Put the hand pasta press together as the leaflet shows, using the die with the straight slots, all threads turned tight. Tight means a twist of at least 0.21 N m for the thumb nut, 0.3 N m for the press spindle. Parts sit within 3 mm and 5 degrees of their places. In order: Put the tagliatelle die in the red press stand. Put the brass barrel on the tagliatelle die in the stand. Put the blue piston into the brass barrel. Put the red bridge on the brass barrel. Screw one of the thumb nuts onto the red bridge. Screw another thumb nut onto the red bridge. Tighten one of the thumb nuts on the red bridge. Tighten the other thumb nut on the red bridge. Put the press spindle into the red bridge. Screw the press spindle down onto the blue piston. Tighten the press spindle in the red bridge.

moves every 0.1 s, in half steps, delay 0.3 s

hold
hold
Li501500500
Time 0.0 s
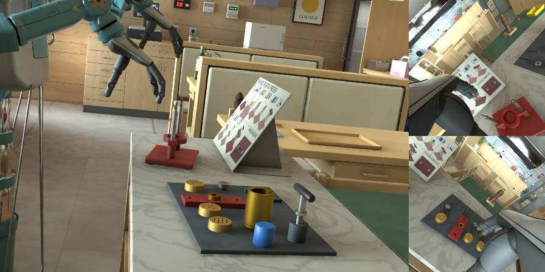C512 R464550570500600500600500508096t515488623i521606624m504606625e381525533 L470531682500600500400500492096t515512623i523394624m506394625e422499749

Li502500500m501500500
Li502500500m502500500
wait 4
R500496500 L502498500i501502501
R506480500 L514492500500506500500t500495501i501509501m500506500
R512456502 L532484497500516500500t500489501i500514501m500512500
R518432501 L550474496500524500500t500489501i500512500m500512500
R522414501 L562468496500530500500t500487500i500510500m500512500
R524404501 L568464494500532500500t500490500i500504500m500510500
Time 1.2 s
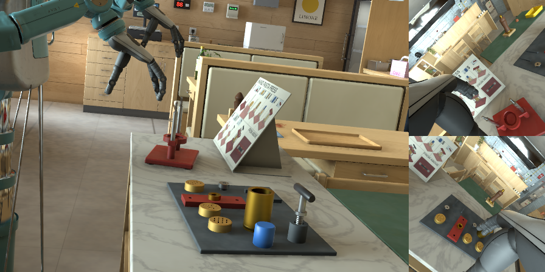C512 R465548570500600500600500508096t515488623i521606624m504606625e382524533 L471531682500600500400500494096t515511623i524398625m506395625e422498748

R526402503 L568464494500532500500t500495500i500504500m500505500
R526404503 L570464494498532498500i500500499m501500500
R524404501e566446502 L568464496498532498500t500493500i500504500m500502500
R524402501e556426490 L558468496500528498500t500498500i500501500m500502500
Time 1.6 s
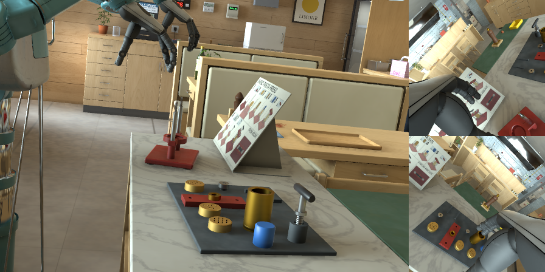C512 R470528571500600500600500508096t515488623i521606624m504606625e393519532 L485523681499600501401499517068t515495624i524412626m506412625e424494747

R524404501500502500500e548414487 L544476497500522498500t500495500i500504500m500504500
R522416501e536420489 L524488499500512498500t500502500i500499500m500501500
R516434502e524438493 Li500499500
R508462502e512466498 L500500500500500500500
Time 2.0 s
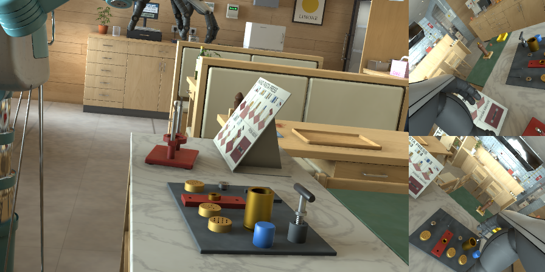C512 R475508571500600500600500508096t515488623i521606624m504606625e407507531 L498516680500600500407500538062t515491624i524415625m506414625e428489742

Re502488498 L500500500
hold
hold
hold
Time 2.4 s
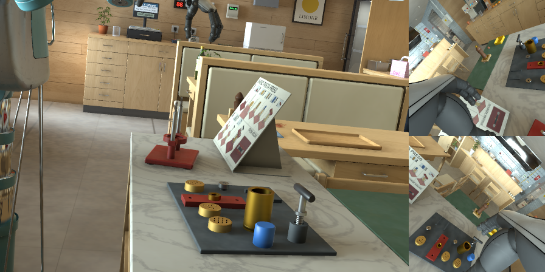C512 R478497571499600500600501507096t515488623i521606624m504606625e413493530 L500515680500600500409500541063t515492624i524414625m506415625e429487740

R502506500 L500508500
R502520500e502522502 L500520500e502530496
R502534500e504538502 L500534500e504554494
R502544500e504544498 L502546500e506564494
R502552500e500546496 L502552500e506566494
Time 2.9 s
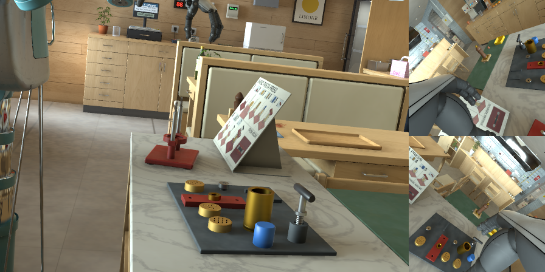C512 R478497571500600500600500507096t515488623i521606624m504606625e413493530 L500516680500600500409500541063t515492624i524414625m506414625e429488740

R500552500e500548496 L500550500e506564496
R500544500e504546498 L500546500e506558498
R500540500e506544498 L500542500e508554498
R500544500e504544498 L500544500500500502500e508556498
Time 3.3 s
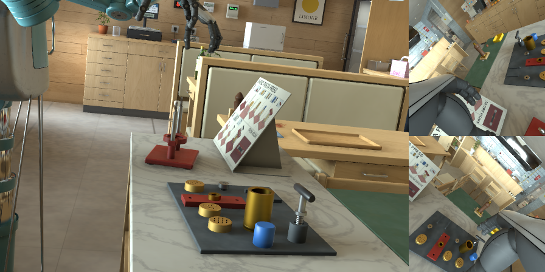C512 R478506571500600500600500507096t515488623i521606624m504606625e413502529 L500525680500600500409500541063t515492624i524414625m506414625e430500739

R500546500e504546498 L500546500e508556498
R500544500e506544498 L500544500e508556498
R500544500e504544498 L500544500e506558500
R500542500e504542496 L500544500e506554500
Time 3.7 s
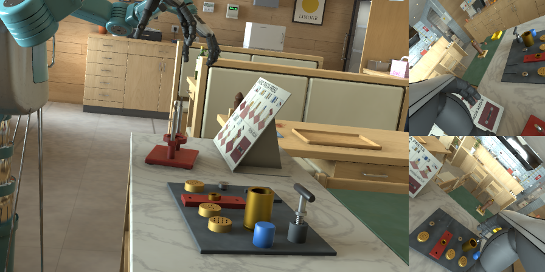C512 R478516572500600500600500507096t515488623i521606624m504606625e414512529 L500535680500600500409500541063t515492624i524414625m506414625e431513739

R500540500e506540498 L500538500e508550500
R500540500e506540496 L500540500e508552500
R500542500e504540496 L500542500e508556498
R500540500e504538496 L500540500e508556498
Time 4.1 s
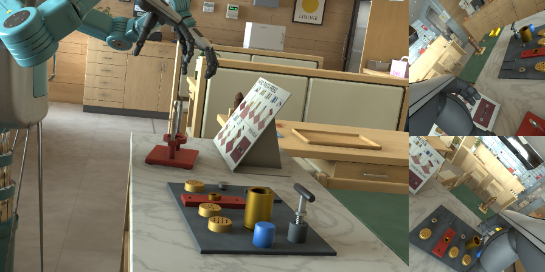C512 R478524572500600500600500507096t515488623i521606624m504606625e414522528 L500543680499600500409499541063t515492624i524414625m506414625e433525738

R498530498e508536496 L498530498500500498500e510552498
R498518498e510528498 L498518498e512542496
Le506522494
L500498500
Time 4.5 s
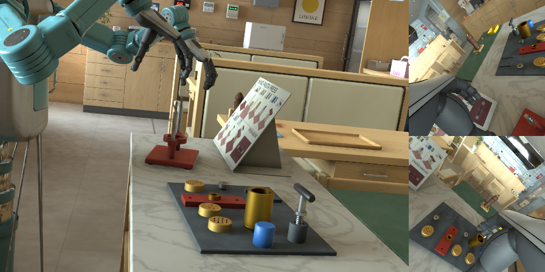C512 R478533572500600500600500507096t515488623i521606624m504606625e415530527 L500552680499600500409499541063t515492624i524414625m506414625e434536738

R498500500
hold
hold
B500499499
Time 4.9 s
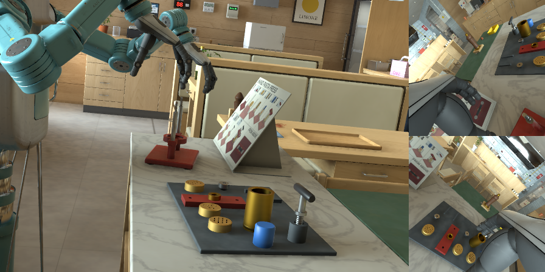C512 R478536571500600500600500507096t515488623i521606624m504606625e417533527 L500555680500600500409500541063t515492624i524414625m506414625e436542737

B502494496
B505485491
B509475484
B512466478
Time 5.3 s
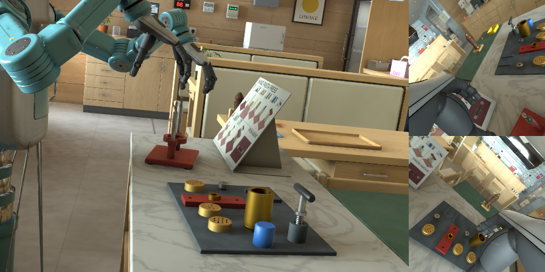C512 R478536571500600500600500507096t515488623i521606624m504606625e416533527 L500555680500600500409500541063t515492624i524414625m506414625e436542737

B514457473
B516450469
B518444465
B519441462
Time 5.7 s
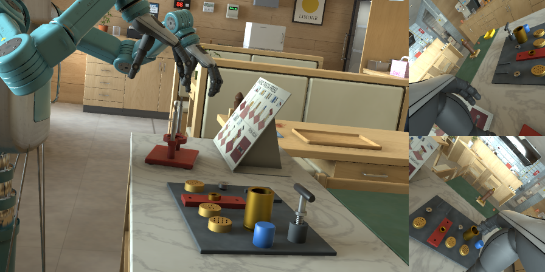C512 R478536556500600500600500502096t515488623i521606624m504606625e415533514 L506555664500600500411500545063t515492624i524414625m506414625e444542724

B520438461
B520437461
B519438461
B519441462
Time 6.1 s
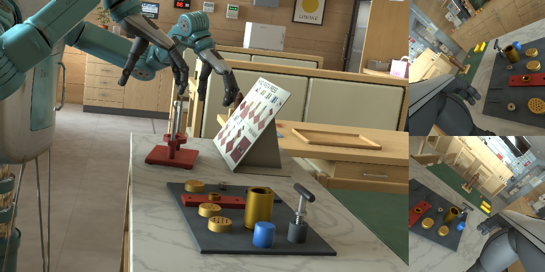C512 R477536520500600500600500492096t515488623i521606624m504606625e409533485 L516555624500600500416500554063t515492624i524414625m506414625e460542691

B518445465
B516451469
B514458473
R498498504 B511466478
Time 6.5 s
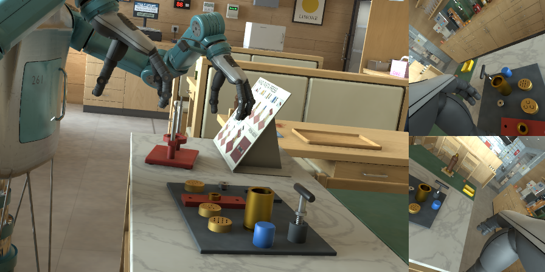C512 R472536484500600500598500481096t515488623i521606624m504606625e400534453 L521555583500600500422500563063t515492624i524414625m506414625e475542651

L500500504 B508475483
B505484490
hold
hold
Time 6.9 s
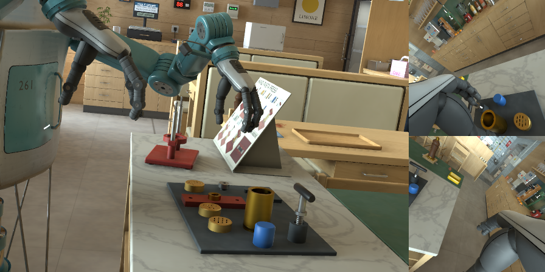C512 R463537451500600500596500472096t515488623i521606624m504606625e390534431 L522555545500600500429500570063t515492624i524414625m506414625e482542622

hold
hold
hold
hold
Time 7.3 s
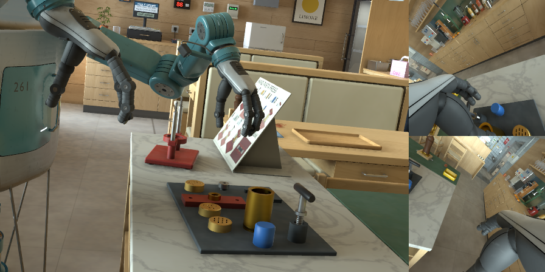C512 R461536445500600500595500470096t515488623i521606624m504606625e388534427 L522555538500600500430500571063t515492624i524414625m506414625e483542616

hold
L500522500
L500548498
L500574498
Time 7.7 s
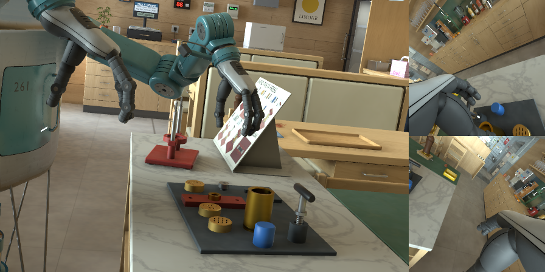C512 R461536446500600500595500470096t515488623i521606624m504606625e388533427 L522555539500600500430500571063t515492624i524414625m506414625e483542616

L500590500
L500600498
L498602498
L498602498
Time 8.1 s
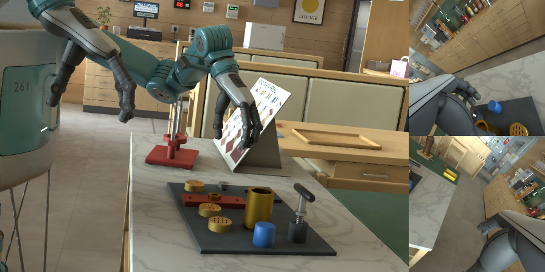C512 R461536446500600500595500470096t515488623i521606624m504606625e388533427 L522564539500600500430500571063t515492624i524414625m506414625e481547617

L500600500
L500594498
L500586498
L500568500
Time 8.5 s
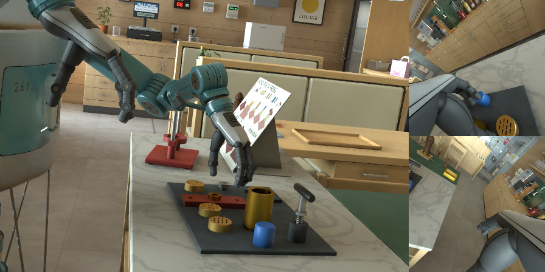C512 R461536446500600500595500470096t515488623i521606624m504606625e388534427 L522585538500600500430500571063t515492624i524414625m506414625e476557619

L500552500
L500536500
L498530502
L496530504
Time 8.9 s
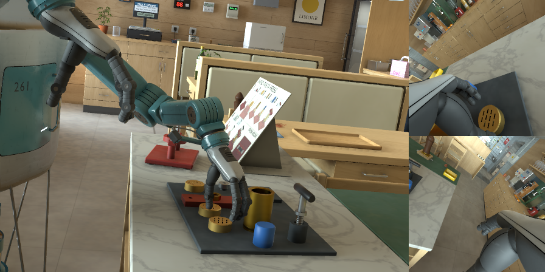C512 R461536446500600500595500470096t515488623i521606624m504606625e388534427 L522603538500600500430500572063t515492624i524414625m506414625e471563619

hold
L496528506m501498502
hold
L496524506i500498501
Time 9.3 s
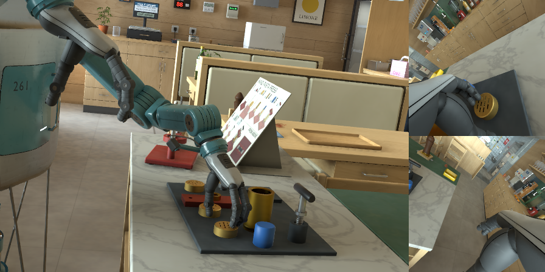C512 R461536446500600500595500470096t515488623i521606624m504606625e388533427 L522606537503600497430504571062t515492624i524415625m506415624e470565619

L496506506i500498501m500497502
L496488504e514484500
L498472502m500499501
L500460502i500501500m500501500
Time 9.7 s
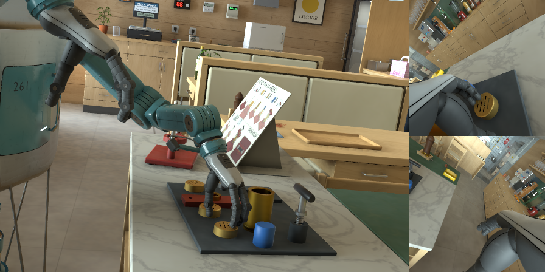C512 R461536446500600500595500470096t515488623i521606624m504606625e388534427 L522606537503600497430504571063t515492624i524414625m507415625e470565620

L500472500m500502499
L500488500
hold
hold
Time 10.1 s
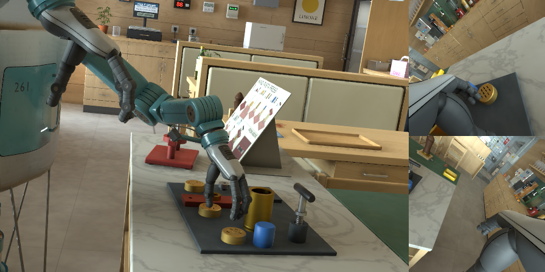C512 R461536446500600500595500470096t515488623i521606624m504606625e388534427 L522601538500600500430501571065t515492624i524413626m507412626e472562620

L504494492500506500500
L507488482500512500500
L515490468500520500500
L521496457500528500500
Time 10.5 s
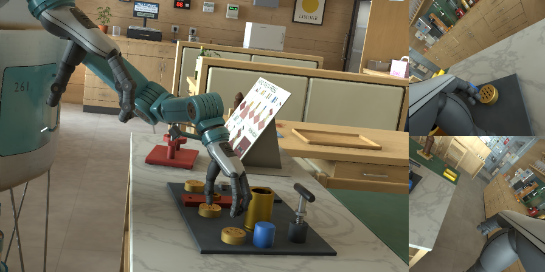C512 R461536446500600500595500470096t515488623i521606624m504606625e388534427 L522599538500600500430500572064t515492624i524414626m507414625e472562620

L522500451500532500500
L521504453500532500500
L515516464500526500500
L509532476500516498500
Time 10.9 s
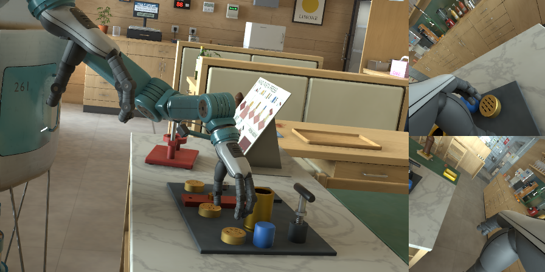C512 R461536446500600500595500470096t515488623i521606624m504606625e388534427 L525598531500600500443500582064t515492624i524414626m507414625e475558614

L506540490498508498500
L502542498
L502534500500500500500
L500526500
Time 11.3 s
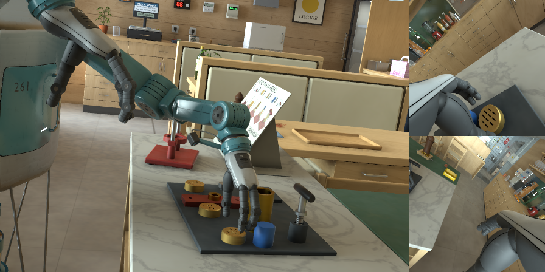C512 R461536446500600500595500470096t515488623i521606624m504606625e388534427 L528602524500600500457500590064t515492624i524414626m507414625e476554604

L500514500
hold
L500500500
hold
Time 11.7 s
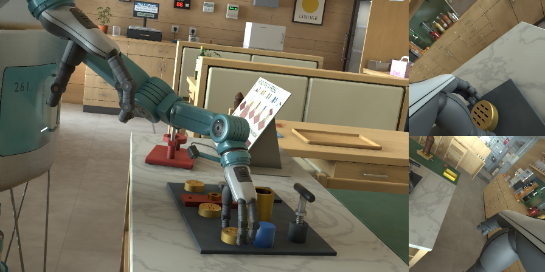C512 R461536446500600500595500470096t515488623i521606624m504606625e388534427 L528609524500600500458500591064t515493624i524414626m507414625e475556602

Lt500498500m500503500
Lt500492500i500506500m500508500
Lt500488500i500510500m500512500
Lt500489500i500510500m500512500
Lt500490500i500511500m500511500
Lt500494499i500503499m500504499
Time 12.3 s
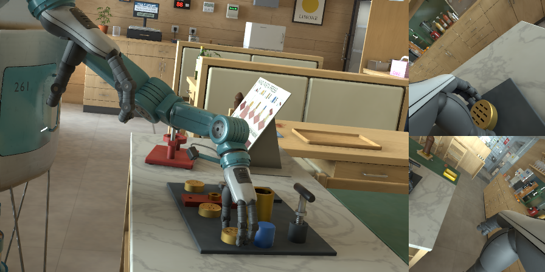C512 R461536446500600500595500470096t515488623i521606624m504606625e388534427 L528609524500600500458500591060t515490624i524415626m506417625e475556601

Lt501478495i499509498m499510496
Lt503462489i498516496m499517493
L500498500t503459486i498518495m499519492
L500486500t504458485i498522494m500522492
L500468500m500523492
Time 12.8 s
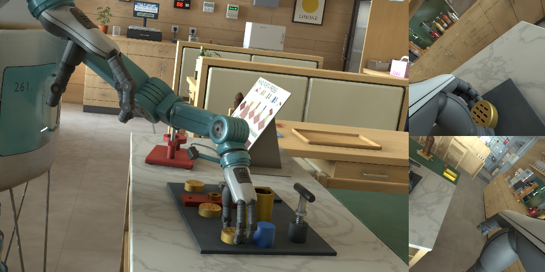C512 R461536446500600500595500470096t515488623i521606624m504606625e388534427 L528609524500600500458500591046t515485625i524424626m507425626e475556601

L500448498i497521495
L500434498i497521495
L502414500
L500400502
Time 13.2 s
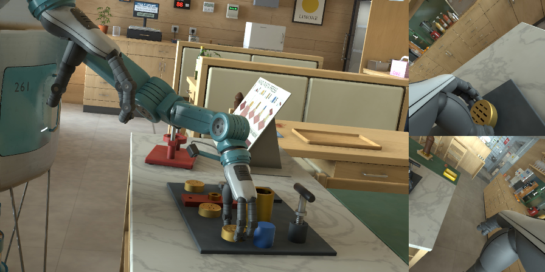C512 R461536446500600500595500470096t515488623i521606624m504606625e388534427 L528607524500600500458500591043t516483624i525425625m506425625e475556602

L500394500
L500396500t503460486i497521495m499522492
L500396500e522448499
L500396502e520446499
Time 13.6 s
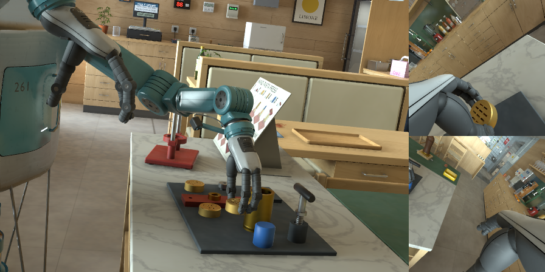C512 R461536446500600500595500470096t515488623i521606624m504606625e388534427 L529592524500600500458500591043t516482624i525424625m507425625e479551604

L500404510500496500500e516452502
L501420522500492500500
L501444544500484500500
L504468566500476500500
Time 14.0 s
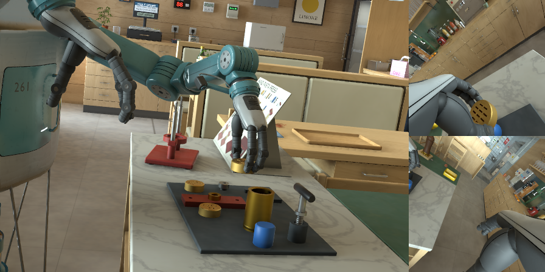C512 R461536446500600500595500470096t515488623i521606624m504606625e388534427 L528568524500600500458500591043t516483625i524424625m506425625e483540604

L505486582500470500500
L505496588500468502500
L502498580500470502500
L502498562500476500500
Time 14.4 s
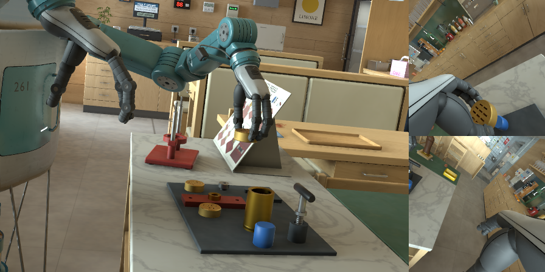C512 R461536446500600500595500470096t515488623i521606624m504606625e388534427 L529555533500600500448500585043t516483625i524424625m506425625e485536611

L501500534
L500498512
hold
hold
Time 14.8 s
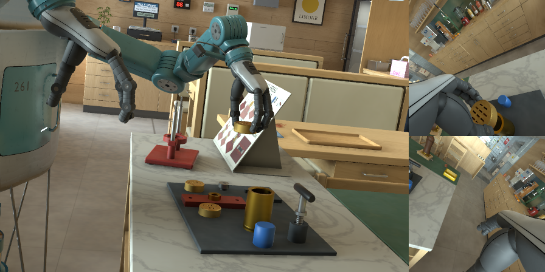C512 R461536446500600500595500470096t515488623i521606624m504606625e388534427 L530555549500600499431500572043t516483625i524424625m506425625e483540624

hold
B499502506
B498506517
L500498502500498500500t502461487i497520496m500521493 B497510530
B496513541
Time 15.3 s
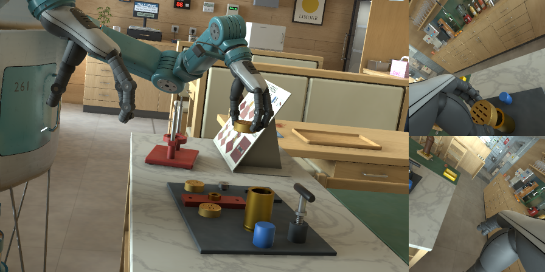C512 R461536446500600500595500470096t515488623i521606624m504606625e388533427 L530555551500600500430500571043t516483625i524424625m506425625e483540625

B494516550
B493519559
B492521566
B492522571
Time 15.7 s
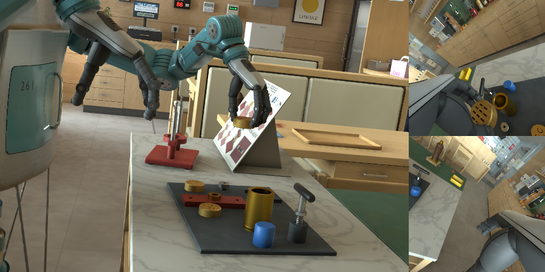C512 R469536455500600500597500476096t515488623i521606624m504606625e399534432 L530555564500600500425500566043t516482625i524424626m506425625e477540638

Lt503462487i498520495 B491523574
Lt503463488 B491523575
B491523575
Li498519495 B492523572
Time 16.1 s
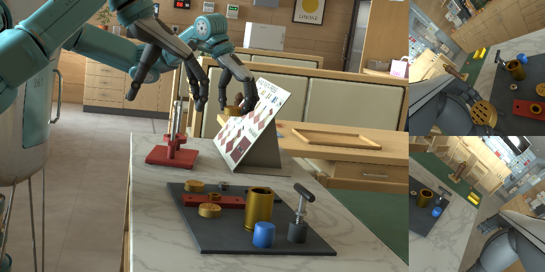C512 R489536488500600500600500498096t515488623i521606624m504606625e424534449 L525555607500600500412500548043t515482624i524424626m506424625e460540666

L500498500 B492521567
B493519560
B494516552
B495513543
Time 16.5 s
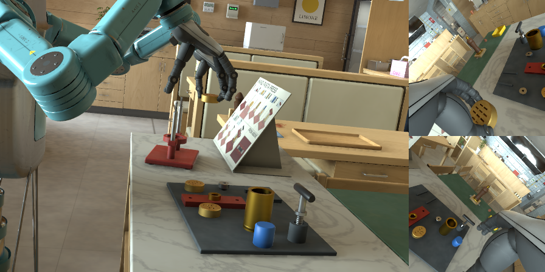C512 R501536521500600500598500518096t515488623i521606624m504606625e447533474 L512555646500600500405500530043t515483624i524424626m507425625e433540693

B497510532
B498507521
hold
hold
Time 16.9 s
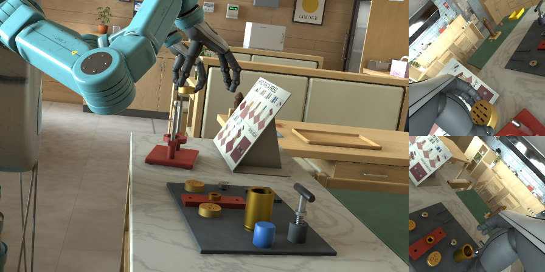C512 R505536555500600499593500536096t515488623i521606624m504606625e460533494 L493555680500600500401500511043t515483624i525425625m507425625e410540708

hold
hold
hold
hold
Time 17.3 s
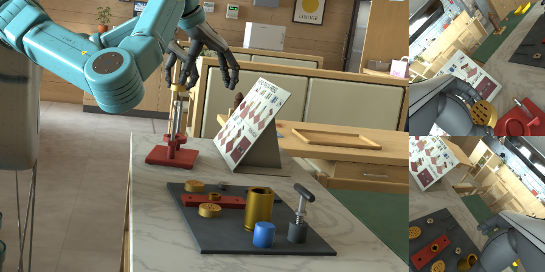C512 R505536562500600500592500540096t515488623i521606624m504606625e463533499 L488555686500600500400500507043t515483624i525425625m507425625e404540711

hold
L504512498
L506528496
L506548496
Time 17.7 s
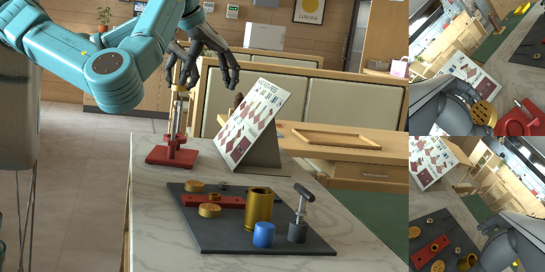C512 R506536562500600500592500540096t515488623i521606624m504606625e462534499 L488555685500600500400500507043t515483624i525425625m507425625e404540711

L504560498
L500576500t504462488
L498582500
L498582500
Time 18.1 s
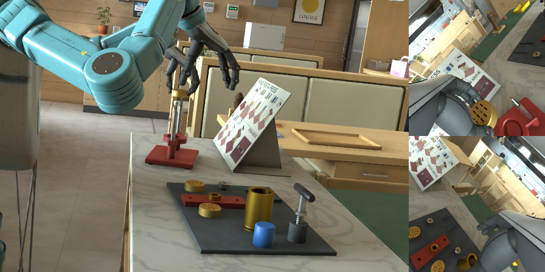C512 R506536561500600500592500540096t515488623i521606624m504606625e462533499 L489561685500600500400500507043t515483624i525425625m507425625e404543710

L500574500
L500560500
L500546498
L500530500
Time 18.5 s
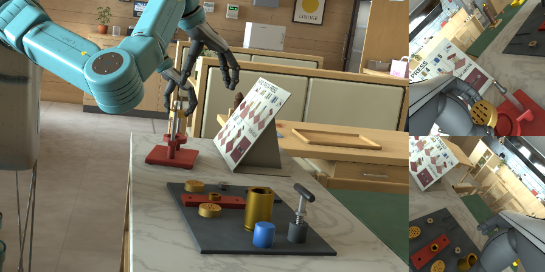C512 R506536562500600500592500540096t515488623i521606624m504606625e462534499 L489578685500600500400500507043t516483625i525425625m507425625e400551709

L500522500
L500516500
L498514500
L500508500
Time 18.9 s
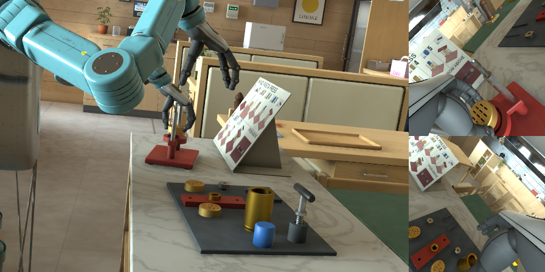C512 R506536562500600500592500540096t515488623i521606624m504606625e463533499 L489589685500600500400500507043t516483625i525425625m507425625e397555708

L500506500
hold
hold
hold
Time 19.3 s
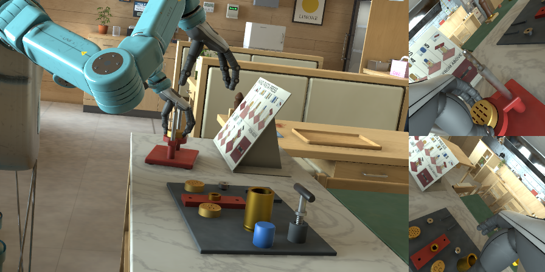C512 R506536562500600500592500540096t515488623i521606624m504606625e463533499 L489592685500600500400500507043t516483625i525425625m507425625e397557707

hold
L500498500t503471492i497514497m499516495
L500498500500502500500t501490499i499505500m500506499
Lt500501500i500499500m500499500
L500498500t499501500i501499500
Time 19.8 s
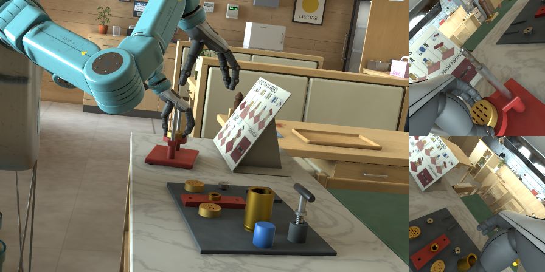C512 R506536562500600500592500540096t515488623i521606624m504606625e462534499 L489593685500600500400500507043t516483625i525425625m507425625e397557707

Lt499501500i500498500m500498500
L500498500t500501500i500498500m500498500
L500486500t500506500i500495500m500495500
L500470500500498500500t500507500i500493500m500493500
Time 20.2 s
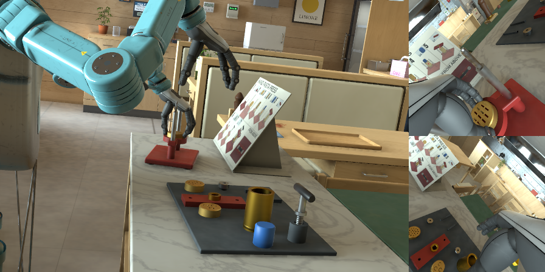C512 R506536561500600500592500540096t515488623i521606624m504606625e462533499 L489593685500600500400500508048t516486625i525423626m506423626e397557707

L500452500t499504500i499496500m500496500
L504440500t499500500
L516422500
L528408499500502502500i500501500
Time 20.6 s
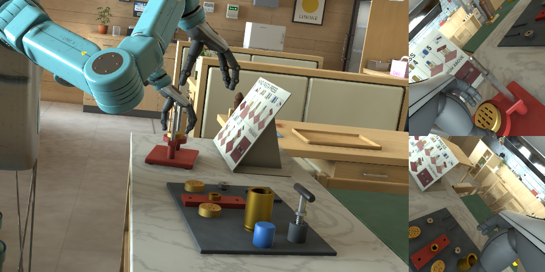C512 R506536561500600500592500540096t515488623i521606624m504606625e462534499 L489588685500600500400500507059t516491625i525417626m507417626e397556707

L536402497500504502500
L540406499500504500500t500499500e550436488
L536418499
L528436499500502500500
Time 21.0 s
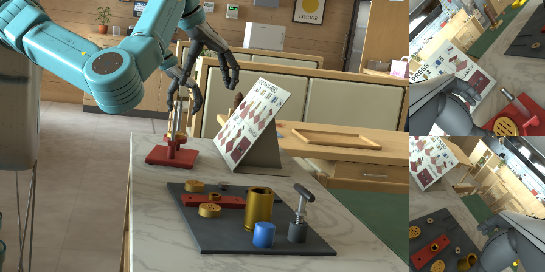C512 R506536561500600500592500540096t515488623i521606624m504606625e462534499 L494571685500600500400500508058t515490625i524417626m507417626e403548708

L516464500500502500500
hold
hold
hold
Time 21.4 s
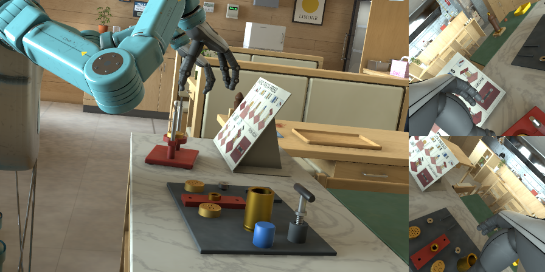C512 R506536561500600500592500540096t515488623i521606624m504606625e463534499 L500555684500600500401500510058t515490625i524417626m507417626e412536705

L500500500 B500499499
B501493492
B501482479
B501469464
B502458452
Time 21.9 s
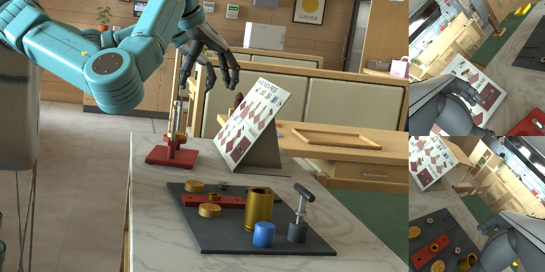C512 R505536561500600500592500540096t515488623i521606624m504606625e463534499 L501555684500600500401500511058t515490625i524417626m507417626e413535704

B502449441
B501442434
B501439430
B501439429
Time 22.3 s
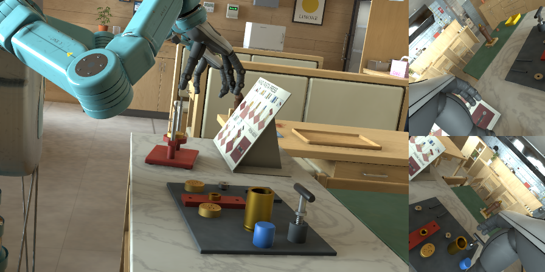C512 R507536537500600500595500530096t515488623i521606624m504606625e458534479 L514555659500600500402500521058t515490625i524417626m507417626e429535688

B501441431
B501446437
B501453446
B501463457
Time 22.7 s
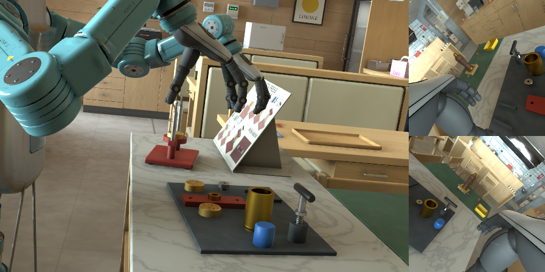C512 R502536483500600500600500510096t515488623i521606624m504606625e442534437 L535555602500600500409500541058t515490625i524417626m507417626e458535648

B501475470
B501488485
hold
hold
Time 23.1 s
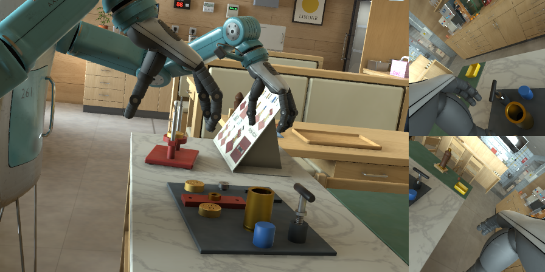C512 R491537445500600500600500494096t515488623i521606624m504606625e422534407 L542555557500600500416499554058t515490625i524417626m507417626e474535611

hold
hold
hold
hold
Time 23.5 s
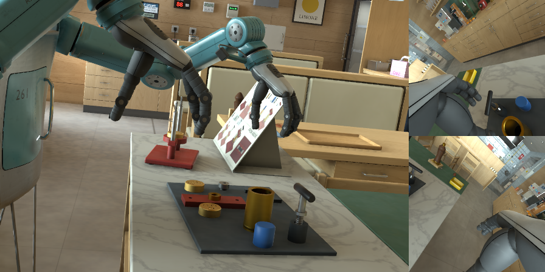C512 R487536437500600500600500490096t515488623i521606624m504606625e419534403 L543555547500600500418500558058t515490625i524417626m507417626e476535606

L500504500t500501500i500498500m500499500
L500520498t500507500i500493500m500493500
L500542496
L502568496
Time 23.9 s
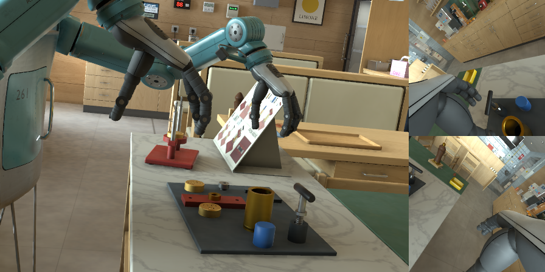C512 R487536437500600500599500490096t515488623i521606624m504606625e419534403 L543555546500600500418500558058t515490625i524417626m507417626e476535606

L502586496
L500596496
L500596496
L500590498
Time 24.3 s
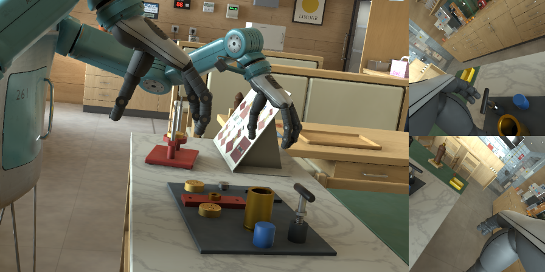C512 R487536436500600500599500490096t515488623i521606624m504606625e419534403 L543563546500600500418500558070t515496625i524411626m507410626e475540606

L500580500
L498566500
L498550500
L500534500
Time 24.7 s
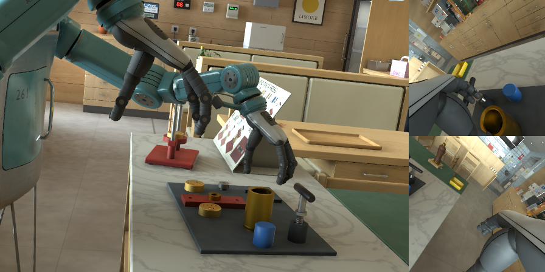C512 R487536436500600500599500490096t515488623i521606624m504606625e419534403 L543583545500600500418500558071t515496625i524410626m507410626e471549606

L502524502
L500512500
L500504500
hold
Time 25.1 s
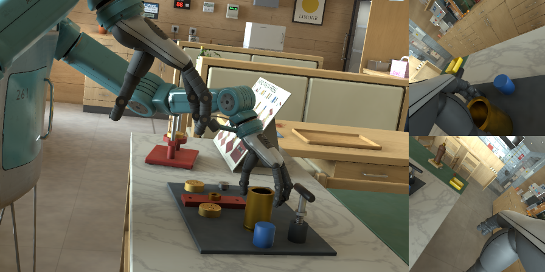C512 R487536436500600500599500490096t515488623i521606624m504606625e419534403 L543594545500600500418500558071t515496625i524410626m507410626e468554605

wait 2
Lt500499500i500501500m500503500
Lt500494500i500507500m500508500
Lt500490500i500510500m500512500
Lt500490500i500510500m500512500
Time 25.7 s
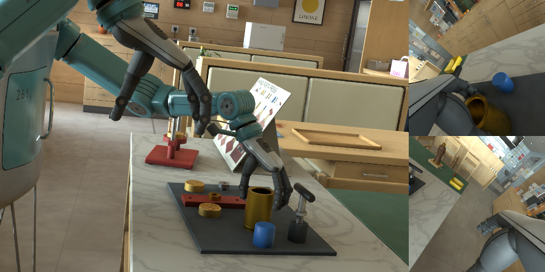C512 R487536436500600500599500490096t515488623i521606624m504606625e419534403 L543596545500600500418500558071t515496625i524410626m507410626e468554605

Lt500491500i500511500
Lt500496500i500503500m500504499
Lt501479497i499509498m500510496
Lt503463491i498516496m499517494
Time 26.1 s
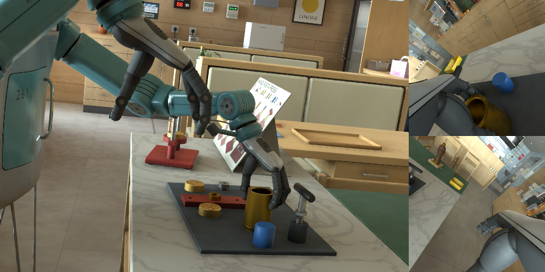C512 R487536436500600500599500490096t515488623i521606624m504606625e419534403 L543596545500600500418500558055t515490625i524420626m507421626e468554605

L500498500t503459489i498519496m499520494
L500486500t504458487i498523495m499523493
L500470500
L502448500
L502430504
L504410516
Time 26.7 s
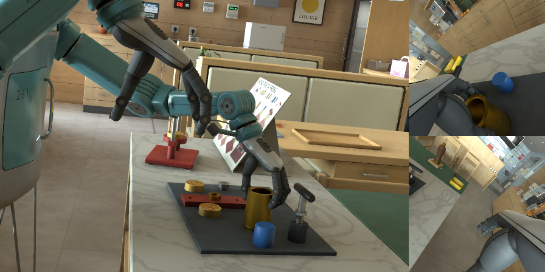C512 R487536436500600500599500490096t515488623i521606624m504606625e419534403 L543596545500600500418499558052t515487625i524420625m506421625e468554605

L507402530500498500500t503460489i497522496m500522493e515456526
L509400538t502462490i497521496m500521494e513452528
L507404540t502463490i497520496m500520494e511456522
L507402538t502464491i498519496e511454518
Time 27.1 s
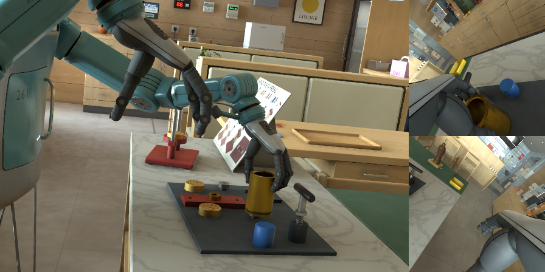C512 R487536436500600500599500490096t515488623i521606624m504606625e419534403 L543584547500600500418500558051t516488624i525421625m506422625e470550607

L507404540t502465492m500519495e509452518
L509406540500498500500t502466492i498518497e510450512
L509408540m499518495e508450510
L507420534t502467493e506454508
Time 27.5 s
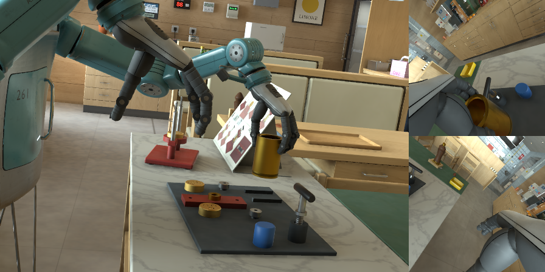C512 R487536436500600500599500490096t515488623i521606624m504606625e419534403 L545567554500600500418500557052t515488625i524421625m506422626e473540611

L505434526
L502460514t502466492m500519494
L500482504
Lt502464491
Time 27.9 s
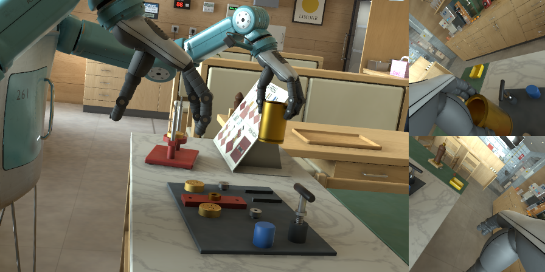C512 R487536436500600500599500490096t515488623i521606624m504606625e419534403 L547546563500600500417500556052t515488625i524421626m506422626e475530614

hold
Lt502463491i498519497
hold
L498494500
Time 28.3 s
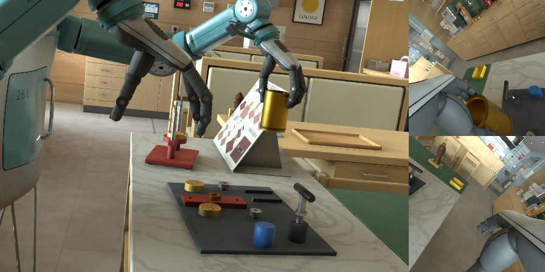C512 R487536436500600500599500490096t515488623i521606624m504606625e419534403 L548542565500600500417500556052t515489625i524421626m506422626e476528614

hold
hold
Lt503465492i498518496 B500502503
B499505512
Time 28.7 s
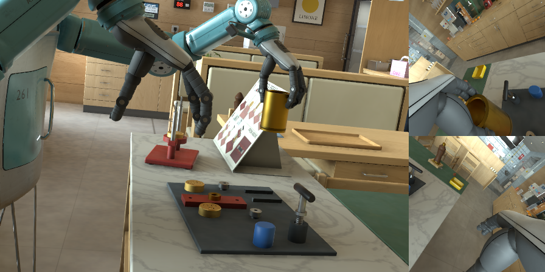C512 R487536436500600500599500490096t515488623i521606624m504606625e419534403 L547542565500600500417500556052t515488625i524422626m506422626e476528614

L498494502 B498510526
B497516539
B496521550
B495524559
Lt502464491 B495526567
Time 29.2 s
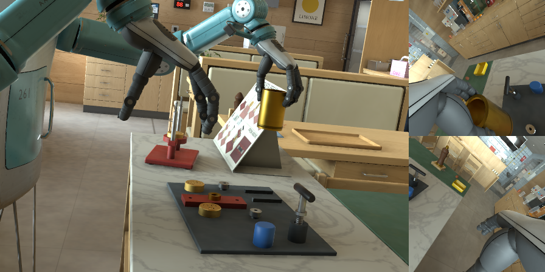C512 R490537442500600500600500494096t515488623i521606624m504606625e424534407 L546542573500600500415500553052t515489625i524422626m507422626e472528620

B494528571
B494530573
B494529573
B494528570
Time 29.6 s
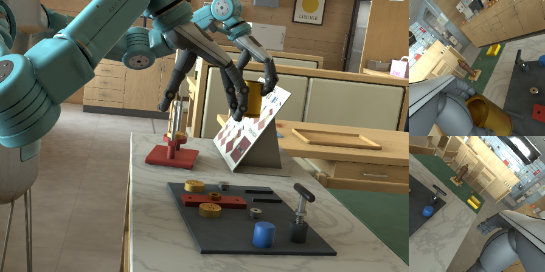C512 R502536469500600500600500509096t515488623i521606624m504606625e444534427 L537542607500600500408500540052t515489625i524422626m507422626e454528645

B494525564
B495522555
B497518545
B498514534
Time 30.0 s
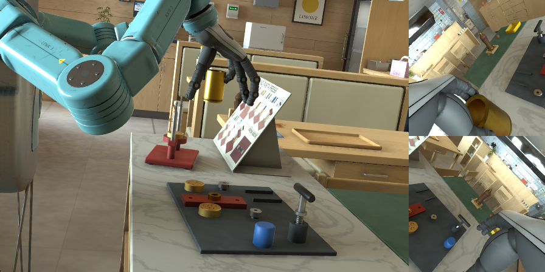C512 R511536511500600500595501531096t515488623i521606624m504606625e464534457 L515542653500600500402500518052t515489625i524422626m507422626e425528672

B499509522
hold
hold
hold
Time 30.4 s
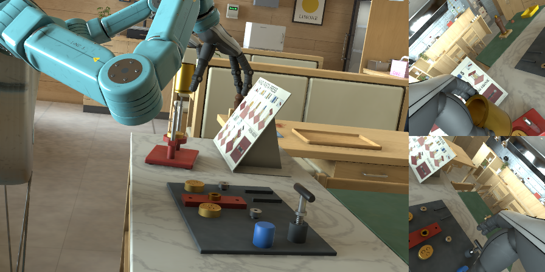C512 R511536544500600499588500547096t515488623i521606624m504606625e473534478 L491542684500600500400500501052t515489625i524422626m507422626e404528685

hold
hold
Lt504464492
hold
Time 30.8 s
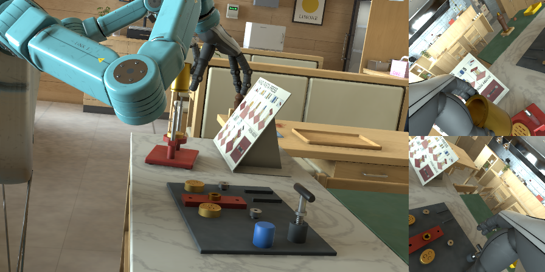C512 R512537546500600500588500548096t515488623i521606624m504606625e474534480 L489542686500600500400500500052t515489625i524422626m507422626e402528686

hold
hold
L502510494
L504530488500502500500
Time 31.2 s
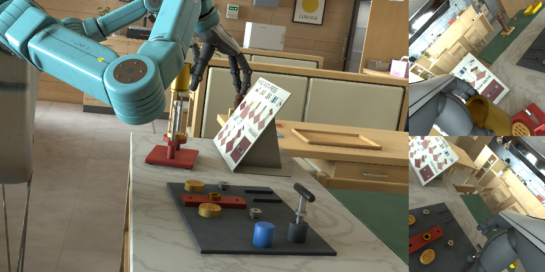C512 R511536546500600500588500548096t515488623i521606624m504606625e474534480 L489542686500600500400500500052t515489625i524422626m507422626e402528686

L504556490
L502572496
L498586500
L498586500
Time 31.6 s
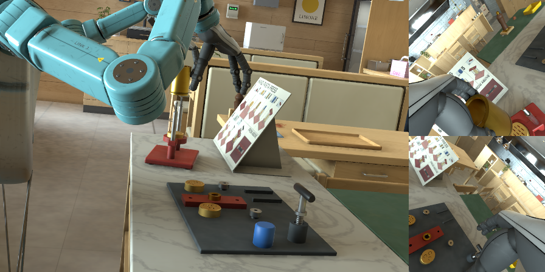C512 R511536546500600500588500548096t515488623i521606624m504606625e474534480 L489546685500600500400500500052t516489625i524422626m507422626e401530686

L500572498
L500552498
L500534498
L498524500
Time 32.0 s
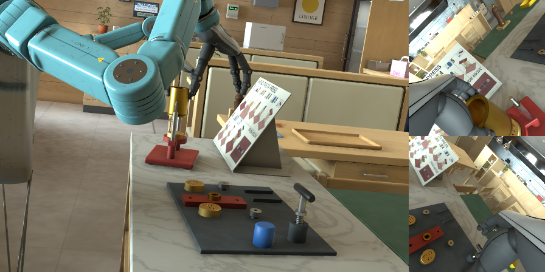C512 R511536546500600500588500548096t515488623i521606624m504606625e474534480 L489564685500600500400500501052t516489625i524422626m507422626e398540686

L500514498
L500508498
L500504498
L498506500
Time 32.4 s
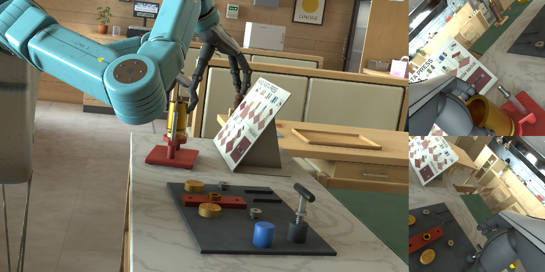C512 R511536546500600500588500548096t515488623i521606624m504606625e474534480 L489574685500600500400500501052t516489625i524422626m507422626e396545685

L498504500
L498502500
Lt502463491
hold
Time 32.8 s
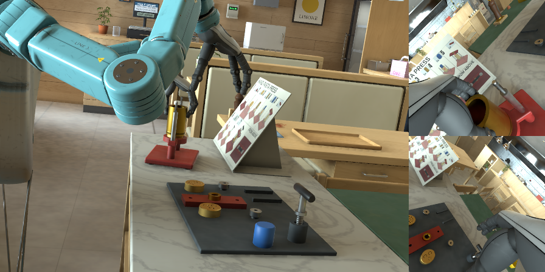C512 R511536546500600500588500548096t515488623i521606624m504606625e474534480 L490577685500600500400500501052t516489625i524422626m507422626e396546684

hold
L500500498500502500500t501481498i499509499m500510498
Lt501500500i500501500m500501500
Lt500501500i500499500m500499500
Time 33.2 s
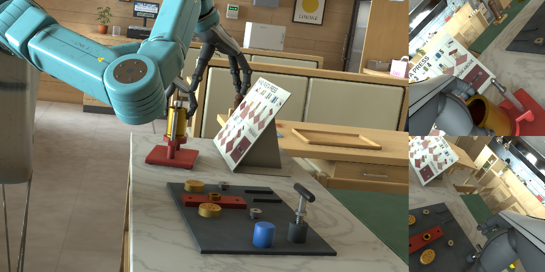C512 R511536546500600500588500548096t515488623i521606624m504606625e474534480 L490578685500600500400500501052t515489625i524422626m507422626e396547684

L498500500t500501500i500498500m500498500
Lt500501500i500498500m500498500
L498498500t500502500i500497500m500498500
L500490500t500505499i500492499m500492499
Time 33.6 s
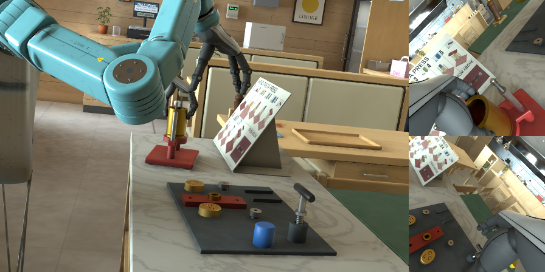C512 R511536546500600500588500548096t515488623i521606624m504606625e474534480 L490578685500600500400500502055t515491625i525421626m507421626e396547684

L500476500500498500500t500504500i499492500m500492499
L500462500t500502500i499496500m500494499
L498450500m500498500
L498438496500498500500t500499500
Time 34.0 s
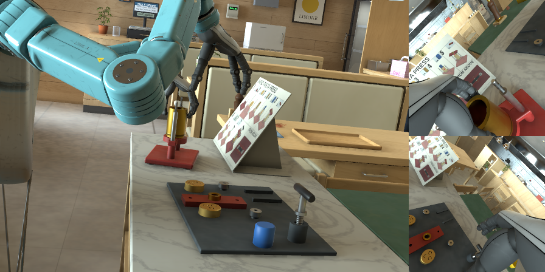C512 R511536546500600500588500548096t515488623i521606624m504606625e474534480 L490577685500600500400500501065t515494624i525414625m507415626e396546684

L498432490500494500500t500499500m500501500
L497438480500488500500
L495450472500482500500e506478504
L493466470500480500500
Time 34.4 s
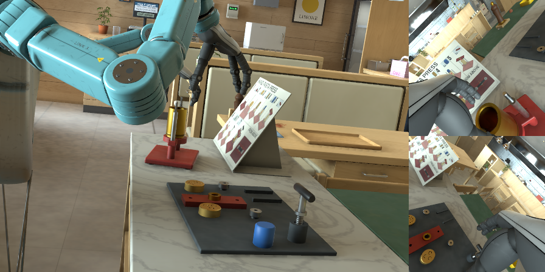C512 R511536546500600500588500548096t515488623i521606624m504606625e474534480 L489567685500600500400500500069t515495624i524412626m507411625e397542685

L493476474500482500500
L496488484500488500500
hold
L500500500
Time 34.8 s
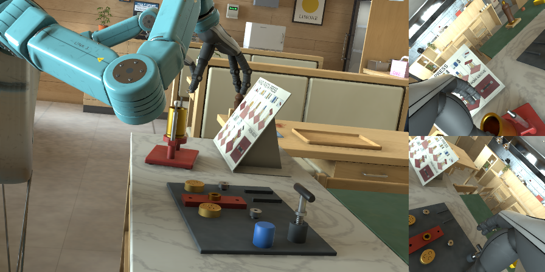C512 R511536546500600500588500548096t515488623i521606624m504606625e474534480 L488556679500600500401500487068t515495624i524412626m507412625e399538686

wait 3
L502500500
hold
L502500500
hold
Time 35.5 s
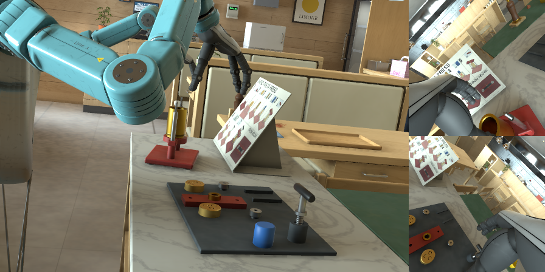C512 R511536546500600500588500548096t515488623i521606624m504606625e474534480 L488555677501600500401501483068t515495624i524412626m507412625e399538686

hold
B500499499
B500496494
B501491483
B501484470
L502500496500500502500 B501477458
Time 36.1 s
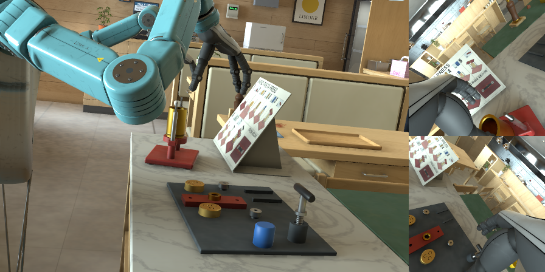C512 R511536546500600500588500548096t515488623i521606624m504606625e474534480 L488555677501600500401501483068t515495624i524412626m507412625e400537685

B501471448
B501466440
B501462433
B501460428
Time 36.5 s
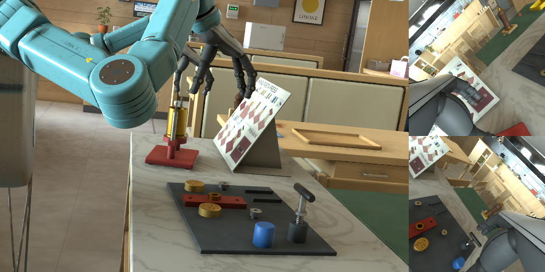C512 R512536529500600500592500540096t515488623i521606624m504606625e470534466 L500555661500600500400500492068t515495624i524412626m507412625e413537677

L500498498 B501459425
B501458425
B501459426
B501461430
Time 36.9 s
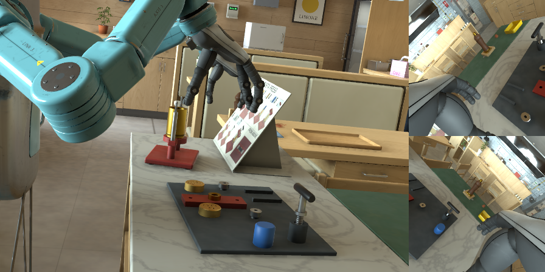C512 R510536486500600500598500521096t515488623i521606624m504606625e455534433 L525555618500600500401500512068t515495624i524412626m507412625e442537651

B501464436
B501469443
B501474452
B501479462
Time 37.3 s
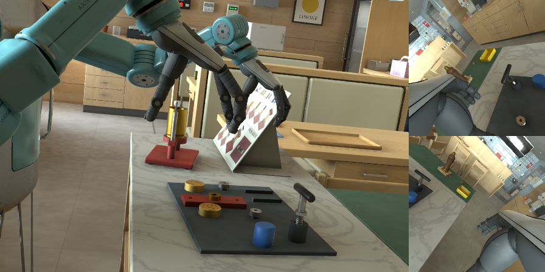C512 R498536445500600500600500501096t515488623i521606624m504606625e431534401 L540555571500600500405500532068t515495624i524412626m507412625e468537616

B501486474
B501493487
hold
hold
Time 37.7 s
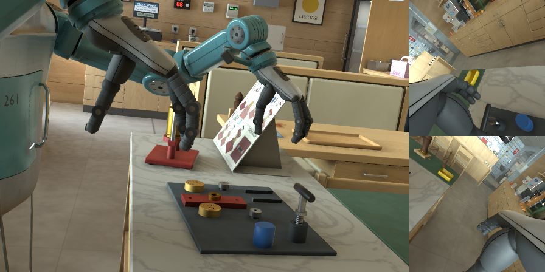C512 R483536413500600500599500484096t515488623i521606624m504606625e411534383 L545555531500600500412500547068t515495624i524412626m507412625e480537589

hold
hold
hold
hold
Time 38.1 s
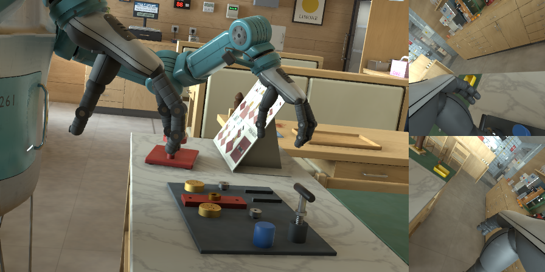C512 R479536408500600500598500481096t515488623i521606624m504606625e408534380 L545555523500600500413500550068t515495624i524412626m507412625e482537586

hold
L500520500t500495500i500504500m500505500
L498542498
L498566498i500504500m500505500
L498580498t500499500i500500499m500501500
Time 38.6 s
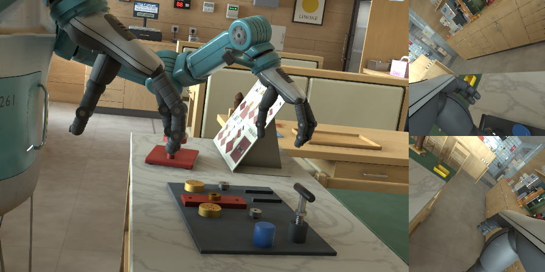C512 R479536407500600500598500481096t515488623i521606624m504606625e408534380 L545555523500600500413500550068t515495624i524412626m507412625e482537586

L498590498t500492500i500504500m500504500
L496590498t500499500i500502500m500501500
L498590498t500494499i500504500m500503499
L498588498t500501500i500501500m500499500
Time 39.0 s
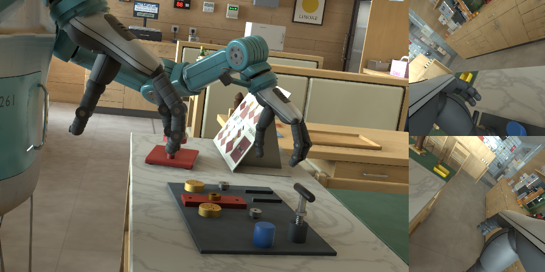C512 R479536407500600500598500481096t515488623i521606624m504606625e408534380 L545567523500600500413500550059t515490624i524416625m507417625e479544587

L498584496m500499500
L500576498i500499500
L500560500
L500544502
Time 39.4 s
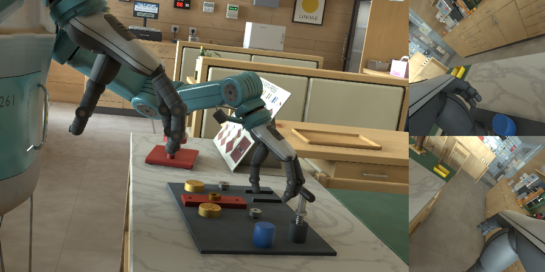C512 R479536407500600500598500481096t515488623i521606624m504606625e408534380 L544586522500600500413500550051t515485624i524419625m507420625e475552587

L500532500
L500522498
L500512500
hold
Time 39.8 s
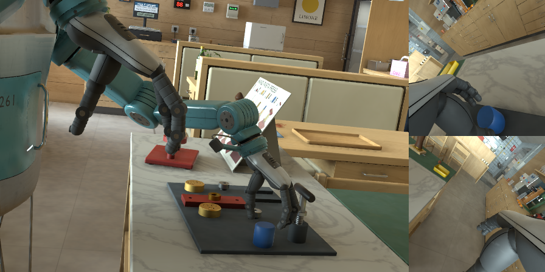C512 R479536407500600500598500481096t515488623i521606624m504606625e408534380 L544599522500600500413500550054t515487624i524419625m507419625e472558586

hold
L500500500
Lt500497500i500503500m500503500
Lt500491500i500508500m500508500
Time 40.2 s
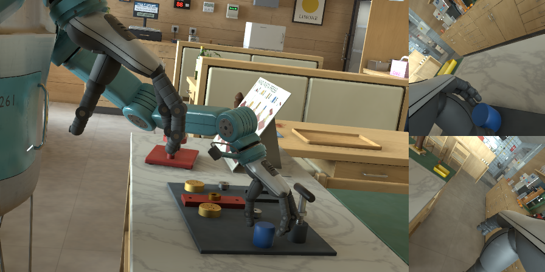C512 R479536407500600500598500481096t515488623i521606624m504606625e408534380 L544603522500600500413500550054t515487624i524419625m507419625e472559585

Lt500488500i500512500m500512500
Lt500489500i500512500m500512500
Lt500497500i500501500m500501500
Lt501482495i499506498m499506497
Lt503466488i498513496m499512494
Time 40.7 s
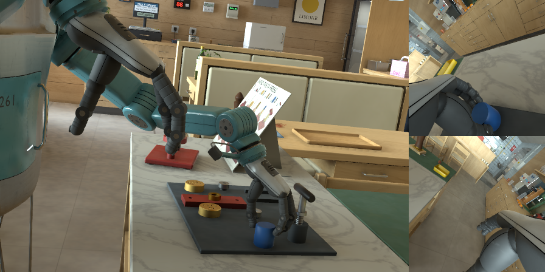C512 R479536407500600500598500481096t515488623i521606624m504606625e408534380 L544603522500600500413500550038t515480625i524427625m507427625e472559585

Lt504461484i498519494m499518492
L500496500t504464485m500518493
L500484500t504462485i498523494m500521493
L500466500500502500500
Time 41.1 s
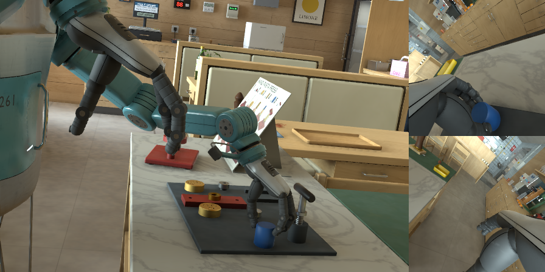C512 R479536407500600500598500481096t515488623i521606624m504606625e408534380 L544603522500600500413500550035t515477624i524427625m506427625e472559585

L500448502500504500500i497522494e512476514
L498432504500506500500
L496412510500506500500
L495396516500508500500
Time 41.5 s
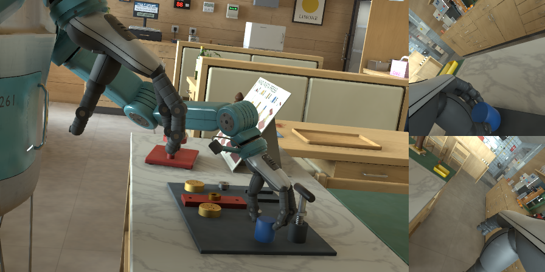C512 R479536407500600500598500481096t515488623i521606624m504606625e408534380 L544598522500600500414500551034t514477624i525428625m507428625e472558586

L495390522500510500500t505463485i497520494m499519492
L493390524500510500500
L493388522500510500500
L493392520500510500500
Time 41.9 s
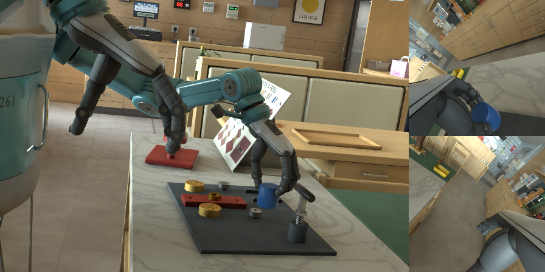C512 R479536407500600500598500481096t515488623i521606624m504606625e408534380 L543582524500600500416500555034t514477624i525428625m507428625e476550590

L495406518500508502500
L497428516500506502500
L498460510
L500486504t506462485m499519493
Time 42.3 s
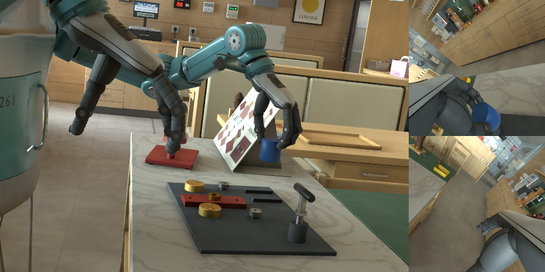C512 R479536407500600500598500481096t515488623i521606624m504606625e408534380 L542556530501600500421500561034t515477624i525428625m507428625e479540593

hold
hold
B500501501
B499506507
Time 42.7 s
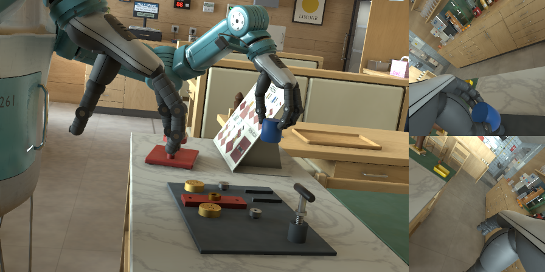C512 R479536407500600500598500481096t515488623i521606624m504606625e408534380 L541549531500600500422500563034t515477624i525428625m507428625e480535593

B498515519
B496526533
B495537545
B493545555
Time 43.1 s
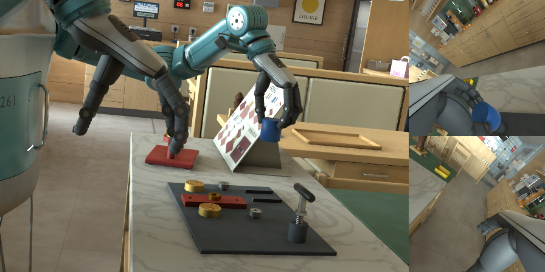C512 R481537410500600500598500482096t515488623i521606624m504606625e409534381 L541549535500600500421500562034t516477624i525428625m507428625e480535595

B491551563
B490555569
B490558573
B490558574
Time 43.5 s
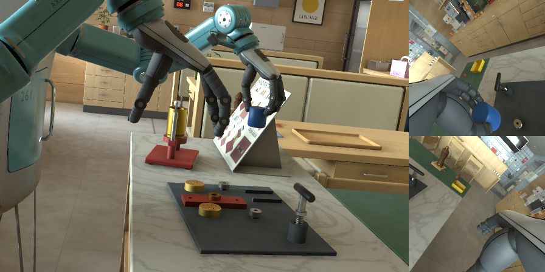C512 R495537443500600500600500497096t515488623i521606624m504606625e427534401 L536549576500600500413500549034t516477624i525428625m507428625e469535622

B490557572
B490553567
B491547559
B493540550
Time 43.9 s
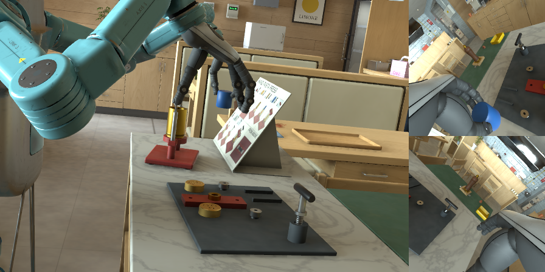C512 R507536497500600500598501519096t515488623i521606624m504606625e450534440 L518549635500600500404500529034t516477624i525428625m507428625e442535664

B496531539
B497521527
B499511514
hold
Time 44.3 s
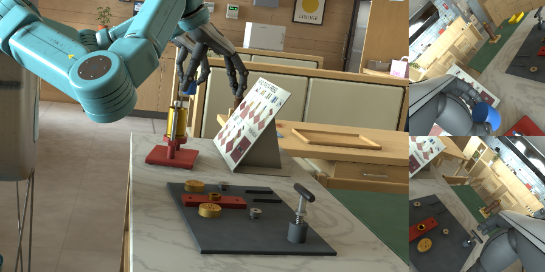C512 R507536539500600499593500536096t515488623i521606624m504606625e462534475 L494549677500600500401500512034t516477624i525428625m507428625e412535694

hold
hold
hold
hold
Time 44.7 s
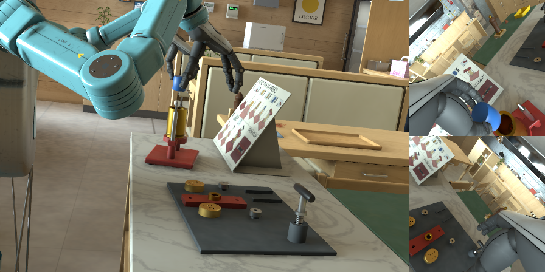C512 R507536548500600500592500540096t515488623i521606624m504606625e464534486 L488549685500600500400500508034t516477624i525428625m507428625e403535702

hold
hold
hold
L502518500
L504536500
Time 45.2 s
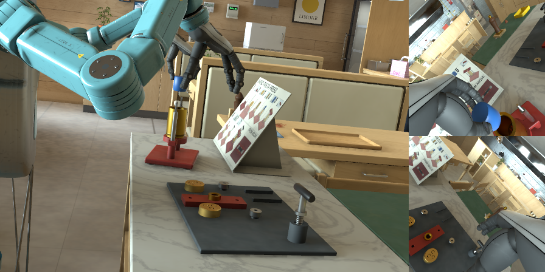C512 R507536547500600500592500540096t515488623i521606624m504606625e464534485 L489549685500600500400500508034t516477624i525428625m507428625e404535701

L502548500
L500548500
L500540500
L500530500
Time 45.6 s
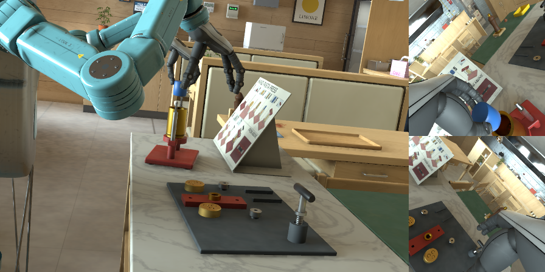C512 R507536547500600500592500540096t515488623i521606624m504606625e464534485 L489554685500600500400500508034t516477624i525428625m507428625e403537701

L500522500i496521494
L500516500
L500514500
L500516500
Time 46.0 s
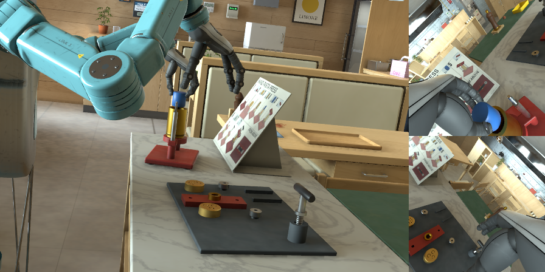C512 R507536547500600500592500540096t515488623i521606624m504606625e464534485 L489562685500600500400500508034t516477624i525428625m507428625e401542701

L500522500
L500524500
L500520500
L500516500
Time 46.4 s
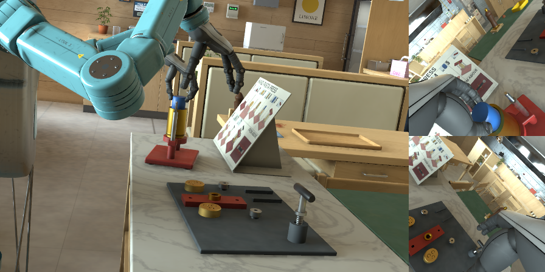C512 R507536547500600500592500540096t515488623i521606624m504606625e464534485 L489565685500600500400500508034t516477624i523428625m506428625e400544701

L500510500
L500506500
hold
hold
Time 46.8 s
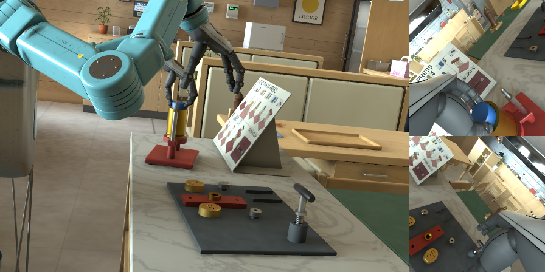C512 R507536547500600500592500540096t515488623i521606624m504606625e464534485 L489569685500600500400500508034t516477624i523428625m506428625e399546701

L500502500t502470490i498517496m499514495
L500502500500502500500t501489498i499506499m500505499
Lt500501500i500499500m500499500
Lt500501500i500499500
Lt500501500i500498500m500498500
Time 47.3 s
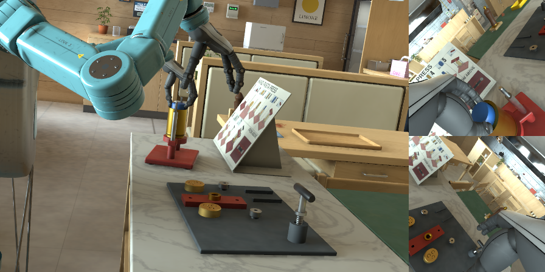C512 R507536547500600500592500540096t515488623i521606624m504606625e464534485 L489570685500600500400500508035t516478624i523428625m506428625e399546701

L500498500t500501500i500497500m500498500
L500486500t500505499i500493500m500494500
L500470500500498500500t500506500i500493500m500493500
L500454498500500500500t499504500i500497500m500497500
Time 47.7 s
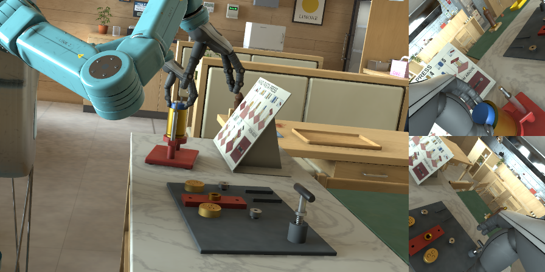C512 R507536547500600500592500540096t515488623i521606624m504606625e464534485 L489570685500600500400500509040t516481625i523426625m506426625e399546701

L498446498500504500500t499501500i501501500
L494454494500514500500
L490470490500524500500
L488482488500532500500
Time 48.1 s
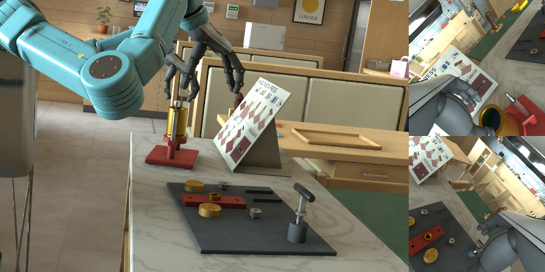C512 R507536547500600500592500540096t515488623i521606624m504606625e464534485 L489563685500600500400500509051t516486624i523420625m506421625e400544701

L486492488500536500500
L486496486500536500500
L484496485500536500500
L484496487500538500500
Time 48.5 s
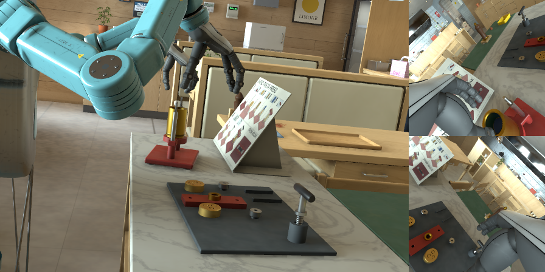C512 R507536547500600500592500540096t515488623i521606624m504606625e464534485 L487557683500600500404500527049t515485624i524422625m506421625e401540702

L486496486500538500500
L486496486500536500500
L486496484500536502500
L486496484500536502500
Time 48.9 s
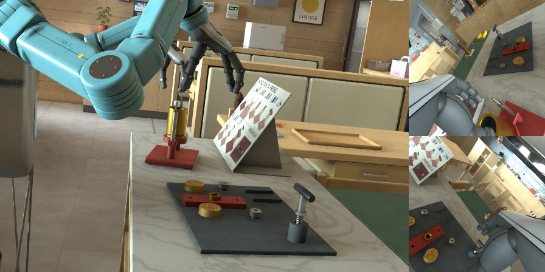C512 R507536547500600500592500540096t515488623i521606624m504606625e464534485 L484556680500600500413500549049t515485624i524422625m506421625e401540702

L486496486500536500500
L486496488500532500500
L490496492500524500500
L494498494500514500500
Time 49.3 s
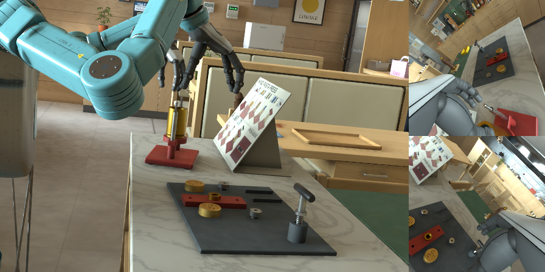C512 R507536547500600500592500540096t515488623i521606624m504606625e464534485 L480555677500600500432500573049t515485624i524422625m506421625e403539701

L498500498
hold
hold
B500499499
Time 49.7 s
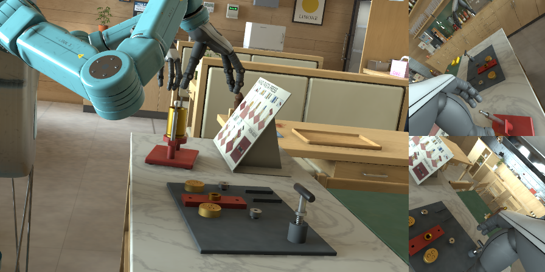C512 R507536547500600500592500540096t515488623i521606624m504606625e464534485 L478555675501600500444500583049t515485624i524422625m506421625e404538700

B500493491
B501481477
B502468461
B502458448
B501450438
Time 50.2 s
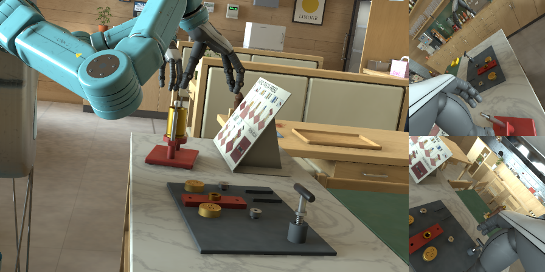C512 R507536546500600499592500539096t515488623i521606624m504606625e463534483 L479555674501600500445500583049t515485624i524422625m506422625e406538699

B500446433
B500446433
B501450437
B501457445
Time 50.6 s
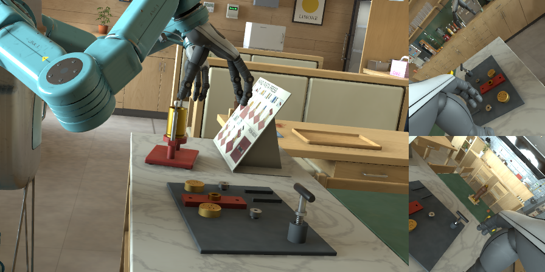C512 R507536502500600500598500522096t515488623i521606624m504606625e455534454 L502555633500600500460500592049t515485624i524422625m506422625e430538676

B501466457
B501478472
B500491488
hold
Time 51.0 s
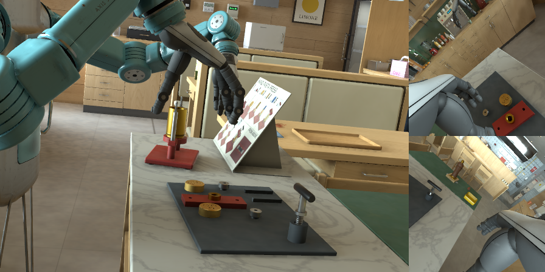C512 R498537458500600500600500504096t515488623i521606624m504606625e437534419 L518555587500600500478500597049t515485624i524422625m506422625e456538641

hold
hold
hold
hold
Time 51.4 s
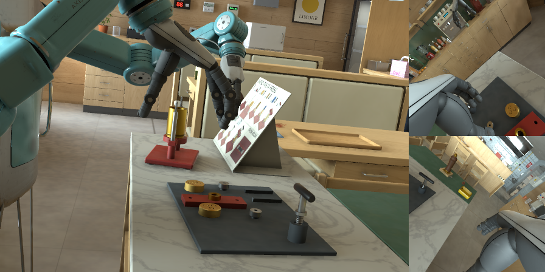C512 R495536451500600500600500500096t515488623i521606624m504606625e431534410 L519555579500600500481500598049t515485624i524422625m506422625e462538631

hold
L500522500t500502500i500498500m500498500
L500548498t500506500i500493500m500493500
L500576500t500506500
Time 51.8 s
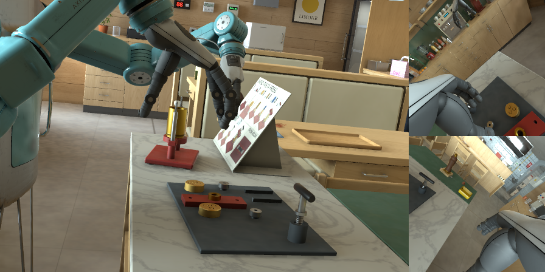C512 R496536451500600500600500500096t515488623i521606624m504606625e431534410 L519555579500600500481500598049t515485624i524422625m506422625e461538631

L500592500
L500602500
L500602498
L500604498
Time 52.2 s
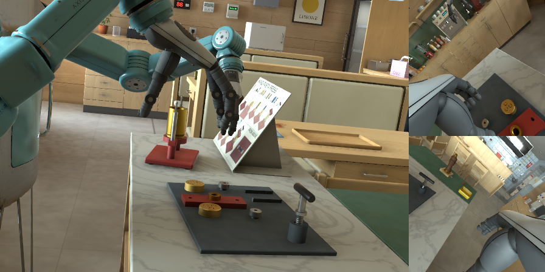C512 R496536450500600500600500500096t515488623i521606624m504606625e431534410 L520564579500600500481500598058t515490624i524416625m506416625e459542632

L500602500500502500500
L500596500
L500586500500500500500
L500568500
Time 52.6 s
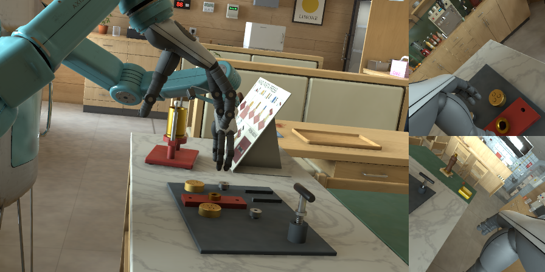C512 R496536450500600500600500500096t515488623i521606624m504606625e431534410 L519588579500600500481500598062t515491624i524415625m506415625e455552631

L500552500
L500536500
L500526500
L500514500
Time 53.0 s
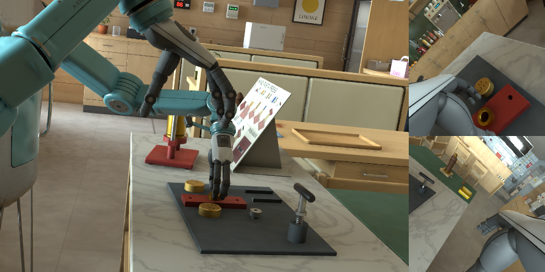C512 R496536450500600500600500500096t515488623i521606624m504606625e431534410 L519605579500600500482500598062t515491624i524415625m506415625e452558628

hold
hold
hold
hold
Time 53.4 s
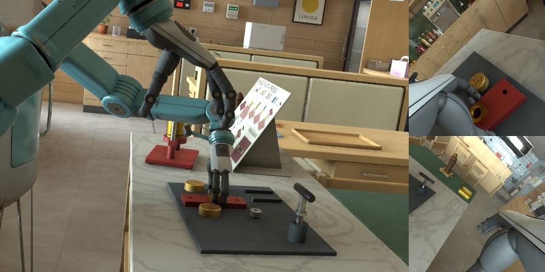C512 R496536450500600500600500500096t515488623i521606624m504606625e431534410 L519610579500600500482500598062t515491624i524415625m506415625e452560626

hold
L500498502
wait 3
Lt500493500i500506500m500505500
Lt500487500i500511500m500511500
Li500512500m500512500
Lt500494500i499503500m500502500
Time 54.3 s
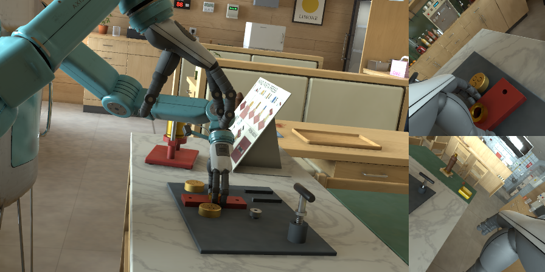C512 R496536450500600500600500500096t515488623i521606624m504606625e431534410 L519610579500600500481500598061t515491624i524415625m506415625e452560627

Lt502477496i498509499m500508498
Lt503461489i498516497m500514495
L500492500500498500500t504458487i498519496m499518494
L500478498500494500500t504457486i498523495m499521493
L502458500500488500500
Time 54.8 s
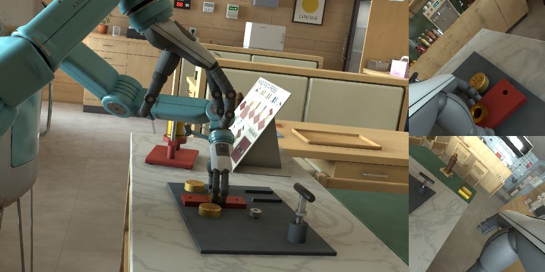C512 R496536450500600500600500500096t515488623i521606624m504606625e431534410 L519610579500600500481500598052t515487625i524420626m506420626e452560627

L502442506500484500500
L509430524500476500500
L517424547500470500500e495470542
L524424567500466500500
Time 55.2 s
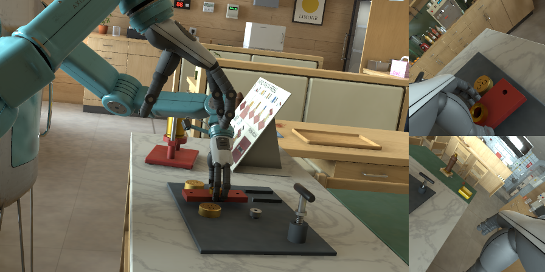C512 R496536450500600500600500500096t515488623i521606624m504606625e431534410 L520604579500600500476500597050t515485624i524420626m506420625e451560628

L528426573500464500500
L528426573500462500500
L528426573500462500500
L526426573500462500500
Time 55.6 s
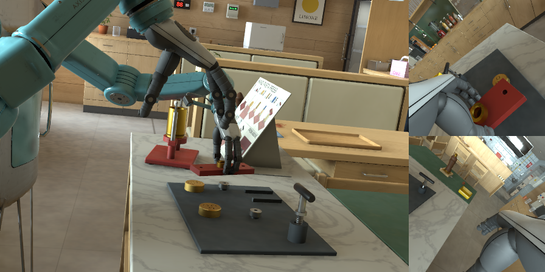C512 R496536451500600500600500500096t515488623i521606624m504606625e431534410 L523589590500600500455500589050t515485625i524420626m506420625e450554636

L526426573500464500500
L528426573500464500500
L528428573500462500500
L524432565500466498500
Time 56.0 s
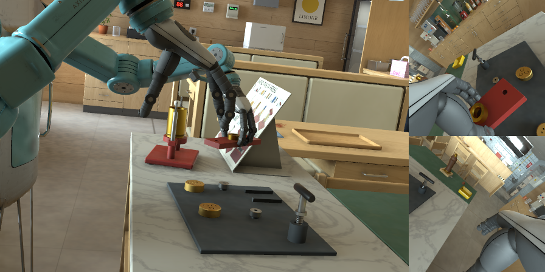C512 R496536450500600500600500500096t515488623i521606624m504606625e431534410 L529575604500600500434500575050t515485625i524420626m506420625e450547642

L520444555500472500500
L513460538500482500500
L507480518502492500500
hold
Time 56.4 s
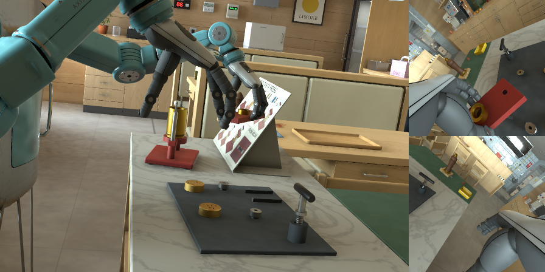C512 R496536451500600500600500500096t515488623i521606624m504606625e431534410 L535559620500600500415500553050t515485625i524420626m506420625e451539646

hold
hold
hold
L500498498
L500500498
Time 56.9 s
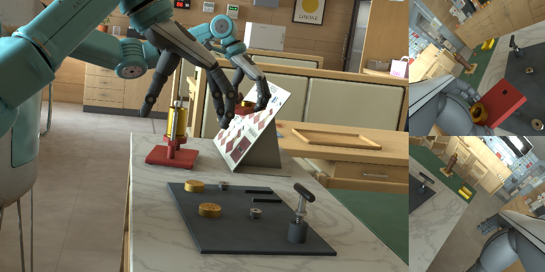C512 R496536451500600500600500500096t515488623i521606624m504606625e431534410 L536556624500600500412500548050t515485625i524420626m506420625e452536646

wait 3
B500501504
B500503516
B500505532
B500506547
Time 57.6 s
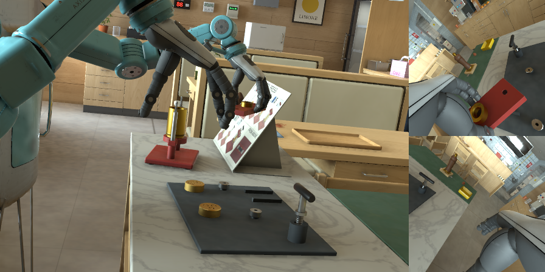C512 R496536451500600500600500500096t515488623i521606624m504606625e431534410 L536556624500600500412500548050t515485625i524420626m506420625e452536646

B500508558
B500509565
B500509567
B500508565
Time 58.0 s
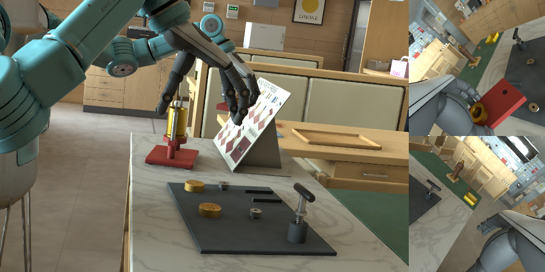C512 R503536463500600500600500509096t515488623i521606624m504606625e442534417 L528556639500600500408500540050t515485625i524420626m506420625e442536654

B500507557
L500496496t503458486m500521494 B500506545
B500504530
B500502514
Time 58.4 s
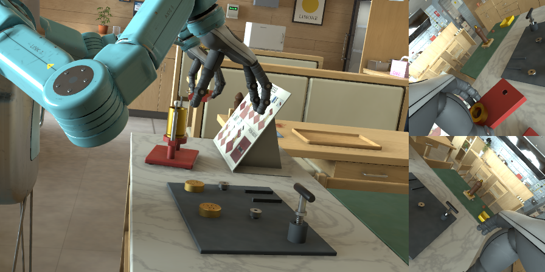C512 R514536490500600500596500526096t515488623i521606624m504606625e465534436 L507556668500600500403500523050t515485625i524420626m506420625e417536668

hold
hold
hold
hold
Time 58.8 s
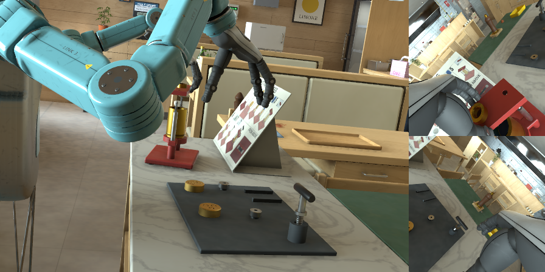C512 R518536509500600499592500538096t515488623i521606624m504606625e475534447 L490556685500600500401500511050t514485624i524420626m506420625e403536673

L496510504500498500500
L494520506500496500500t504459486i498522495
L494524506
L498520502
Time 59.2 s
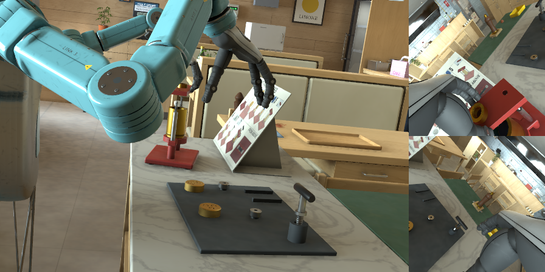C512 R518536508500600500592500538096t515488623i521606624m504606625e474534447 L490556684500600500401500511050t514485624i524420626m506420625e404536672

L500516500
L500512500
L500512500
L498514500
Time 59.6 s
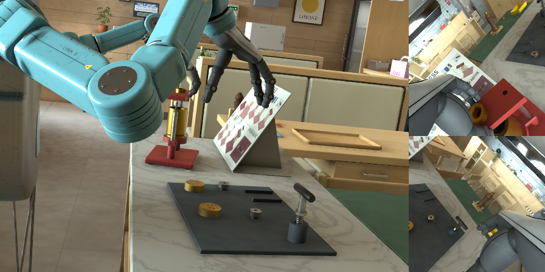C512 R518536509500600500592500538096t515488623i521606624m504606625e474534447 L489561685500600500400500510049t514485624i524420625m506420625e402538673

L498518500
L500522500
L500518500
L500514500
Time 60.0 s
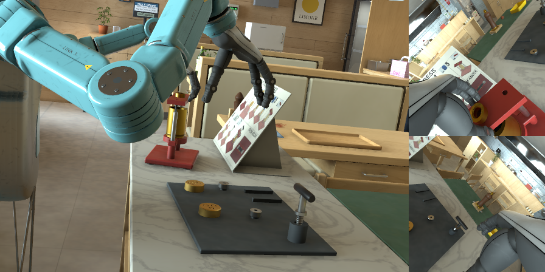C512 R518536509500600500592500538096t515488623i521606624m504606625e474534447 L489564685500600500400500510049t514485624i524420625m506420625e401540672

L500508500
L500504498
L500502498
L500500500
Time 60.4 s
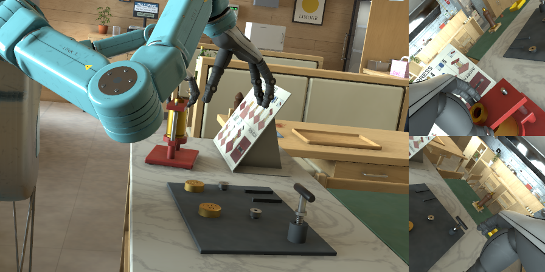C512 R518536509500600500592500538096t515488623i521606624m504606625e474534447 L489569685500600500400500510049t514485624i524420625m507420625e400542672

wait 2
L500502500t503468492i499516497m499516496
L500502500500502500500t501489499i500506500m500505499
Lt500501500i500499500m500499500
Lt500501500i500499500m500499500
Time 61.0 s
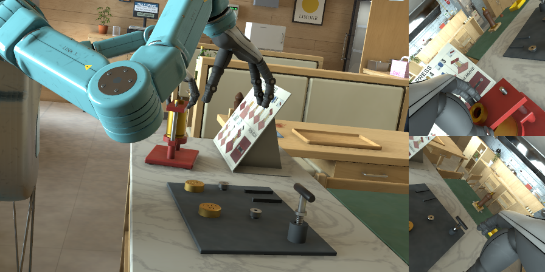C512 R518536508500600500592500538096t515488623i521606624m504606625e474534447 L489569685500600500400500510050t514485624i524420625m507420625e400542672

Lt500501500i500498500m500498500
L500498500t500501500i500498500m500498500
L500486500t500505499i500494500m500495500
L500470498500498498500t501508499i500493500m500493500
L500456496t501505500i500496500m500496500
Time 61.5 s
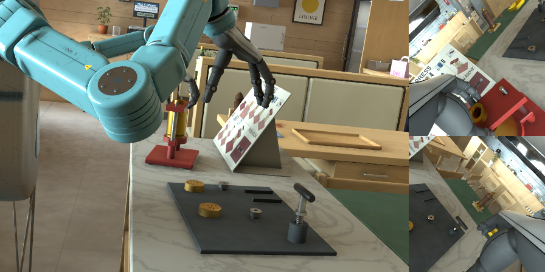C512 R518536508500600500592500538096t515488623i521606624m504606625e474534447 L489569685500600500401500510054t514487624i524419625m506418625e400542672

L504450492500498500500t501502500i499500500m500499500
L517454467500498500500t500499501i500502500m500502500
L530468441500496500500i500502500
L540482421500494500500t500499500
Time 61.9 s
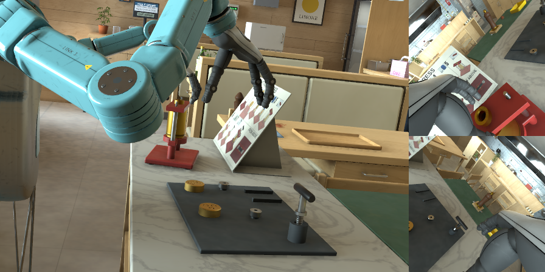C512 R518536508500600500592500538096t515488623i521606624m504606625e474534447 L489564685500600500400500510067t515494624i524412626m507412625e401540672

L545492413500494500500t500499500
L547496408500494500500
L547498408500494500500
L547498408500492500500
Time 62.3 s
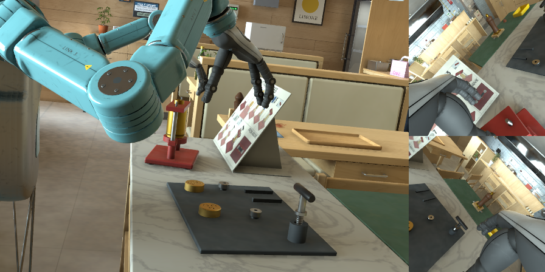C512 R518536508500600500592500538096t515488623i521606624m504606625e474534447 L495557674500600500400500507064t515493625i524414626m506414625e407539670

L547496408500494500500
L547496408500494500500
L547496408500494500500
L547496408500494500500e550486450
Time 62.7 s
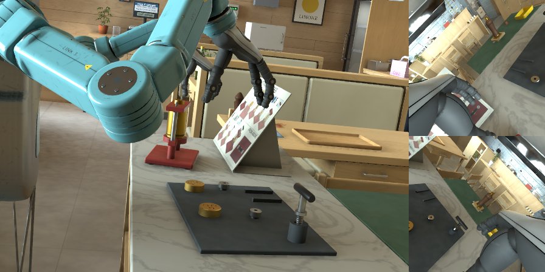C512 R518536508500600500592500538096t515488623i521606624m504606625e474534447 L505556654500600500400500502064t515492624i524414626m506414625e417539663

L547498408500494500500e548484446
L547498408500494498500e548484440
L547496410500494498500
L540496423500494500500
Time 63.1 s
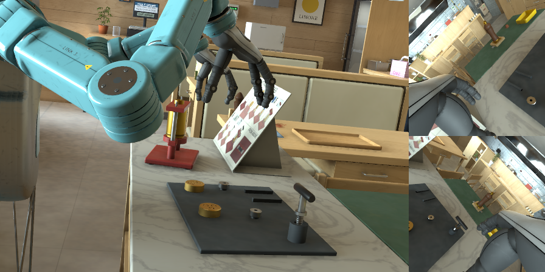C512 R518536508500600500592500538096t515488623i521606624m504606625e474534447 L515555635500600500400500497064t515492624i524414626m506414625e428538653

L530498439500496500500
L517500465
hold
hold
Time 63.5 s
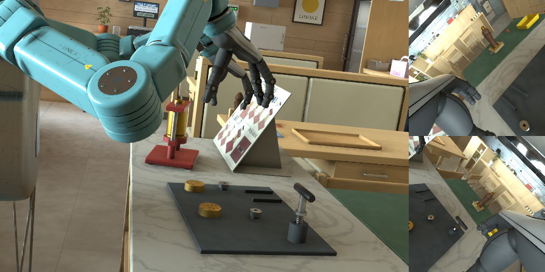C512 R518536508500600500592500538096t515488623i521606624m504606625e474534447 L525555616500600500400500492064t515492624i524414626m506414625e438534640

hold
L500522500t500498500i500502500m500503500
L500548500t500492500i500508500m500508500
L500576500t500497500i500501500m500502500
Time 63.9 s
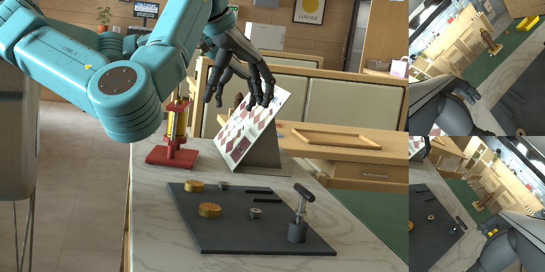C512 R518536509500600500592500538096t515488623i521606624m504606625e474534447 L527555612500600500400500492064t515492624i524414626m506414625e440533636

L500592500t501484498i499508499m500508498
L500600500t500498500i500503500m500504500
L500602500t500497500i500505500m500505500
L500604500t500496500i500503500
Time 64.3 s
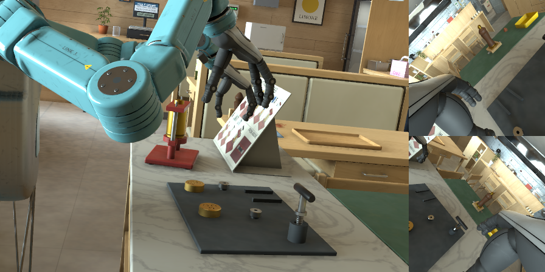C512 R518536508500600500592500538096t515488623i521606624m504606625e474534447 L527561612500600500400500492055t515488625i524418626m506418625e438538636

L500602498t501480496i499510499m500508498
L500594498t500498500i500502500m500502500e488532488
L500584498t499505501m500499501e492524488
L500568500t499511502
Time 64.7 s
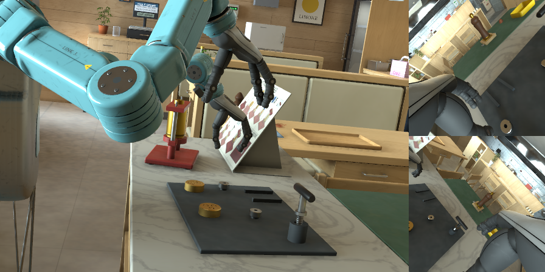C512 R518536508500600500592500538096t515488623i521606624m504606625e474534447 L527585612500600500400500492044t515482624i524423625m506424625e435548634

L500552500i500498500
L500536500
L500526500
L500514500
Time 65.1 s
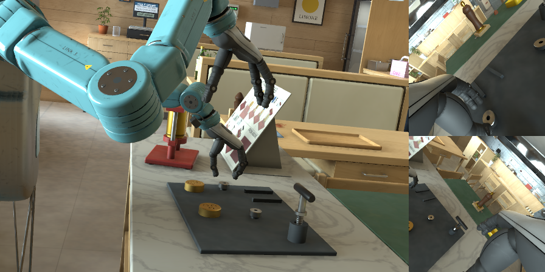C512 R518536508500600500592500538096t515488623i521606624m504606625e474534447 L527603612500600500400500492039t515479624i524426625m506425625e433554631

L500504502500498500500
hold
hold
hold
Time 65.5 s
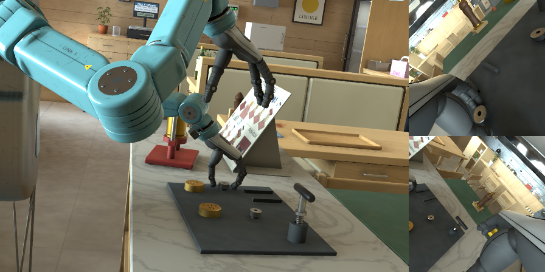C512 R518536508500600500592500538096t515488623i521606624m504606625e474534447 L527609612500600500400500492042t515482625i524425625m506424626e433556629

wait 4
Lt500493500i500505500m500506500
Lt500487500i500511500m500512500
Lt500487500i500512500m500513500
Lt500493500m500505500
L502500498t501489497i499504499m500505498
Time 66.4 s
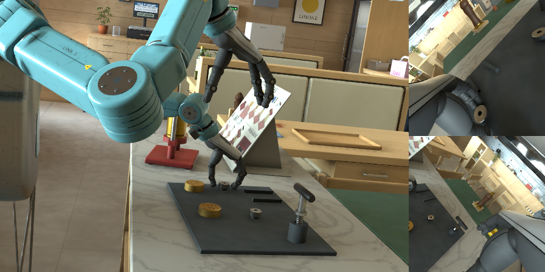C512 R518536508500600500592500538096t515488623i521606624m504606625e474534447 L527609612500600500400500491040t515481625i524426625m506425626e433556629

Lt503474490i498510496m499511494
L500500500t505462482i498517493m499517491
Li498518493
L500492500500498500500t503467485i497520493m499518492
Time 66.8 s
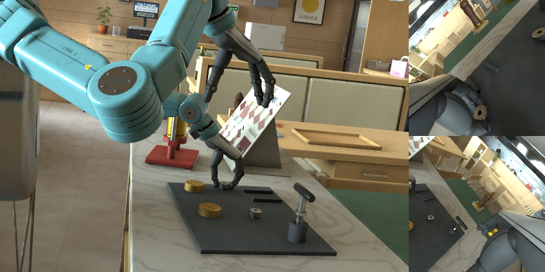C512 R518536508500600500592500538096t515488623i521606624m504606625e474534447 L527609612500600500400500491023t515472625i524434626m507435626e433555629

L500478500500494500500t502474490i497517495m499514495
L500460500500488500500t502475490i498516495
L500446500500482500500m500513495
L498432504500478500500t502472489i498517495m500514494
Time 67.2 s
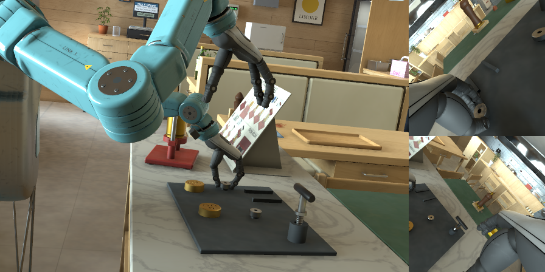C512 R518536508500600500592500538096t515488623i521606624m504606625e474534447 L527609612500600500400500491019t516468624i524433625m506436625e433555629

L492422510500472500500t503470487i497518494m500515493
L483426525500468500500t503467485i497520493m500517492
L473440539500466500500t503468485m500516492
L466452553500464500500t503468486m500516493e487492536
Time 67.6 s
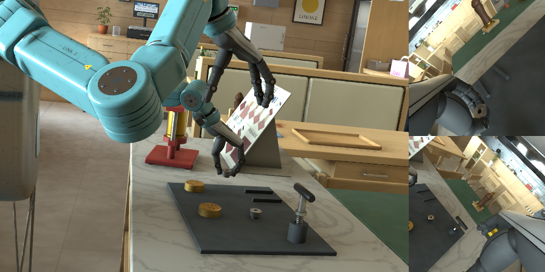C512 R518536508500600500592500538096t515488623i521606624m504606625e474534447 L527598612500600500402500479019t516469624i524433625m505436625e434553631

L460460559500464500500i498519493
L458464561500466502500
L458466561500466502500
L460464561500466500500t502469486i497518494m500515493
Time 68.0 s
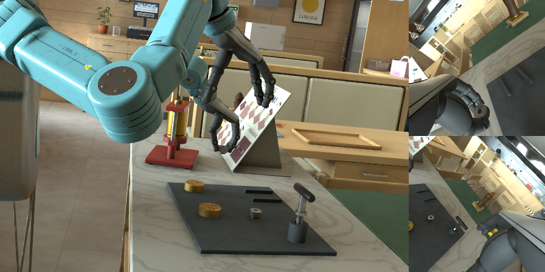C512 R518536508500600500592500538096t515488623i521606624m504606625e474534447 L522585620501600500411500455019t516469624i524433625m506436625e433551636

L460464563500466500500
L458464563500466502500
L458464561500464502500
L458464561500464502500e489484528
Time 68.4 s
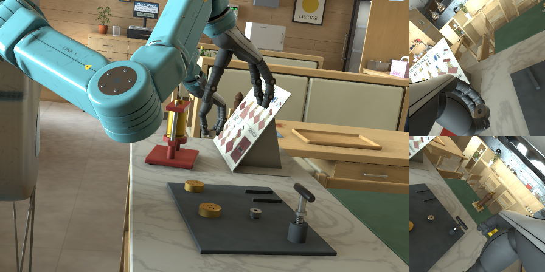C512 R518536508500600500592500538096t515488623i521606624m504606625e474534447 L513577633501600500425500434019t515469624i525434625m506436625e429551643

L460464561500466500500t504470487m499515494
L460464563502466500500
L458462561502466502500e489476526
L460462559500466502500e482446549
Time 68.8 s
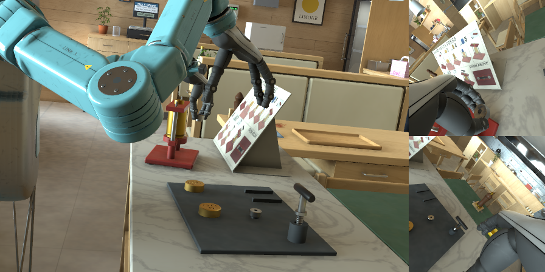C512 R518536508500600500592500538096t515488623i521606624m504606625e474534447 L504569646500600500444500417019t514469624i525434625m507436625e426548649

L460464561500466500500e474418565
L460468559500468500500e472416557
L466472549500472500500t505471488e477432539
L477480533498480500500e485456522
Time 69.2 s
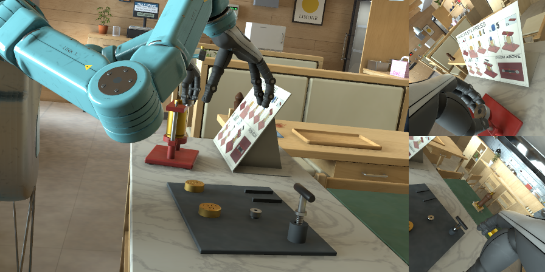C512 R518536508500600500592500538096t515488623i521606624m504606625e474534447 L495561659500600500467500406019t514469624i525434625m507436625e423542657

L490492514
hold
hold
hold
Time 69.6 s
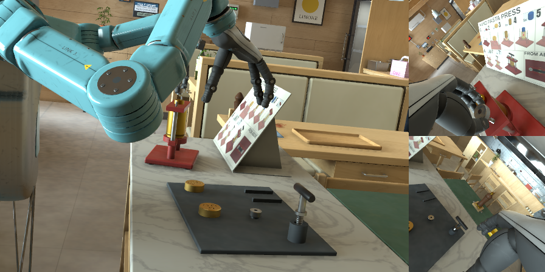C512 R518536508500600500592500538096t515488623i521606624m504606625e474534447 L488556670501600500487500401019t514469624i525434625m507436625e417528666

hold
L500506500502500504500
L498512498504500508500e504494498
L496514496506500508500e502490500
L496514498504500506500e502492500
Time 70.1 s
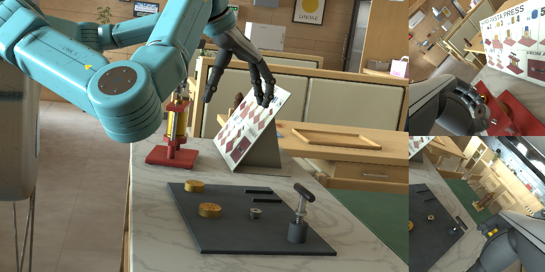C512 R518536508500600500592500538096t515488623i521606624m504606625e474534447 L488555670500600500487500401019t515469624i525434625m507436625e417528666

L498518498502500504500e500498500
L500520500500500502500
L500518500e498498502
L500514500e496494504
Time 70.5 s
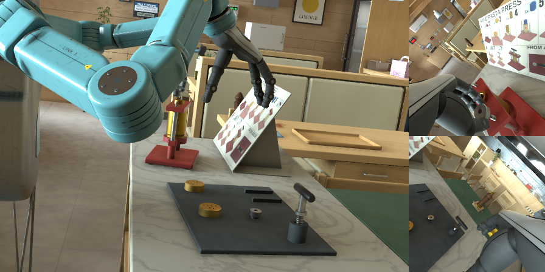C512 R518536508500600500592500538096t515488623i521606624m504606625e474534447 L487558670495600503487502401019t515469624i525434625m507436625e418526666

L500512500e498494502
L500514500t505471488i496518494m499514494e498496502
L500512500e498494502
L500508500500508500500e492494506
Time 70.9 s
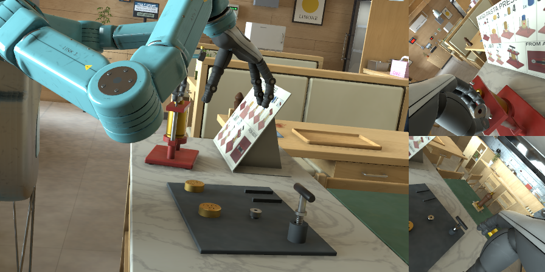C512 R518536508500600500592500538096t515488623i521606624m504606625e474534447 L487562670495600503487502401019t515469624i525434625m507436625e418526666

L498502502500542500500e467494525
L498502502500580500500
L498502504500600500500
L498502504500602500500
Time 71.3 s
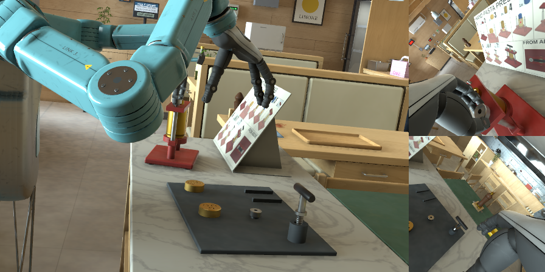C512 R518536508500600500592500538096t515488623i521606624m504606625e474534447 L487564670495600503481502402019t516469624i523434625m506437625e417525667

L498502502500602500500
L500502502500604500500
L500502502498602500500
L500502502498596500500t500470487m499512494
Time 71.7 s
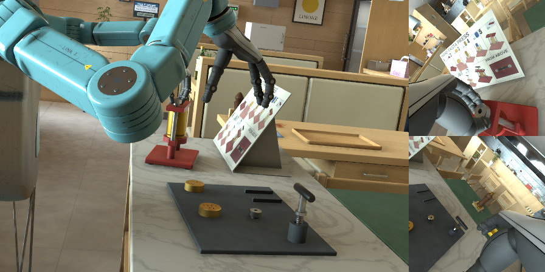C512 R518536508500600500592500538096t515488623i521606624m504606625e474534447 L487565670498600506422503437019t518469624i523433625m506437625e402525676

L500500502500562500500
L500500502500526498500
hold
L500500502500500500500
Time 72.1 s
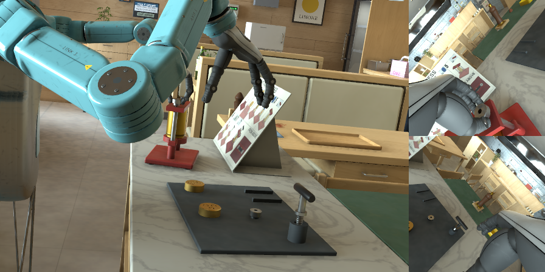C512 R518536508500600500592500538096t515488623i521606624m504606625e474534447 L487565671502600506400502502019t517469624i523433625m506437625e391525679

Lt500476491i499516495m500510495
L506500500t500490497i500506498m500504498
L512502498t500501500i500499500m500499500
L516502496i499498500m500498500
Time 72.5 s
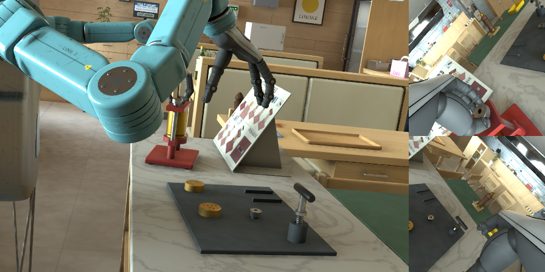C512 R518536508500600500592500538096t515488623i521606624m504606625e474534447 L487565671503600506400503508019t517469624i523433625m505437625e391525679

L520502497t500499499i499497500m500497500
L526502507494500502500t500498499i500496500m500497500
L533502519488500506500t500499499i500494500m500494500
L539502519t499501499i500490501m500489501
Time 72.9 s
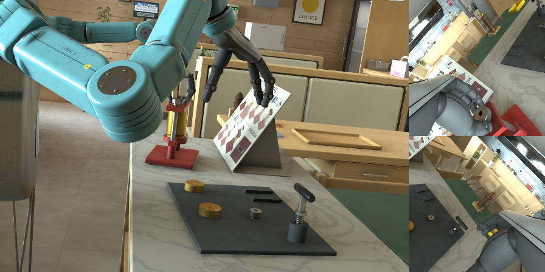C512 R518536509500600500592500538096t515488623i521606624m504606625e474534447 L489564671503600506400503507027t516476625i523433625m505436625e392525679

L542500507496500500500t499500499m501490501
L538500491i501497500m501493500
L529498479t502497500
L517500467t504496500e516494494
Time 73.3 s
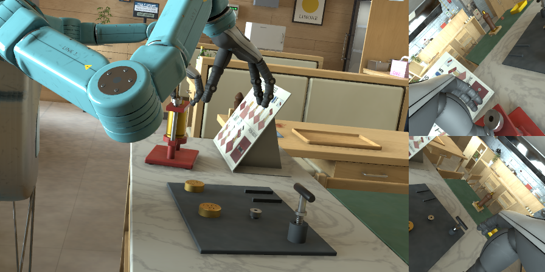C512 R518536509500600500592500538096t515488623i521606624m504606625e474534447 L495565674500600500400500507044t514485625i523424626m505428625e399526677

L505500462t506496500
L489502462t508499500
L475504471t509504501
L466504487t507507501
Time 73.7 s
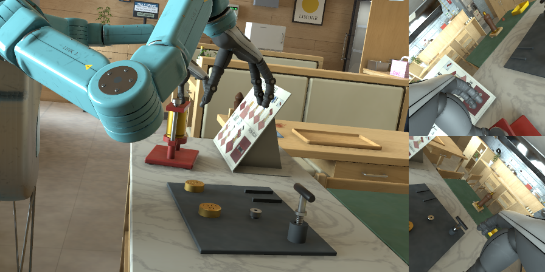C512 R519536509500600500592500538096t515488623i521606624m504606625e474534447 L500565670500600500400500508042t509480623i524423625m506423625e405525674

L464504505t504509501
L471504519t500510501
L481504531t496509501
L495502536t494506501
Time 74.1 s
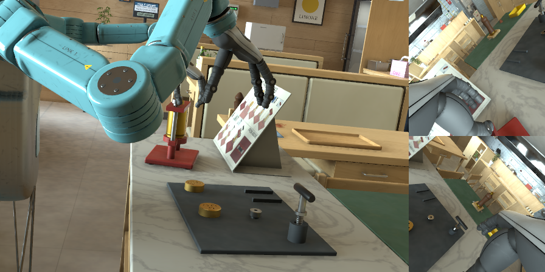C512 R518536508500600500592500538096t515488623i521606624m504606625e474534447 L495565665500600500400500508039t521477623i524423625m506423625e401525676

L511502536t492503500
L525500523t491498500
L534500509t493494500
L536498495t496492500
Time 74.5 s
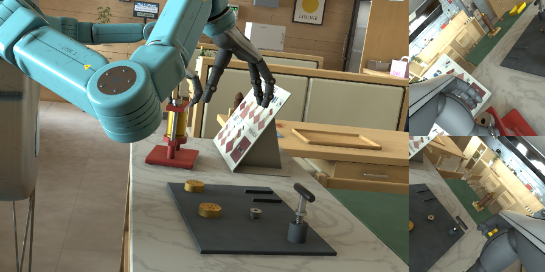C512 R518536508500600500592500538096t515488623i521606624m504606625e474534447 L492565670500600500400500507051t522489625i524423625m506423625e397525677

L529500481t499492500
L517500469t502492500
L505500462t505493500
L491500462t508496500
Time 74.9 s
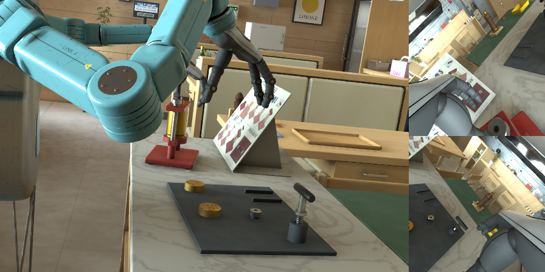C512 R518536509500600500592500538096t515488623i521606624m504606625e474534447 L498565673500600500400500507050t510488624i524423625m506423625e403526675

L475502471t510501500
L466504487t509505501e468496515
L462506503t506509501
L471506519t502511501
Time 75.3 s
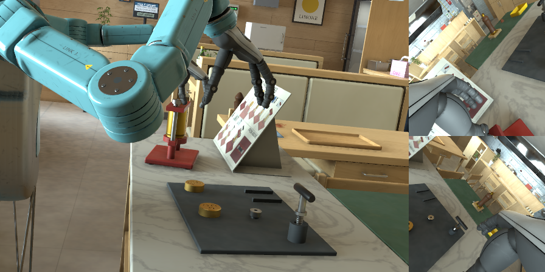C512 R519536508500600500592500538096t515488623i521606624m504606625e474534447 L499565666501600500400501508037t511475623i524423625m506423625e404526674

L481504531t497511501
L495504536t494509501
L509502538t492506501
L525502527t491500500
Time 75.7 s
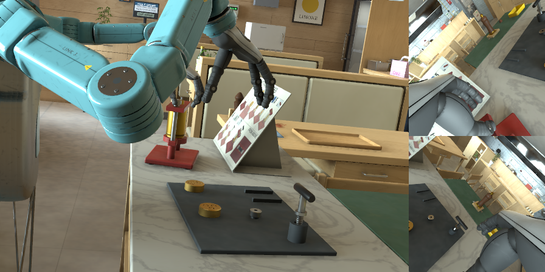C512 R518536508500600500592500538096t515488623i521606624m504606625e474534447 L493565666500600500400500507040t522478624i524423625m506423625e398525677

L534500511t492495499
L534500493t494492499
L531498479t497490499
L519498469t501490500
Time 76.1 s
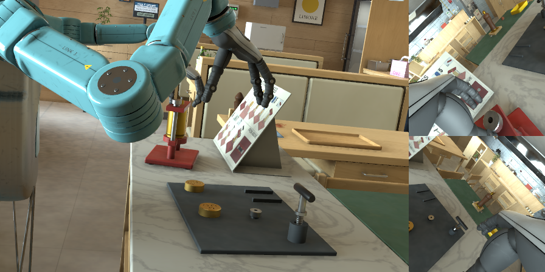C512 R518536509500600500592500538096t515488623i521606624m504606625e474534447 L495566674500600500400500507055t516493625i524423625m506423625e399525677

L507500464t505491500
L491500464t509494501
L475502469t510499501
L466504487t510505502
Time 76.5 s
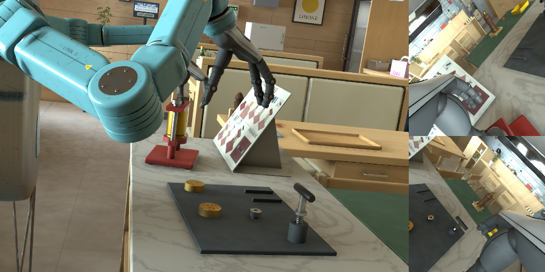C512 R519536509500600500592500538096t515488623i521606624m504606625e474534447 L500566670500600500400500507044t506482623i524423625m506423625e404526674

L462506503t507509502
L469506519t503511502
L479504531t498511501
L491502524t495509500
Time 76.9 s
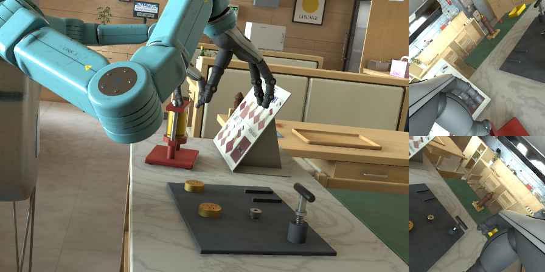C512 R518536508500600500592500538096t515488623i521606624m504606625e474534447 L496565665501600500400500508036t519474623i524423625m506423625e401526676

L496502514t493506500
Lt491502500
Lt491499499
L502500502t493497499
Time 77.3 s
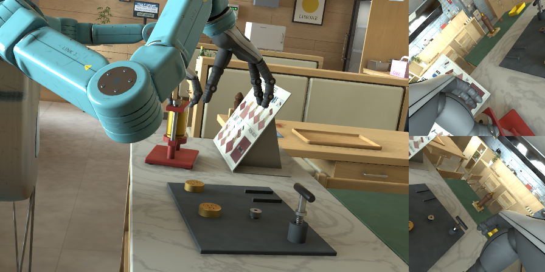C512 R518536508500600500592500538096t515488623i521606624m504606625e474534447 L492566669500600500400500507048t523486625i524423625m506423625e397526677

L506498512t496496499e506490500
L515498522t498495500
L525498519t500494500
L532500509t501494500
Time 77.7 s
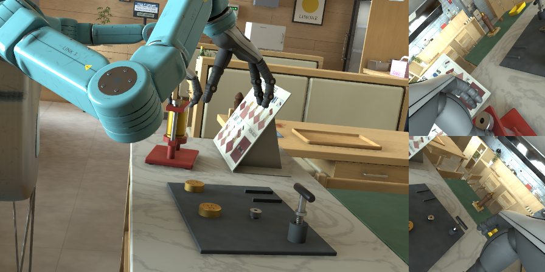C512 R518536508500600500592500538096t515488623i521606624m504606625e474534447 L492566670500600500400500507050t513489624i524423625m506423625e396526678

L532500495t503495500
L527500479t503495500
L515500470t504497500
L503500464t506497500
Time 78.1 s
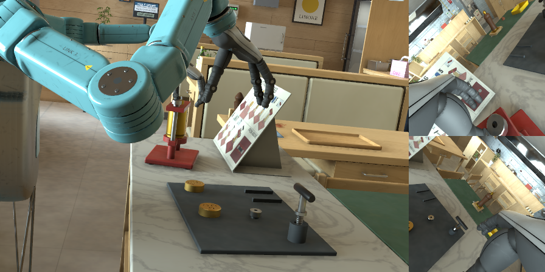C512 R518536509500600500592500538096t515488623i521606624m504606625e475534447 L497566673500600500400500507046t511484624i524423625m506423625e401525676

L489502466t507500501
L475504475t507504501
L466504489t506507501
L462504505t503509501
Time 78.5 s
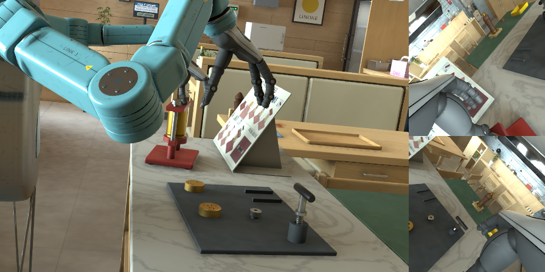C512 R519536509500600500592500538096t515488623i521606624m504606625e475534447 L500565668501600500400501508039t512477623i524423625m506423625e405525674

L469504521t500510501
L479504531t496509501
L493504536t494507500
L507502538t492504500
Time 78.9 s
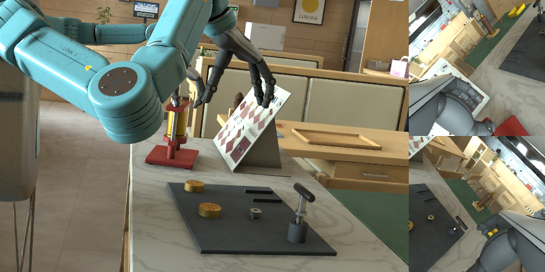C512 R518536508500600500592500538096t515488623i521606624m504606625e474534447 L494565666500600500400500507041t521479624i524423625m506423625e399525677

L517496531t491498499
L519490523t492494499
L510480514t496494499
L502470506t500496500
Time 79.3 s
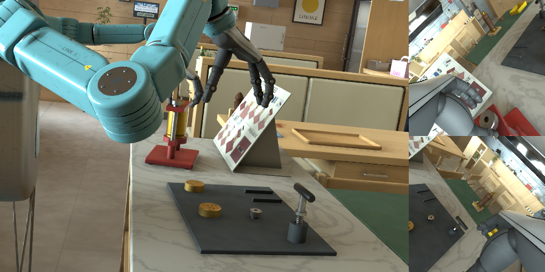C512 R518536509500600500592500538096t515488623i521606624m504606625e474534447 L493566673500600500400500507054t518492625i524423625m506423625e397526677

L502460498t502497500
L508454490500496500500
L527464467500490500500t502499500e528476489
L548480442500484500500
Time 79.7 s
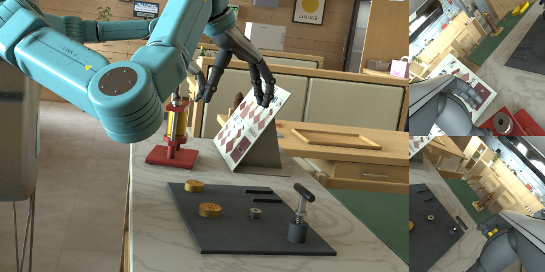C512 R518536508500600500592500538096t515488623i521606624m504606625e475534447 L495561675500600500400500507047t513485624i524423625m506423625e400524676

L560492426500480500500
L564500422500478500500
L566500420500476500500
L564500422500478500500
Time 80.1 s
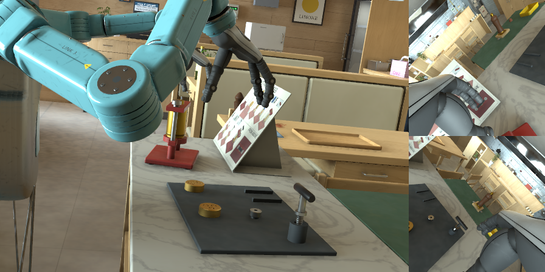C512 R518536508500600500592500538096t515488623i521606624m504606625e474533447 L502554666500600500400500499046t515484624i524423625m506423625e406520674

L556500430502480500500
L544500445502484500500
L525500469e525488475
L508500490500498498500e508492494
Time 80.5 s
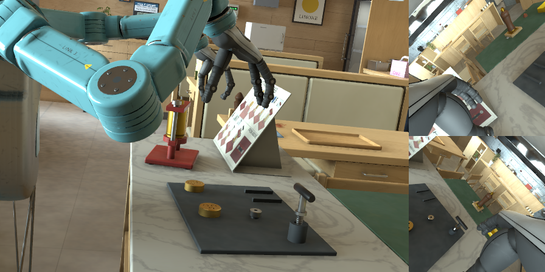C512 R518536508500600500592500538096t515488623i521606624m504606625e474534447 L516555650500600500402500482046t515484624i524423625m506423625e421519664

hold
hold
L500500500
hold
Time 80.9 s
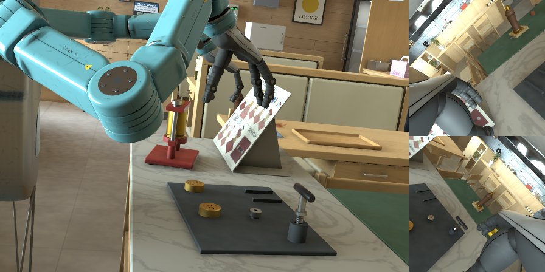C512 R518536508500600500592500538096t515488623i521606624m504606625e474534447 L520554644500600500403500477046t515484624i524423625m506423625e427517658

B500500497
B499500487
B497500473
B495499458
B494499446
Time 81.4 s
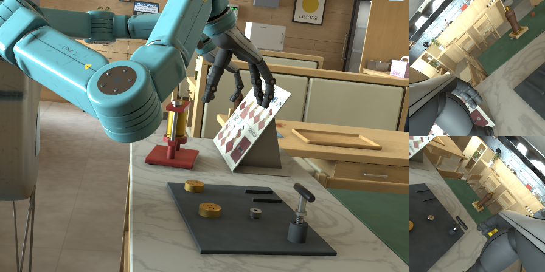C512 R518536508500600500593500538096t515488623i521606624m504606625e474534447 L521554644500600500403500477046t515484624i524423625m506423625e427517658

B493500437
B493500432
B492499430
B492499431
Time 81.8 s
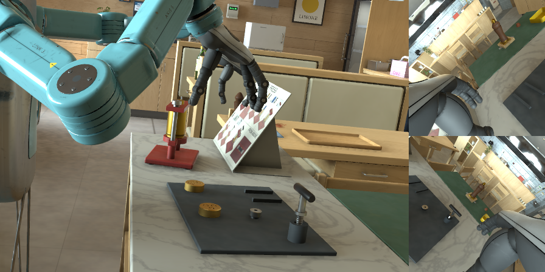C512 R513536494500600500596500529096t515488623i521606624m504606625e460534435 L528554629500600500401500487046t515484624i524423625m506423625e439517651

B493500435
B494500443
B495500454
B497500467
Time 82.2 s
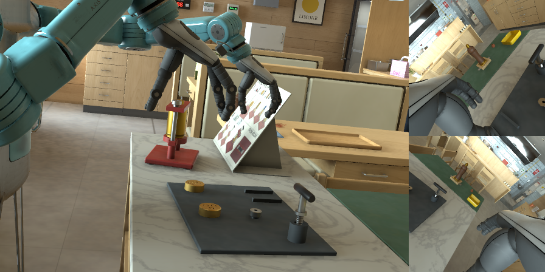C512 R494536462500600500600500506096t515488623i521606624m504606625e432534419 L541554590500600500401500510046t515484624i524423625m506423625e457517634

B498500481
hold
hold
hold
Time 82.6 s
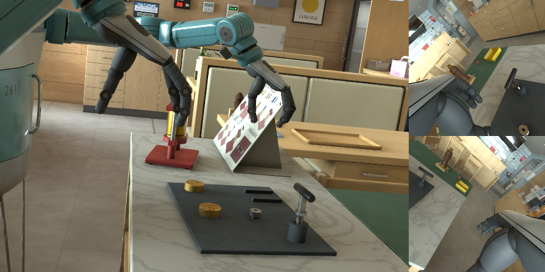C512 R479536445500600500600500491096t515488623i521606624m504606625e411534412 L543554565500600500403500525046t515484624i524423625m506423625e468517621

hold
hold
hold
L500522500t500498500i500502500m500501500
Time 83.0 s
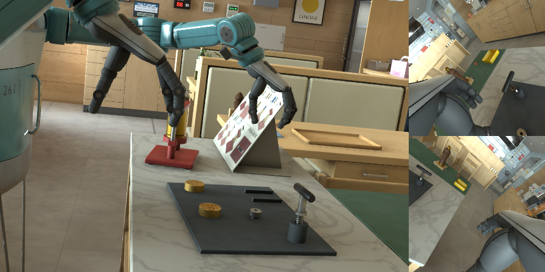C512 R478536445500600500599500490096t515488623i521606624m504606625e410534411 L544554563500600500403500526046t515484624i524423625m506423625e468517620

L502546498t500497500
L502574496t501492499i500504499m500504499
L500592496t500499500i500501500m500501500
L498602498i500499500
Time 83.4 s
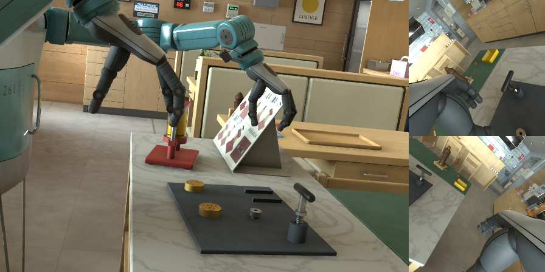C512 R478536445500600500599500490096t515488623i521606624m504606625e410534411 L544557563500600500403500526044t515483624i524424625m506424625e468518620

L500604498
L500604498i500499500e496542490
L498602498
L500594498500500500500
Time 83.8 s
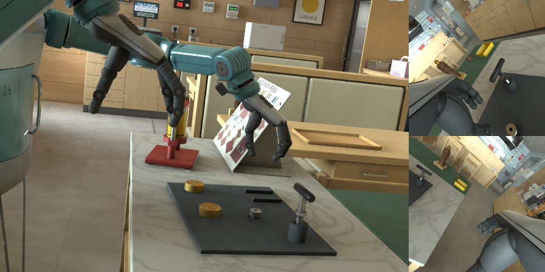C512 R478536445500600500599500490096t515488623i521606624m504606625e410534411 L544574563500600500403500526039t515480624i524426625m506425625e467527620

L500586500
L500570500
L500552500
L500536500
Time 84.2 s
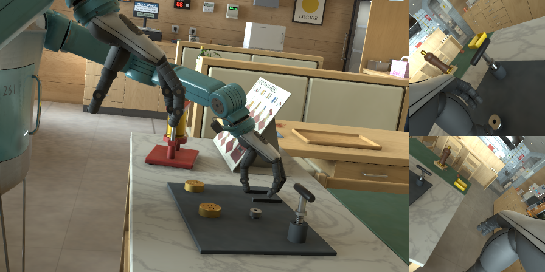C512 R478536445500600500599500490096t515488623i521606624m504606625e410534411 L544598562500600500403500526041t515481624i524425625m506425625e466537617

L500526500
L500514500
hold
hold
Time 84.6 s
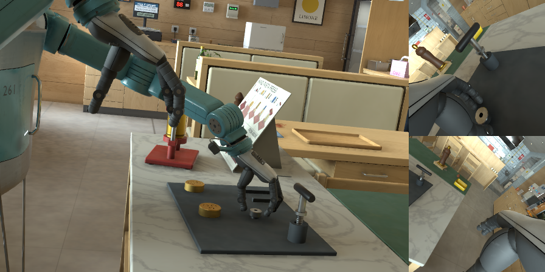C512 R478536445500600500599500490096t515488623i521606624m504606625e410534411 L544608562500600500403500526041t515481624i524425625m506425625e465543613

hold
Lt500495500i500505500m500505500
Lt500490500i500511500m500511500
Lt500489500i500512500m500512500
Lt500490500i500511500m500510500
Lt500503500i500505500m500499500
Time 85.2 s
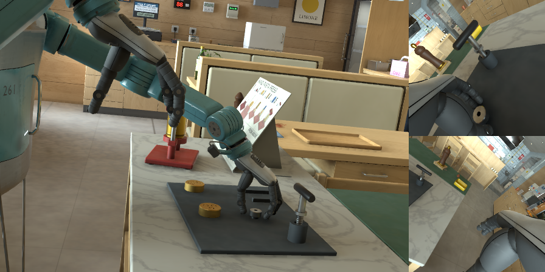C512 R478536445500600500599500490096t515488623i521606624m504606625e410534411 L544609562500600500403500526040t515480624i524426625m506426625e465544613

Lt500494498i499503499m500504498
Lt502478492i498509496m499511495
Lt503470489i498511495m499514494
L500492500500498500500t503472490i498511496
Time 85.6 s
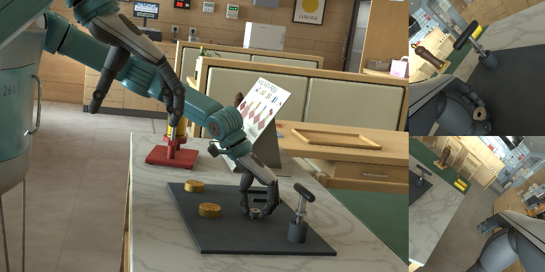C512 R478536445500600500599500490096t515488623i521606624m504606625e410534411 L544609562500600500403500526023t515473625i524437626m506435626e465544613

L500480500500492500500i498512496m500514494
L500464500500486500500t502474491
L500452502500482500500
L494442504500476500500e506470514
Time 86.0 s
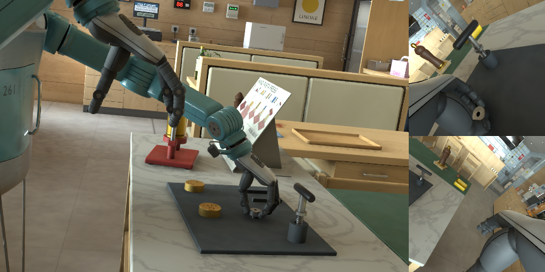C512 R478536445500600500599500490096t515488623i521606624m504606625e410534411 L543609562500600500403500525020t516471623i524438625m506435625e465543613

L482438507500470500500t502472490i498513496m499515494e505468520
L474434509500466500500t502469487i498515495m499517493e505470520
L472436511500466500500t503466485i497516494m499518492
L470436511500466500500t503465484i497517493m499519491
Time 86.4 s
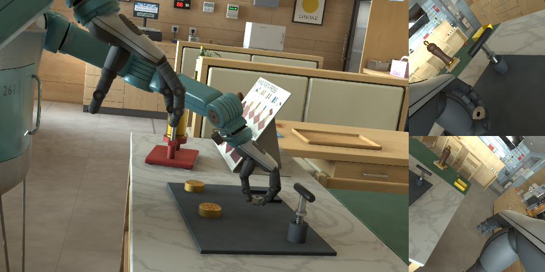C512 R478536445500600500599500490096t515488623i521606624m504606625e410534411 L543600563500600500401500512020t516471624i524438625m507435625e466539615

L470436513500464502500t503466485i497516494
L470438513500464502500
L470438511500466502500t502467486m499518492
L470438511502466502500
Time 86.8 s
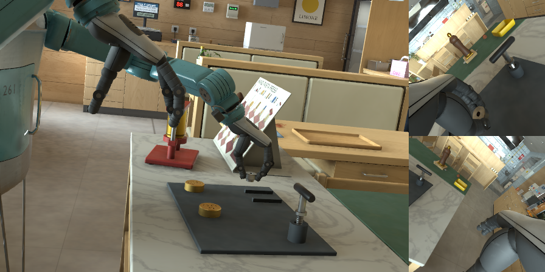C512 R478536445500600500599500490096t515488623i521606624m504606625e410534411 L537586565501600500401501487019t516471624i524438625m507435625e466534619

L470436511502466500500t502468486i497515494e508468494
L470438511500466500500t502469487m498517492e506470494
L470438511500466502500e506470490
L472442509500468502500e506466488
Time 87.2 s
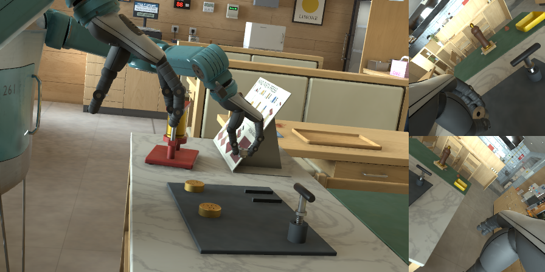C512 R478536445500600500599500490096t515488623i521606624m504606625e410534411 L531573567500600500407500462019t516471624i524438625m507435625e467529620

L476452507500472502500e506460490
L484468506500482502500e504468494
L492486504502492500500
L498496502
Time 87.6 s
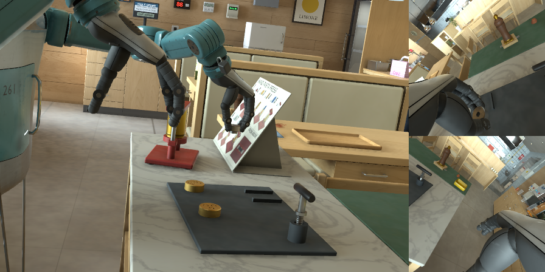C512 R478536445500600500599500490096t515488623i521606624m504606625e410534411 L525561570500600500418500443019t516471624i523438625m506435625e468522618

hold
hold
B501503504
B502511514
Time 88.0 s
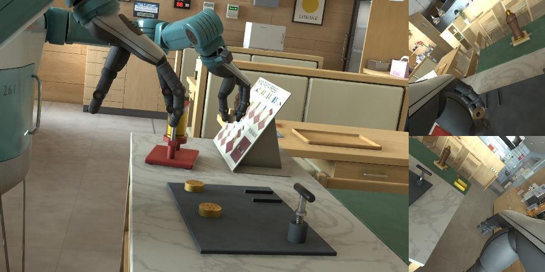C512 R478536445500600500599500490096t515488623i521606624m504606625e410534411 L522555571500600500425501434019t516471624i523438625m506435625e469518618

B503524528
B505536542
B506546554
B506553562
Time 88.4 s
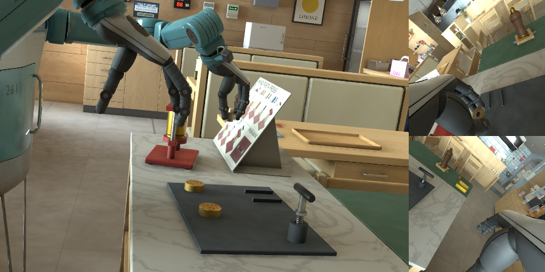C512 R481537450500600500600500493096t515488623i521606624m504606625e412534414 L522555577500600501427501432019t516471624i523438625m506435625e468518621

L500500500498500500500 B506558568
B506560571
L498500502 B506559570
B506555565
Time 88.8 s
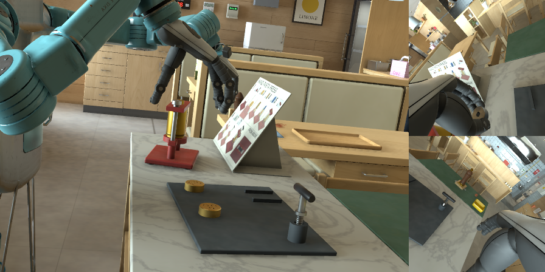C512 R499537491500600500600500510096t515488623i521606624m504606625e436534441 L518555624500600501439501420019t516471624i523438625m506435625e458518654

B506549558
B505541548
B504530536
B503518522
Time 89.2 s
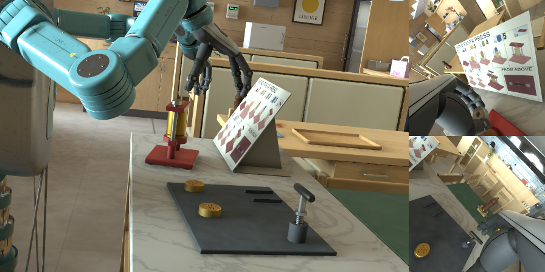C512 R511536545500600499595501530096t515488623i521606624m504606625e460534483 L502556679500600500457500410019t516471624i523438625m506435625e436518696

B501507509
L502498494502500502500t501469487
hold
hold
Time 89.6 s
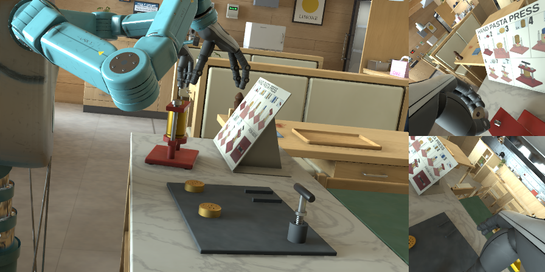C512 R512536571500600499592500539096t515488623i521606624m504606625e469534507 L490556703501600499466500406019t516471624i523438625m506435625e421518717

hold
hold
hold
L504512492e504496496
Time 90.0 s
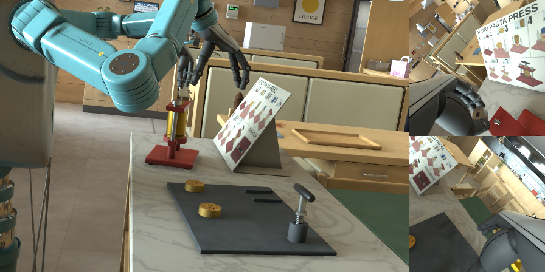C512 R512536569500600500592500539096t515488623i521606624m504606625e469534507 L490555701500600500466500406019t515471624i523438625m506435625e421518716

L508526488e506494494
L508528490e506500494
L504522496e502506498
L500518500
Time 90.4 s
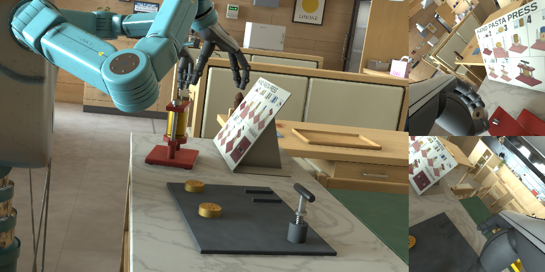C512 R512536570500600500592500539096t515488623i521606624m504606625e469534508 L491557701500600500466500406019t515471624i523438625m506435625e421518716

L500514502
L500514500
L500514500
L500516502
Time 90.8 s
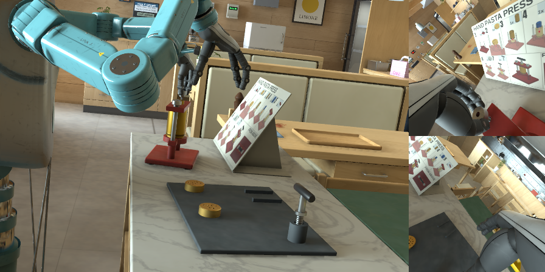C512 R512536570500600500592500539096t515488623i521606624m504606625e469534508 L492562700500600500466500406019t515471624i523438625m506435625e422519715

L500508502500506500500
L498502502500542500500
L498504500498582500500t502467486m500518492
L498504500498600500500
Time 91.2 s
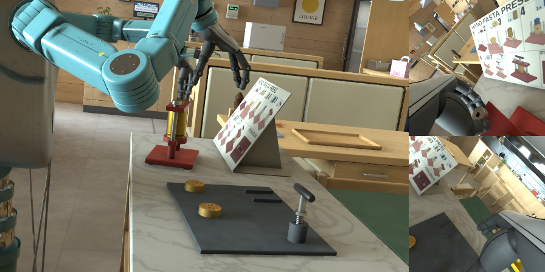C512 R512536570500600500592500539096t515488623i521606624m504606625e469534508 L492564700500600500466500406019t514471624i523438625m506436625e422520715

L498504502500604500500
L498504502500606500500
L496504502500606500500
L496504502500602500500
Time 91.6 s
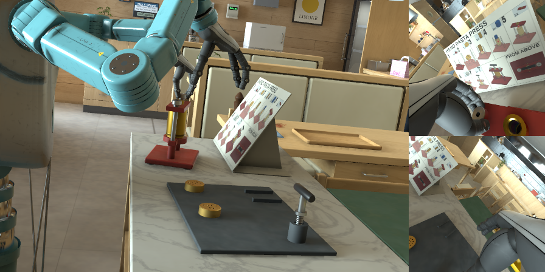C512 R512536570500600500592500539096t515488623i521606624m504606625e469534508 L491565699500600500420500439019t515471624i523438625m507436625e413521724

L498504502498596500500
L500502502498566500500
hold
L500502502500506500500
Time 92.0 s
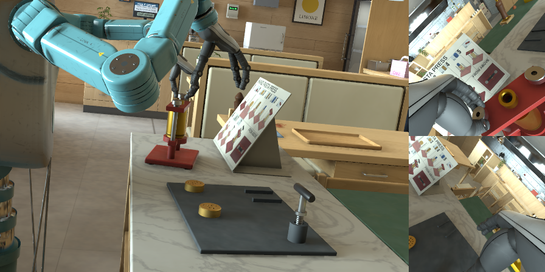C512 R512536570500600500592500539096t515488623i521606624m504606625e469534508 L491565699500600501400500510019t515471624i523438625m507435625e402522731

hold
Lt502472490i499512496m499515494
L504502502t500488497i500505499m499507498
L510502502t500501500i499500500m499500500e508494496
L516502500i499498500m500499500e512492494
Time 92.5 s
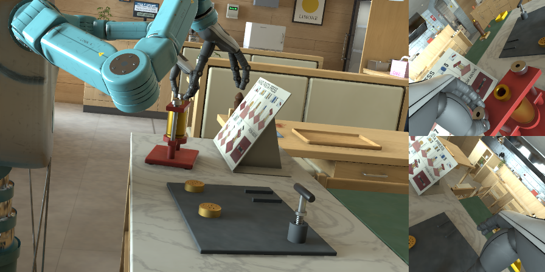C512 R512536570500600500592500539096t515488623i521606624m504606625e469534508 L491565699500600500405500530019t515471624i523438625m507436625e401523732

L520502499t499500499i499497500m501497500
L526502505t499498499i500497500m501496500
L532500515t499498499i500495500m500495500
L538500513t499500499i500490500m500490500
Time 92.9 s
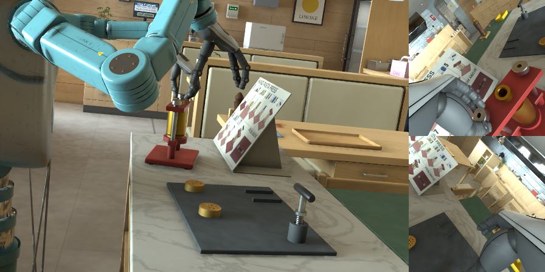C512 R512536570500600500592500539096t515488623i521606624m504606625e469534508 L492565699500600500405500530023t515475624i523438625m506436625e402522731

L540500499t500500499i501489500
L533498483m500494500
L527498473t503497500m499498500
L513498466
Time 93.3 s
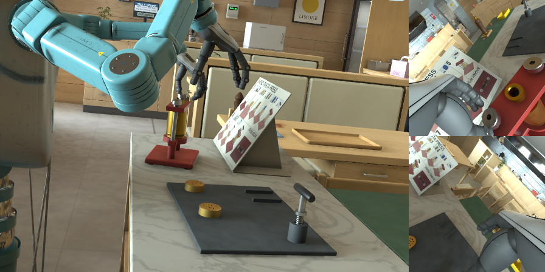C512 R512536570500600500592500539096t515488623i521606624m504606625e469534508 L497565702499600500405499530038t513484624i523432625m507429625e406523729

L499500464t505497500
L483500467t507499501
L469500475t507503501
L464502495t506506501
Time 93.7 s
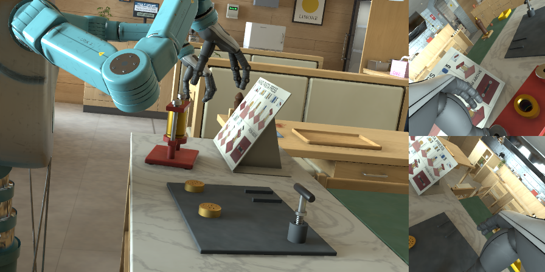C512 R512536570500600500592500539096t515488623i521606624m504606625e469534508 L503565698500600500405500530044t511483623i524424625m506423625e411523725

L464504511t503508501
L475504525t499509501
L487502534t496509501
L503500536t494507501
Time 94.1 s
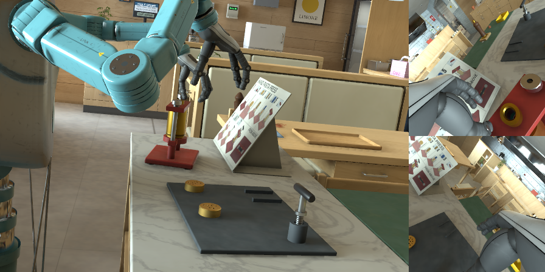C512 R512536569500600500592500539096t515488623i521606624m504606625e469534508 L498565693500600500405500530038t519477624i524424625m506423625e409523727

L517500533t492504500
L531500519t491499500
L536500505t493495499
L532500487t496493500e527492481
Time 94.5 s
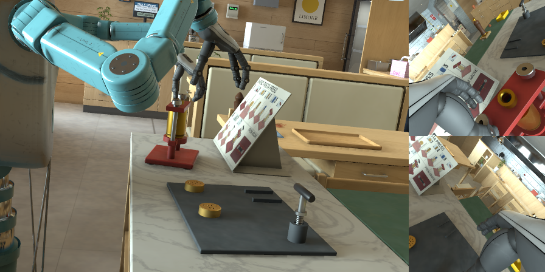C512 R512536569500600500592500539096t515488623i521606624m504606625e469534508 L495565699500600500405500530050t522489625i524424625m506423625e405523729

L523498475t500492500
L511498468t502494500
L497500464t505495500
L481502469t507497500
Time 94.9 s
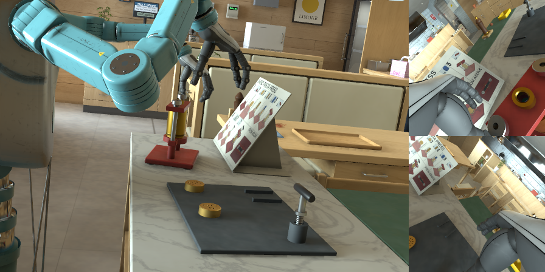C512 R512536570500600500592500539096t515488623i521606624m504606625e469534508 L501565701500600500405500530049t511488624i524424625m506423625e410523726

L469502479t508501500
L464504495t508505501
L464506511t506509501
L473506527t502511501
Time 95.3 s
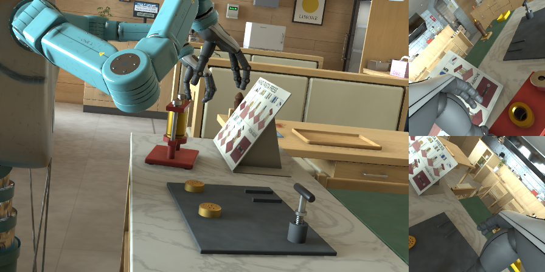C512 R512536570500600500592500539096t515488623i521606624m504606625e469534508 L502565695500600500405500531038t510477623i524424625m506423625e411522725

L485504536t498512501
L501504538t495510501
L515502536t492506501
L527500523t491500500
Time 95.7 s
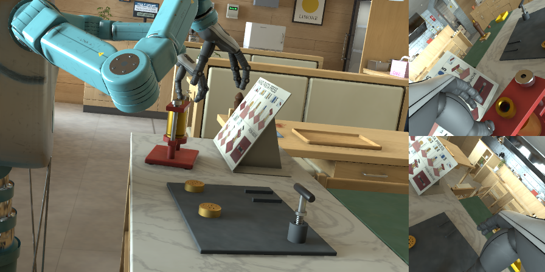C512 R512536569500600500592500539096t515488623i521606624m504606625e469534507 L496565695500600500405500530040t522478624i524424625m506423625e406523729

L534500507t491495500
L534498489t494492499
L527498475t497490499
L511498468t501490500
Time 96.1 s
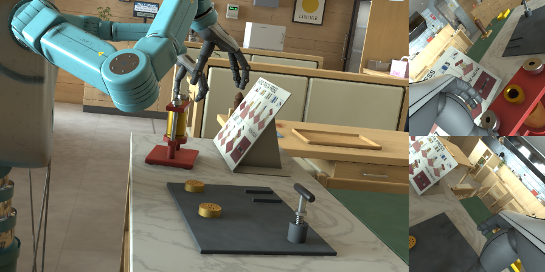C512 R512536570500600500592500539096t515488623i521606624m504606625e469534508 L498566701500600500405500530055t518493625i524424625m506423625e406523728

L497500464t504492500
L483500469t508495501e492496506
L469502477t510499501e482494515
L464504495t509504501
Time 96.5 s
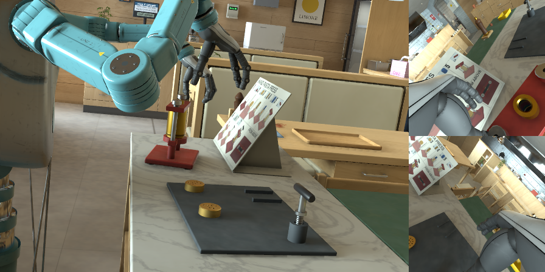C512 R512536570500600500592500539096t515488623i521606624m504606625e469534508 L503566698500600500405500530046t507485623i524424625m506423625e411523725

L464506511t507508501
L473504527t503510501
L485504536t499512501
L501504538t495511501
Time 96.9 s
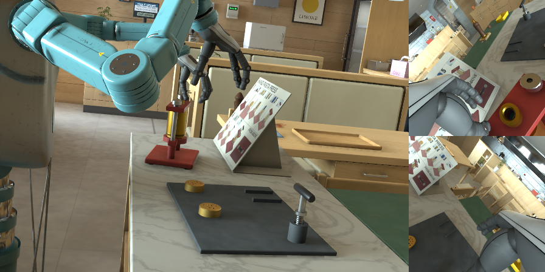C512 R512536569500600500592500539096t515488623i521606624m504606625e469534507 L500565693500600500405500531035t514474623i524424625m506423625e409522727

L515502538t492508501
L527500525
L534500507t490495500
L534500489t493491499
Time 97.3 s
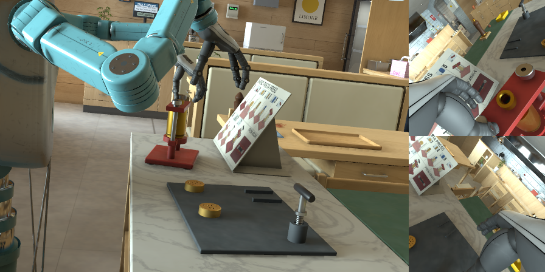C512 R512536569500600500592500539096t515488623i521606624m504606625e469534508 L495566697500600500405500530045t525484624i524424625m506423625e405523729

L527498475t496489499
L513498468t501488499
L497498464t505490500
L481500469t507494500
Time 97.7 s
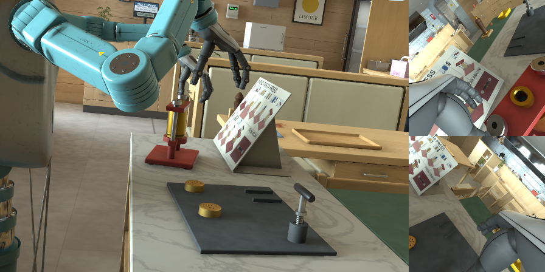C512 R512536570500600500592500539096t515488623i521606624m504606625e469534508 L501566701499600500405500530054t511492624i524424625m506423625e409523726

L469502477t509499501
L464504495t508504501e473496521
L464506511t506508502
L473504527t503511502
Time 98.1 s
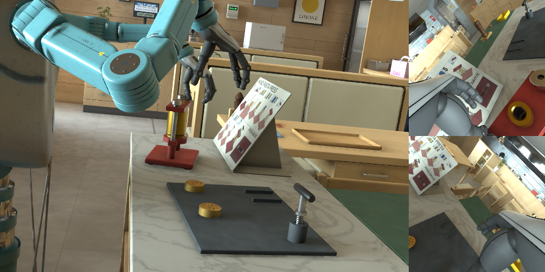C512 R512536570500600500592500539096t515488623i521606624m504606625e469534508 L503566695500600500405500531039t508477623i524424625m506423625e411523725

L483504537t499512502
L493504530t495511501
Lt492508500
Lt491503499
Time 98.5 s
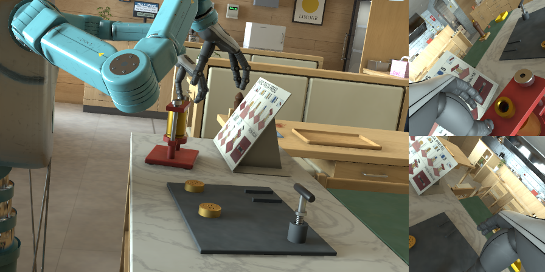C512 R512536569500600500592500539096t515488623i521606624m504606625e469534508 L496566694500600500405500530036t521475624i524424625m506423625e406523729

Lt492499499
Lt494496499
L508500510t496495500
L519500519t498495500
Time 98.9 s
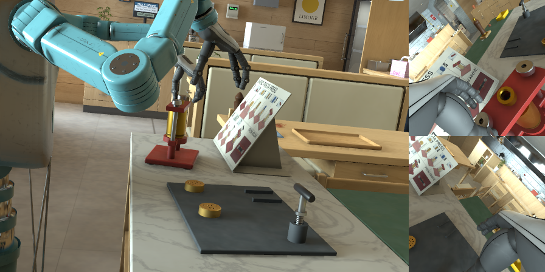C512 R512536570500600500592500539096t515488623i521606624m504606625e469534508 L495566699500600500405500530051t518490625i524424625m506423625e404523730

L528500515t499494500
L532500503t501493500
L530500489t502494500
L523500477t504495500
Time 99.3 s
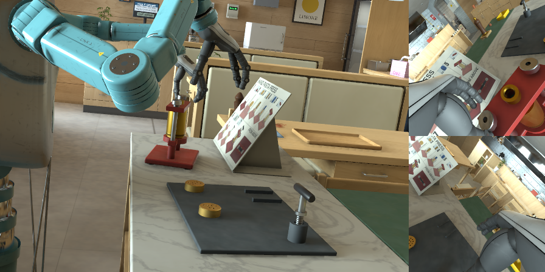C512 R512536570500600500592500539096t515488623i521606624m504606625e469534508 L496566701500600500405500530050t512489624i524424625m506423625e405523729

L511500470
L497500464t505498500
L489496466t506500500
L485494472t506503501
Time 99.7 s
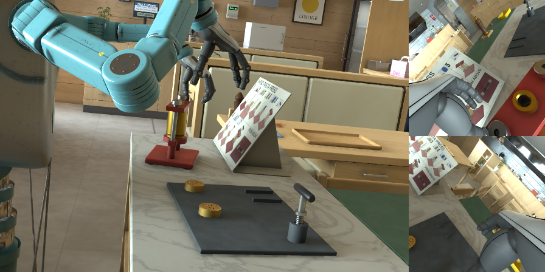C512 R512536570500600500592500539096t515488623i521606624m504606625e469534508 L503566700500600500405500530044t511482624i524424625m506423625e411523725

L490484484500490500500t505505501
L496472494500478500500t500504500e496476504
L492470484500472500500
L481476467500472500500t498501500
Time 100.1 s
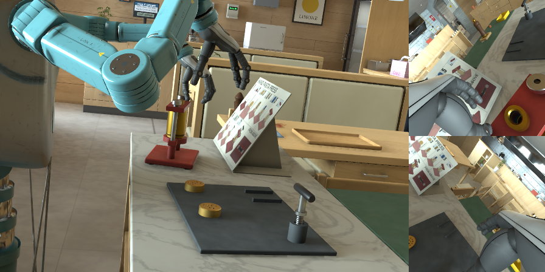C512 R512536570500600500592500539096t515488623i521606624m504606625e469534508 L502565693500600500405500530041t516479624i524424625m506423625e411523725

L468486447500472500500
L458494431500470500500
L454500423500470500500
L456504425500470500500
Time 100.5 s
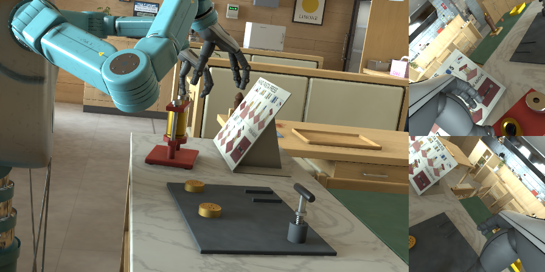C512 R512536570500600500592500539096t515488623i521606624m504606625e469534508 L500560690500600500401500515045t516483624i524424625m506423625e411518726

L470516447500472500500
L485528472498472500500e519504483
L494532490498472502500
L498528498500470502500
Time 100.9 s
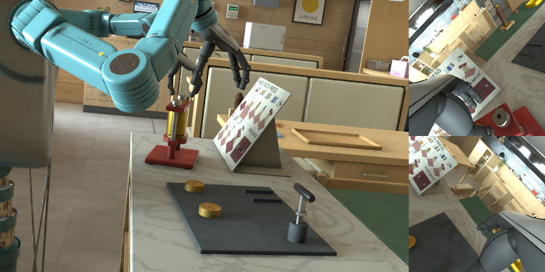C512 R512536570500600500592500539096t515488623i521606624m504606625e469534508 L490559674500600501400500491045t515483624i524424625m506423625e413517723

L500518500500452500500
L502508500500428500500
L502502500500416500500
L500500498500416500500e548484436
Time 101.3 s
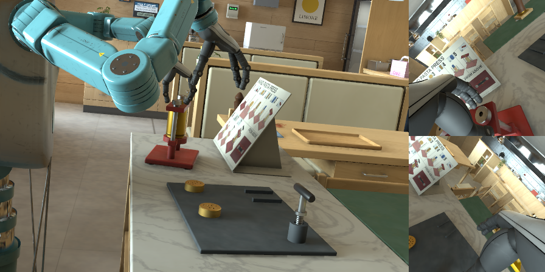C512 R512536570500600500592500539096t515488623i521606624m504606625e469534508 L488565670500600500404500470045t515483624i524424625m506423625e417519720

L498500500500442500500
L500498500502476500500e513484480
hold
L500500500500500500500
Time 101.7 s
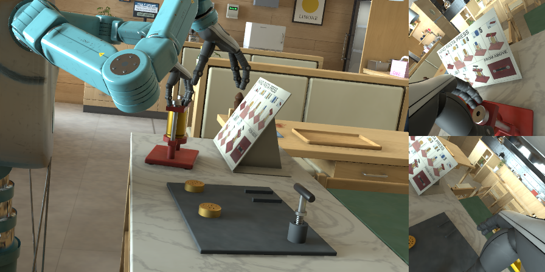C512 R512536570500600500592500539096t515488623i521606624m504606625e469534508 L488566670500600500435500424045t515483624i524424625m506424625e427519709

hold
L500500500t500498500m500501500
Lt500493500i500506500m500507500
Lt500488500i500511500m500511500
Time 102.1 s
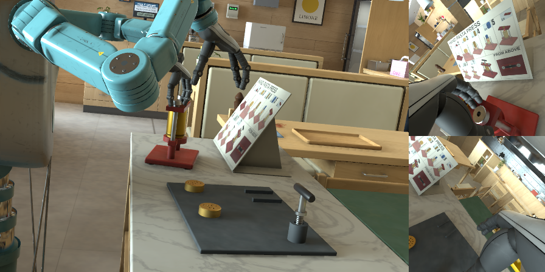C512 R512536570500600500592500539096t515488623i521606624m504606625e469534508 L488566670500600500444500417045t515483624i524424625m506423625e428517707

Lt500488500i500511500m500511500
Lt500489500i500511500m500512500
Lt500498499i500506500m500505500
Lt501487496i499503499m500503498
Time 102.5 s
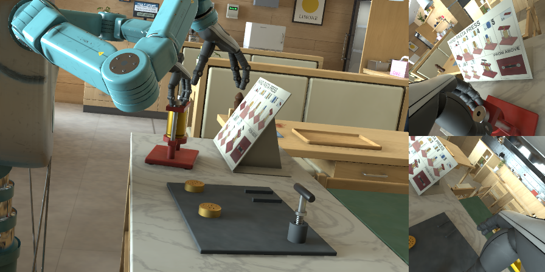C512 R512536570500600500592500539096t515488623i521606624m504606625e469533507 L488566670500600500444500417030t515476625i524431625m506431625e428517707

Lt503471489i498509496m500509494
L500500500500502500500t505459481i497514493m499515491
L500500502500532500500t505461482i497515494
L502498502500572500500t505461482i497518493m499517492
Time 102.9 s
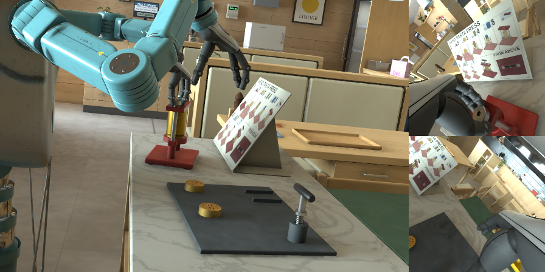C512 R512536570500600500592500539096t515488623i521606624m504606625e469533507 L488566670500600500444500417023t515474625i524436625m506437625e428517707

L502498504500594500500e446492568
L502498504500600500500
L502498502498600500500m500516493
L502498502498602498500e447502548
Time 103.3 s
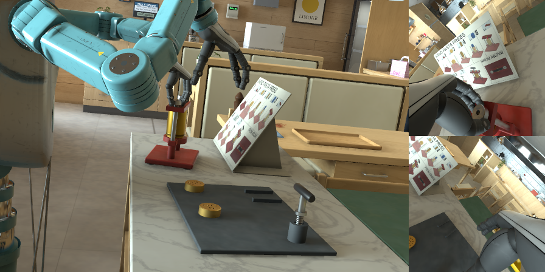C512 R512536570500600500592500539096t515488623i521606624m504606625e469533507 L488566670499600500420500441020t516471624i523436624m505437624e424517712

L500498500500600498500
L500498500500594498500
L500498500498592500500
L500498500498592500500
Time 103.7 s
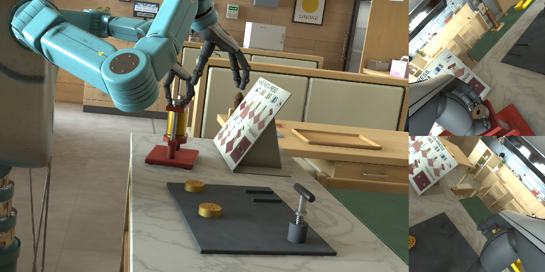C512 R512536570500600500592500539096t515488623i521606624m504606625e469534507 L488566670499600500400499509020t516471624i524435624m506437624e413517724

L500498500500594500500
L500498500500596500500
L500498500500600498500
L498498500500602498500
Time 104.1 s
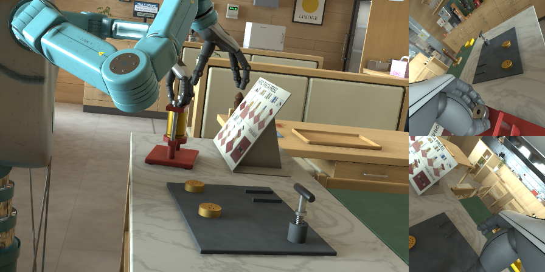C512 R512536570500600500592500539096t515488623i521606624m504606625e469534507 L488566670499600500422500563019t516470624i524435625m506437624e410519726

L498498500500582498500
L498498500500544500500t503463483i497520493
hold
hold
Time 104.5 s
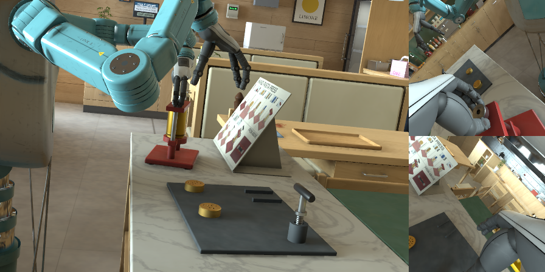C512 R512536570500600500592500539096t515488623i521606624m504606625e469534508 L488566670500600500490500600019t516470624i524435625m506437624e420524716

L498498500
L500500500500500500500
hold
hold
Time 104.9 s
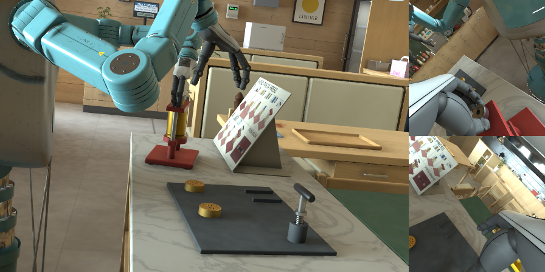C512 R512536570500600500592500539096t515488623i521606624m504606625e469534508 L488566670500600499502501600020t515470624i523435625m506437625e424524711

hold
L500500500500500500500
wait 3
L498500500502500500500t503471489i499515495m499513494
L498498500t501490497i500505498m500505498
L498498498502502500500t500501500i500499500m500499500
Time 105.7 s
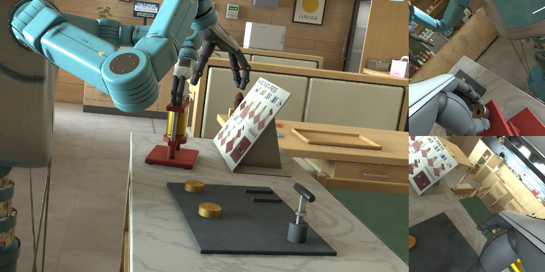C512 R512536570500600500592500539096t515488623i521606624m504606625e469534508 L488566670499600499502501600019t515470624i523435625m506437624e425524711

Lt500501500i499498500
L500498500t500501500i499498500m500498500
L500498500500498498500t500501500i499498500m500498500
L500498500500484498500t500506499i500495500m500494500
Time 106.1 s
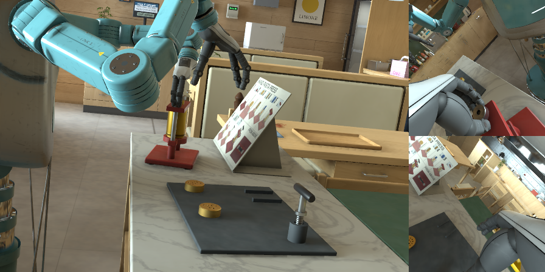C512 R512536570500600500592500539096t515488623i521606624m504606625e469534507 L488566670500600500503500600022t515472624i524435625m506436625e425524711

L498500500500464500500t500507499i500494500m500493500
L500500500500432500500t500506500i501496500
L500500502500406500500t500502500e442492562
L498500500500400500500t500500501
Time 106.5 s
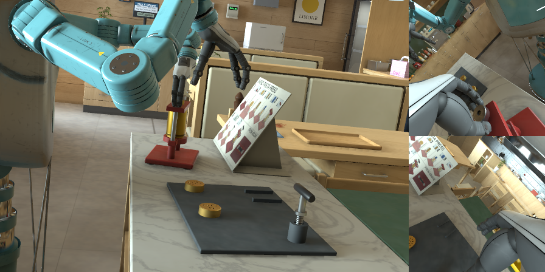C512 R512536570500600500592500539096t515488623i521606624m504606625e469534508 L488566670500600500495500600031t515477624i523430625m506431625e424524712

L498498498498404500500
L500500498498408500500
L500500500498408500500
L500500500498406500500
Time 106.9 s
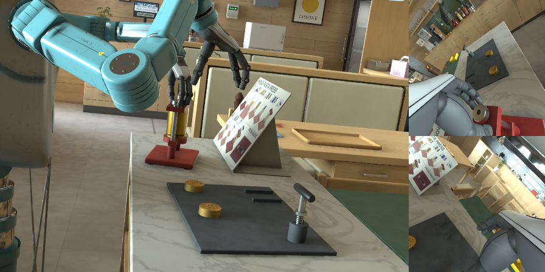C512 R512536570500600500592500539096t515488623i521606624m504606625e469534508 L488566670500600501443499582038t515480624i524427625m506427625e413522723

L502498500500400500500
L502498498500394498500
L502498500500390498500
L502500500500390500500
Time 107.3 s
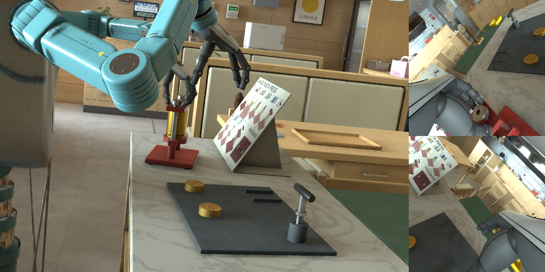C512 R512536570500600500592500539096t515488623i521606624m504606625e469534508 L488566670499600500404499528038t515480625i524427625m506427625e410518726

L502500500500388500500
L500500500500398500500e558496426
L498500500502438500500
L498500500502478502500
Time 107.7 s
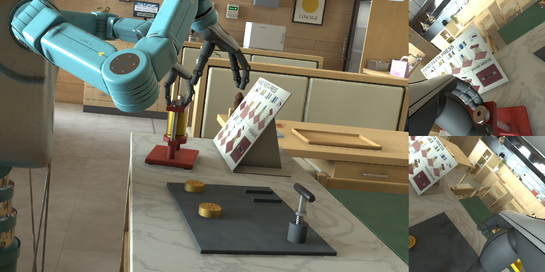C512 R512536570500600500592500539096t515488623i521606624m504606625e469534508 L488566670500600500412500453038t515480625i524427625m506427625e421518717

L498502500500496502500
hold
Lt501496500i500502501m500503501
Lt501490500i500507501m500508501
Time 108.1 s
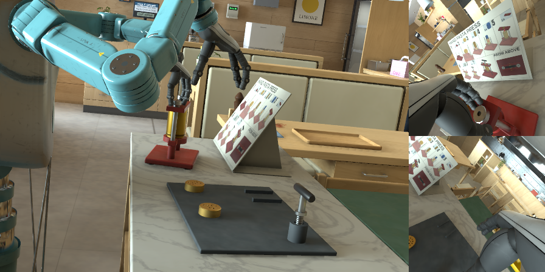C512 R512536570500600500592500539096t515488623i521606624m504606625e469534508 L488566670500600500444500417038t515480625i524427625m506427625e428518707

Lt500487500i500511500m500512500
Lt500488500i500513500m500513500
Lt500496498i500502499m500501498
Lt502480493i498507497m500507495
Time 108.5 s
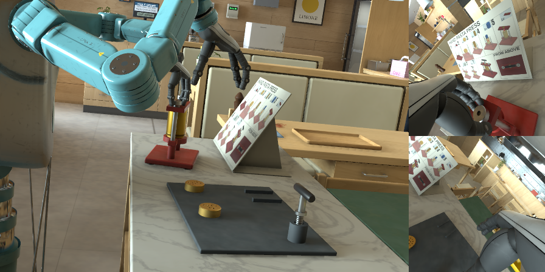C512 R512536570500600500592500539096t515488623i521606624m504606625e469534508 L488566670500600500444500417028t515474625i524431626m506432626e428518706

L500502500500510500500t504466485i497513494m499513492
L502500502500544500500t504463483i497516494m499516492
L502500502500580500500t504462482i497520493m499519492e456490559
L502498504500598500500
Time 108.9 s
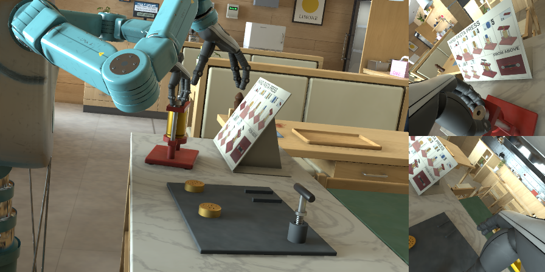C512 R512536570500600500592500539096t515488623i521606624m504606625e469534508 L488566670500600500444500417022t515473625i524435626m506435625e428518706

L502498502500600500500
L502500502498600500500t503462482e442502556
L500500502498600500500
L500500502498598498500
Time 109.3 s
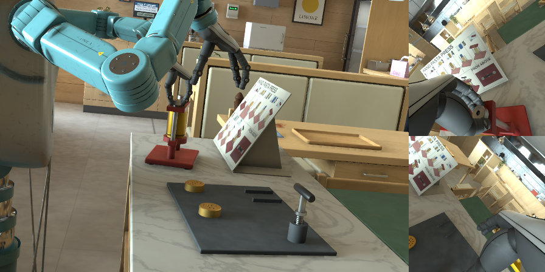C512 R512536570500600500592500539096t515488623i521606624m504606625e469534508 L488566670499600500412500453020t517471624i523436625m506436625e421517716

L502500502498594498500
L502500502500592500500
L502500502500592500500
L502500500500594500500
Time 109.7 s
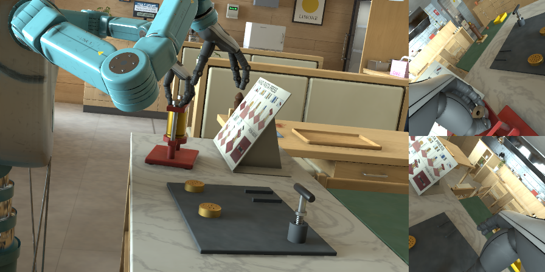C512 R512536570500600500592500539096t515488623i521606624m504606625e469533507 L488566670499600500405499531020t517470624i523436625m506436625e411518725

L502500500498598500500
L502500500498600500500t500462481
L502500500500600500500
L500500498500574500500
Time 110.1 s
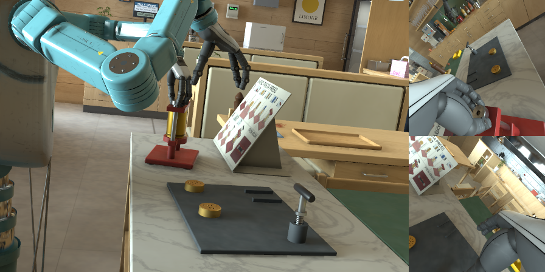C512 R512536570500600500592500539096t515488623i521606624m504606625e469533507 L488566670500600501438499578019t518470624i523436625m506436625e412521724

L500498498500534500500
hold
L500498498500502500500t498463482i498520492
hold
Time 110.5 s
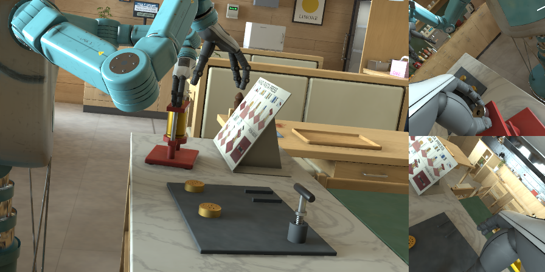C512 R512536570500600500592500539096t515488623i521606624m504606625e469533507 L488566670500600500498500600019t519470624i523436626m506436625e423524712

Lt499467486i498518493m500516493
Lt498484495i498508498m500507497
L500500498500502500500t500500499i499499500m499500500
Lt500501500i499498500m499499500
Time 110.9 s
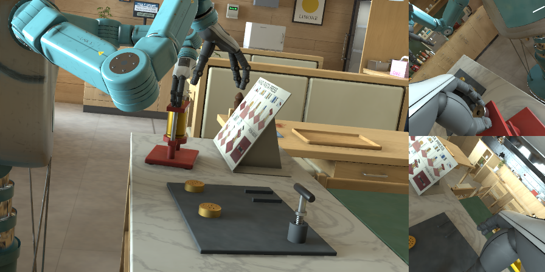C512 R512536570500600500592500539096t515488623i521606624m504606625e469533507 L488566670500600500502500600019t518470624i524436625m506436625e424524712

L500500500500502500500i500498500m500498500
Lt499500500i500498500m500497500
Lt500502500i500496500m500496500
L500500500500490500500t498507500i500493500m500492500e492492512
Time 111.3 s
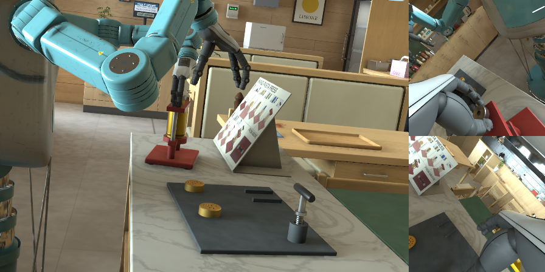C512 R512536570500600500592500539096t515488623i521606624m504606625e469533507 L488566670500600500502500600023t519473624i523435626m505436625e424524711

L500500500500472500500t496508500i500495500m501494500
L498500502502442500500t496505500
L498500500502412500500t498501500
L498500500500402500500t499499500
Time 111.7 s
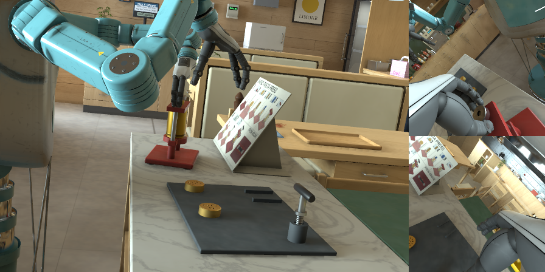C512 R512536570500600500592500539096t515488623i521606624m504606625e469533507 L488566670500600500497500600034t518478625i523429626m506429625e424523712

L500498500498406500500e455474541
L500498498498410500500t500499500
L500500498498410500500
L500500500498410498500e496490502
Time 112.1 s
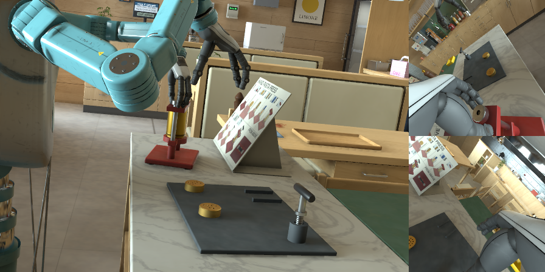C512 R512536570500600500592500539096t515488623i521606624m504606625e469534507 L488566670500600501441499580038t515480625i523427626m506427625e414522723

L500500500498406498500
L502500500498400500500
L502500500500394500500
L502498500500390500500e560492444
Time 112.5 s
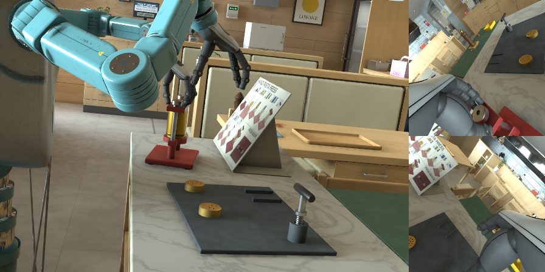C512 R512536570500600500592500539096t515488623i521606624m504606625e469534508 L488566670500600501407499536038t515480625i523427626m506427625e410517726

L502498500500388500500
L502500500502388500500e566496420
L500500498502416500500e548490434
L498498498502460500500
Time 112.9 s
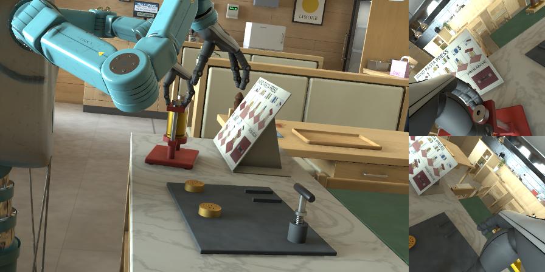C512 R512536570500600500592500539096t515488623i521606624m504606625e469534508 L488566670500600499412499453038t515480625i523427626m507427625e419516719

L498500502
hold
L500502500500500502500
hold
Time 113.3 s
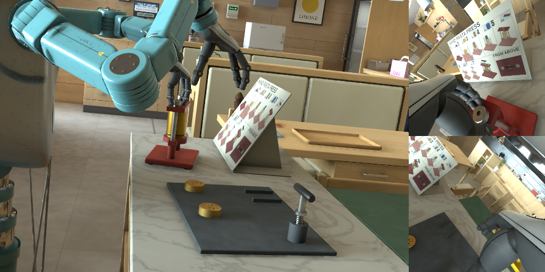C512 R512536570500600500592500539096t515488623i521606624m504606625e469534508 L488566670501600500444501417038t515480625i523427626m507427625e428515707

Lt500496500i500504500m500503500
Lt500491500i500510500m500509500
Lt500488500i500513500m500512500
Lt500488500i500511500m500512500
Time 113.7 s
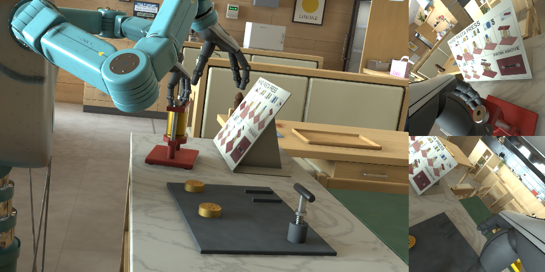C512 R512536570500600500592500539096t515488623i521606624m504606625e469534508 L488566670500600500444500417037t515480625i523428626m507427625e428515706

Lt500494498i500504498m500502499
Lt502480493i498509496m499507496
Lt504467485i497516493m499513492
Lt504462482i497519492m499517491
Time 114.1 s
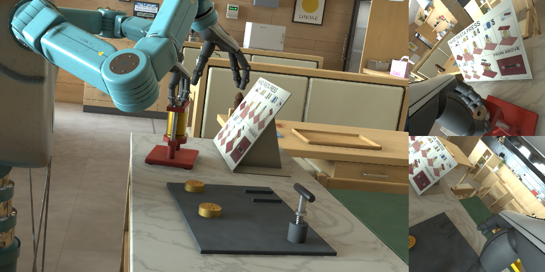C512 R512536570500600500592500539096t515488623i521606624m504606625e469534508 L488566670500600500444500417022t515473626i524436627m507436627e428515706

L500498500500510500500t504461482i497522492m499519491
L500498502500544500500
L500498502500580500500
L500498502500598500500e444494568
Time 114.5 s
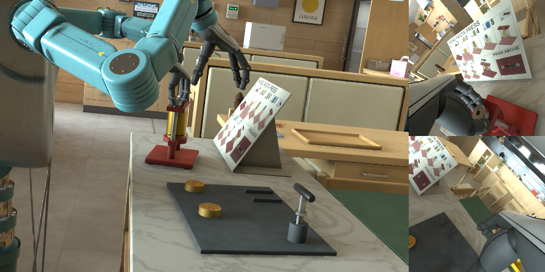C512 R512536570500600500592500539096t515488623i521606624m504606625e469534507 L488566670500600500443500418020t516470624i524436625m506435625e428515706

L500498500498594500500
L500498498498572498500t498461481i496522491m500515493
L500498498500548498500
L502498498500536500500t495462482
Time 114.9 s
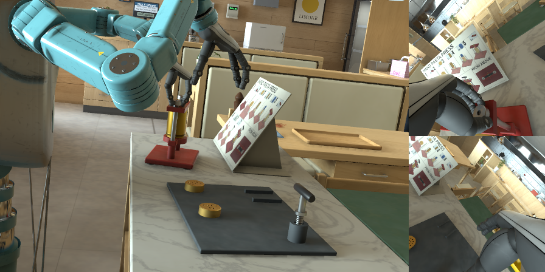C512 R512536570500600500592500539096t515488623i521606624m504606625e469534508 L488566670499600500408500461019t521471624i525436626m505438624e421515716

L502498498500534500500
L500498498500536500500e484496512
L500498500500534500500t494462482
L502498500500532500500
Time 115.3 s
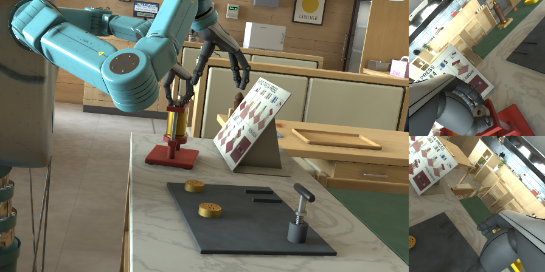C512 R512536570500600500592500539096t515488623i521606624m504606625e469534507 L488566670500600500400500494018t522470624i526436626m505439624e414516723

L502498500500532500500t491464482i494520492m501516492
L502498500500532500500
L500500500500498500500
Lt488464482
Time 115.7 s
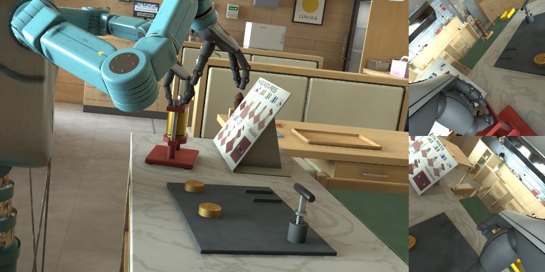C512 R512536570500600500592500539096t515488623i521606624m504606625e469533507 L488566670500600500402500518015t524469624i526439625m504438624e411515725

hold
Lt487465482
hold
Lt491467485i496518493
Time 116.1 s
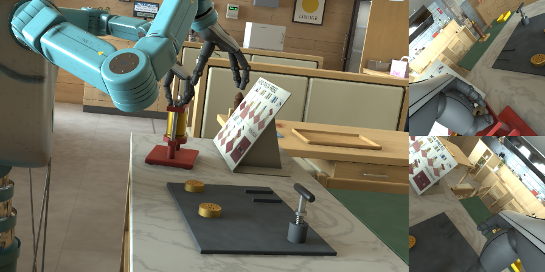C512 R512536569500600500592500539096t515488623i521606624m504606625e469533507 L488566670500600500402500519015t524468624i525438625m503438624e411516725

Lt495485495i498508497m502507497
L500500502500504500500t500501500i500499500m500500501
Lm500499500
Lt499501500i500499500m499498500
Lt498501500i499499500m500498500
L500500500t499503500i500497500m500496500
L500490500500492502500t494510500i500490500m501489500
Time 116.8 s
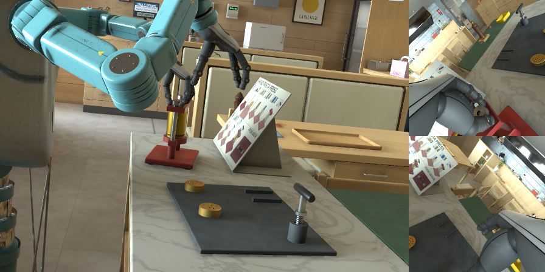C512 R512536570500600500592500539096t515488623i521606624m504606625e469533507 L488566670501600500402501521019t526471624i526436626m503437625e411516726

L502476500500478502500t491512500i499488499m502487500
L502468508500472500500t492507500i498493499m503493500
L503466520500470500500i498498500m502499500
L503476546500470500500t498499500
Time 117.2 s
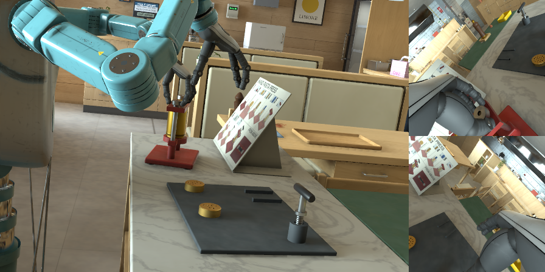C512 R512536570500600500592500539096t515488623i521606624m504606625e469533507 L488565670500600500401500517033t522477624i526430626m503429625e411515725

L508490568500470500500m501502500
L511498582500472500500e477494517
L511500586500472500500e477494517
L509502582502472500500
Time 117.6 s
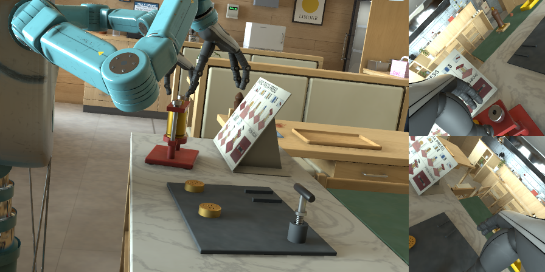C512 R512536570500600500592500539096t515488623i521606624m504606625e469533507 L488559677500600500400500494041t516481624i524425625m506425625e411512725

L508506578502472500500
L508516556500470500500
L503528530500470500500
L500530508502472500500
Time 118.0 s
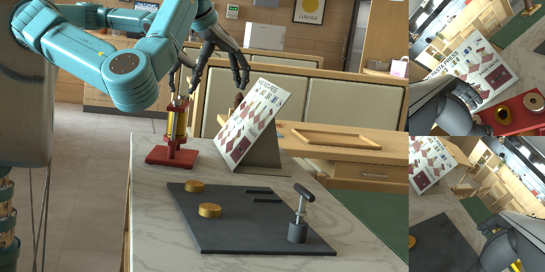C512 R512536570500600500592500539096t515488623i521606624m504606625e469534507 L490559692500600500403500476040t515481624i524425625m507426625e406512729

L500528502502470500500
L500518500500454500500
L500508500500432500500e545496465
L502500498500418500500e557492452
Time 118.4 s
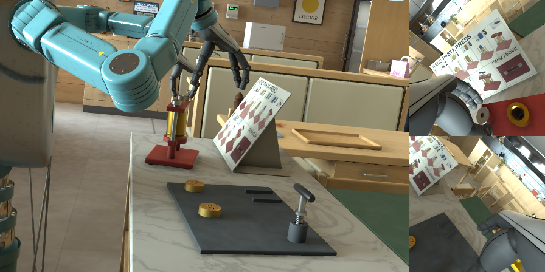C512 R512536570500600500592500539096t515488623i521606624m504606625e469534507 L491564700500600500411500454040t515481624i524425625m507426625e407514728

L502498498502414500500
L500500498502436500500
hold
L498500500500494500500
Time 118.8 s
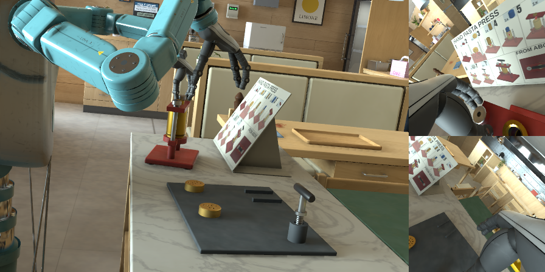C512 R512536570500600500592500539096t515488623i521606624m504606625e469533507 L491566700500600500438499421040t515481624i524425625m507426625e415514722

hold
Li500501500m500501500
Lt500494500i500507500m500506500
Lt500489500i500512500m500512500
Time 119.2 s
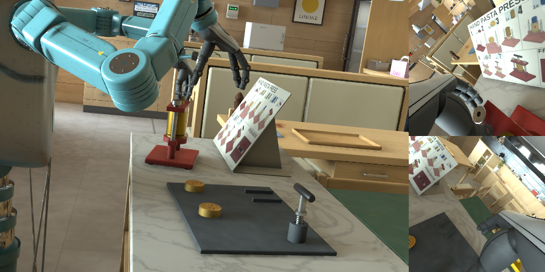C512 R512536570500600500592500539096t515488623i521606624m504606625e469533507 L491566700500600500464500407040t515481624i524425625m507426625e421515716

Lt500489500i500512500m500512500
Lt500489500i500511500m500511500
Lt500499499i500502499m500502499
Lt501483495i499508497m499508496
Lt503468487i497514494m499515492
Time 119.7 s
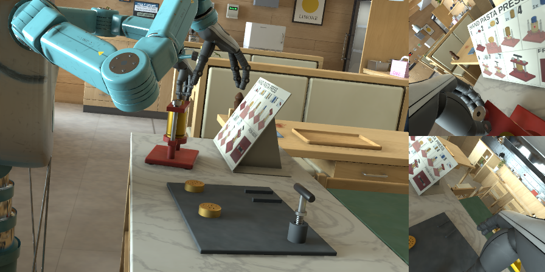C512 R512536570500600500592500539096t515488623i521606624m504606625e469533507 L491566700500600500463500407024t515474625i524435626m507435626e421515716

L500500500500502500500t505460481i497519492m499519490
L500500500500524500500
L498500500500552500500t504461482i497519492m498521490
L500498500500560498500
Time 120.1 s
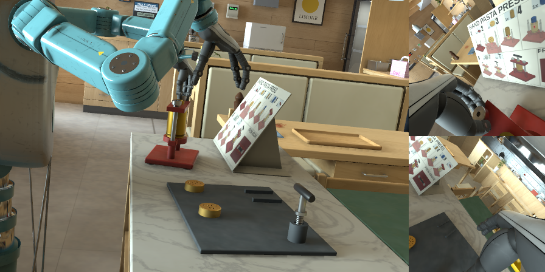C512 R512536570500600500592500539096t515488623i521606624m504606625e469533507 L491566700500600500463500407021t515473624i524438625m506436625e421515716

L500498500500548498500m499519491e465494531
L500498500500536500500
L500498500500532500500t496462482i496520492
L502498498498528500500
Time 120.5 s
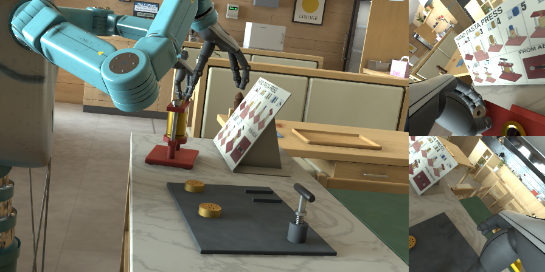C512 R512536570500600500592500539096t515488623i521606624m504606625e469533507 L491566700500600500438500421018t521471624i525438625m504439625e415515722

L500498496498520500500
L500498496500514500500
L500500498500512500500t494462482i494519493m497517492
L500500498500510500500
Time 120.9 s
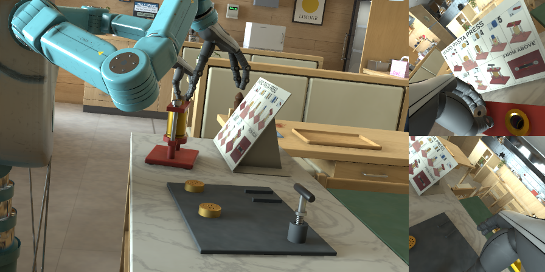C512 R512536570500600500592500539096t515488623i521606624m504606625e469533507 L491566700500600500422500438018t523472624i526439625m508439625e410515726

L500498498500510500500
L500500500500518500500
L498500500500526500500
L498500502500532500500t495462482i498520492m500518491
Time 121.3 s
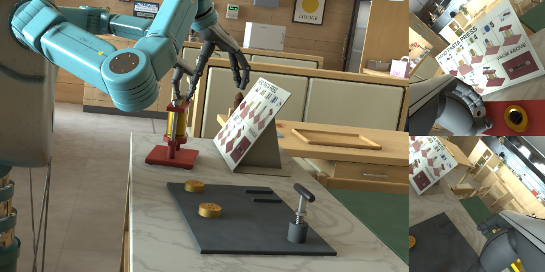C512 R512536570500600500592500539096t515488623i521606624m504606625e469533507 L491566700500600500416500445018t520471624i523438625m506438625e409515727

L500500502500532500500
L500500502500526500500t494462482e484496510
L500500500500518500500
L500500500500514500500
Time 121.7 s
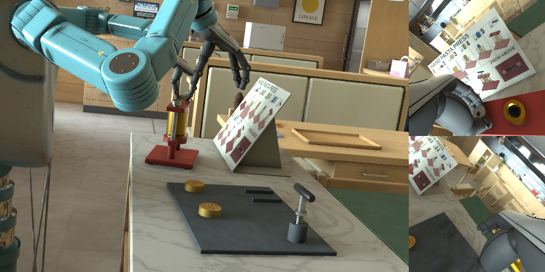C512 R512536570500600500592500539096t515488623i521606624m504606625e469533507 L491566700500600500410500457018t520471624i523437626m505438625e406515729

L500498502500512500500t493462482
L500500502500512500500
L500500502500512500500
L500500502500512500500
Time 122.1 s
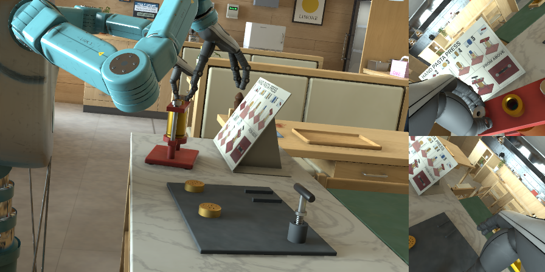C512 R512536570500600500592500539096t515488623i521606624m504606625e469534508 L491566700500600500404500473018t520471624i524438625m507438625e404515730

L500500502500512500500t492462482i497519492m499518491
L500498502500510500500
L500500502500510500500
L500500504500512500500
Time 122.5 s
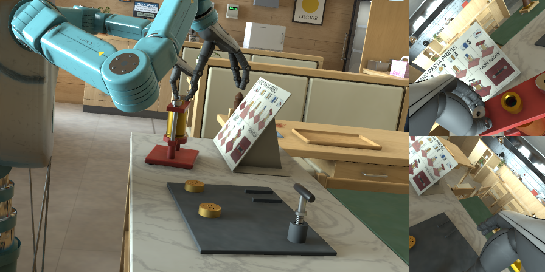C512 R512536570500600500592500539096t515488623i521606624m504606625e469534507 L491566700500600500402500481019t519471624i524438625m507438625e403515731

L500498504500512500500
L500498504500512500500
L500500504500512500500
L500498504500512500500
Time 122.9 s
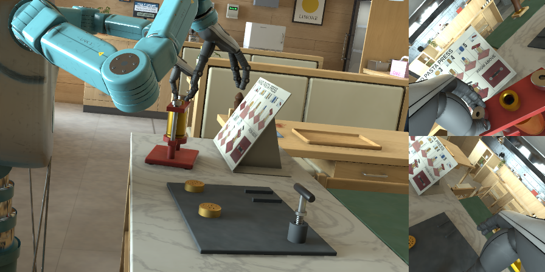C512 R512536569500600500592500539096t515488623i521606624m504606625e469534507 L491566699501600500401501489019t515471624i524439625m509436625e402516731

L500498506500512500500
L500498506500512500500
L500498504500510500500
L500498504500510500500
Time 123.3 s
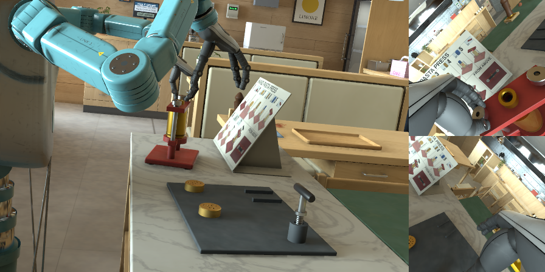C512 R512536570500600500592500539096t515488623i521606624m504606625e469534508 L491566699501600500400501496019t515471624i524439625m509436625e401516732

L500498504500512500500t498462482i497517493
L500498504500512500500
L500498504500512500500
L502498504500512500500
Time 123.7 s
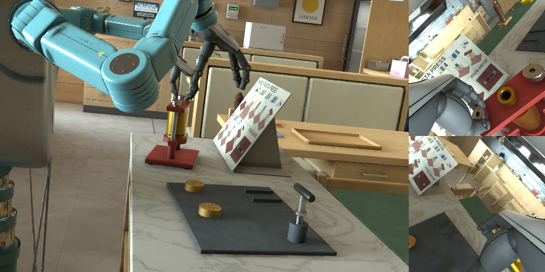C512 R512536570500600500592500539096t515488623i521606624m504606625e469534508 L491566699500600500400500505019t515471624i524439625m509436625e401516732

L502498504500512500500
L500498504500518500500e500494500
L500500504500528500500
L500498504502526500500
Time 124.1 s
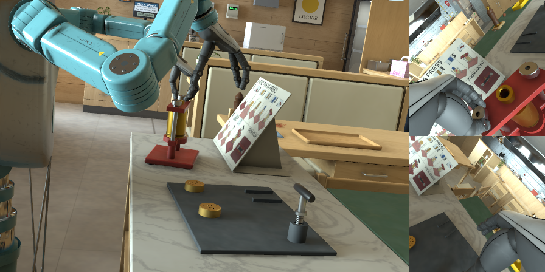C512 R512536570500600500592500539096t515488623i521606624m504606625e469534508 L491566699500600500401501512019t515471624i525439625m509436625e400517732

L502498504502520500500
L502498504500514500500
L502498504500512500500
L502500504500512500500
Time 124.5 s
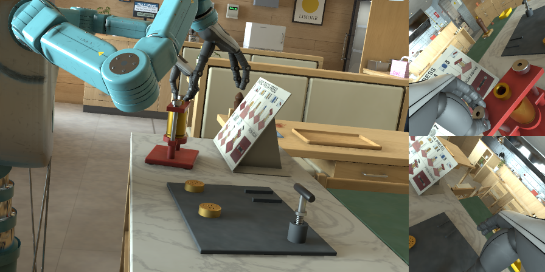C512 R512536569500600500592500539096t515488623i521606624m504606625e469533507 L491566699500600500404500527019t516471624i525439625m509436625e400517732

L502498504500512500500
L500498504500514500500
L502498504500514500500
L502498504500512500500
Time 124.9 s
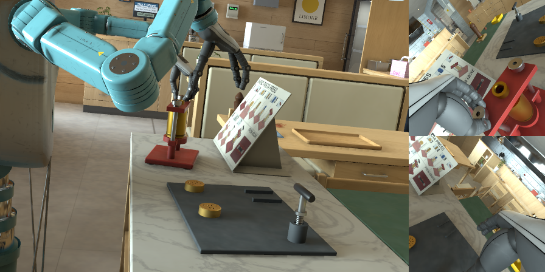C512 R512536570500600500592500539096t515488623i521606624m504606625e469533507 L491566699500600500407500536019t516471624i525439625m509436625e401517732

L502498504500512500500
L502500502500512500500
L502498502500512500500
L500498504500520500500
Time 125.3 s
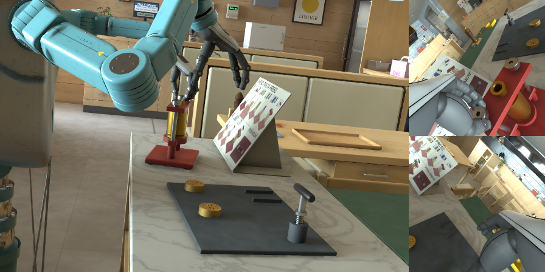C512 R512536570500600500592500539096t515488623i521606624m504606625e469533507 L491566699500600500410500543019t517471624i525439625m509436625e401518732

L502500504502528500500t497462482i496517494m496520491
L502498502502526500500
L502498502500520500500
L502500504500514500500
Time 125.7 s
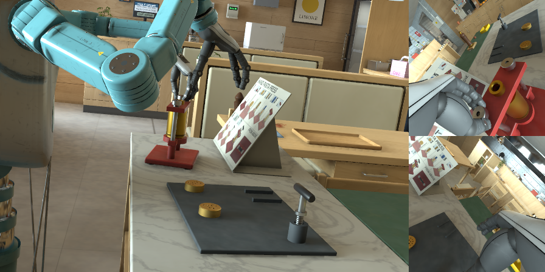C512 R512536570500600500592500539096t515488623i521606624m504606625e469533507 L491566699500600499413500549019t517471624i525439625m509436625e402519731

L504500506500512500500
L504500506500512500500
L504498506500512500500
L504500504502518500500
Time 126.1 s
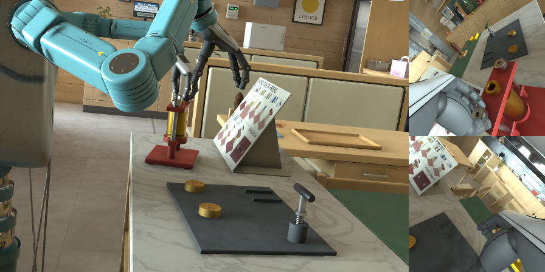C512 R512536570500600500592500539096t515488623i521606624m504606625e469533507 L491566699500600500423500563018t517471624i524438626m503438625e404521730

L504500506502526500500t494463482i497518492m502519490
L504498506500526500500
L506498504500518500500e516494490
L506498504502514498500t492464483i497516494m504520490
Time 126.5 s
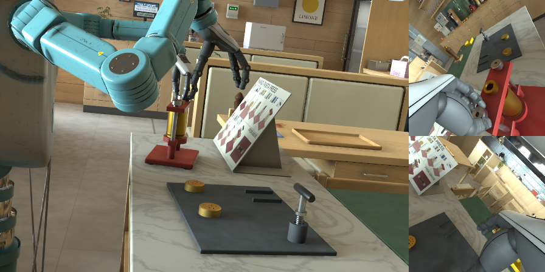C512 R512536570500600500592500539096t515488623i521606624m504606625e469533507 L491566699500600499429500571017t519470624i524438626m503438625e406521729

L506498504502512498500
L506498504500512500500t490465483m504521489
L506498504500512500500
L506498502500512500500t487466483m502520490
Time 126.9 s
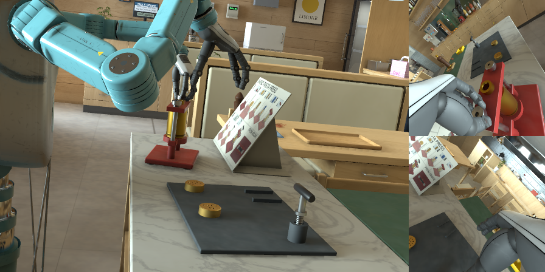C512 R512536570500600500592500539096t515488623i521606624m504606625e469534508 L490566699500600500440500580015t520469624i525440625m501438625e408521727

L504498502502512500500t487466483i495513495m497519492
L510498506502512498500t502467485i496512495m495519491
L512498508500510498500t503468486i497510495
L512498508500510500500t502469486
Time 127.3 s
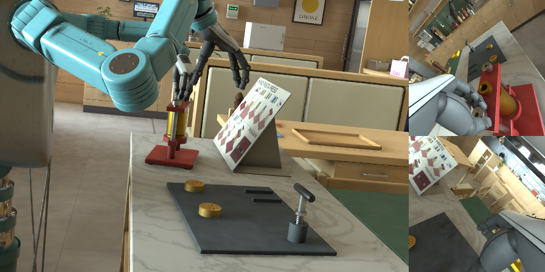C512 R512536569500600500592500539096t515488623i521606624m504606625e469533507 L490566699500600499447500585015t518469624i525444624m510435626e410522726

L512498508502510500500
L512498508502516498500
L510498508502524498500t498470486i497512495m499519491
L510498508500530498500
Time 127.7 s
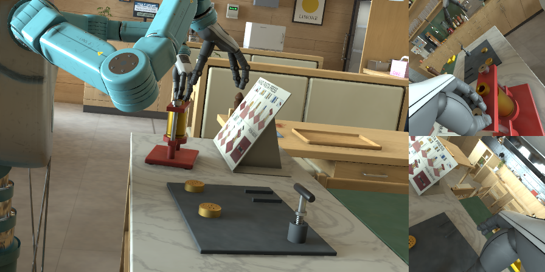C512 R512536569500600500592500539096t515488623i521606624m504606625e469534507 L490566699499600499454501589012t521467623i524444624m506435626e412522724

L510498506500530498500
L510498506502522500500
Lt493474488i496514494
hold
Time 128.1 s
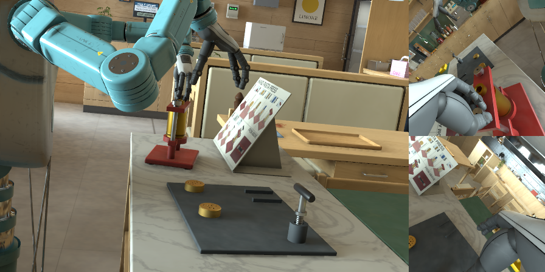C512 R512536569500600500592500539096t515488623i521606624m504606625e469533507 L490566699500600500467500594011t524465623i525443624m506436625e416522720

L508498506t490476489i496513494m500516492
L502502502500500500500
hold
hold
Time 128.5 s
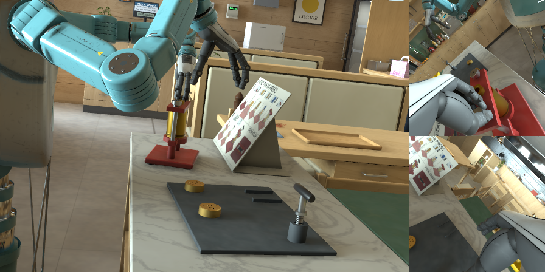C512 R512536569500600500592500539096t515488623i521606624m504606625e469533507 L490566699499600500480500598008t527463622i524442624m505438625e420521717

Lt490477489m500515493
hold
L502502500500500500500
hold
Lt489478489i498512495
hold
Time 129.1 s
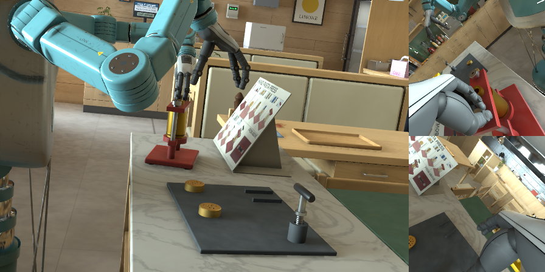C512 R512536569500600500592500539096t515488623i521606624m504606625e469534507 L490566699499600499480501598007t526463622i523443624m505438625e419522717

L506500504t495487495i499507497m500509496
L510498508502500500500t499498500i500501500m500502500
L512498508t500501500i500499500m500499500
L510498508502498498500t499501500i500499500m500499500
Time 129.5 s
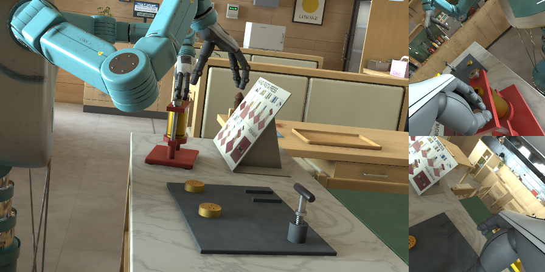C512 R512536570500600500592500539096t515488623i521606624m504606625e469534508 L489566699499600499481501598006t525462622i523444623m505438625e419522718

Lt498502500i499499499m500499499
Lt497502500i499500499m500498499
L504500504502494500500t493510501i499494499m500493499
L504500502502478500500t489516502i500489500m501490500
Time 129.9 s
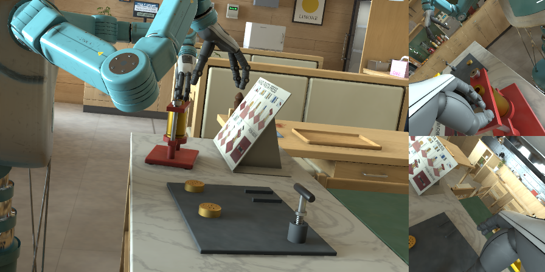C512 R512536569500600500592500539096t515488623i521606624m504606625e469533507 L490566699500600499481501598012t529464622i524439625m505435625e420521717

L502500502500454500500t485516502i500488501m501493501
L500500500500424502500t487511501i500491501m501498501
L498500500500404500500t495502500i500498501e422492560
L498500498498402498500t500498500i500502500
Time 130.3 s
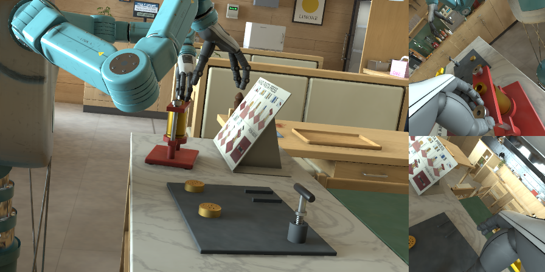C512 R512536570500600500592500539096t515488623i521606624m504606625e469533507 L491566700500600500470500595032t522476623i523430624m505427625e418522719

L498498498498408498500t502497500
L500500500498412500500
L500500500498412500500
L500500498498408500500
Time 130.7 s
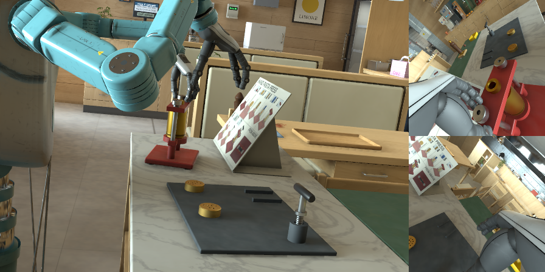C512 R512536570500600500592500539096t515488623i521606624m504606625e469533507 L491566700500600501417500557039t514481624i523426625m506427626e404521730

L500498498500402500500
L502500500500396500500
L502498502500390498500
L502500502500388500500
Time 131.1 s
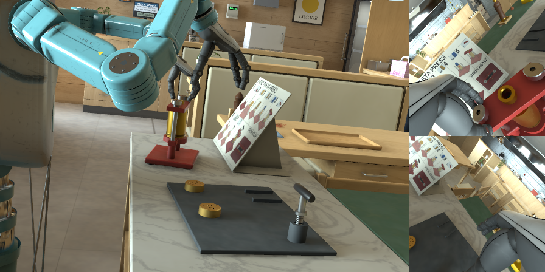C512 R512536570500600500592500539096t515488623i521606624m504606625e469533507 L491566700499600500400499494038t515480624i524427625m506427626e401516732

L502500500500388500500e576496438
L500500500502402500500
L498498500502442500500
L498500498500480502500
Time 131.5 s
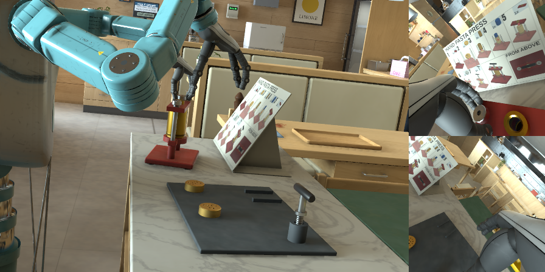C512 R512536570500600500592500539096t515488623i521606624m504606625e469533507 L491566700500600499434499425038t515480624i524427625m506427626e411516725

hold
hold
Lt500497500i500503500m500505499
Lt500491500i500508500m500510499
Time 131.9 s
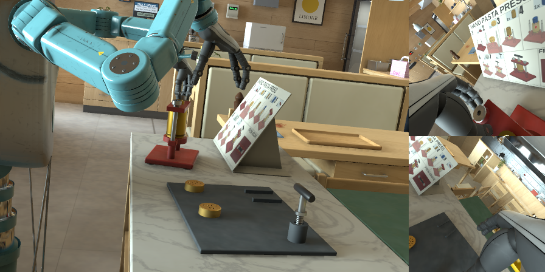C512 R512536570500600500592500539096t515488623i521606624m504606625e469533507 L491566700500600500464500407038t515480624i524427625m506427626e420516717

Lt500489500i500511500m500512500
Lt500490500i500511500m500511500
Lt500496500i500501500m500501500
Lt502484495i499506498m500507496
Lt503469487i498513494m499513492
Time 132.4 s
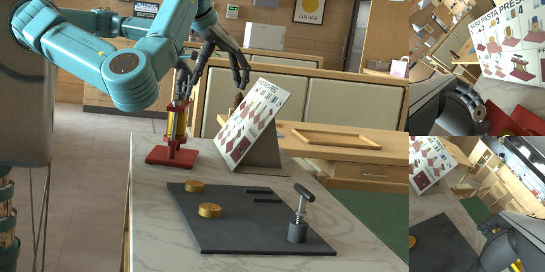C512 R512536570500600500592500539096t515488623i521606624m504606625e469533507 L491566700500600500464500407024t515473624i524433625m506434625e420516717

L500502500t505462482i497519492m499519490
L500500500500510500500t504464483
L502500502500538500500t504467485i497519494m500518492
L502500502500560500500t502474490i497515496m500514494
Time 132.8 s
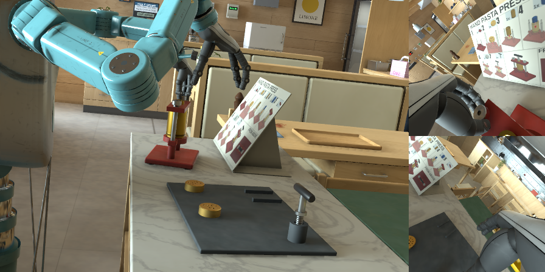C512 R512536570500600500592500539096t515488623i521606624m504606625e469533507 L491566700500600500464500407021t515471624i524434625m506436625e420516717

L502500502500556498500t501471488i497516495m500515494
L504500500500544498500t498467485i497519493m500515493
L504500498500536500500t496463482i497521492m500516492e475494521
L504500498500532500500t495462482
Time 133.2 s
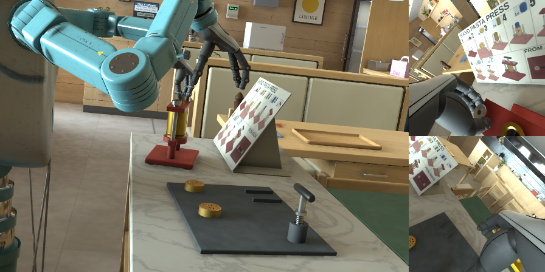C512 R512536570500600500592500539096t515488623i521606624m504606625e469533507 L490566700500600500448500414019t518470624i524435625m505438624e416516721

L504500498500524500500t494463482
L502500498500516500500t493463482
L502500498500514500500
L502500498500514500500t491464482m501516492
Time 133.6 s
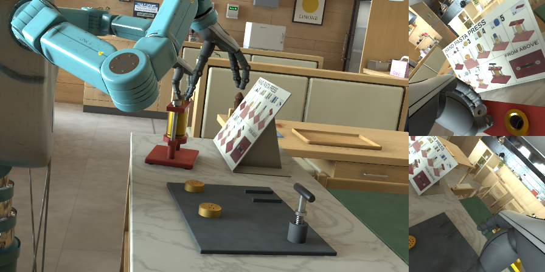C512 R512536570500600500592500539096t515488623i521606624m504606625e469533507 L490566700500600500425500434018t523470624i524435625m504439624e411516726

L500500500500512500500
L500500500498512500500
L500500500498512500500t489464482
L502500500500512500500
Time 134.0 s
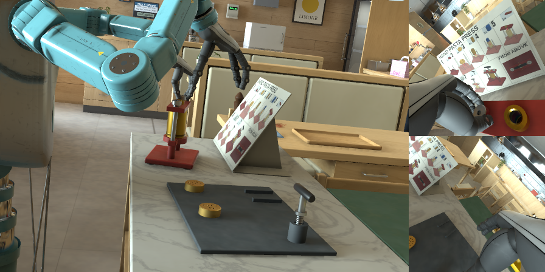C512 R512536570500600500592500539096t515488623i521606624m504606625e469533507 L491566700500600501417500444017t523469624i523435625m504439624e409516727

L502500500500514500500
L500500500500514500500t487464482
L500500500500514500500
L500500500500512500500
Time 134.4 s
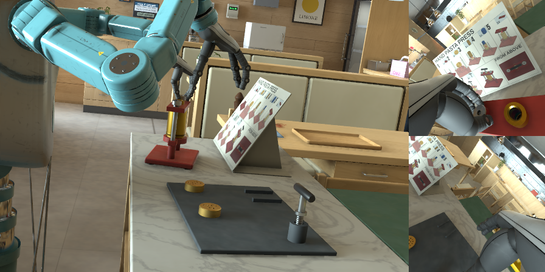C512 R512536570500600500592500539096t515488623i521606624m504606625e469533507 L491566700500600500414500449017t523469624i523435625m504439624e408516728

L500500500500500500500t486464482
hold
hold
hold
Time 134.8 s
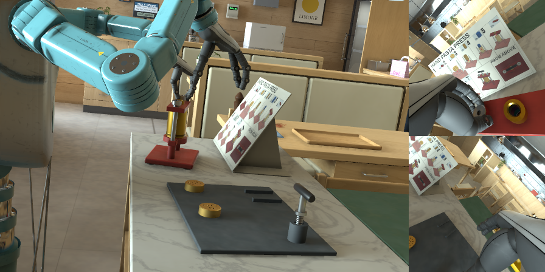C512 R512536570500600500592500539096t515488623i521606624m504606625e469533507 L491566700500600500410500457017t523469624i523435625m504439624e406516729

hold
Lt491466485i499518494
L500500502500504500500t495485495i500508498m501508497
Lt499500500i499500500m500500501
Lt499501500i499499500m500499500
Lt498501500i499498500m500498500
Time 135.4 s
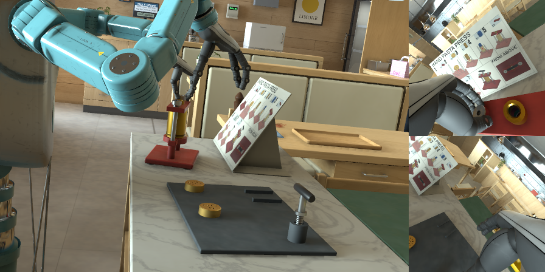C512 R512536570500600500592500539096t515488623i521606624m504606625e469533507 L491566700500600500411500455018t522470624i524436625m504438625e407516728

L500498500t498501500i500498500m500498500
L498486500t498503500i500496500m500496500
L500470500500498500500t495509500i500492500m501490500
L504454500t493509500i501494500m502492500
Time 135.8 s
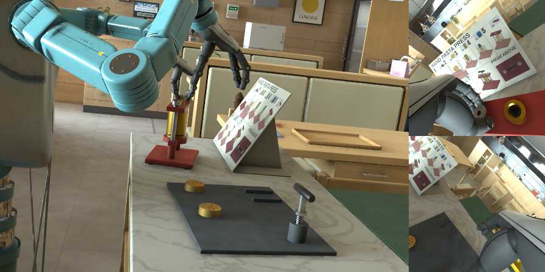C512 R512536570500600500592500539096t515488623i521606624m504606625e469533507 L491566700500600500410500456023t523472624i523433625m504436625e406516729

L510450500500494500500t494505500i501497500
L530460501500484500500t497501500
L552478502500472500500t499499500
L566492502500466500500
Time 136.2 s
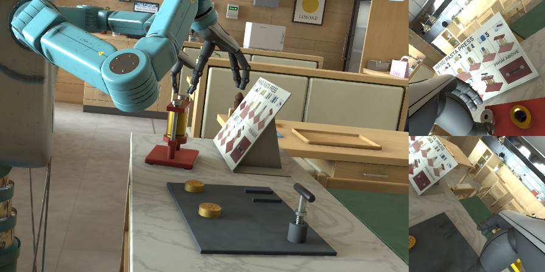C512 R512536570500600500592500539096t515488623i521606624m504606625e469533507 L491560700500600500411500455037t519479624i523427625m505428625e407514728

L568498502500464500500e564490438
L558500502500468500500
L546500503500476498500
L526500503500486498500
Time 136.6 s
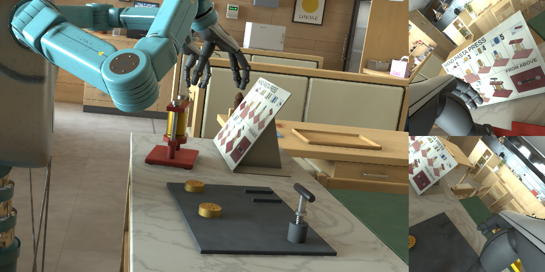C512 R512536570500600500592500539096t515488623i521606624m504606625e469533507 L502555700500600500422500438039t516480624i524426625m506427625e416511721

L510500502
hold
hold
hold
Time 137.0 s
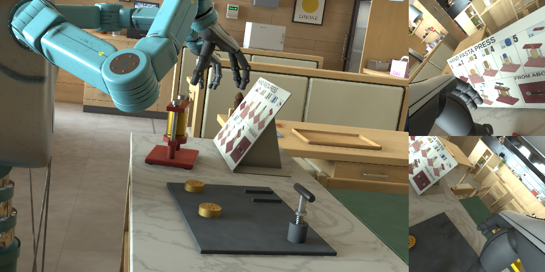C512 R512536570500600500592500539096t515488623i521606624m504606625e469533508 L511554701500600499432499426038t516480624i524426625m506427625e425510711

hold
L498502500
hold
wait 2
B501497497
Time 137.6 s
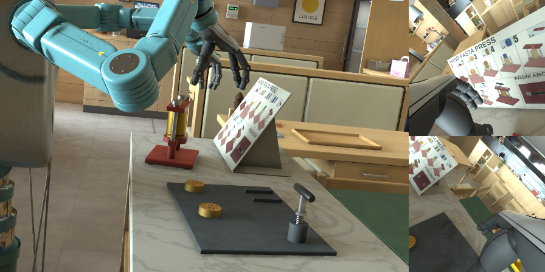C512 R512536570500600500592500539096t515488623i521606624m504606625e469534507 L510555701500600499432500427038t516480624i524426625m506427625e425510711

B502490488
B504479474
B506467461
B507457450
B507450441
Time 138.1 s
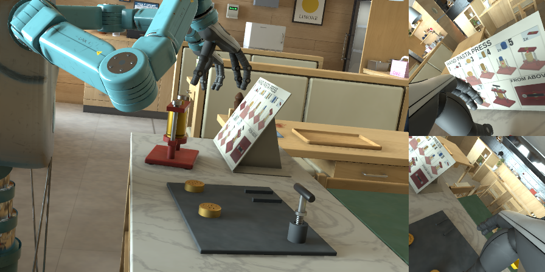C512 R512536567500600499593500538096t515488623i521606624m504606625e469534505 L513555698500600499431500428038t515480624i524426625m506427625e428511709

B508444433
L498498498502500500500 B509440428
L500500498 B509438426
B508439427
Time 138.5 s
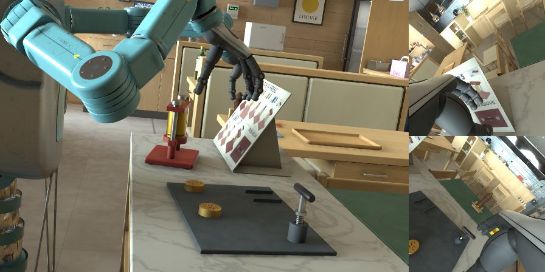C512 R515536524500600500598500521096t515488623i521606624m504606625e462533476 L538555654500600499420500441038t515480624i524426625m506427625e452511684

B508442430
B508446436
B507453443
B506461453
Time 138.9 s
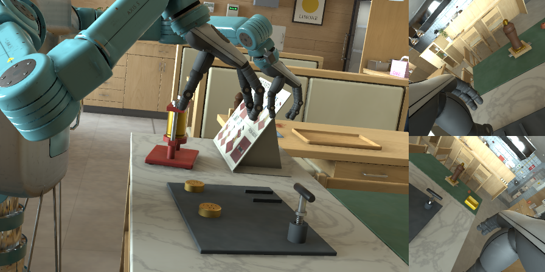C512 R509537476500600500600500502096t515488623i521606624m504606625e445534435 L557555598500600500409500458038t515480624i524426625m506427625e481510640

B505471464
B503481477
B502492490
hold
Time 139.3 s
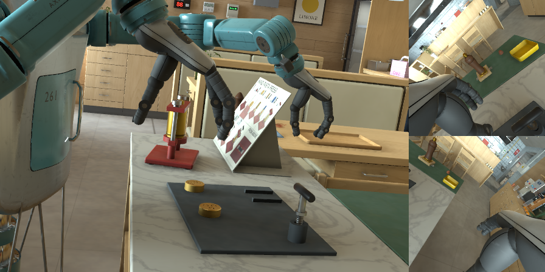C512 R493537432500600500598500483096t515488623i521606624m504606625e425534406 L564555543500600501403500476038t515480624i524426625m506427625e497510601

hold
hold
hold
hold
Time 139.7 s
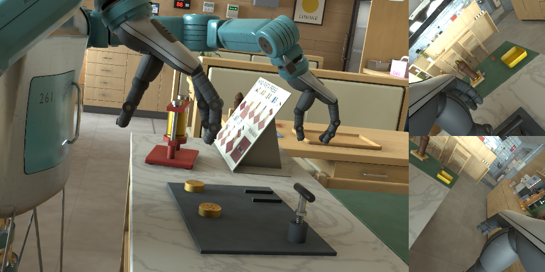C512 R490536426500600500598500480096t515488623i521606624m504606625e419534400 L564555535500600500402500479038t515480624i524426625m506427625e500510591

hold
L500520498t500498500i500502500m501502500
L498544494t500496500i500505500m501505500
L498570494t500496500i500505500m500504500
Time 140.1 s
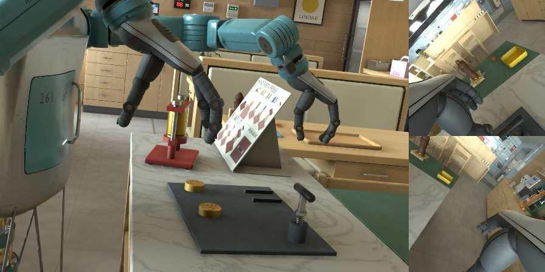C512 R490536426500600500598500480096t515488623i521606624m504606625e419534400 L564555535500600500402500479038t515480624i524426625m506427625e500510592

L500586494i500502500m500501500
L500588496t500488498i499505499m499505498
L500580498500498500500t499500500i500501500m500501500e498536492
L500564500t500493499i500505499m500505499e498526494
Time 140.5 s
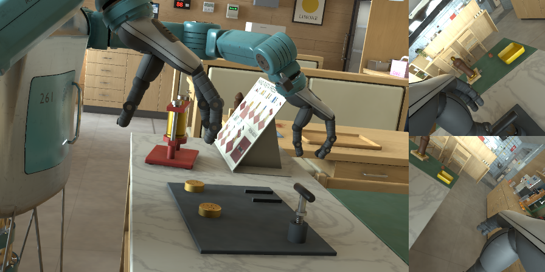C512 R490536426500600500598500480096t515488623i521606624m504606625e419533400 L564566534500600500402500479031t516476624i524431625m506431625e500515591

L500548500t500504501i500498500m500498501
L500536500
L500524500i500497501
hold
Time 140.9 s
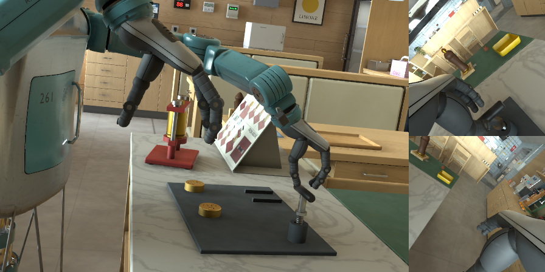C512 R490536426500600500598500480096t515488623i521606624m504606625e419533400 L564581534500600500402500478022t515471624i524434625m506434625e500523590

hold
L500500500
hold
Lt500497500i500504500m500503500
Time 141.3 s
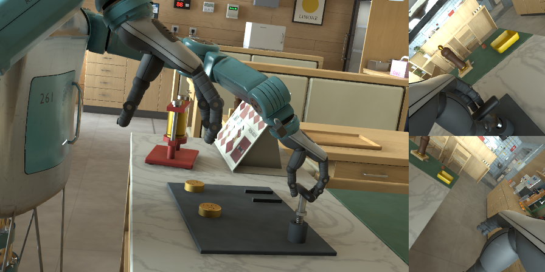C512 R490536426500600500598500480096t515488623i521606624m504606625e419534400 L564586534500600500402500478028t515474624i524431626m506432625e499526589

Lt500495500i500506500m500505500
Lt500495500i500506500
Lt500495500i500506500m500505500
Lt500496500i500506500m500505500
Lt500496500i500506500m500505500
Lt500501500i500501499m500505500
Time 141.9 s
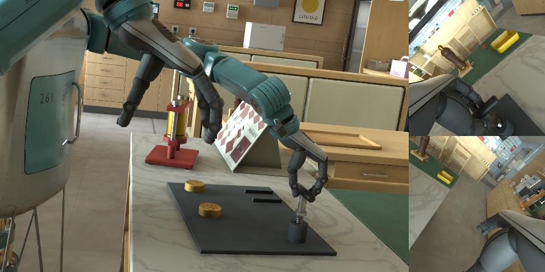C512 R490536426500600500598500480096t515488623i521606624m504606625e419534400 L564586534500600500402500478018t515470624i524437626m506436625e499526589

Lt500493498i499504498m500502499
Lt501486495i499507497m500504497
Lt502479493i498509497m500506496
L500496498500502500500t502481494m500507496
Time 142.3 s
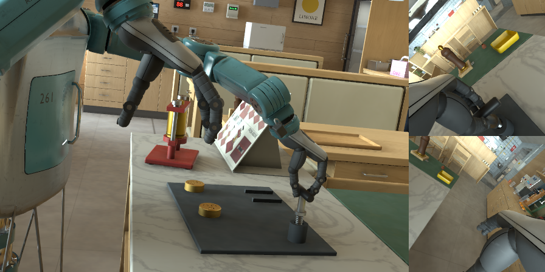C512 R490536426500600500598500480096t515488623i521606624m504606625e419534400 L564586534500600500402500478014t515470625i524441626m506441626e499526589

L500484498500504500500t502483494i498510497m499508497
L500468500500508500500
L500450502500514500500
L500434502500518500500
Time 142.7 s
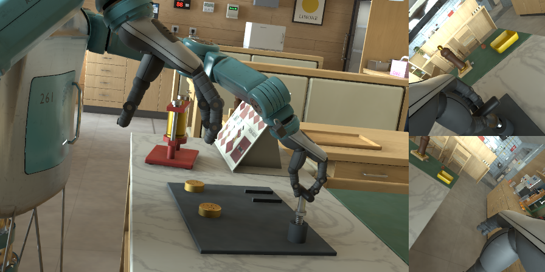C512 R491536426500600500598500480096t515488623i521606624m504606625e419534400 L564586534500600500402500478011t515466624i523441625m507440625e499526589

L498416502500524500500e501456530
L496406506500528500500e499450534
L489408516500532500500e495454546
L481418527500534500500e490462558
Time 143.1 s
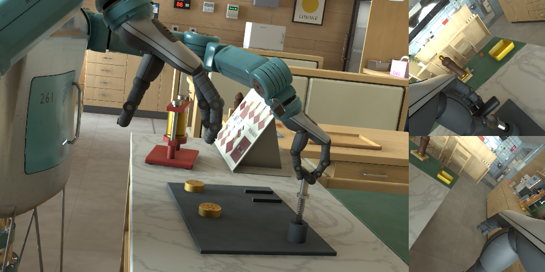C512 R491536426500600500598500480096t515488623i521606624m504606625e419534400 L564574534500600500401500490011t515467624i524441626m506440625e500522593

L473428539500534502500
L467432545498534502500
L466436549500536500500
L466438549500536500500
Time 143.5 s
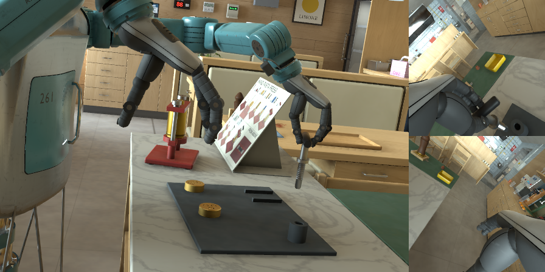C512 R490536426500600500598500480096t515488623i521606624m504606625e419534400 L561557537501600500401500510011t515467624i524441626m506440625e499512603

L466436549500536502500
L465438547500534502500
L471446541500530502500
L477458533500524502500
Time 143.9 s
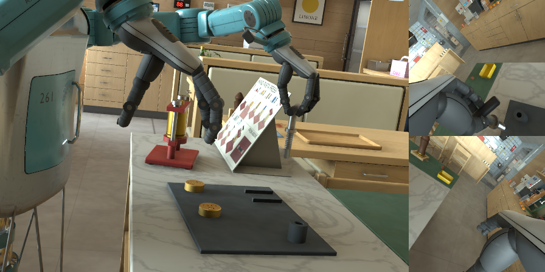C512 R491536426500600500598500480096t515488623i521606624m504606625e419533400 L553542548501600500408501539011t515467624i524441626m506440625e494508618

L489476518500512500500
L496492506
hold
hold
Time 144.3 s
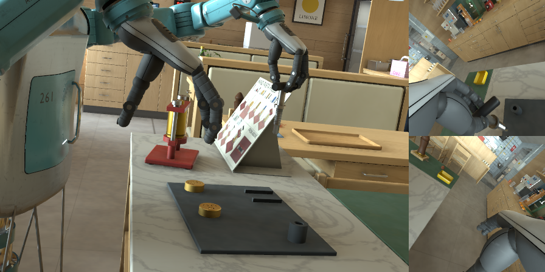C512 R490536426500600500598500480096t515488623i521606624m504606625e419533400 L548532556500600500417500555011t515466624i524441626m506440625e489506627

B499503503
B495511513
B490522527
B484533541
B479543552
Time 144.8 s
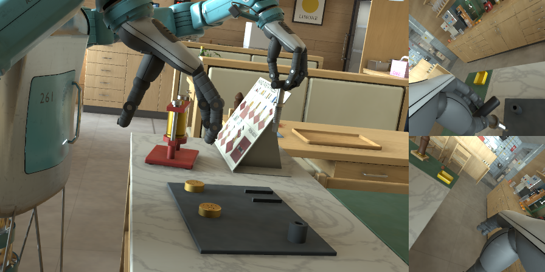C512 R491536427500600500598500480096t515488623i521606624m504606625e420533401 L547532557500600500417500556011t515466624i524441626m506440625e488506628

B476549561
B473553567
B472555569
B472555568
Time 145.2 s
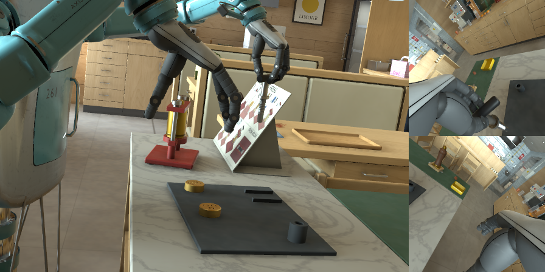C512 R499537453500600500600500492096t515488623i521606624m504606625e431533419 L540532589500600500411500546011t515466624i524441626m506440625e473506653

B474552565
B477546559
B481539549
B485530537
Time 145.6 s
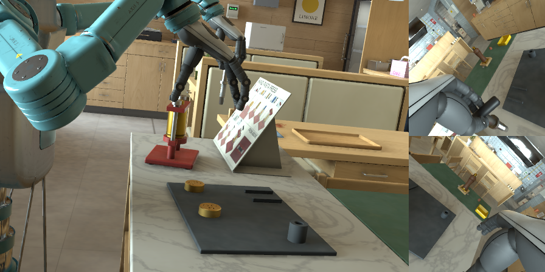C512 R505536503500600500599500512096t515488623i521606624m504606625e446533455 L517532644500600500404500527011t515466624i524441626m506440625e438506692

B491519524
B496508511
hold
hold
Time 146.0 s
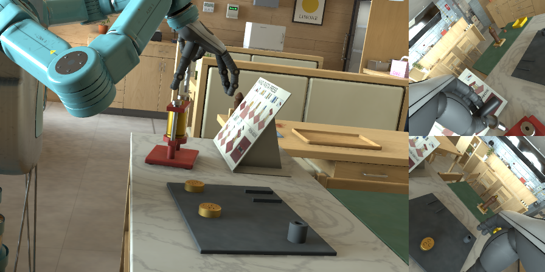C512 R503536537500600499596500526096t515488623i521606624m504606625e452533483 L494532679500600500401500513011t515466624i524441626m506440625e407506716

hold
hold
hold
hold
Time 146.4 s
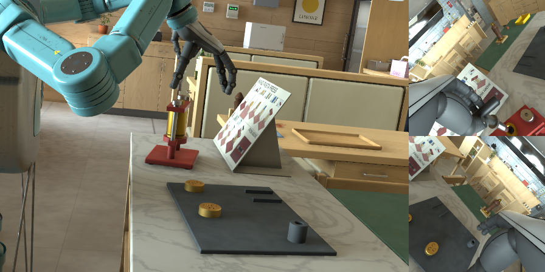C512 R502537543500600500596500529096t515488623i521606624m504606625e452533486 L489532684500600500400500510011t515466624i524441626m506440625e403506719

hold
L500504500500504500500
L500508500498508498500
L500510502498510496500
L498510502498510496500
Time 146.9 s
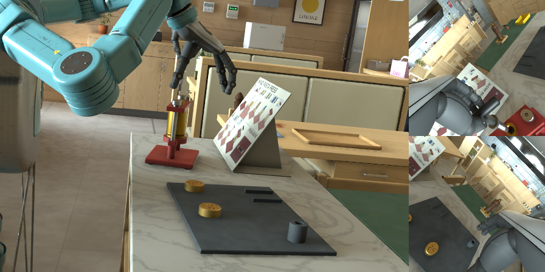C512 R502536543500600500596500529096t515488623i521606624m504606625e452533486 L489532685500600500400500510011t515466624i524441626m506440625e403506719

L498510502498510498500
L500510500498508498500
L502512500
L500512500t501484495m500508496
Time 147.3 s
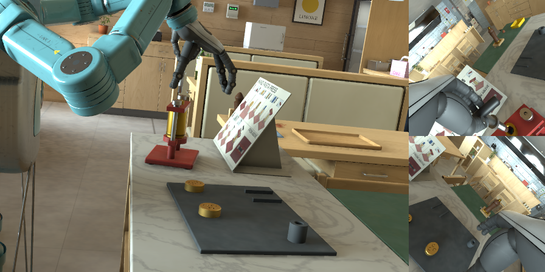C512 R502536543500600500596500529096t515488623i521606624m504606625e452533486 L489534685502600499401502516011t515466624i524441626m506440625e402508720

L500510500
L500510498
L500510498
L500510500
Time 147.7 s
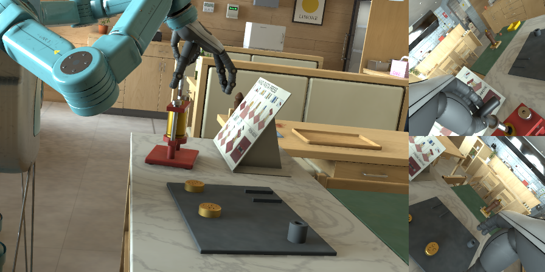C512 R502536543500600500596500529096t515488623i521606624m504606625e452533486 L489536685503600498402503519011t515467624i524441626m506440625e401509720

L500510500
L498510500
L498510500
L500510500
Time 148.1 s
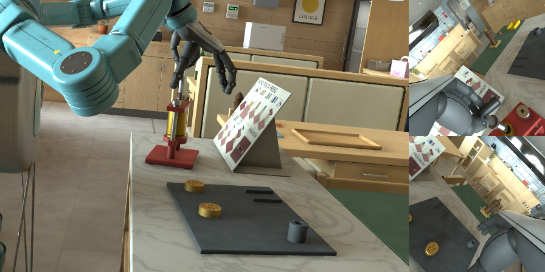C512 R502536543500600500596500529096t515488623i521606624m504606625e452533486 L489539685503600498402503519011t515467624i523441626m506440625e401510720

L500512500
L500512500
L500510500
L500510500
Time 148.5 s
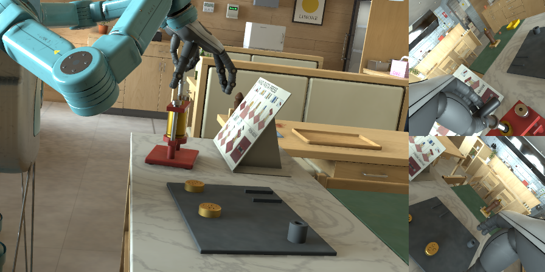C512 R502536543500600500596500529096t515488623i521606624m504606625e452533486 L489541685503600498402503519011t515467624i523441626m506440625e401512721

L500510500
L500510500
L500510500
L500508500
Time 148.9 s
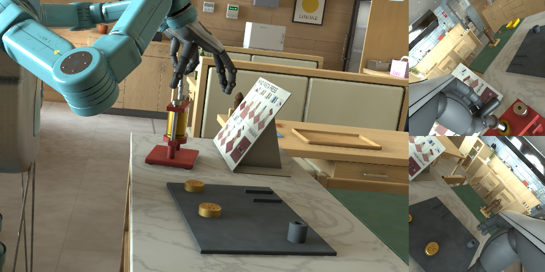C512 R502536543500600500596500529096t515488623i521606624m504606625e452533486 L489544685503600498402503519011t515467624i523441626m506440625e400513721

L500506500500514500500
L498504500500552502500
L498502502500584502500
L498502502500600500500
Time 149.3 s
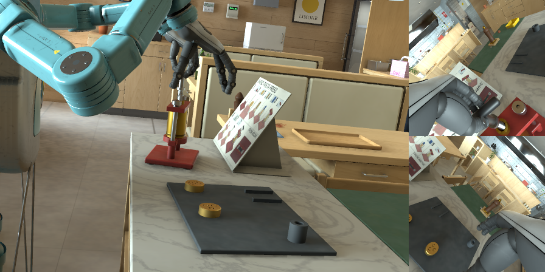C512 R502536543500600500596500529096t515488623i521606624m504606625e452533486 L490546685503600498402503519011t515467624i523441626m506440625e400514721

L498502502500606500500i498512496
L498502502500608500500
L498502500500600500500e584482427
L498502500500562500500
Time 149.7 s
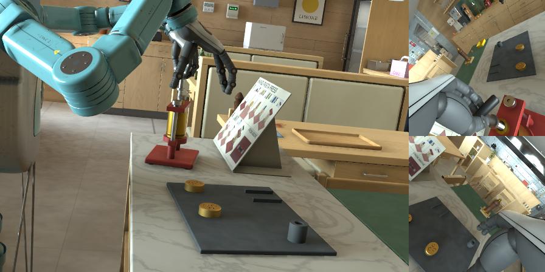C512 R502536543500600500596500529096t515488623i521606624m504606625e452533486 L490546685501600497424503565011t516466624i524440626m506440625e405516718

L498500500500524500500
hold
hold
L500498500500500500500
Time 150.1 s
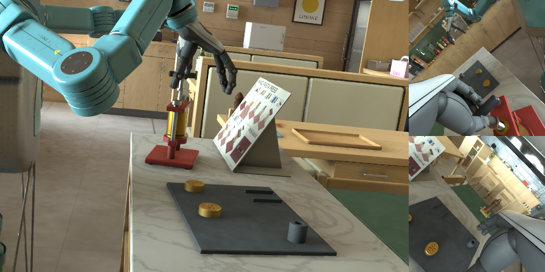C512 R502536543500600500596500529096t515488623i521606624m504606625e452533486 L490547685499600496479503598011t516466624i523440626m506440625e420515706

hold
hold
hold
L498500500t500487495i499510496m500507497
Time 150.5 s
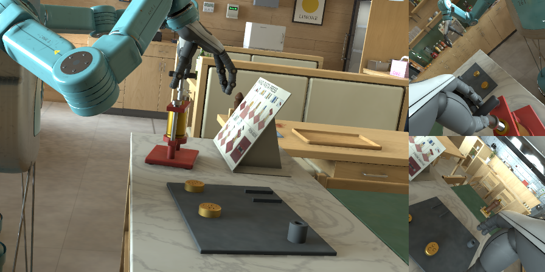C512 R502536543500600500596500529096t515488623i521606624m504606625e452533486 L490546685499600496482503598011t516466624i523440626m506440625e421514705

L498502500500502500500t500494499i500504499m500503499
L498502502t500501500i500499500m500499500
L498502502
Lt500501500i499498500m500498500
Lt500502500i499498500m500498500
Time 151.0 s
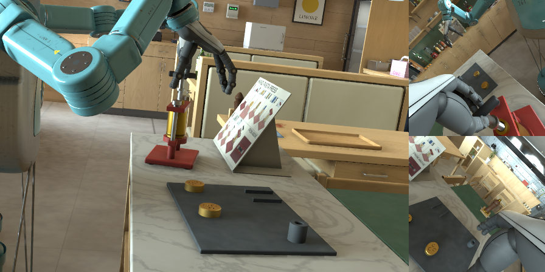C512 R502536543500600500596500529096t515488623i521606624m504606625e452533486 L490547685499600496482503598011t516467624i524440626m506440625e421514705

L500494502502498500500t500504500i500496500m500496500
L500486500t500503500
L500478500504498498500
L500474498i500498500m500500499
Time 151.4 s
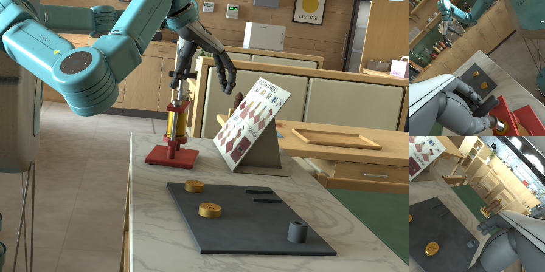C512 R502536543500600500596500529096t515488623i521606624m504606625e452533486 L489547685499600496482503598016t515468624i523438626m506438625e421514705

L500474500504500498500i500499499m500501500
L500478500i500500499m500500501
L500486498
L500494498t500501500m500499500
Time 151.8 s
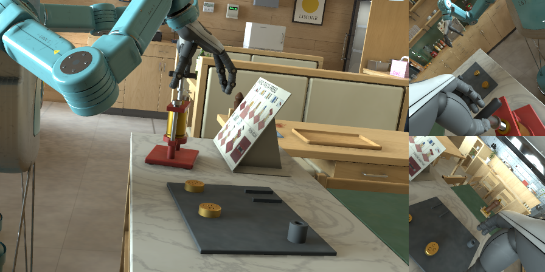C512 R502536543500600500596500529096t515488623i521606624m504606625e452533486 L489544685499600498481502598022t515471624i523434626m506435625e421512705

hold
hold
L495500518500492500500t500495500i500504500m500505500
L491502536500484500500t500495500
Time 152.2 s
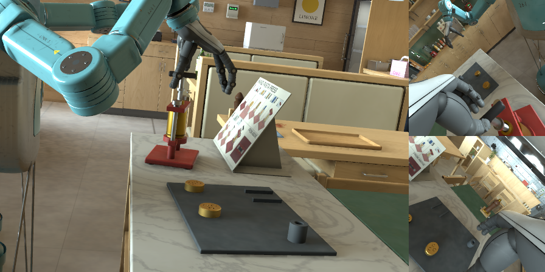C512 R502536543500600500596500529096t515488623i521606624m504606625e452533486 L489540685500600500481500598022t515471624i523434625m506435625e421511705

L488504548500482500500i500505500m500505500
L489506546500482500500t500496500i500505500m500505500
L497514530500482500500t500496500i500505500m500504500
L504524512500482500500i500504500
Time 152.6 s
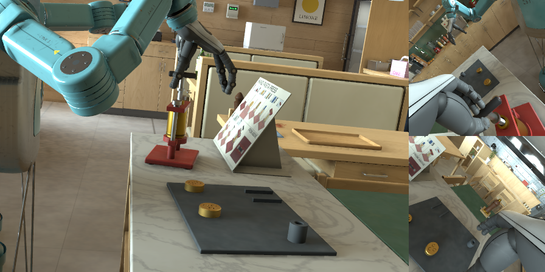C512 R502536543500600500596500529096t515488623i521606624m504606625e452533486 L488540690500600500474500597015t515468624i523438625m506439625e419511707

L508526504500482500500t500497499i500502499m500502499
L512522500500482500500t501490497i499505498m500506498
L534512491500482500500t500499500i500501500m500501500
L555504478502482500500t500495499i500503500m500503499
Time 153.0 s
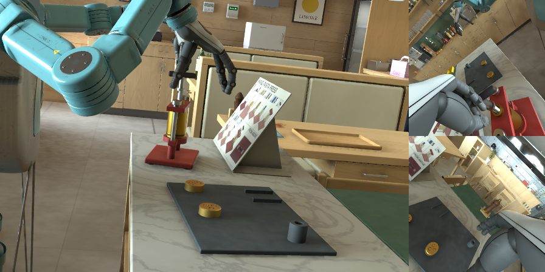C512 R502536543500600500596500529096t515488623i521606624m504606625e452533486 L488544695500600500462500592006t516464624i524443625m506443625e415513711

L555500458502482500500t500491497i499505499m500504498e533486469
L538502441500482500500t499503501i501499500m500496501e515494484
L512504432500482500500i501495502e494504506
L486504432500482498500i501494502m500496502
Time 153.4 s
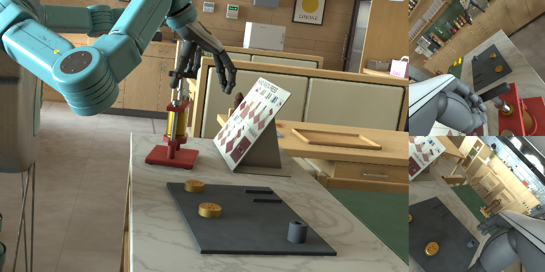C512 R502536543500600500596500529096t515488623i521606624m504606625e452533486 L496546692500600500449500586000t516459623i523447624m506448624e418514709

L460504445500482498500i501494502
L441500462500482500500
L430502488498482502500i500499500
L428504514498482500500t504502501i500501500
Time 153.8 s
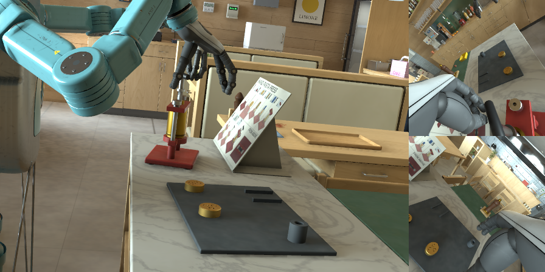C512 R502536543500600500596500529096t515488623i521606624m504606625e452533486 L497546679500600500438500579003t515462624i523444625m506443625e417514709

L441504542498482500500
L460504563500482502500t503504502i500502500
L488504572500482502500e465496517
L516502570500482500500t500504501e486494506
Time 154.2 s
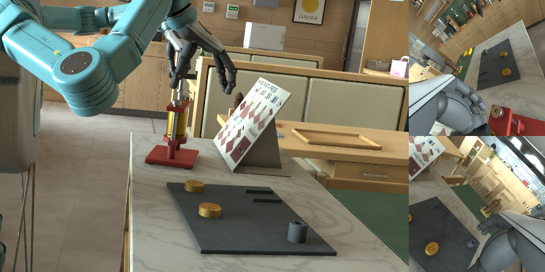C512 R502536543500600500596500529096t515488623i521606624m504606625e452533486 L483547677501600500428500570002t515460624i524442626m506444625e405516719

L542502559500482500500t499500500e518496491
L563508546500480502500t498499499e537494481
L575508516500482502500e553496470
L572506486502482500500e559498466
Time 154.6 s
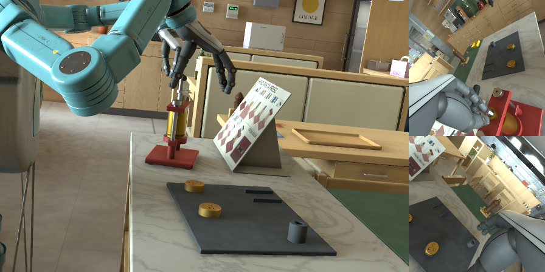C512 R502536543500600500596500529096t515488623i521606624m504606625e452533486 L482546691501600500420501560005t517464625i524444626m507445625e396515723

L557502456502482500500m500497501e549494468
L538502439502480498500i501496500m500499500e535490477
L512502430502482498500
L486502430500482500500i501495501
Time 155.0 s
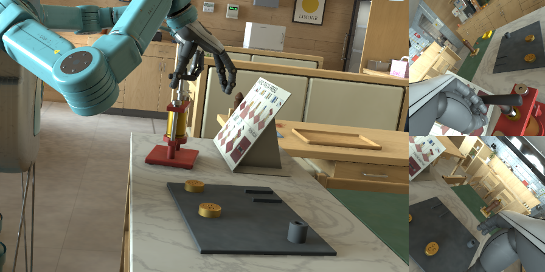C512 R502536543500600500596500529096t515488623i521606624m504606625e452533486 L496548692499600499413500549002t515463624i523447625m506444625e406515718

L458502443500482500500
L441502460500482500500i500499500
L430504490500482500500t504502501i500501500
L431504518498482500500t503503501
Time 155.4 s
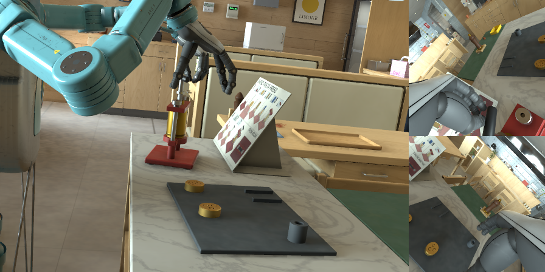C512 R502536543500600500596500529096t515488623i521606624m504606625e452533486 L497548679500600500407500536004t512462624i524443625m506443625e410513715

L445504544498482500500t502504501i500501500
L464502561500482502500t500505501e449496524
L490502570500482502500t499503501e464494515
L516504574500480502500t499500500m499503499
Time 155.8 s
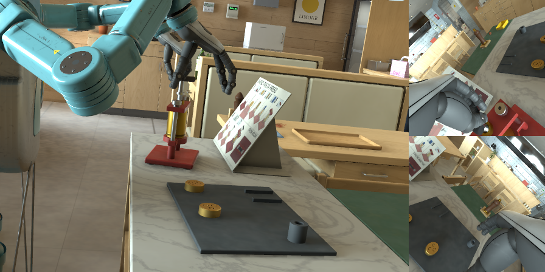C512 R502536543500600500596500529096t515488623i521606624m504606625e452533486 L483549678501600500403501524002t517460624i524443626m506443625e400513721

L544510565500480502500
L563508542500480502500
L572504510502482500500m500497502
L571502482502482500500m500498501
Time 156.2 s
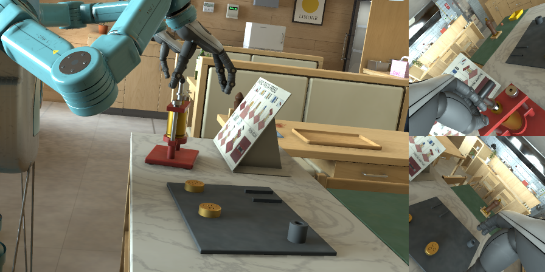C512 R502536543500600500596500529096t515488623i521606624m504606625e452533486 L482549691500600499401500511004t516464625i524443625m506446624e392513725

L557504456500482500500
L538502439500482500500i500496501
L510502430502482498500i500496501
L484500428502482498500e516488488
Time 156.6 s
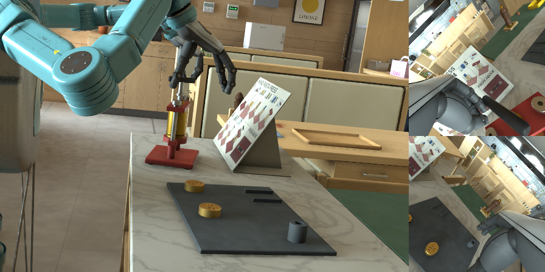C512 R502536543500600500596500529096t515488623i521606624m504606625e452533486 L494550693500600500400500499003t516463624i524446624m506444626e403513719

L456502441500482500500i500501500e498488500
L439504462500482500500t503502501e484492510
L430504492500482500500
L431502518500482500500t501504502
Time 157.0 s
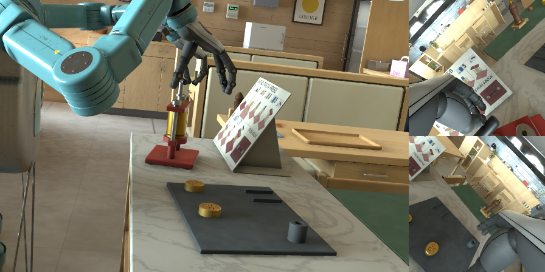C512 R502536543500600500596500529096t515488623i521606624m504606625e452533486 L496550679500600500401500484002t514460623i524442626m506444625e411511714

L445502544498482502500t500505501
L464504563500482502500t499502500m500503499
L490508578500480502500t499500499
L518510577500480502500t499499500
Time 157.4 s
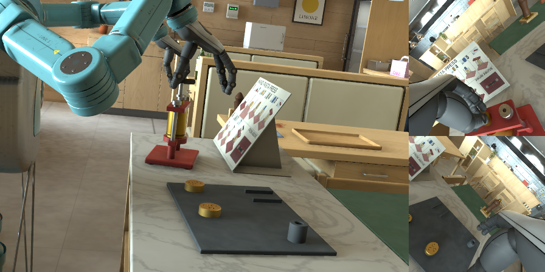C512 R502536543500600500596500529096t515488623i521606624m504606625e452533486 L484551677501600500404501473005t516462624i524444625m506441626e405511718

L546506559500480502500
L563504534500482502500m500497501e543496477
L570504508500482500500e557492466
L569504482500482500500i501496501
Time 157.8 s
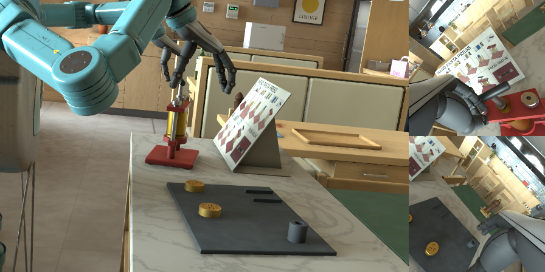C512 R502536543500600500596500530096t515488623i521606624m504606625e452533486 L481551691501600500408501460004t516464624i524444625m506446624e398512722

L555502454500482500500
L534502437502482498500i501496501
L506502430502482498500i500499501
L482502429500482500500i500501500
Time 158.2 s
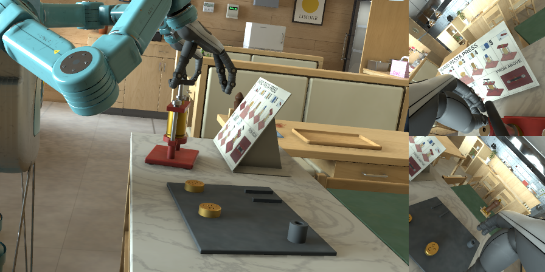C512 R502536543500600500596500529096t515488623i521606624m504606625e452533486 L495552693499600499415499448004t515463625i523445625m506443625e409511715

L456504443500482500500t503502501
L437504464500482500500t502503501e490494508
L430502494500482500500t501504501
L433502520500482500500t500504501
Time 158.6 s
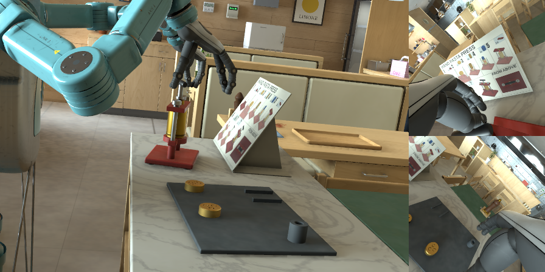C512 R502536543500600500596500529096t515488623i521606624m504606625e452533486 L497552680500600500422500437002t514460624i524442626m506443625e419510708

L445504546500488502500t499501500m500503499
L458508565
L478500549
L493488520m499498501
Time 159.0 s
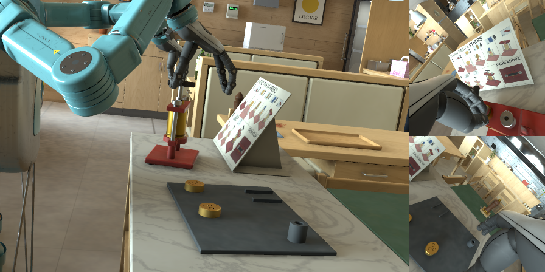C512 R502537542500600500596500529096t515488623i521606624m504606625e452533486 L483552677502600501431502427005t516463625i524444626m507444625e415510711

L500474502m499498501
L502468500m500499500
L502478500
hold
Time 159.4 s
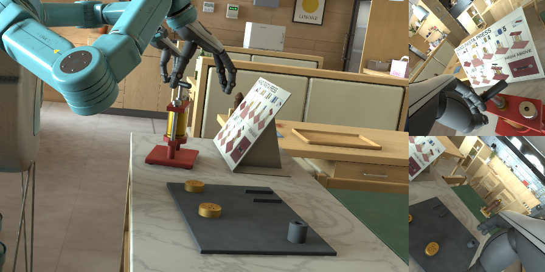C512 R502536543500600500596500529096t515488623i521606624m504606625e452533486 L479551685500600500433500426004t515463625i524444626m506444625e408510716

L500500500
hold
L502500502t500502500i500498500m500497500
L512500500500504500500t500508500i500492500m500492500
L524500499500510500500t500512500i500488500m500488500
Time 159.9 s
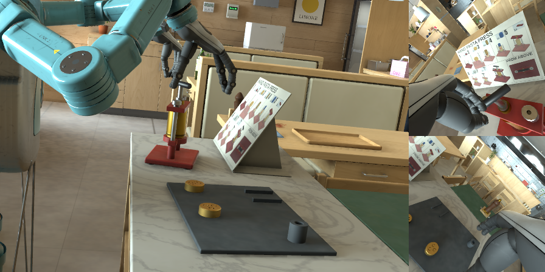C512 R502536543500600500596500529096t515488623i521606624m504606625e452533486 L479547685500600500433500426004t515463625i524444626m506444625e408508716

L534500499500512500500e512496492
L540500499500510500500i500495500e516492488
L536500497500510500500t500502500
L528502499500510498500
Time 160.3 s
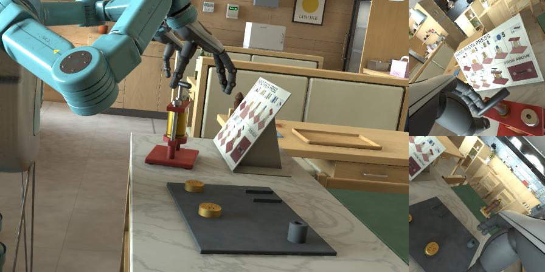C512 R502536543500600500596500529096t515488623i521606624m504606625e452533486 L482547685500600500430500428017t515469625i524437625m506437625e409508715

L514518500
L504532500500502500500
L500532500
L500522500
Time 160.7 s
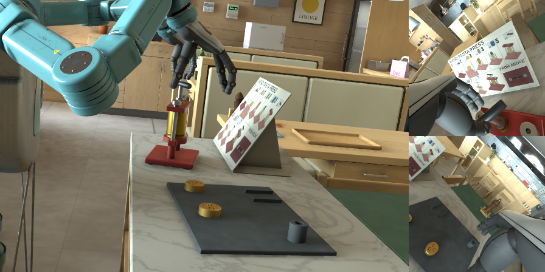C512 R502536543500600500596500529096t515488623i521606624m504606625e452533486 L489547685500600500425500434028t515475625i524432625m507431625e412508713

L500510500
L500504500
hold
hold
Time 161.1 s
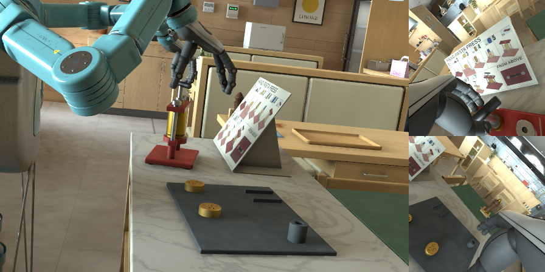C512 R502536543500600500596500529096t515488623i521606624m504606625e452533486 L489553685500600500424500435028t515475625i524432625m507431625e412511713

Lt500496500i500503500m500502500
Lt500494500i500505500m500505500
Lt500494500i500505500
Lt500495500i500506500m500505500
Lt500495500i500506500m500505500
Lt500495500i500506500m500505500
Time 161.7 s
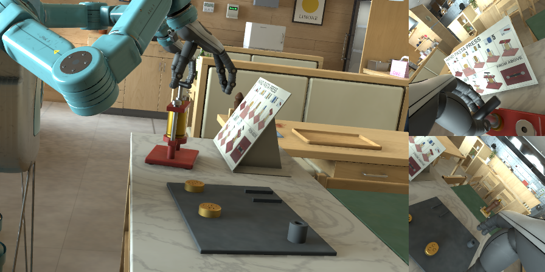C512 R502536543500600500596500529096t515488623i521606624m504606625e452533486 L489553685500600500424500435021t515471625i524435626m506434625e412511713

Lt500499500i499502500m500501500
Lt501484495i498508497m499506497
Lt503470486i497515493m499513493
Lt505460478i496521490m499518490
L500498500500506500500t505462480
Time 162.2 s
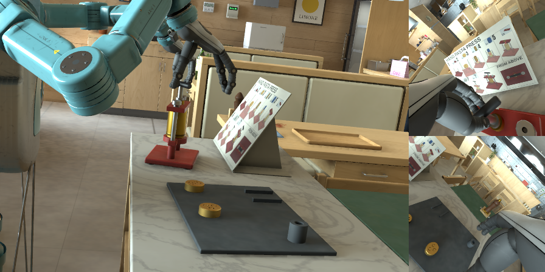C512 R502536543500600500596500529096t515488623i521606624m504606625e452533486 L490553685500600500424500435014t515468625i524439626m507439626e412511713

L500498500500534500500i497521491m498518491
L500498500500566500500
L500498500498582500500
L500498498498584498500e457506527
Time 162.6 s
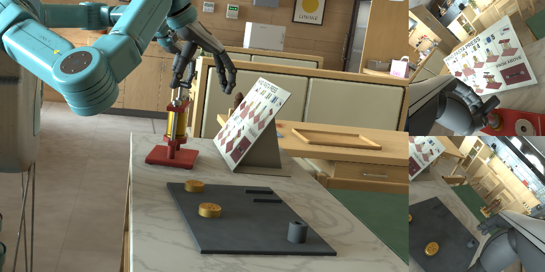C512 R502536543500600500596500529096t515488623i521606624m504606625e452533486 L489554685500600500423500436010t515465624i522440625m508440624e412511713

L498498498500584498500
L498498498500582498500
L498498496500564500500t503462480i491522490
L498498496500544500500
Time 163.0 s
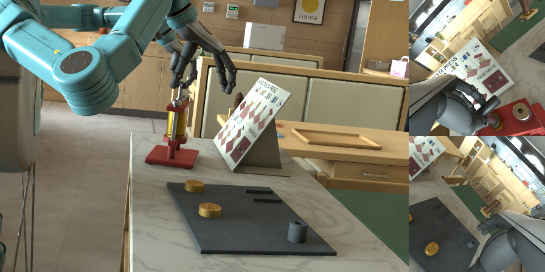C512 R502536543500600500596500530096t515488623i521606624m504606625e452533486 L490554685499600500401499483010t516465624i529441625m502441624e403513719

L496498494500528500500t499462480i489524489m503513493
L496496492498520500500
L498498498500494500500
Lt497461479i489525488m501511494
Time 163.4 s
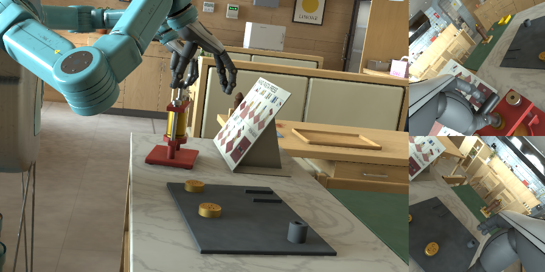C512 R502536543500600500596500529096t515488623i521606624m504606625e452533486 L490554686500600500403500525009t521466624i531440626m502444624e401515721

hold
hold
Lt499463480i496524489
L502498502500502500500t499476490i499515495m499508496
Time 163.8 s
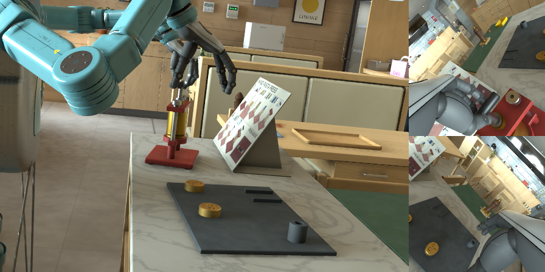C512 R502536543500600500596500529096t515488623i521606624m504606625e452533486 L490554686501600501404500529010t521466624i531440626m505443624e401515721

Lt500496499i500503499m500502499
Lt500501500i500499500m500499500
L500500500t499501500i500499500m500499500
L498502498t499501500i500498500m500498500
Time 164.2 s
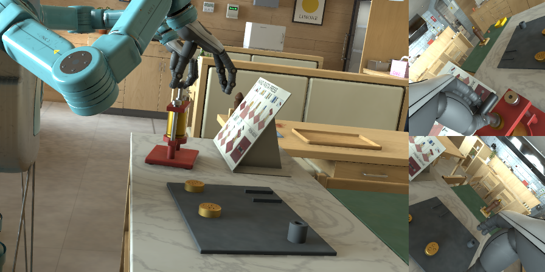C512 R502536543500600500596500529096t515488623i521606624m504606625e452533486 L490554685500600500405500530010t519465624i523439626m507442624e401515721

Lt499501500i500498500m500497500
L498498500t498507499i500493499m500492500
L500492500500498500500t497508499
L500486500t497506500i501496500
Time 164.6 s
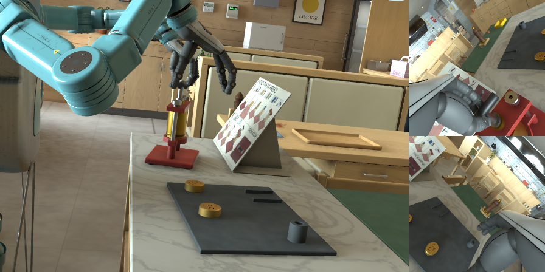C512 R502536543500600500596500529096t515488623i521606624m504606625e452533486 L490554685501600500405500530015t519468625i523437626m507440625e401515721

L500478500t498502500i501500500
L500474500
L500476500m499500501
L500482500498500502500
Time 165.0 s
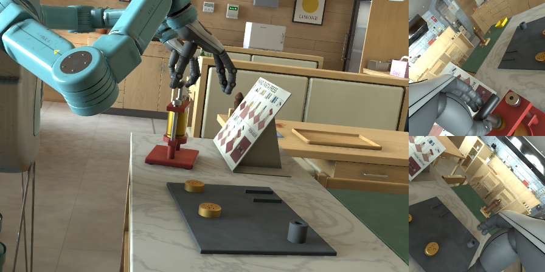C512 R502536543500600500596500529096t515488623i521606624m504606625e452533486 L490552685501600500404501529028t517475624i523431625m507432625e401515721

L500490500
hold
hold
L498500498500494500500
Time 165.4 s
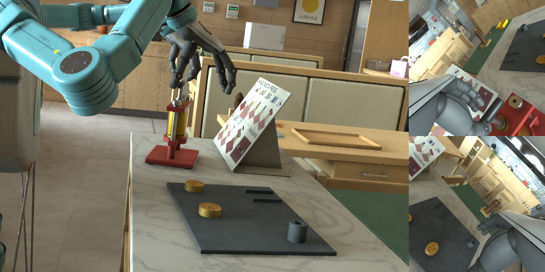C512 R502536543500600500596500529096t515488623i521606624m504606625e452533486 L490548685500600500404500529028t516475624i524432625m507432625e401513720

L498500496500488500500
L500500498500476500500
L500500500500470500500
L500500500500478498500
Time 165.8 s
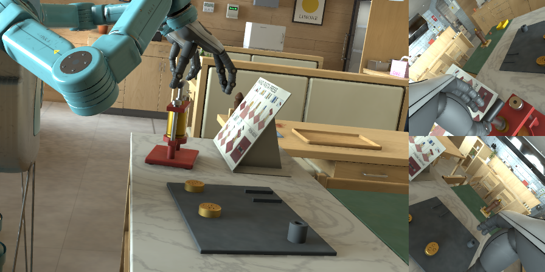C512 R502536543500600500596500529096t515488623i521606624m504606625e452533486 L490547685500600500404500528028t516475624i524432625m506432626e402513720

L500502500
L500518500
L500532500500500502500
L500532500
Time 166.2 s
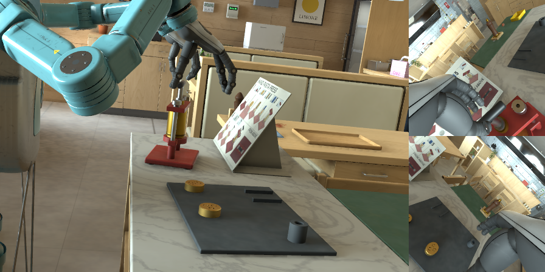C512 R502536543500600500596500529096t515488623i521606624m504606625e452533486 L489547685500600500401500511028t516475624i524432625m506432626e401512720

L500522500e496502502
L498512500
hold
L500500500
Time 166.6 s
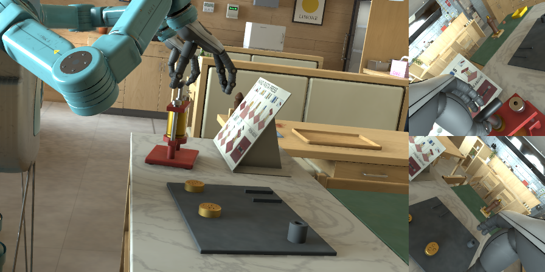C512 R502536543500600500596500529096t515488623i521606624m504606625e452533486 L489551685500600500401500510028t516475624i524432625m506432626e401514721

hold
Lt499498500i500502500m500503499
Lt499496500i500504500m500506499
Li500504500m500505500
Lt500496500i500504500m500504500
Lt500497500i500504500m500504500
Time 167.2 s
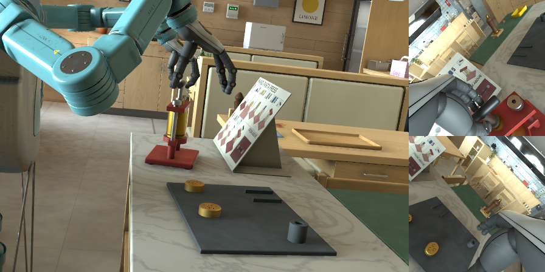C512 R502536543500600500596500529096t515488623i521606624m504606625e452533486 L489554685500600500401500510027t516475624i524432625m506432625e401514721

Lt500497500i500504500m501500500
Lt500497500i500505500
Lt500497500i500499500m500499500
Lt500496501
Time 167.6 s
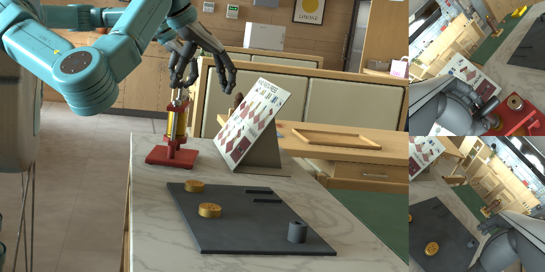C512 R502536543500600500596500529096t515488623i521606624m504606625e452533486 L489554685500600500401500510018t515470624i524437625m506437625e401514721

Lt501494498i499506498m499504498
Lt502480492i498514495m499512495
Lt504468483i496521492m499518491
L500498500500502500500t504465481i496522491m499518491
L500498500500512500500
L500496500500524500500
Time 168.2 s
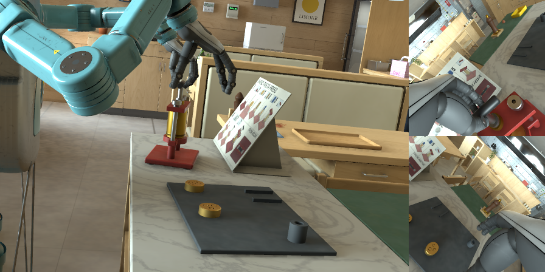C512 R502536543500600500596500529096t515488623i521606624m504606625e452533486 L489554685500600500401500510014t515466624i524438625m506438625e401514721

L500496500500530498500
L498496498500532498500m500515492
L498496498500534500500
L498496496500532500500
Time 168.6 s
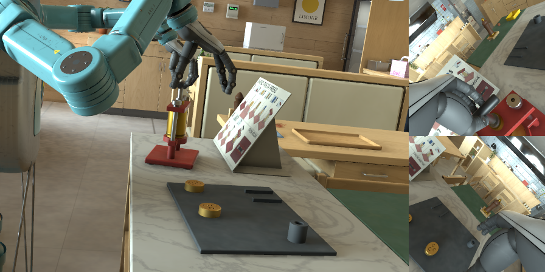C512 R502536543500600500596500529096t515488623i521606624m504606625e452533486 L490554685500600500402500519010t517465623i527440625m505441624e401514721

L496496494500526500500t498465482i493523490m499513494
L496496494500518500500
L496496496500514500500
L498496498500512500500
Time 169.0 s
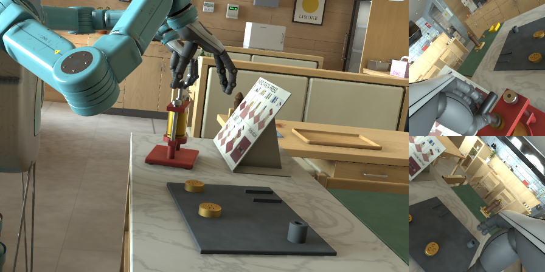C512 R502536543500600500596500529096t515488623i521606624m504606625e452533486 L490554685500600500407500537010t521465623i527439626m507443624e401516721

L500496498500512502500t497467482i501525489
L500496498500514500500
L498496498500520500500
L498496496500526500500t494466482m499511494
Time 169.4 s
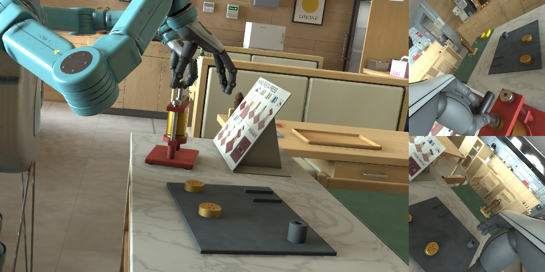C512 R502536543500600500596500529096t515488623i521606624m504606625e452533486 L490554685501600500413501549009t520464623i518438626m506443624e402517720

L498496496500524500500
L496496496500518500500
L496494496500514500500t491467482m501509495
L498498500500500500500
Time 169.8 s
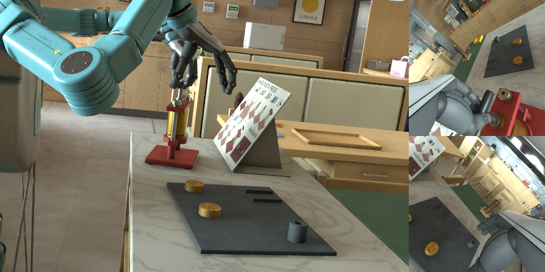C512 R502536543500600500596500529096t515488623i521606624m504606625e452533486 L490554685500600500420500560009t522464623i521437626m506444624e404517719

Lt490467483
L498498498t489467483m499508496
hold
Lt488467482
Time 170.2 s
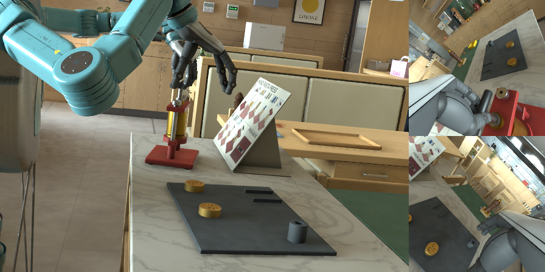C512 R502536543500600500596500529096t515488623i521606624m504606625e452533486 L490554685501600500425500566008t522464623i521437626m506445623e404518719

Lt492471486i499524490m500507496
Lt495488495i500510497m500503498
L498498498500504500500t500501500i500499500m500499500
Lm500499500
L500500500t499501500i500498500m500498500
L500502500500500500500t499501500i500499500m500498500
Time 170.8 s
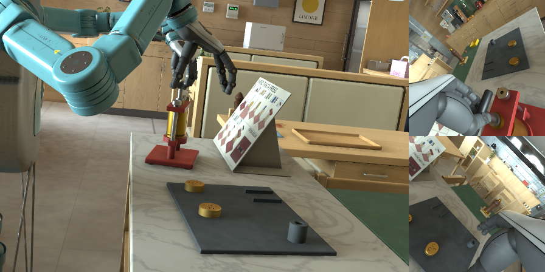C512 R502536543500600500596500529096t515488623i521606624m504606625e452533486 L490554685501600500423501563009t522464623i521437626m506444623e404518719

Lt499504500i500496500m500495500
L500492502500496500500t495512500i501491499m500488501
L500480502500490502500t493518501i502486499m500483502
L498466500500486500500m500484501
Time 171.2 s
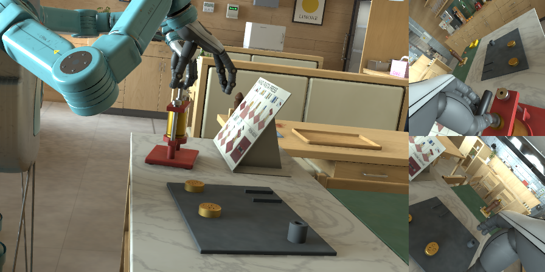C512 R502536543500600500596500529096t515488623i521606624m504606625e452533486 L490554685501600500423501564015t523467623i521434626m506441623e404518719

L498458498500484500500i502495500m500490501
L490452500500478500500
L478448503500474500500
L460458505500470500500m500499500
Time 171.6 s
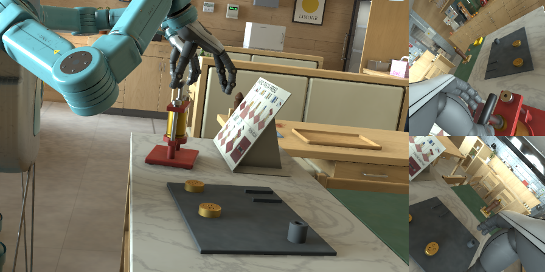C512 R502536543500600500596500529096t515488623i521606624m504606625e452533486 L490549685501600500419501558047t516484624i523420625m506424625e404516719

L448472506500468502500t499500500
L442480506500468502500
L444482506498470500500e449486520
L452484505498476500500e454486515
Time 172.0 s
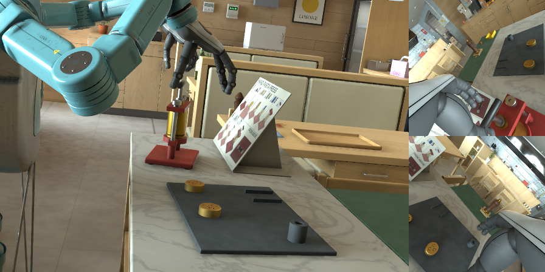C512 R502536543500600500596500529096t515488623i521606624m504606625e452533486 L485541686501600500410501544050t516486624i524421625m506421625e399512722

L462488503500482502500
L478494503500488502500
hold
hold
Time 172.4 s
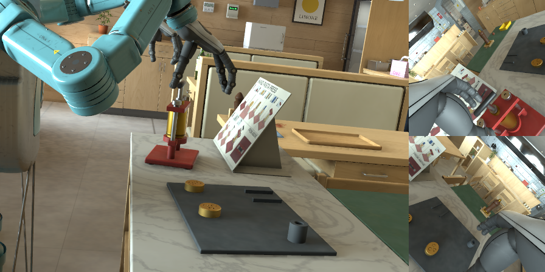C512 R502536543500600500596500529096t515488623i521606624m504606625e452533486 L473536687501600500402501522050t515486624i524421625m506421625e389509726

hold
hold
hold
hold
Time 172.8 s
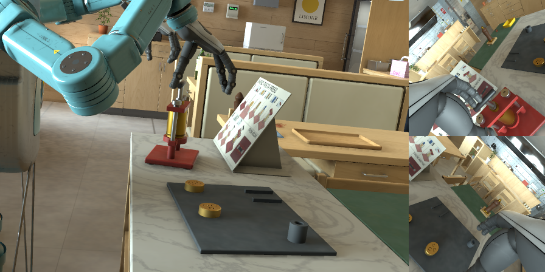C512 R502536543500600500596500529096t515488623i521606624m504606625e452533486 L471536687500600500402500518050t515486624i524421625m506421625e387508726

hold
hold
hold
hold
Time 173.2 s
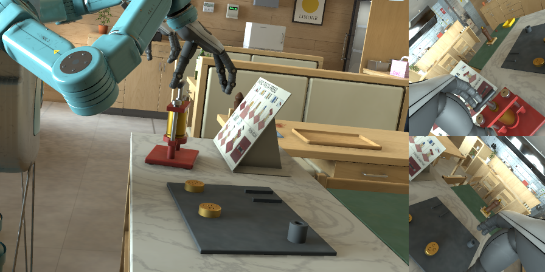C512 R502536543500600500596500529096t515488623i521606624m504606625e452533486 L471536687500600500402500518050t515486624i524421625m506421625e387508726

hold
hold
hold
hold
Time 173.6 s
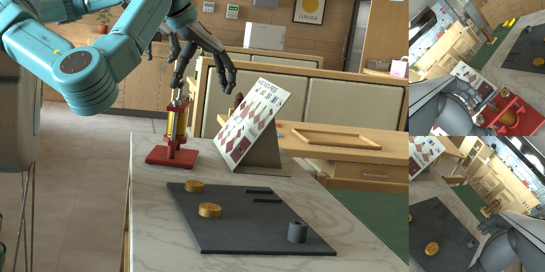C512 R502536543500600500596500529096t515488623i521606624m504606625e452533486 L471536687500600500402500518050t515486624i524421625m506421625e387508726

done
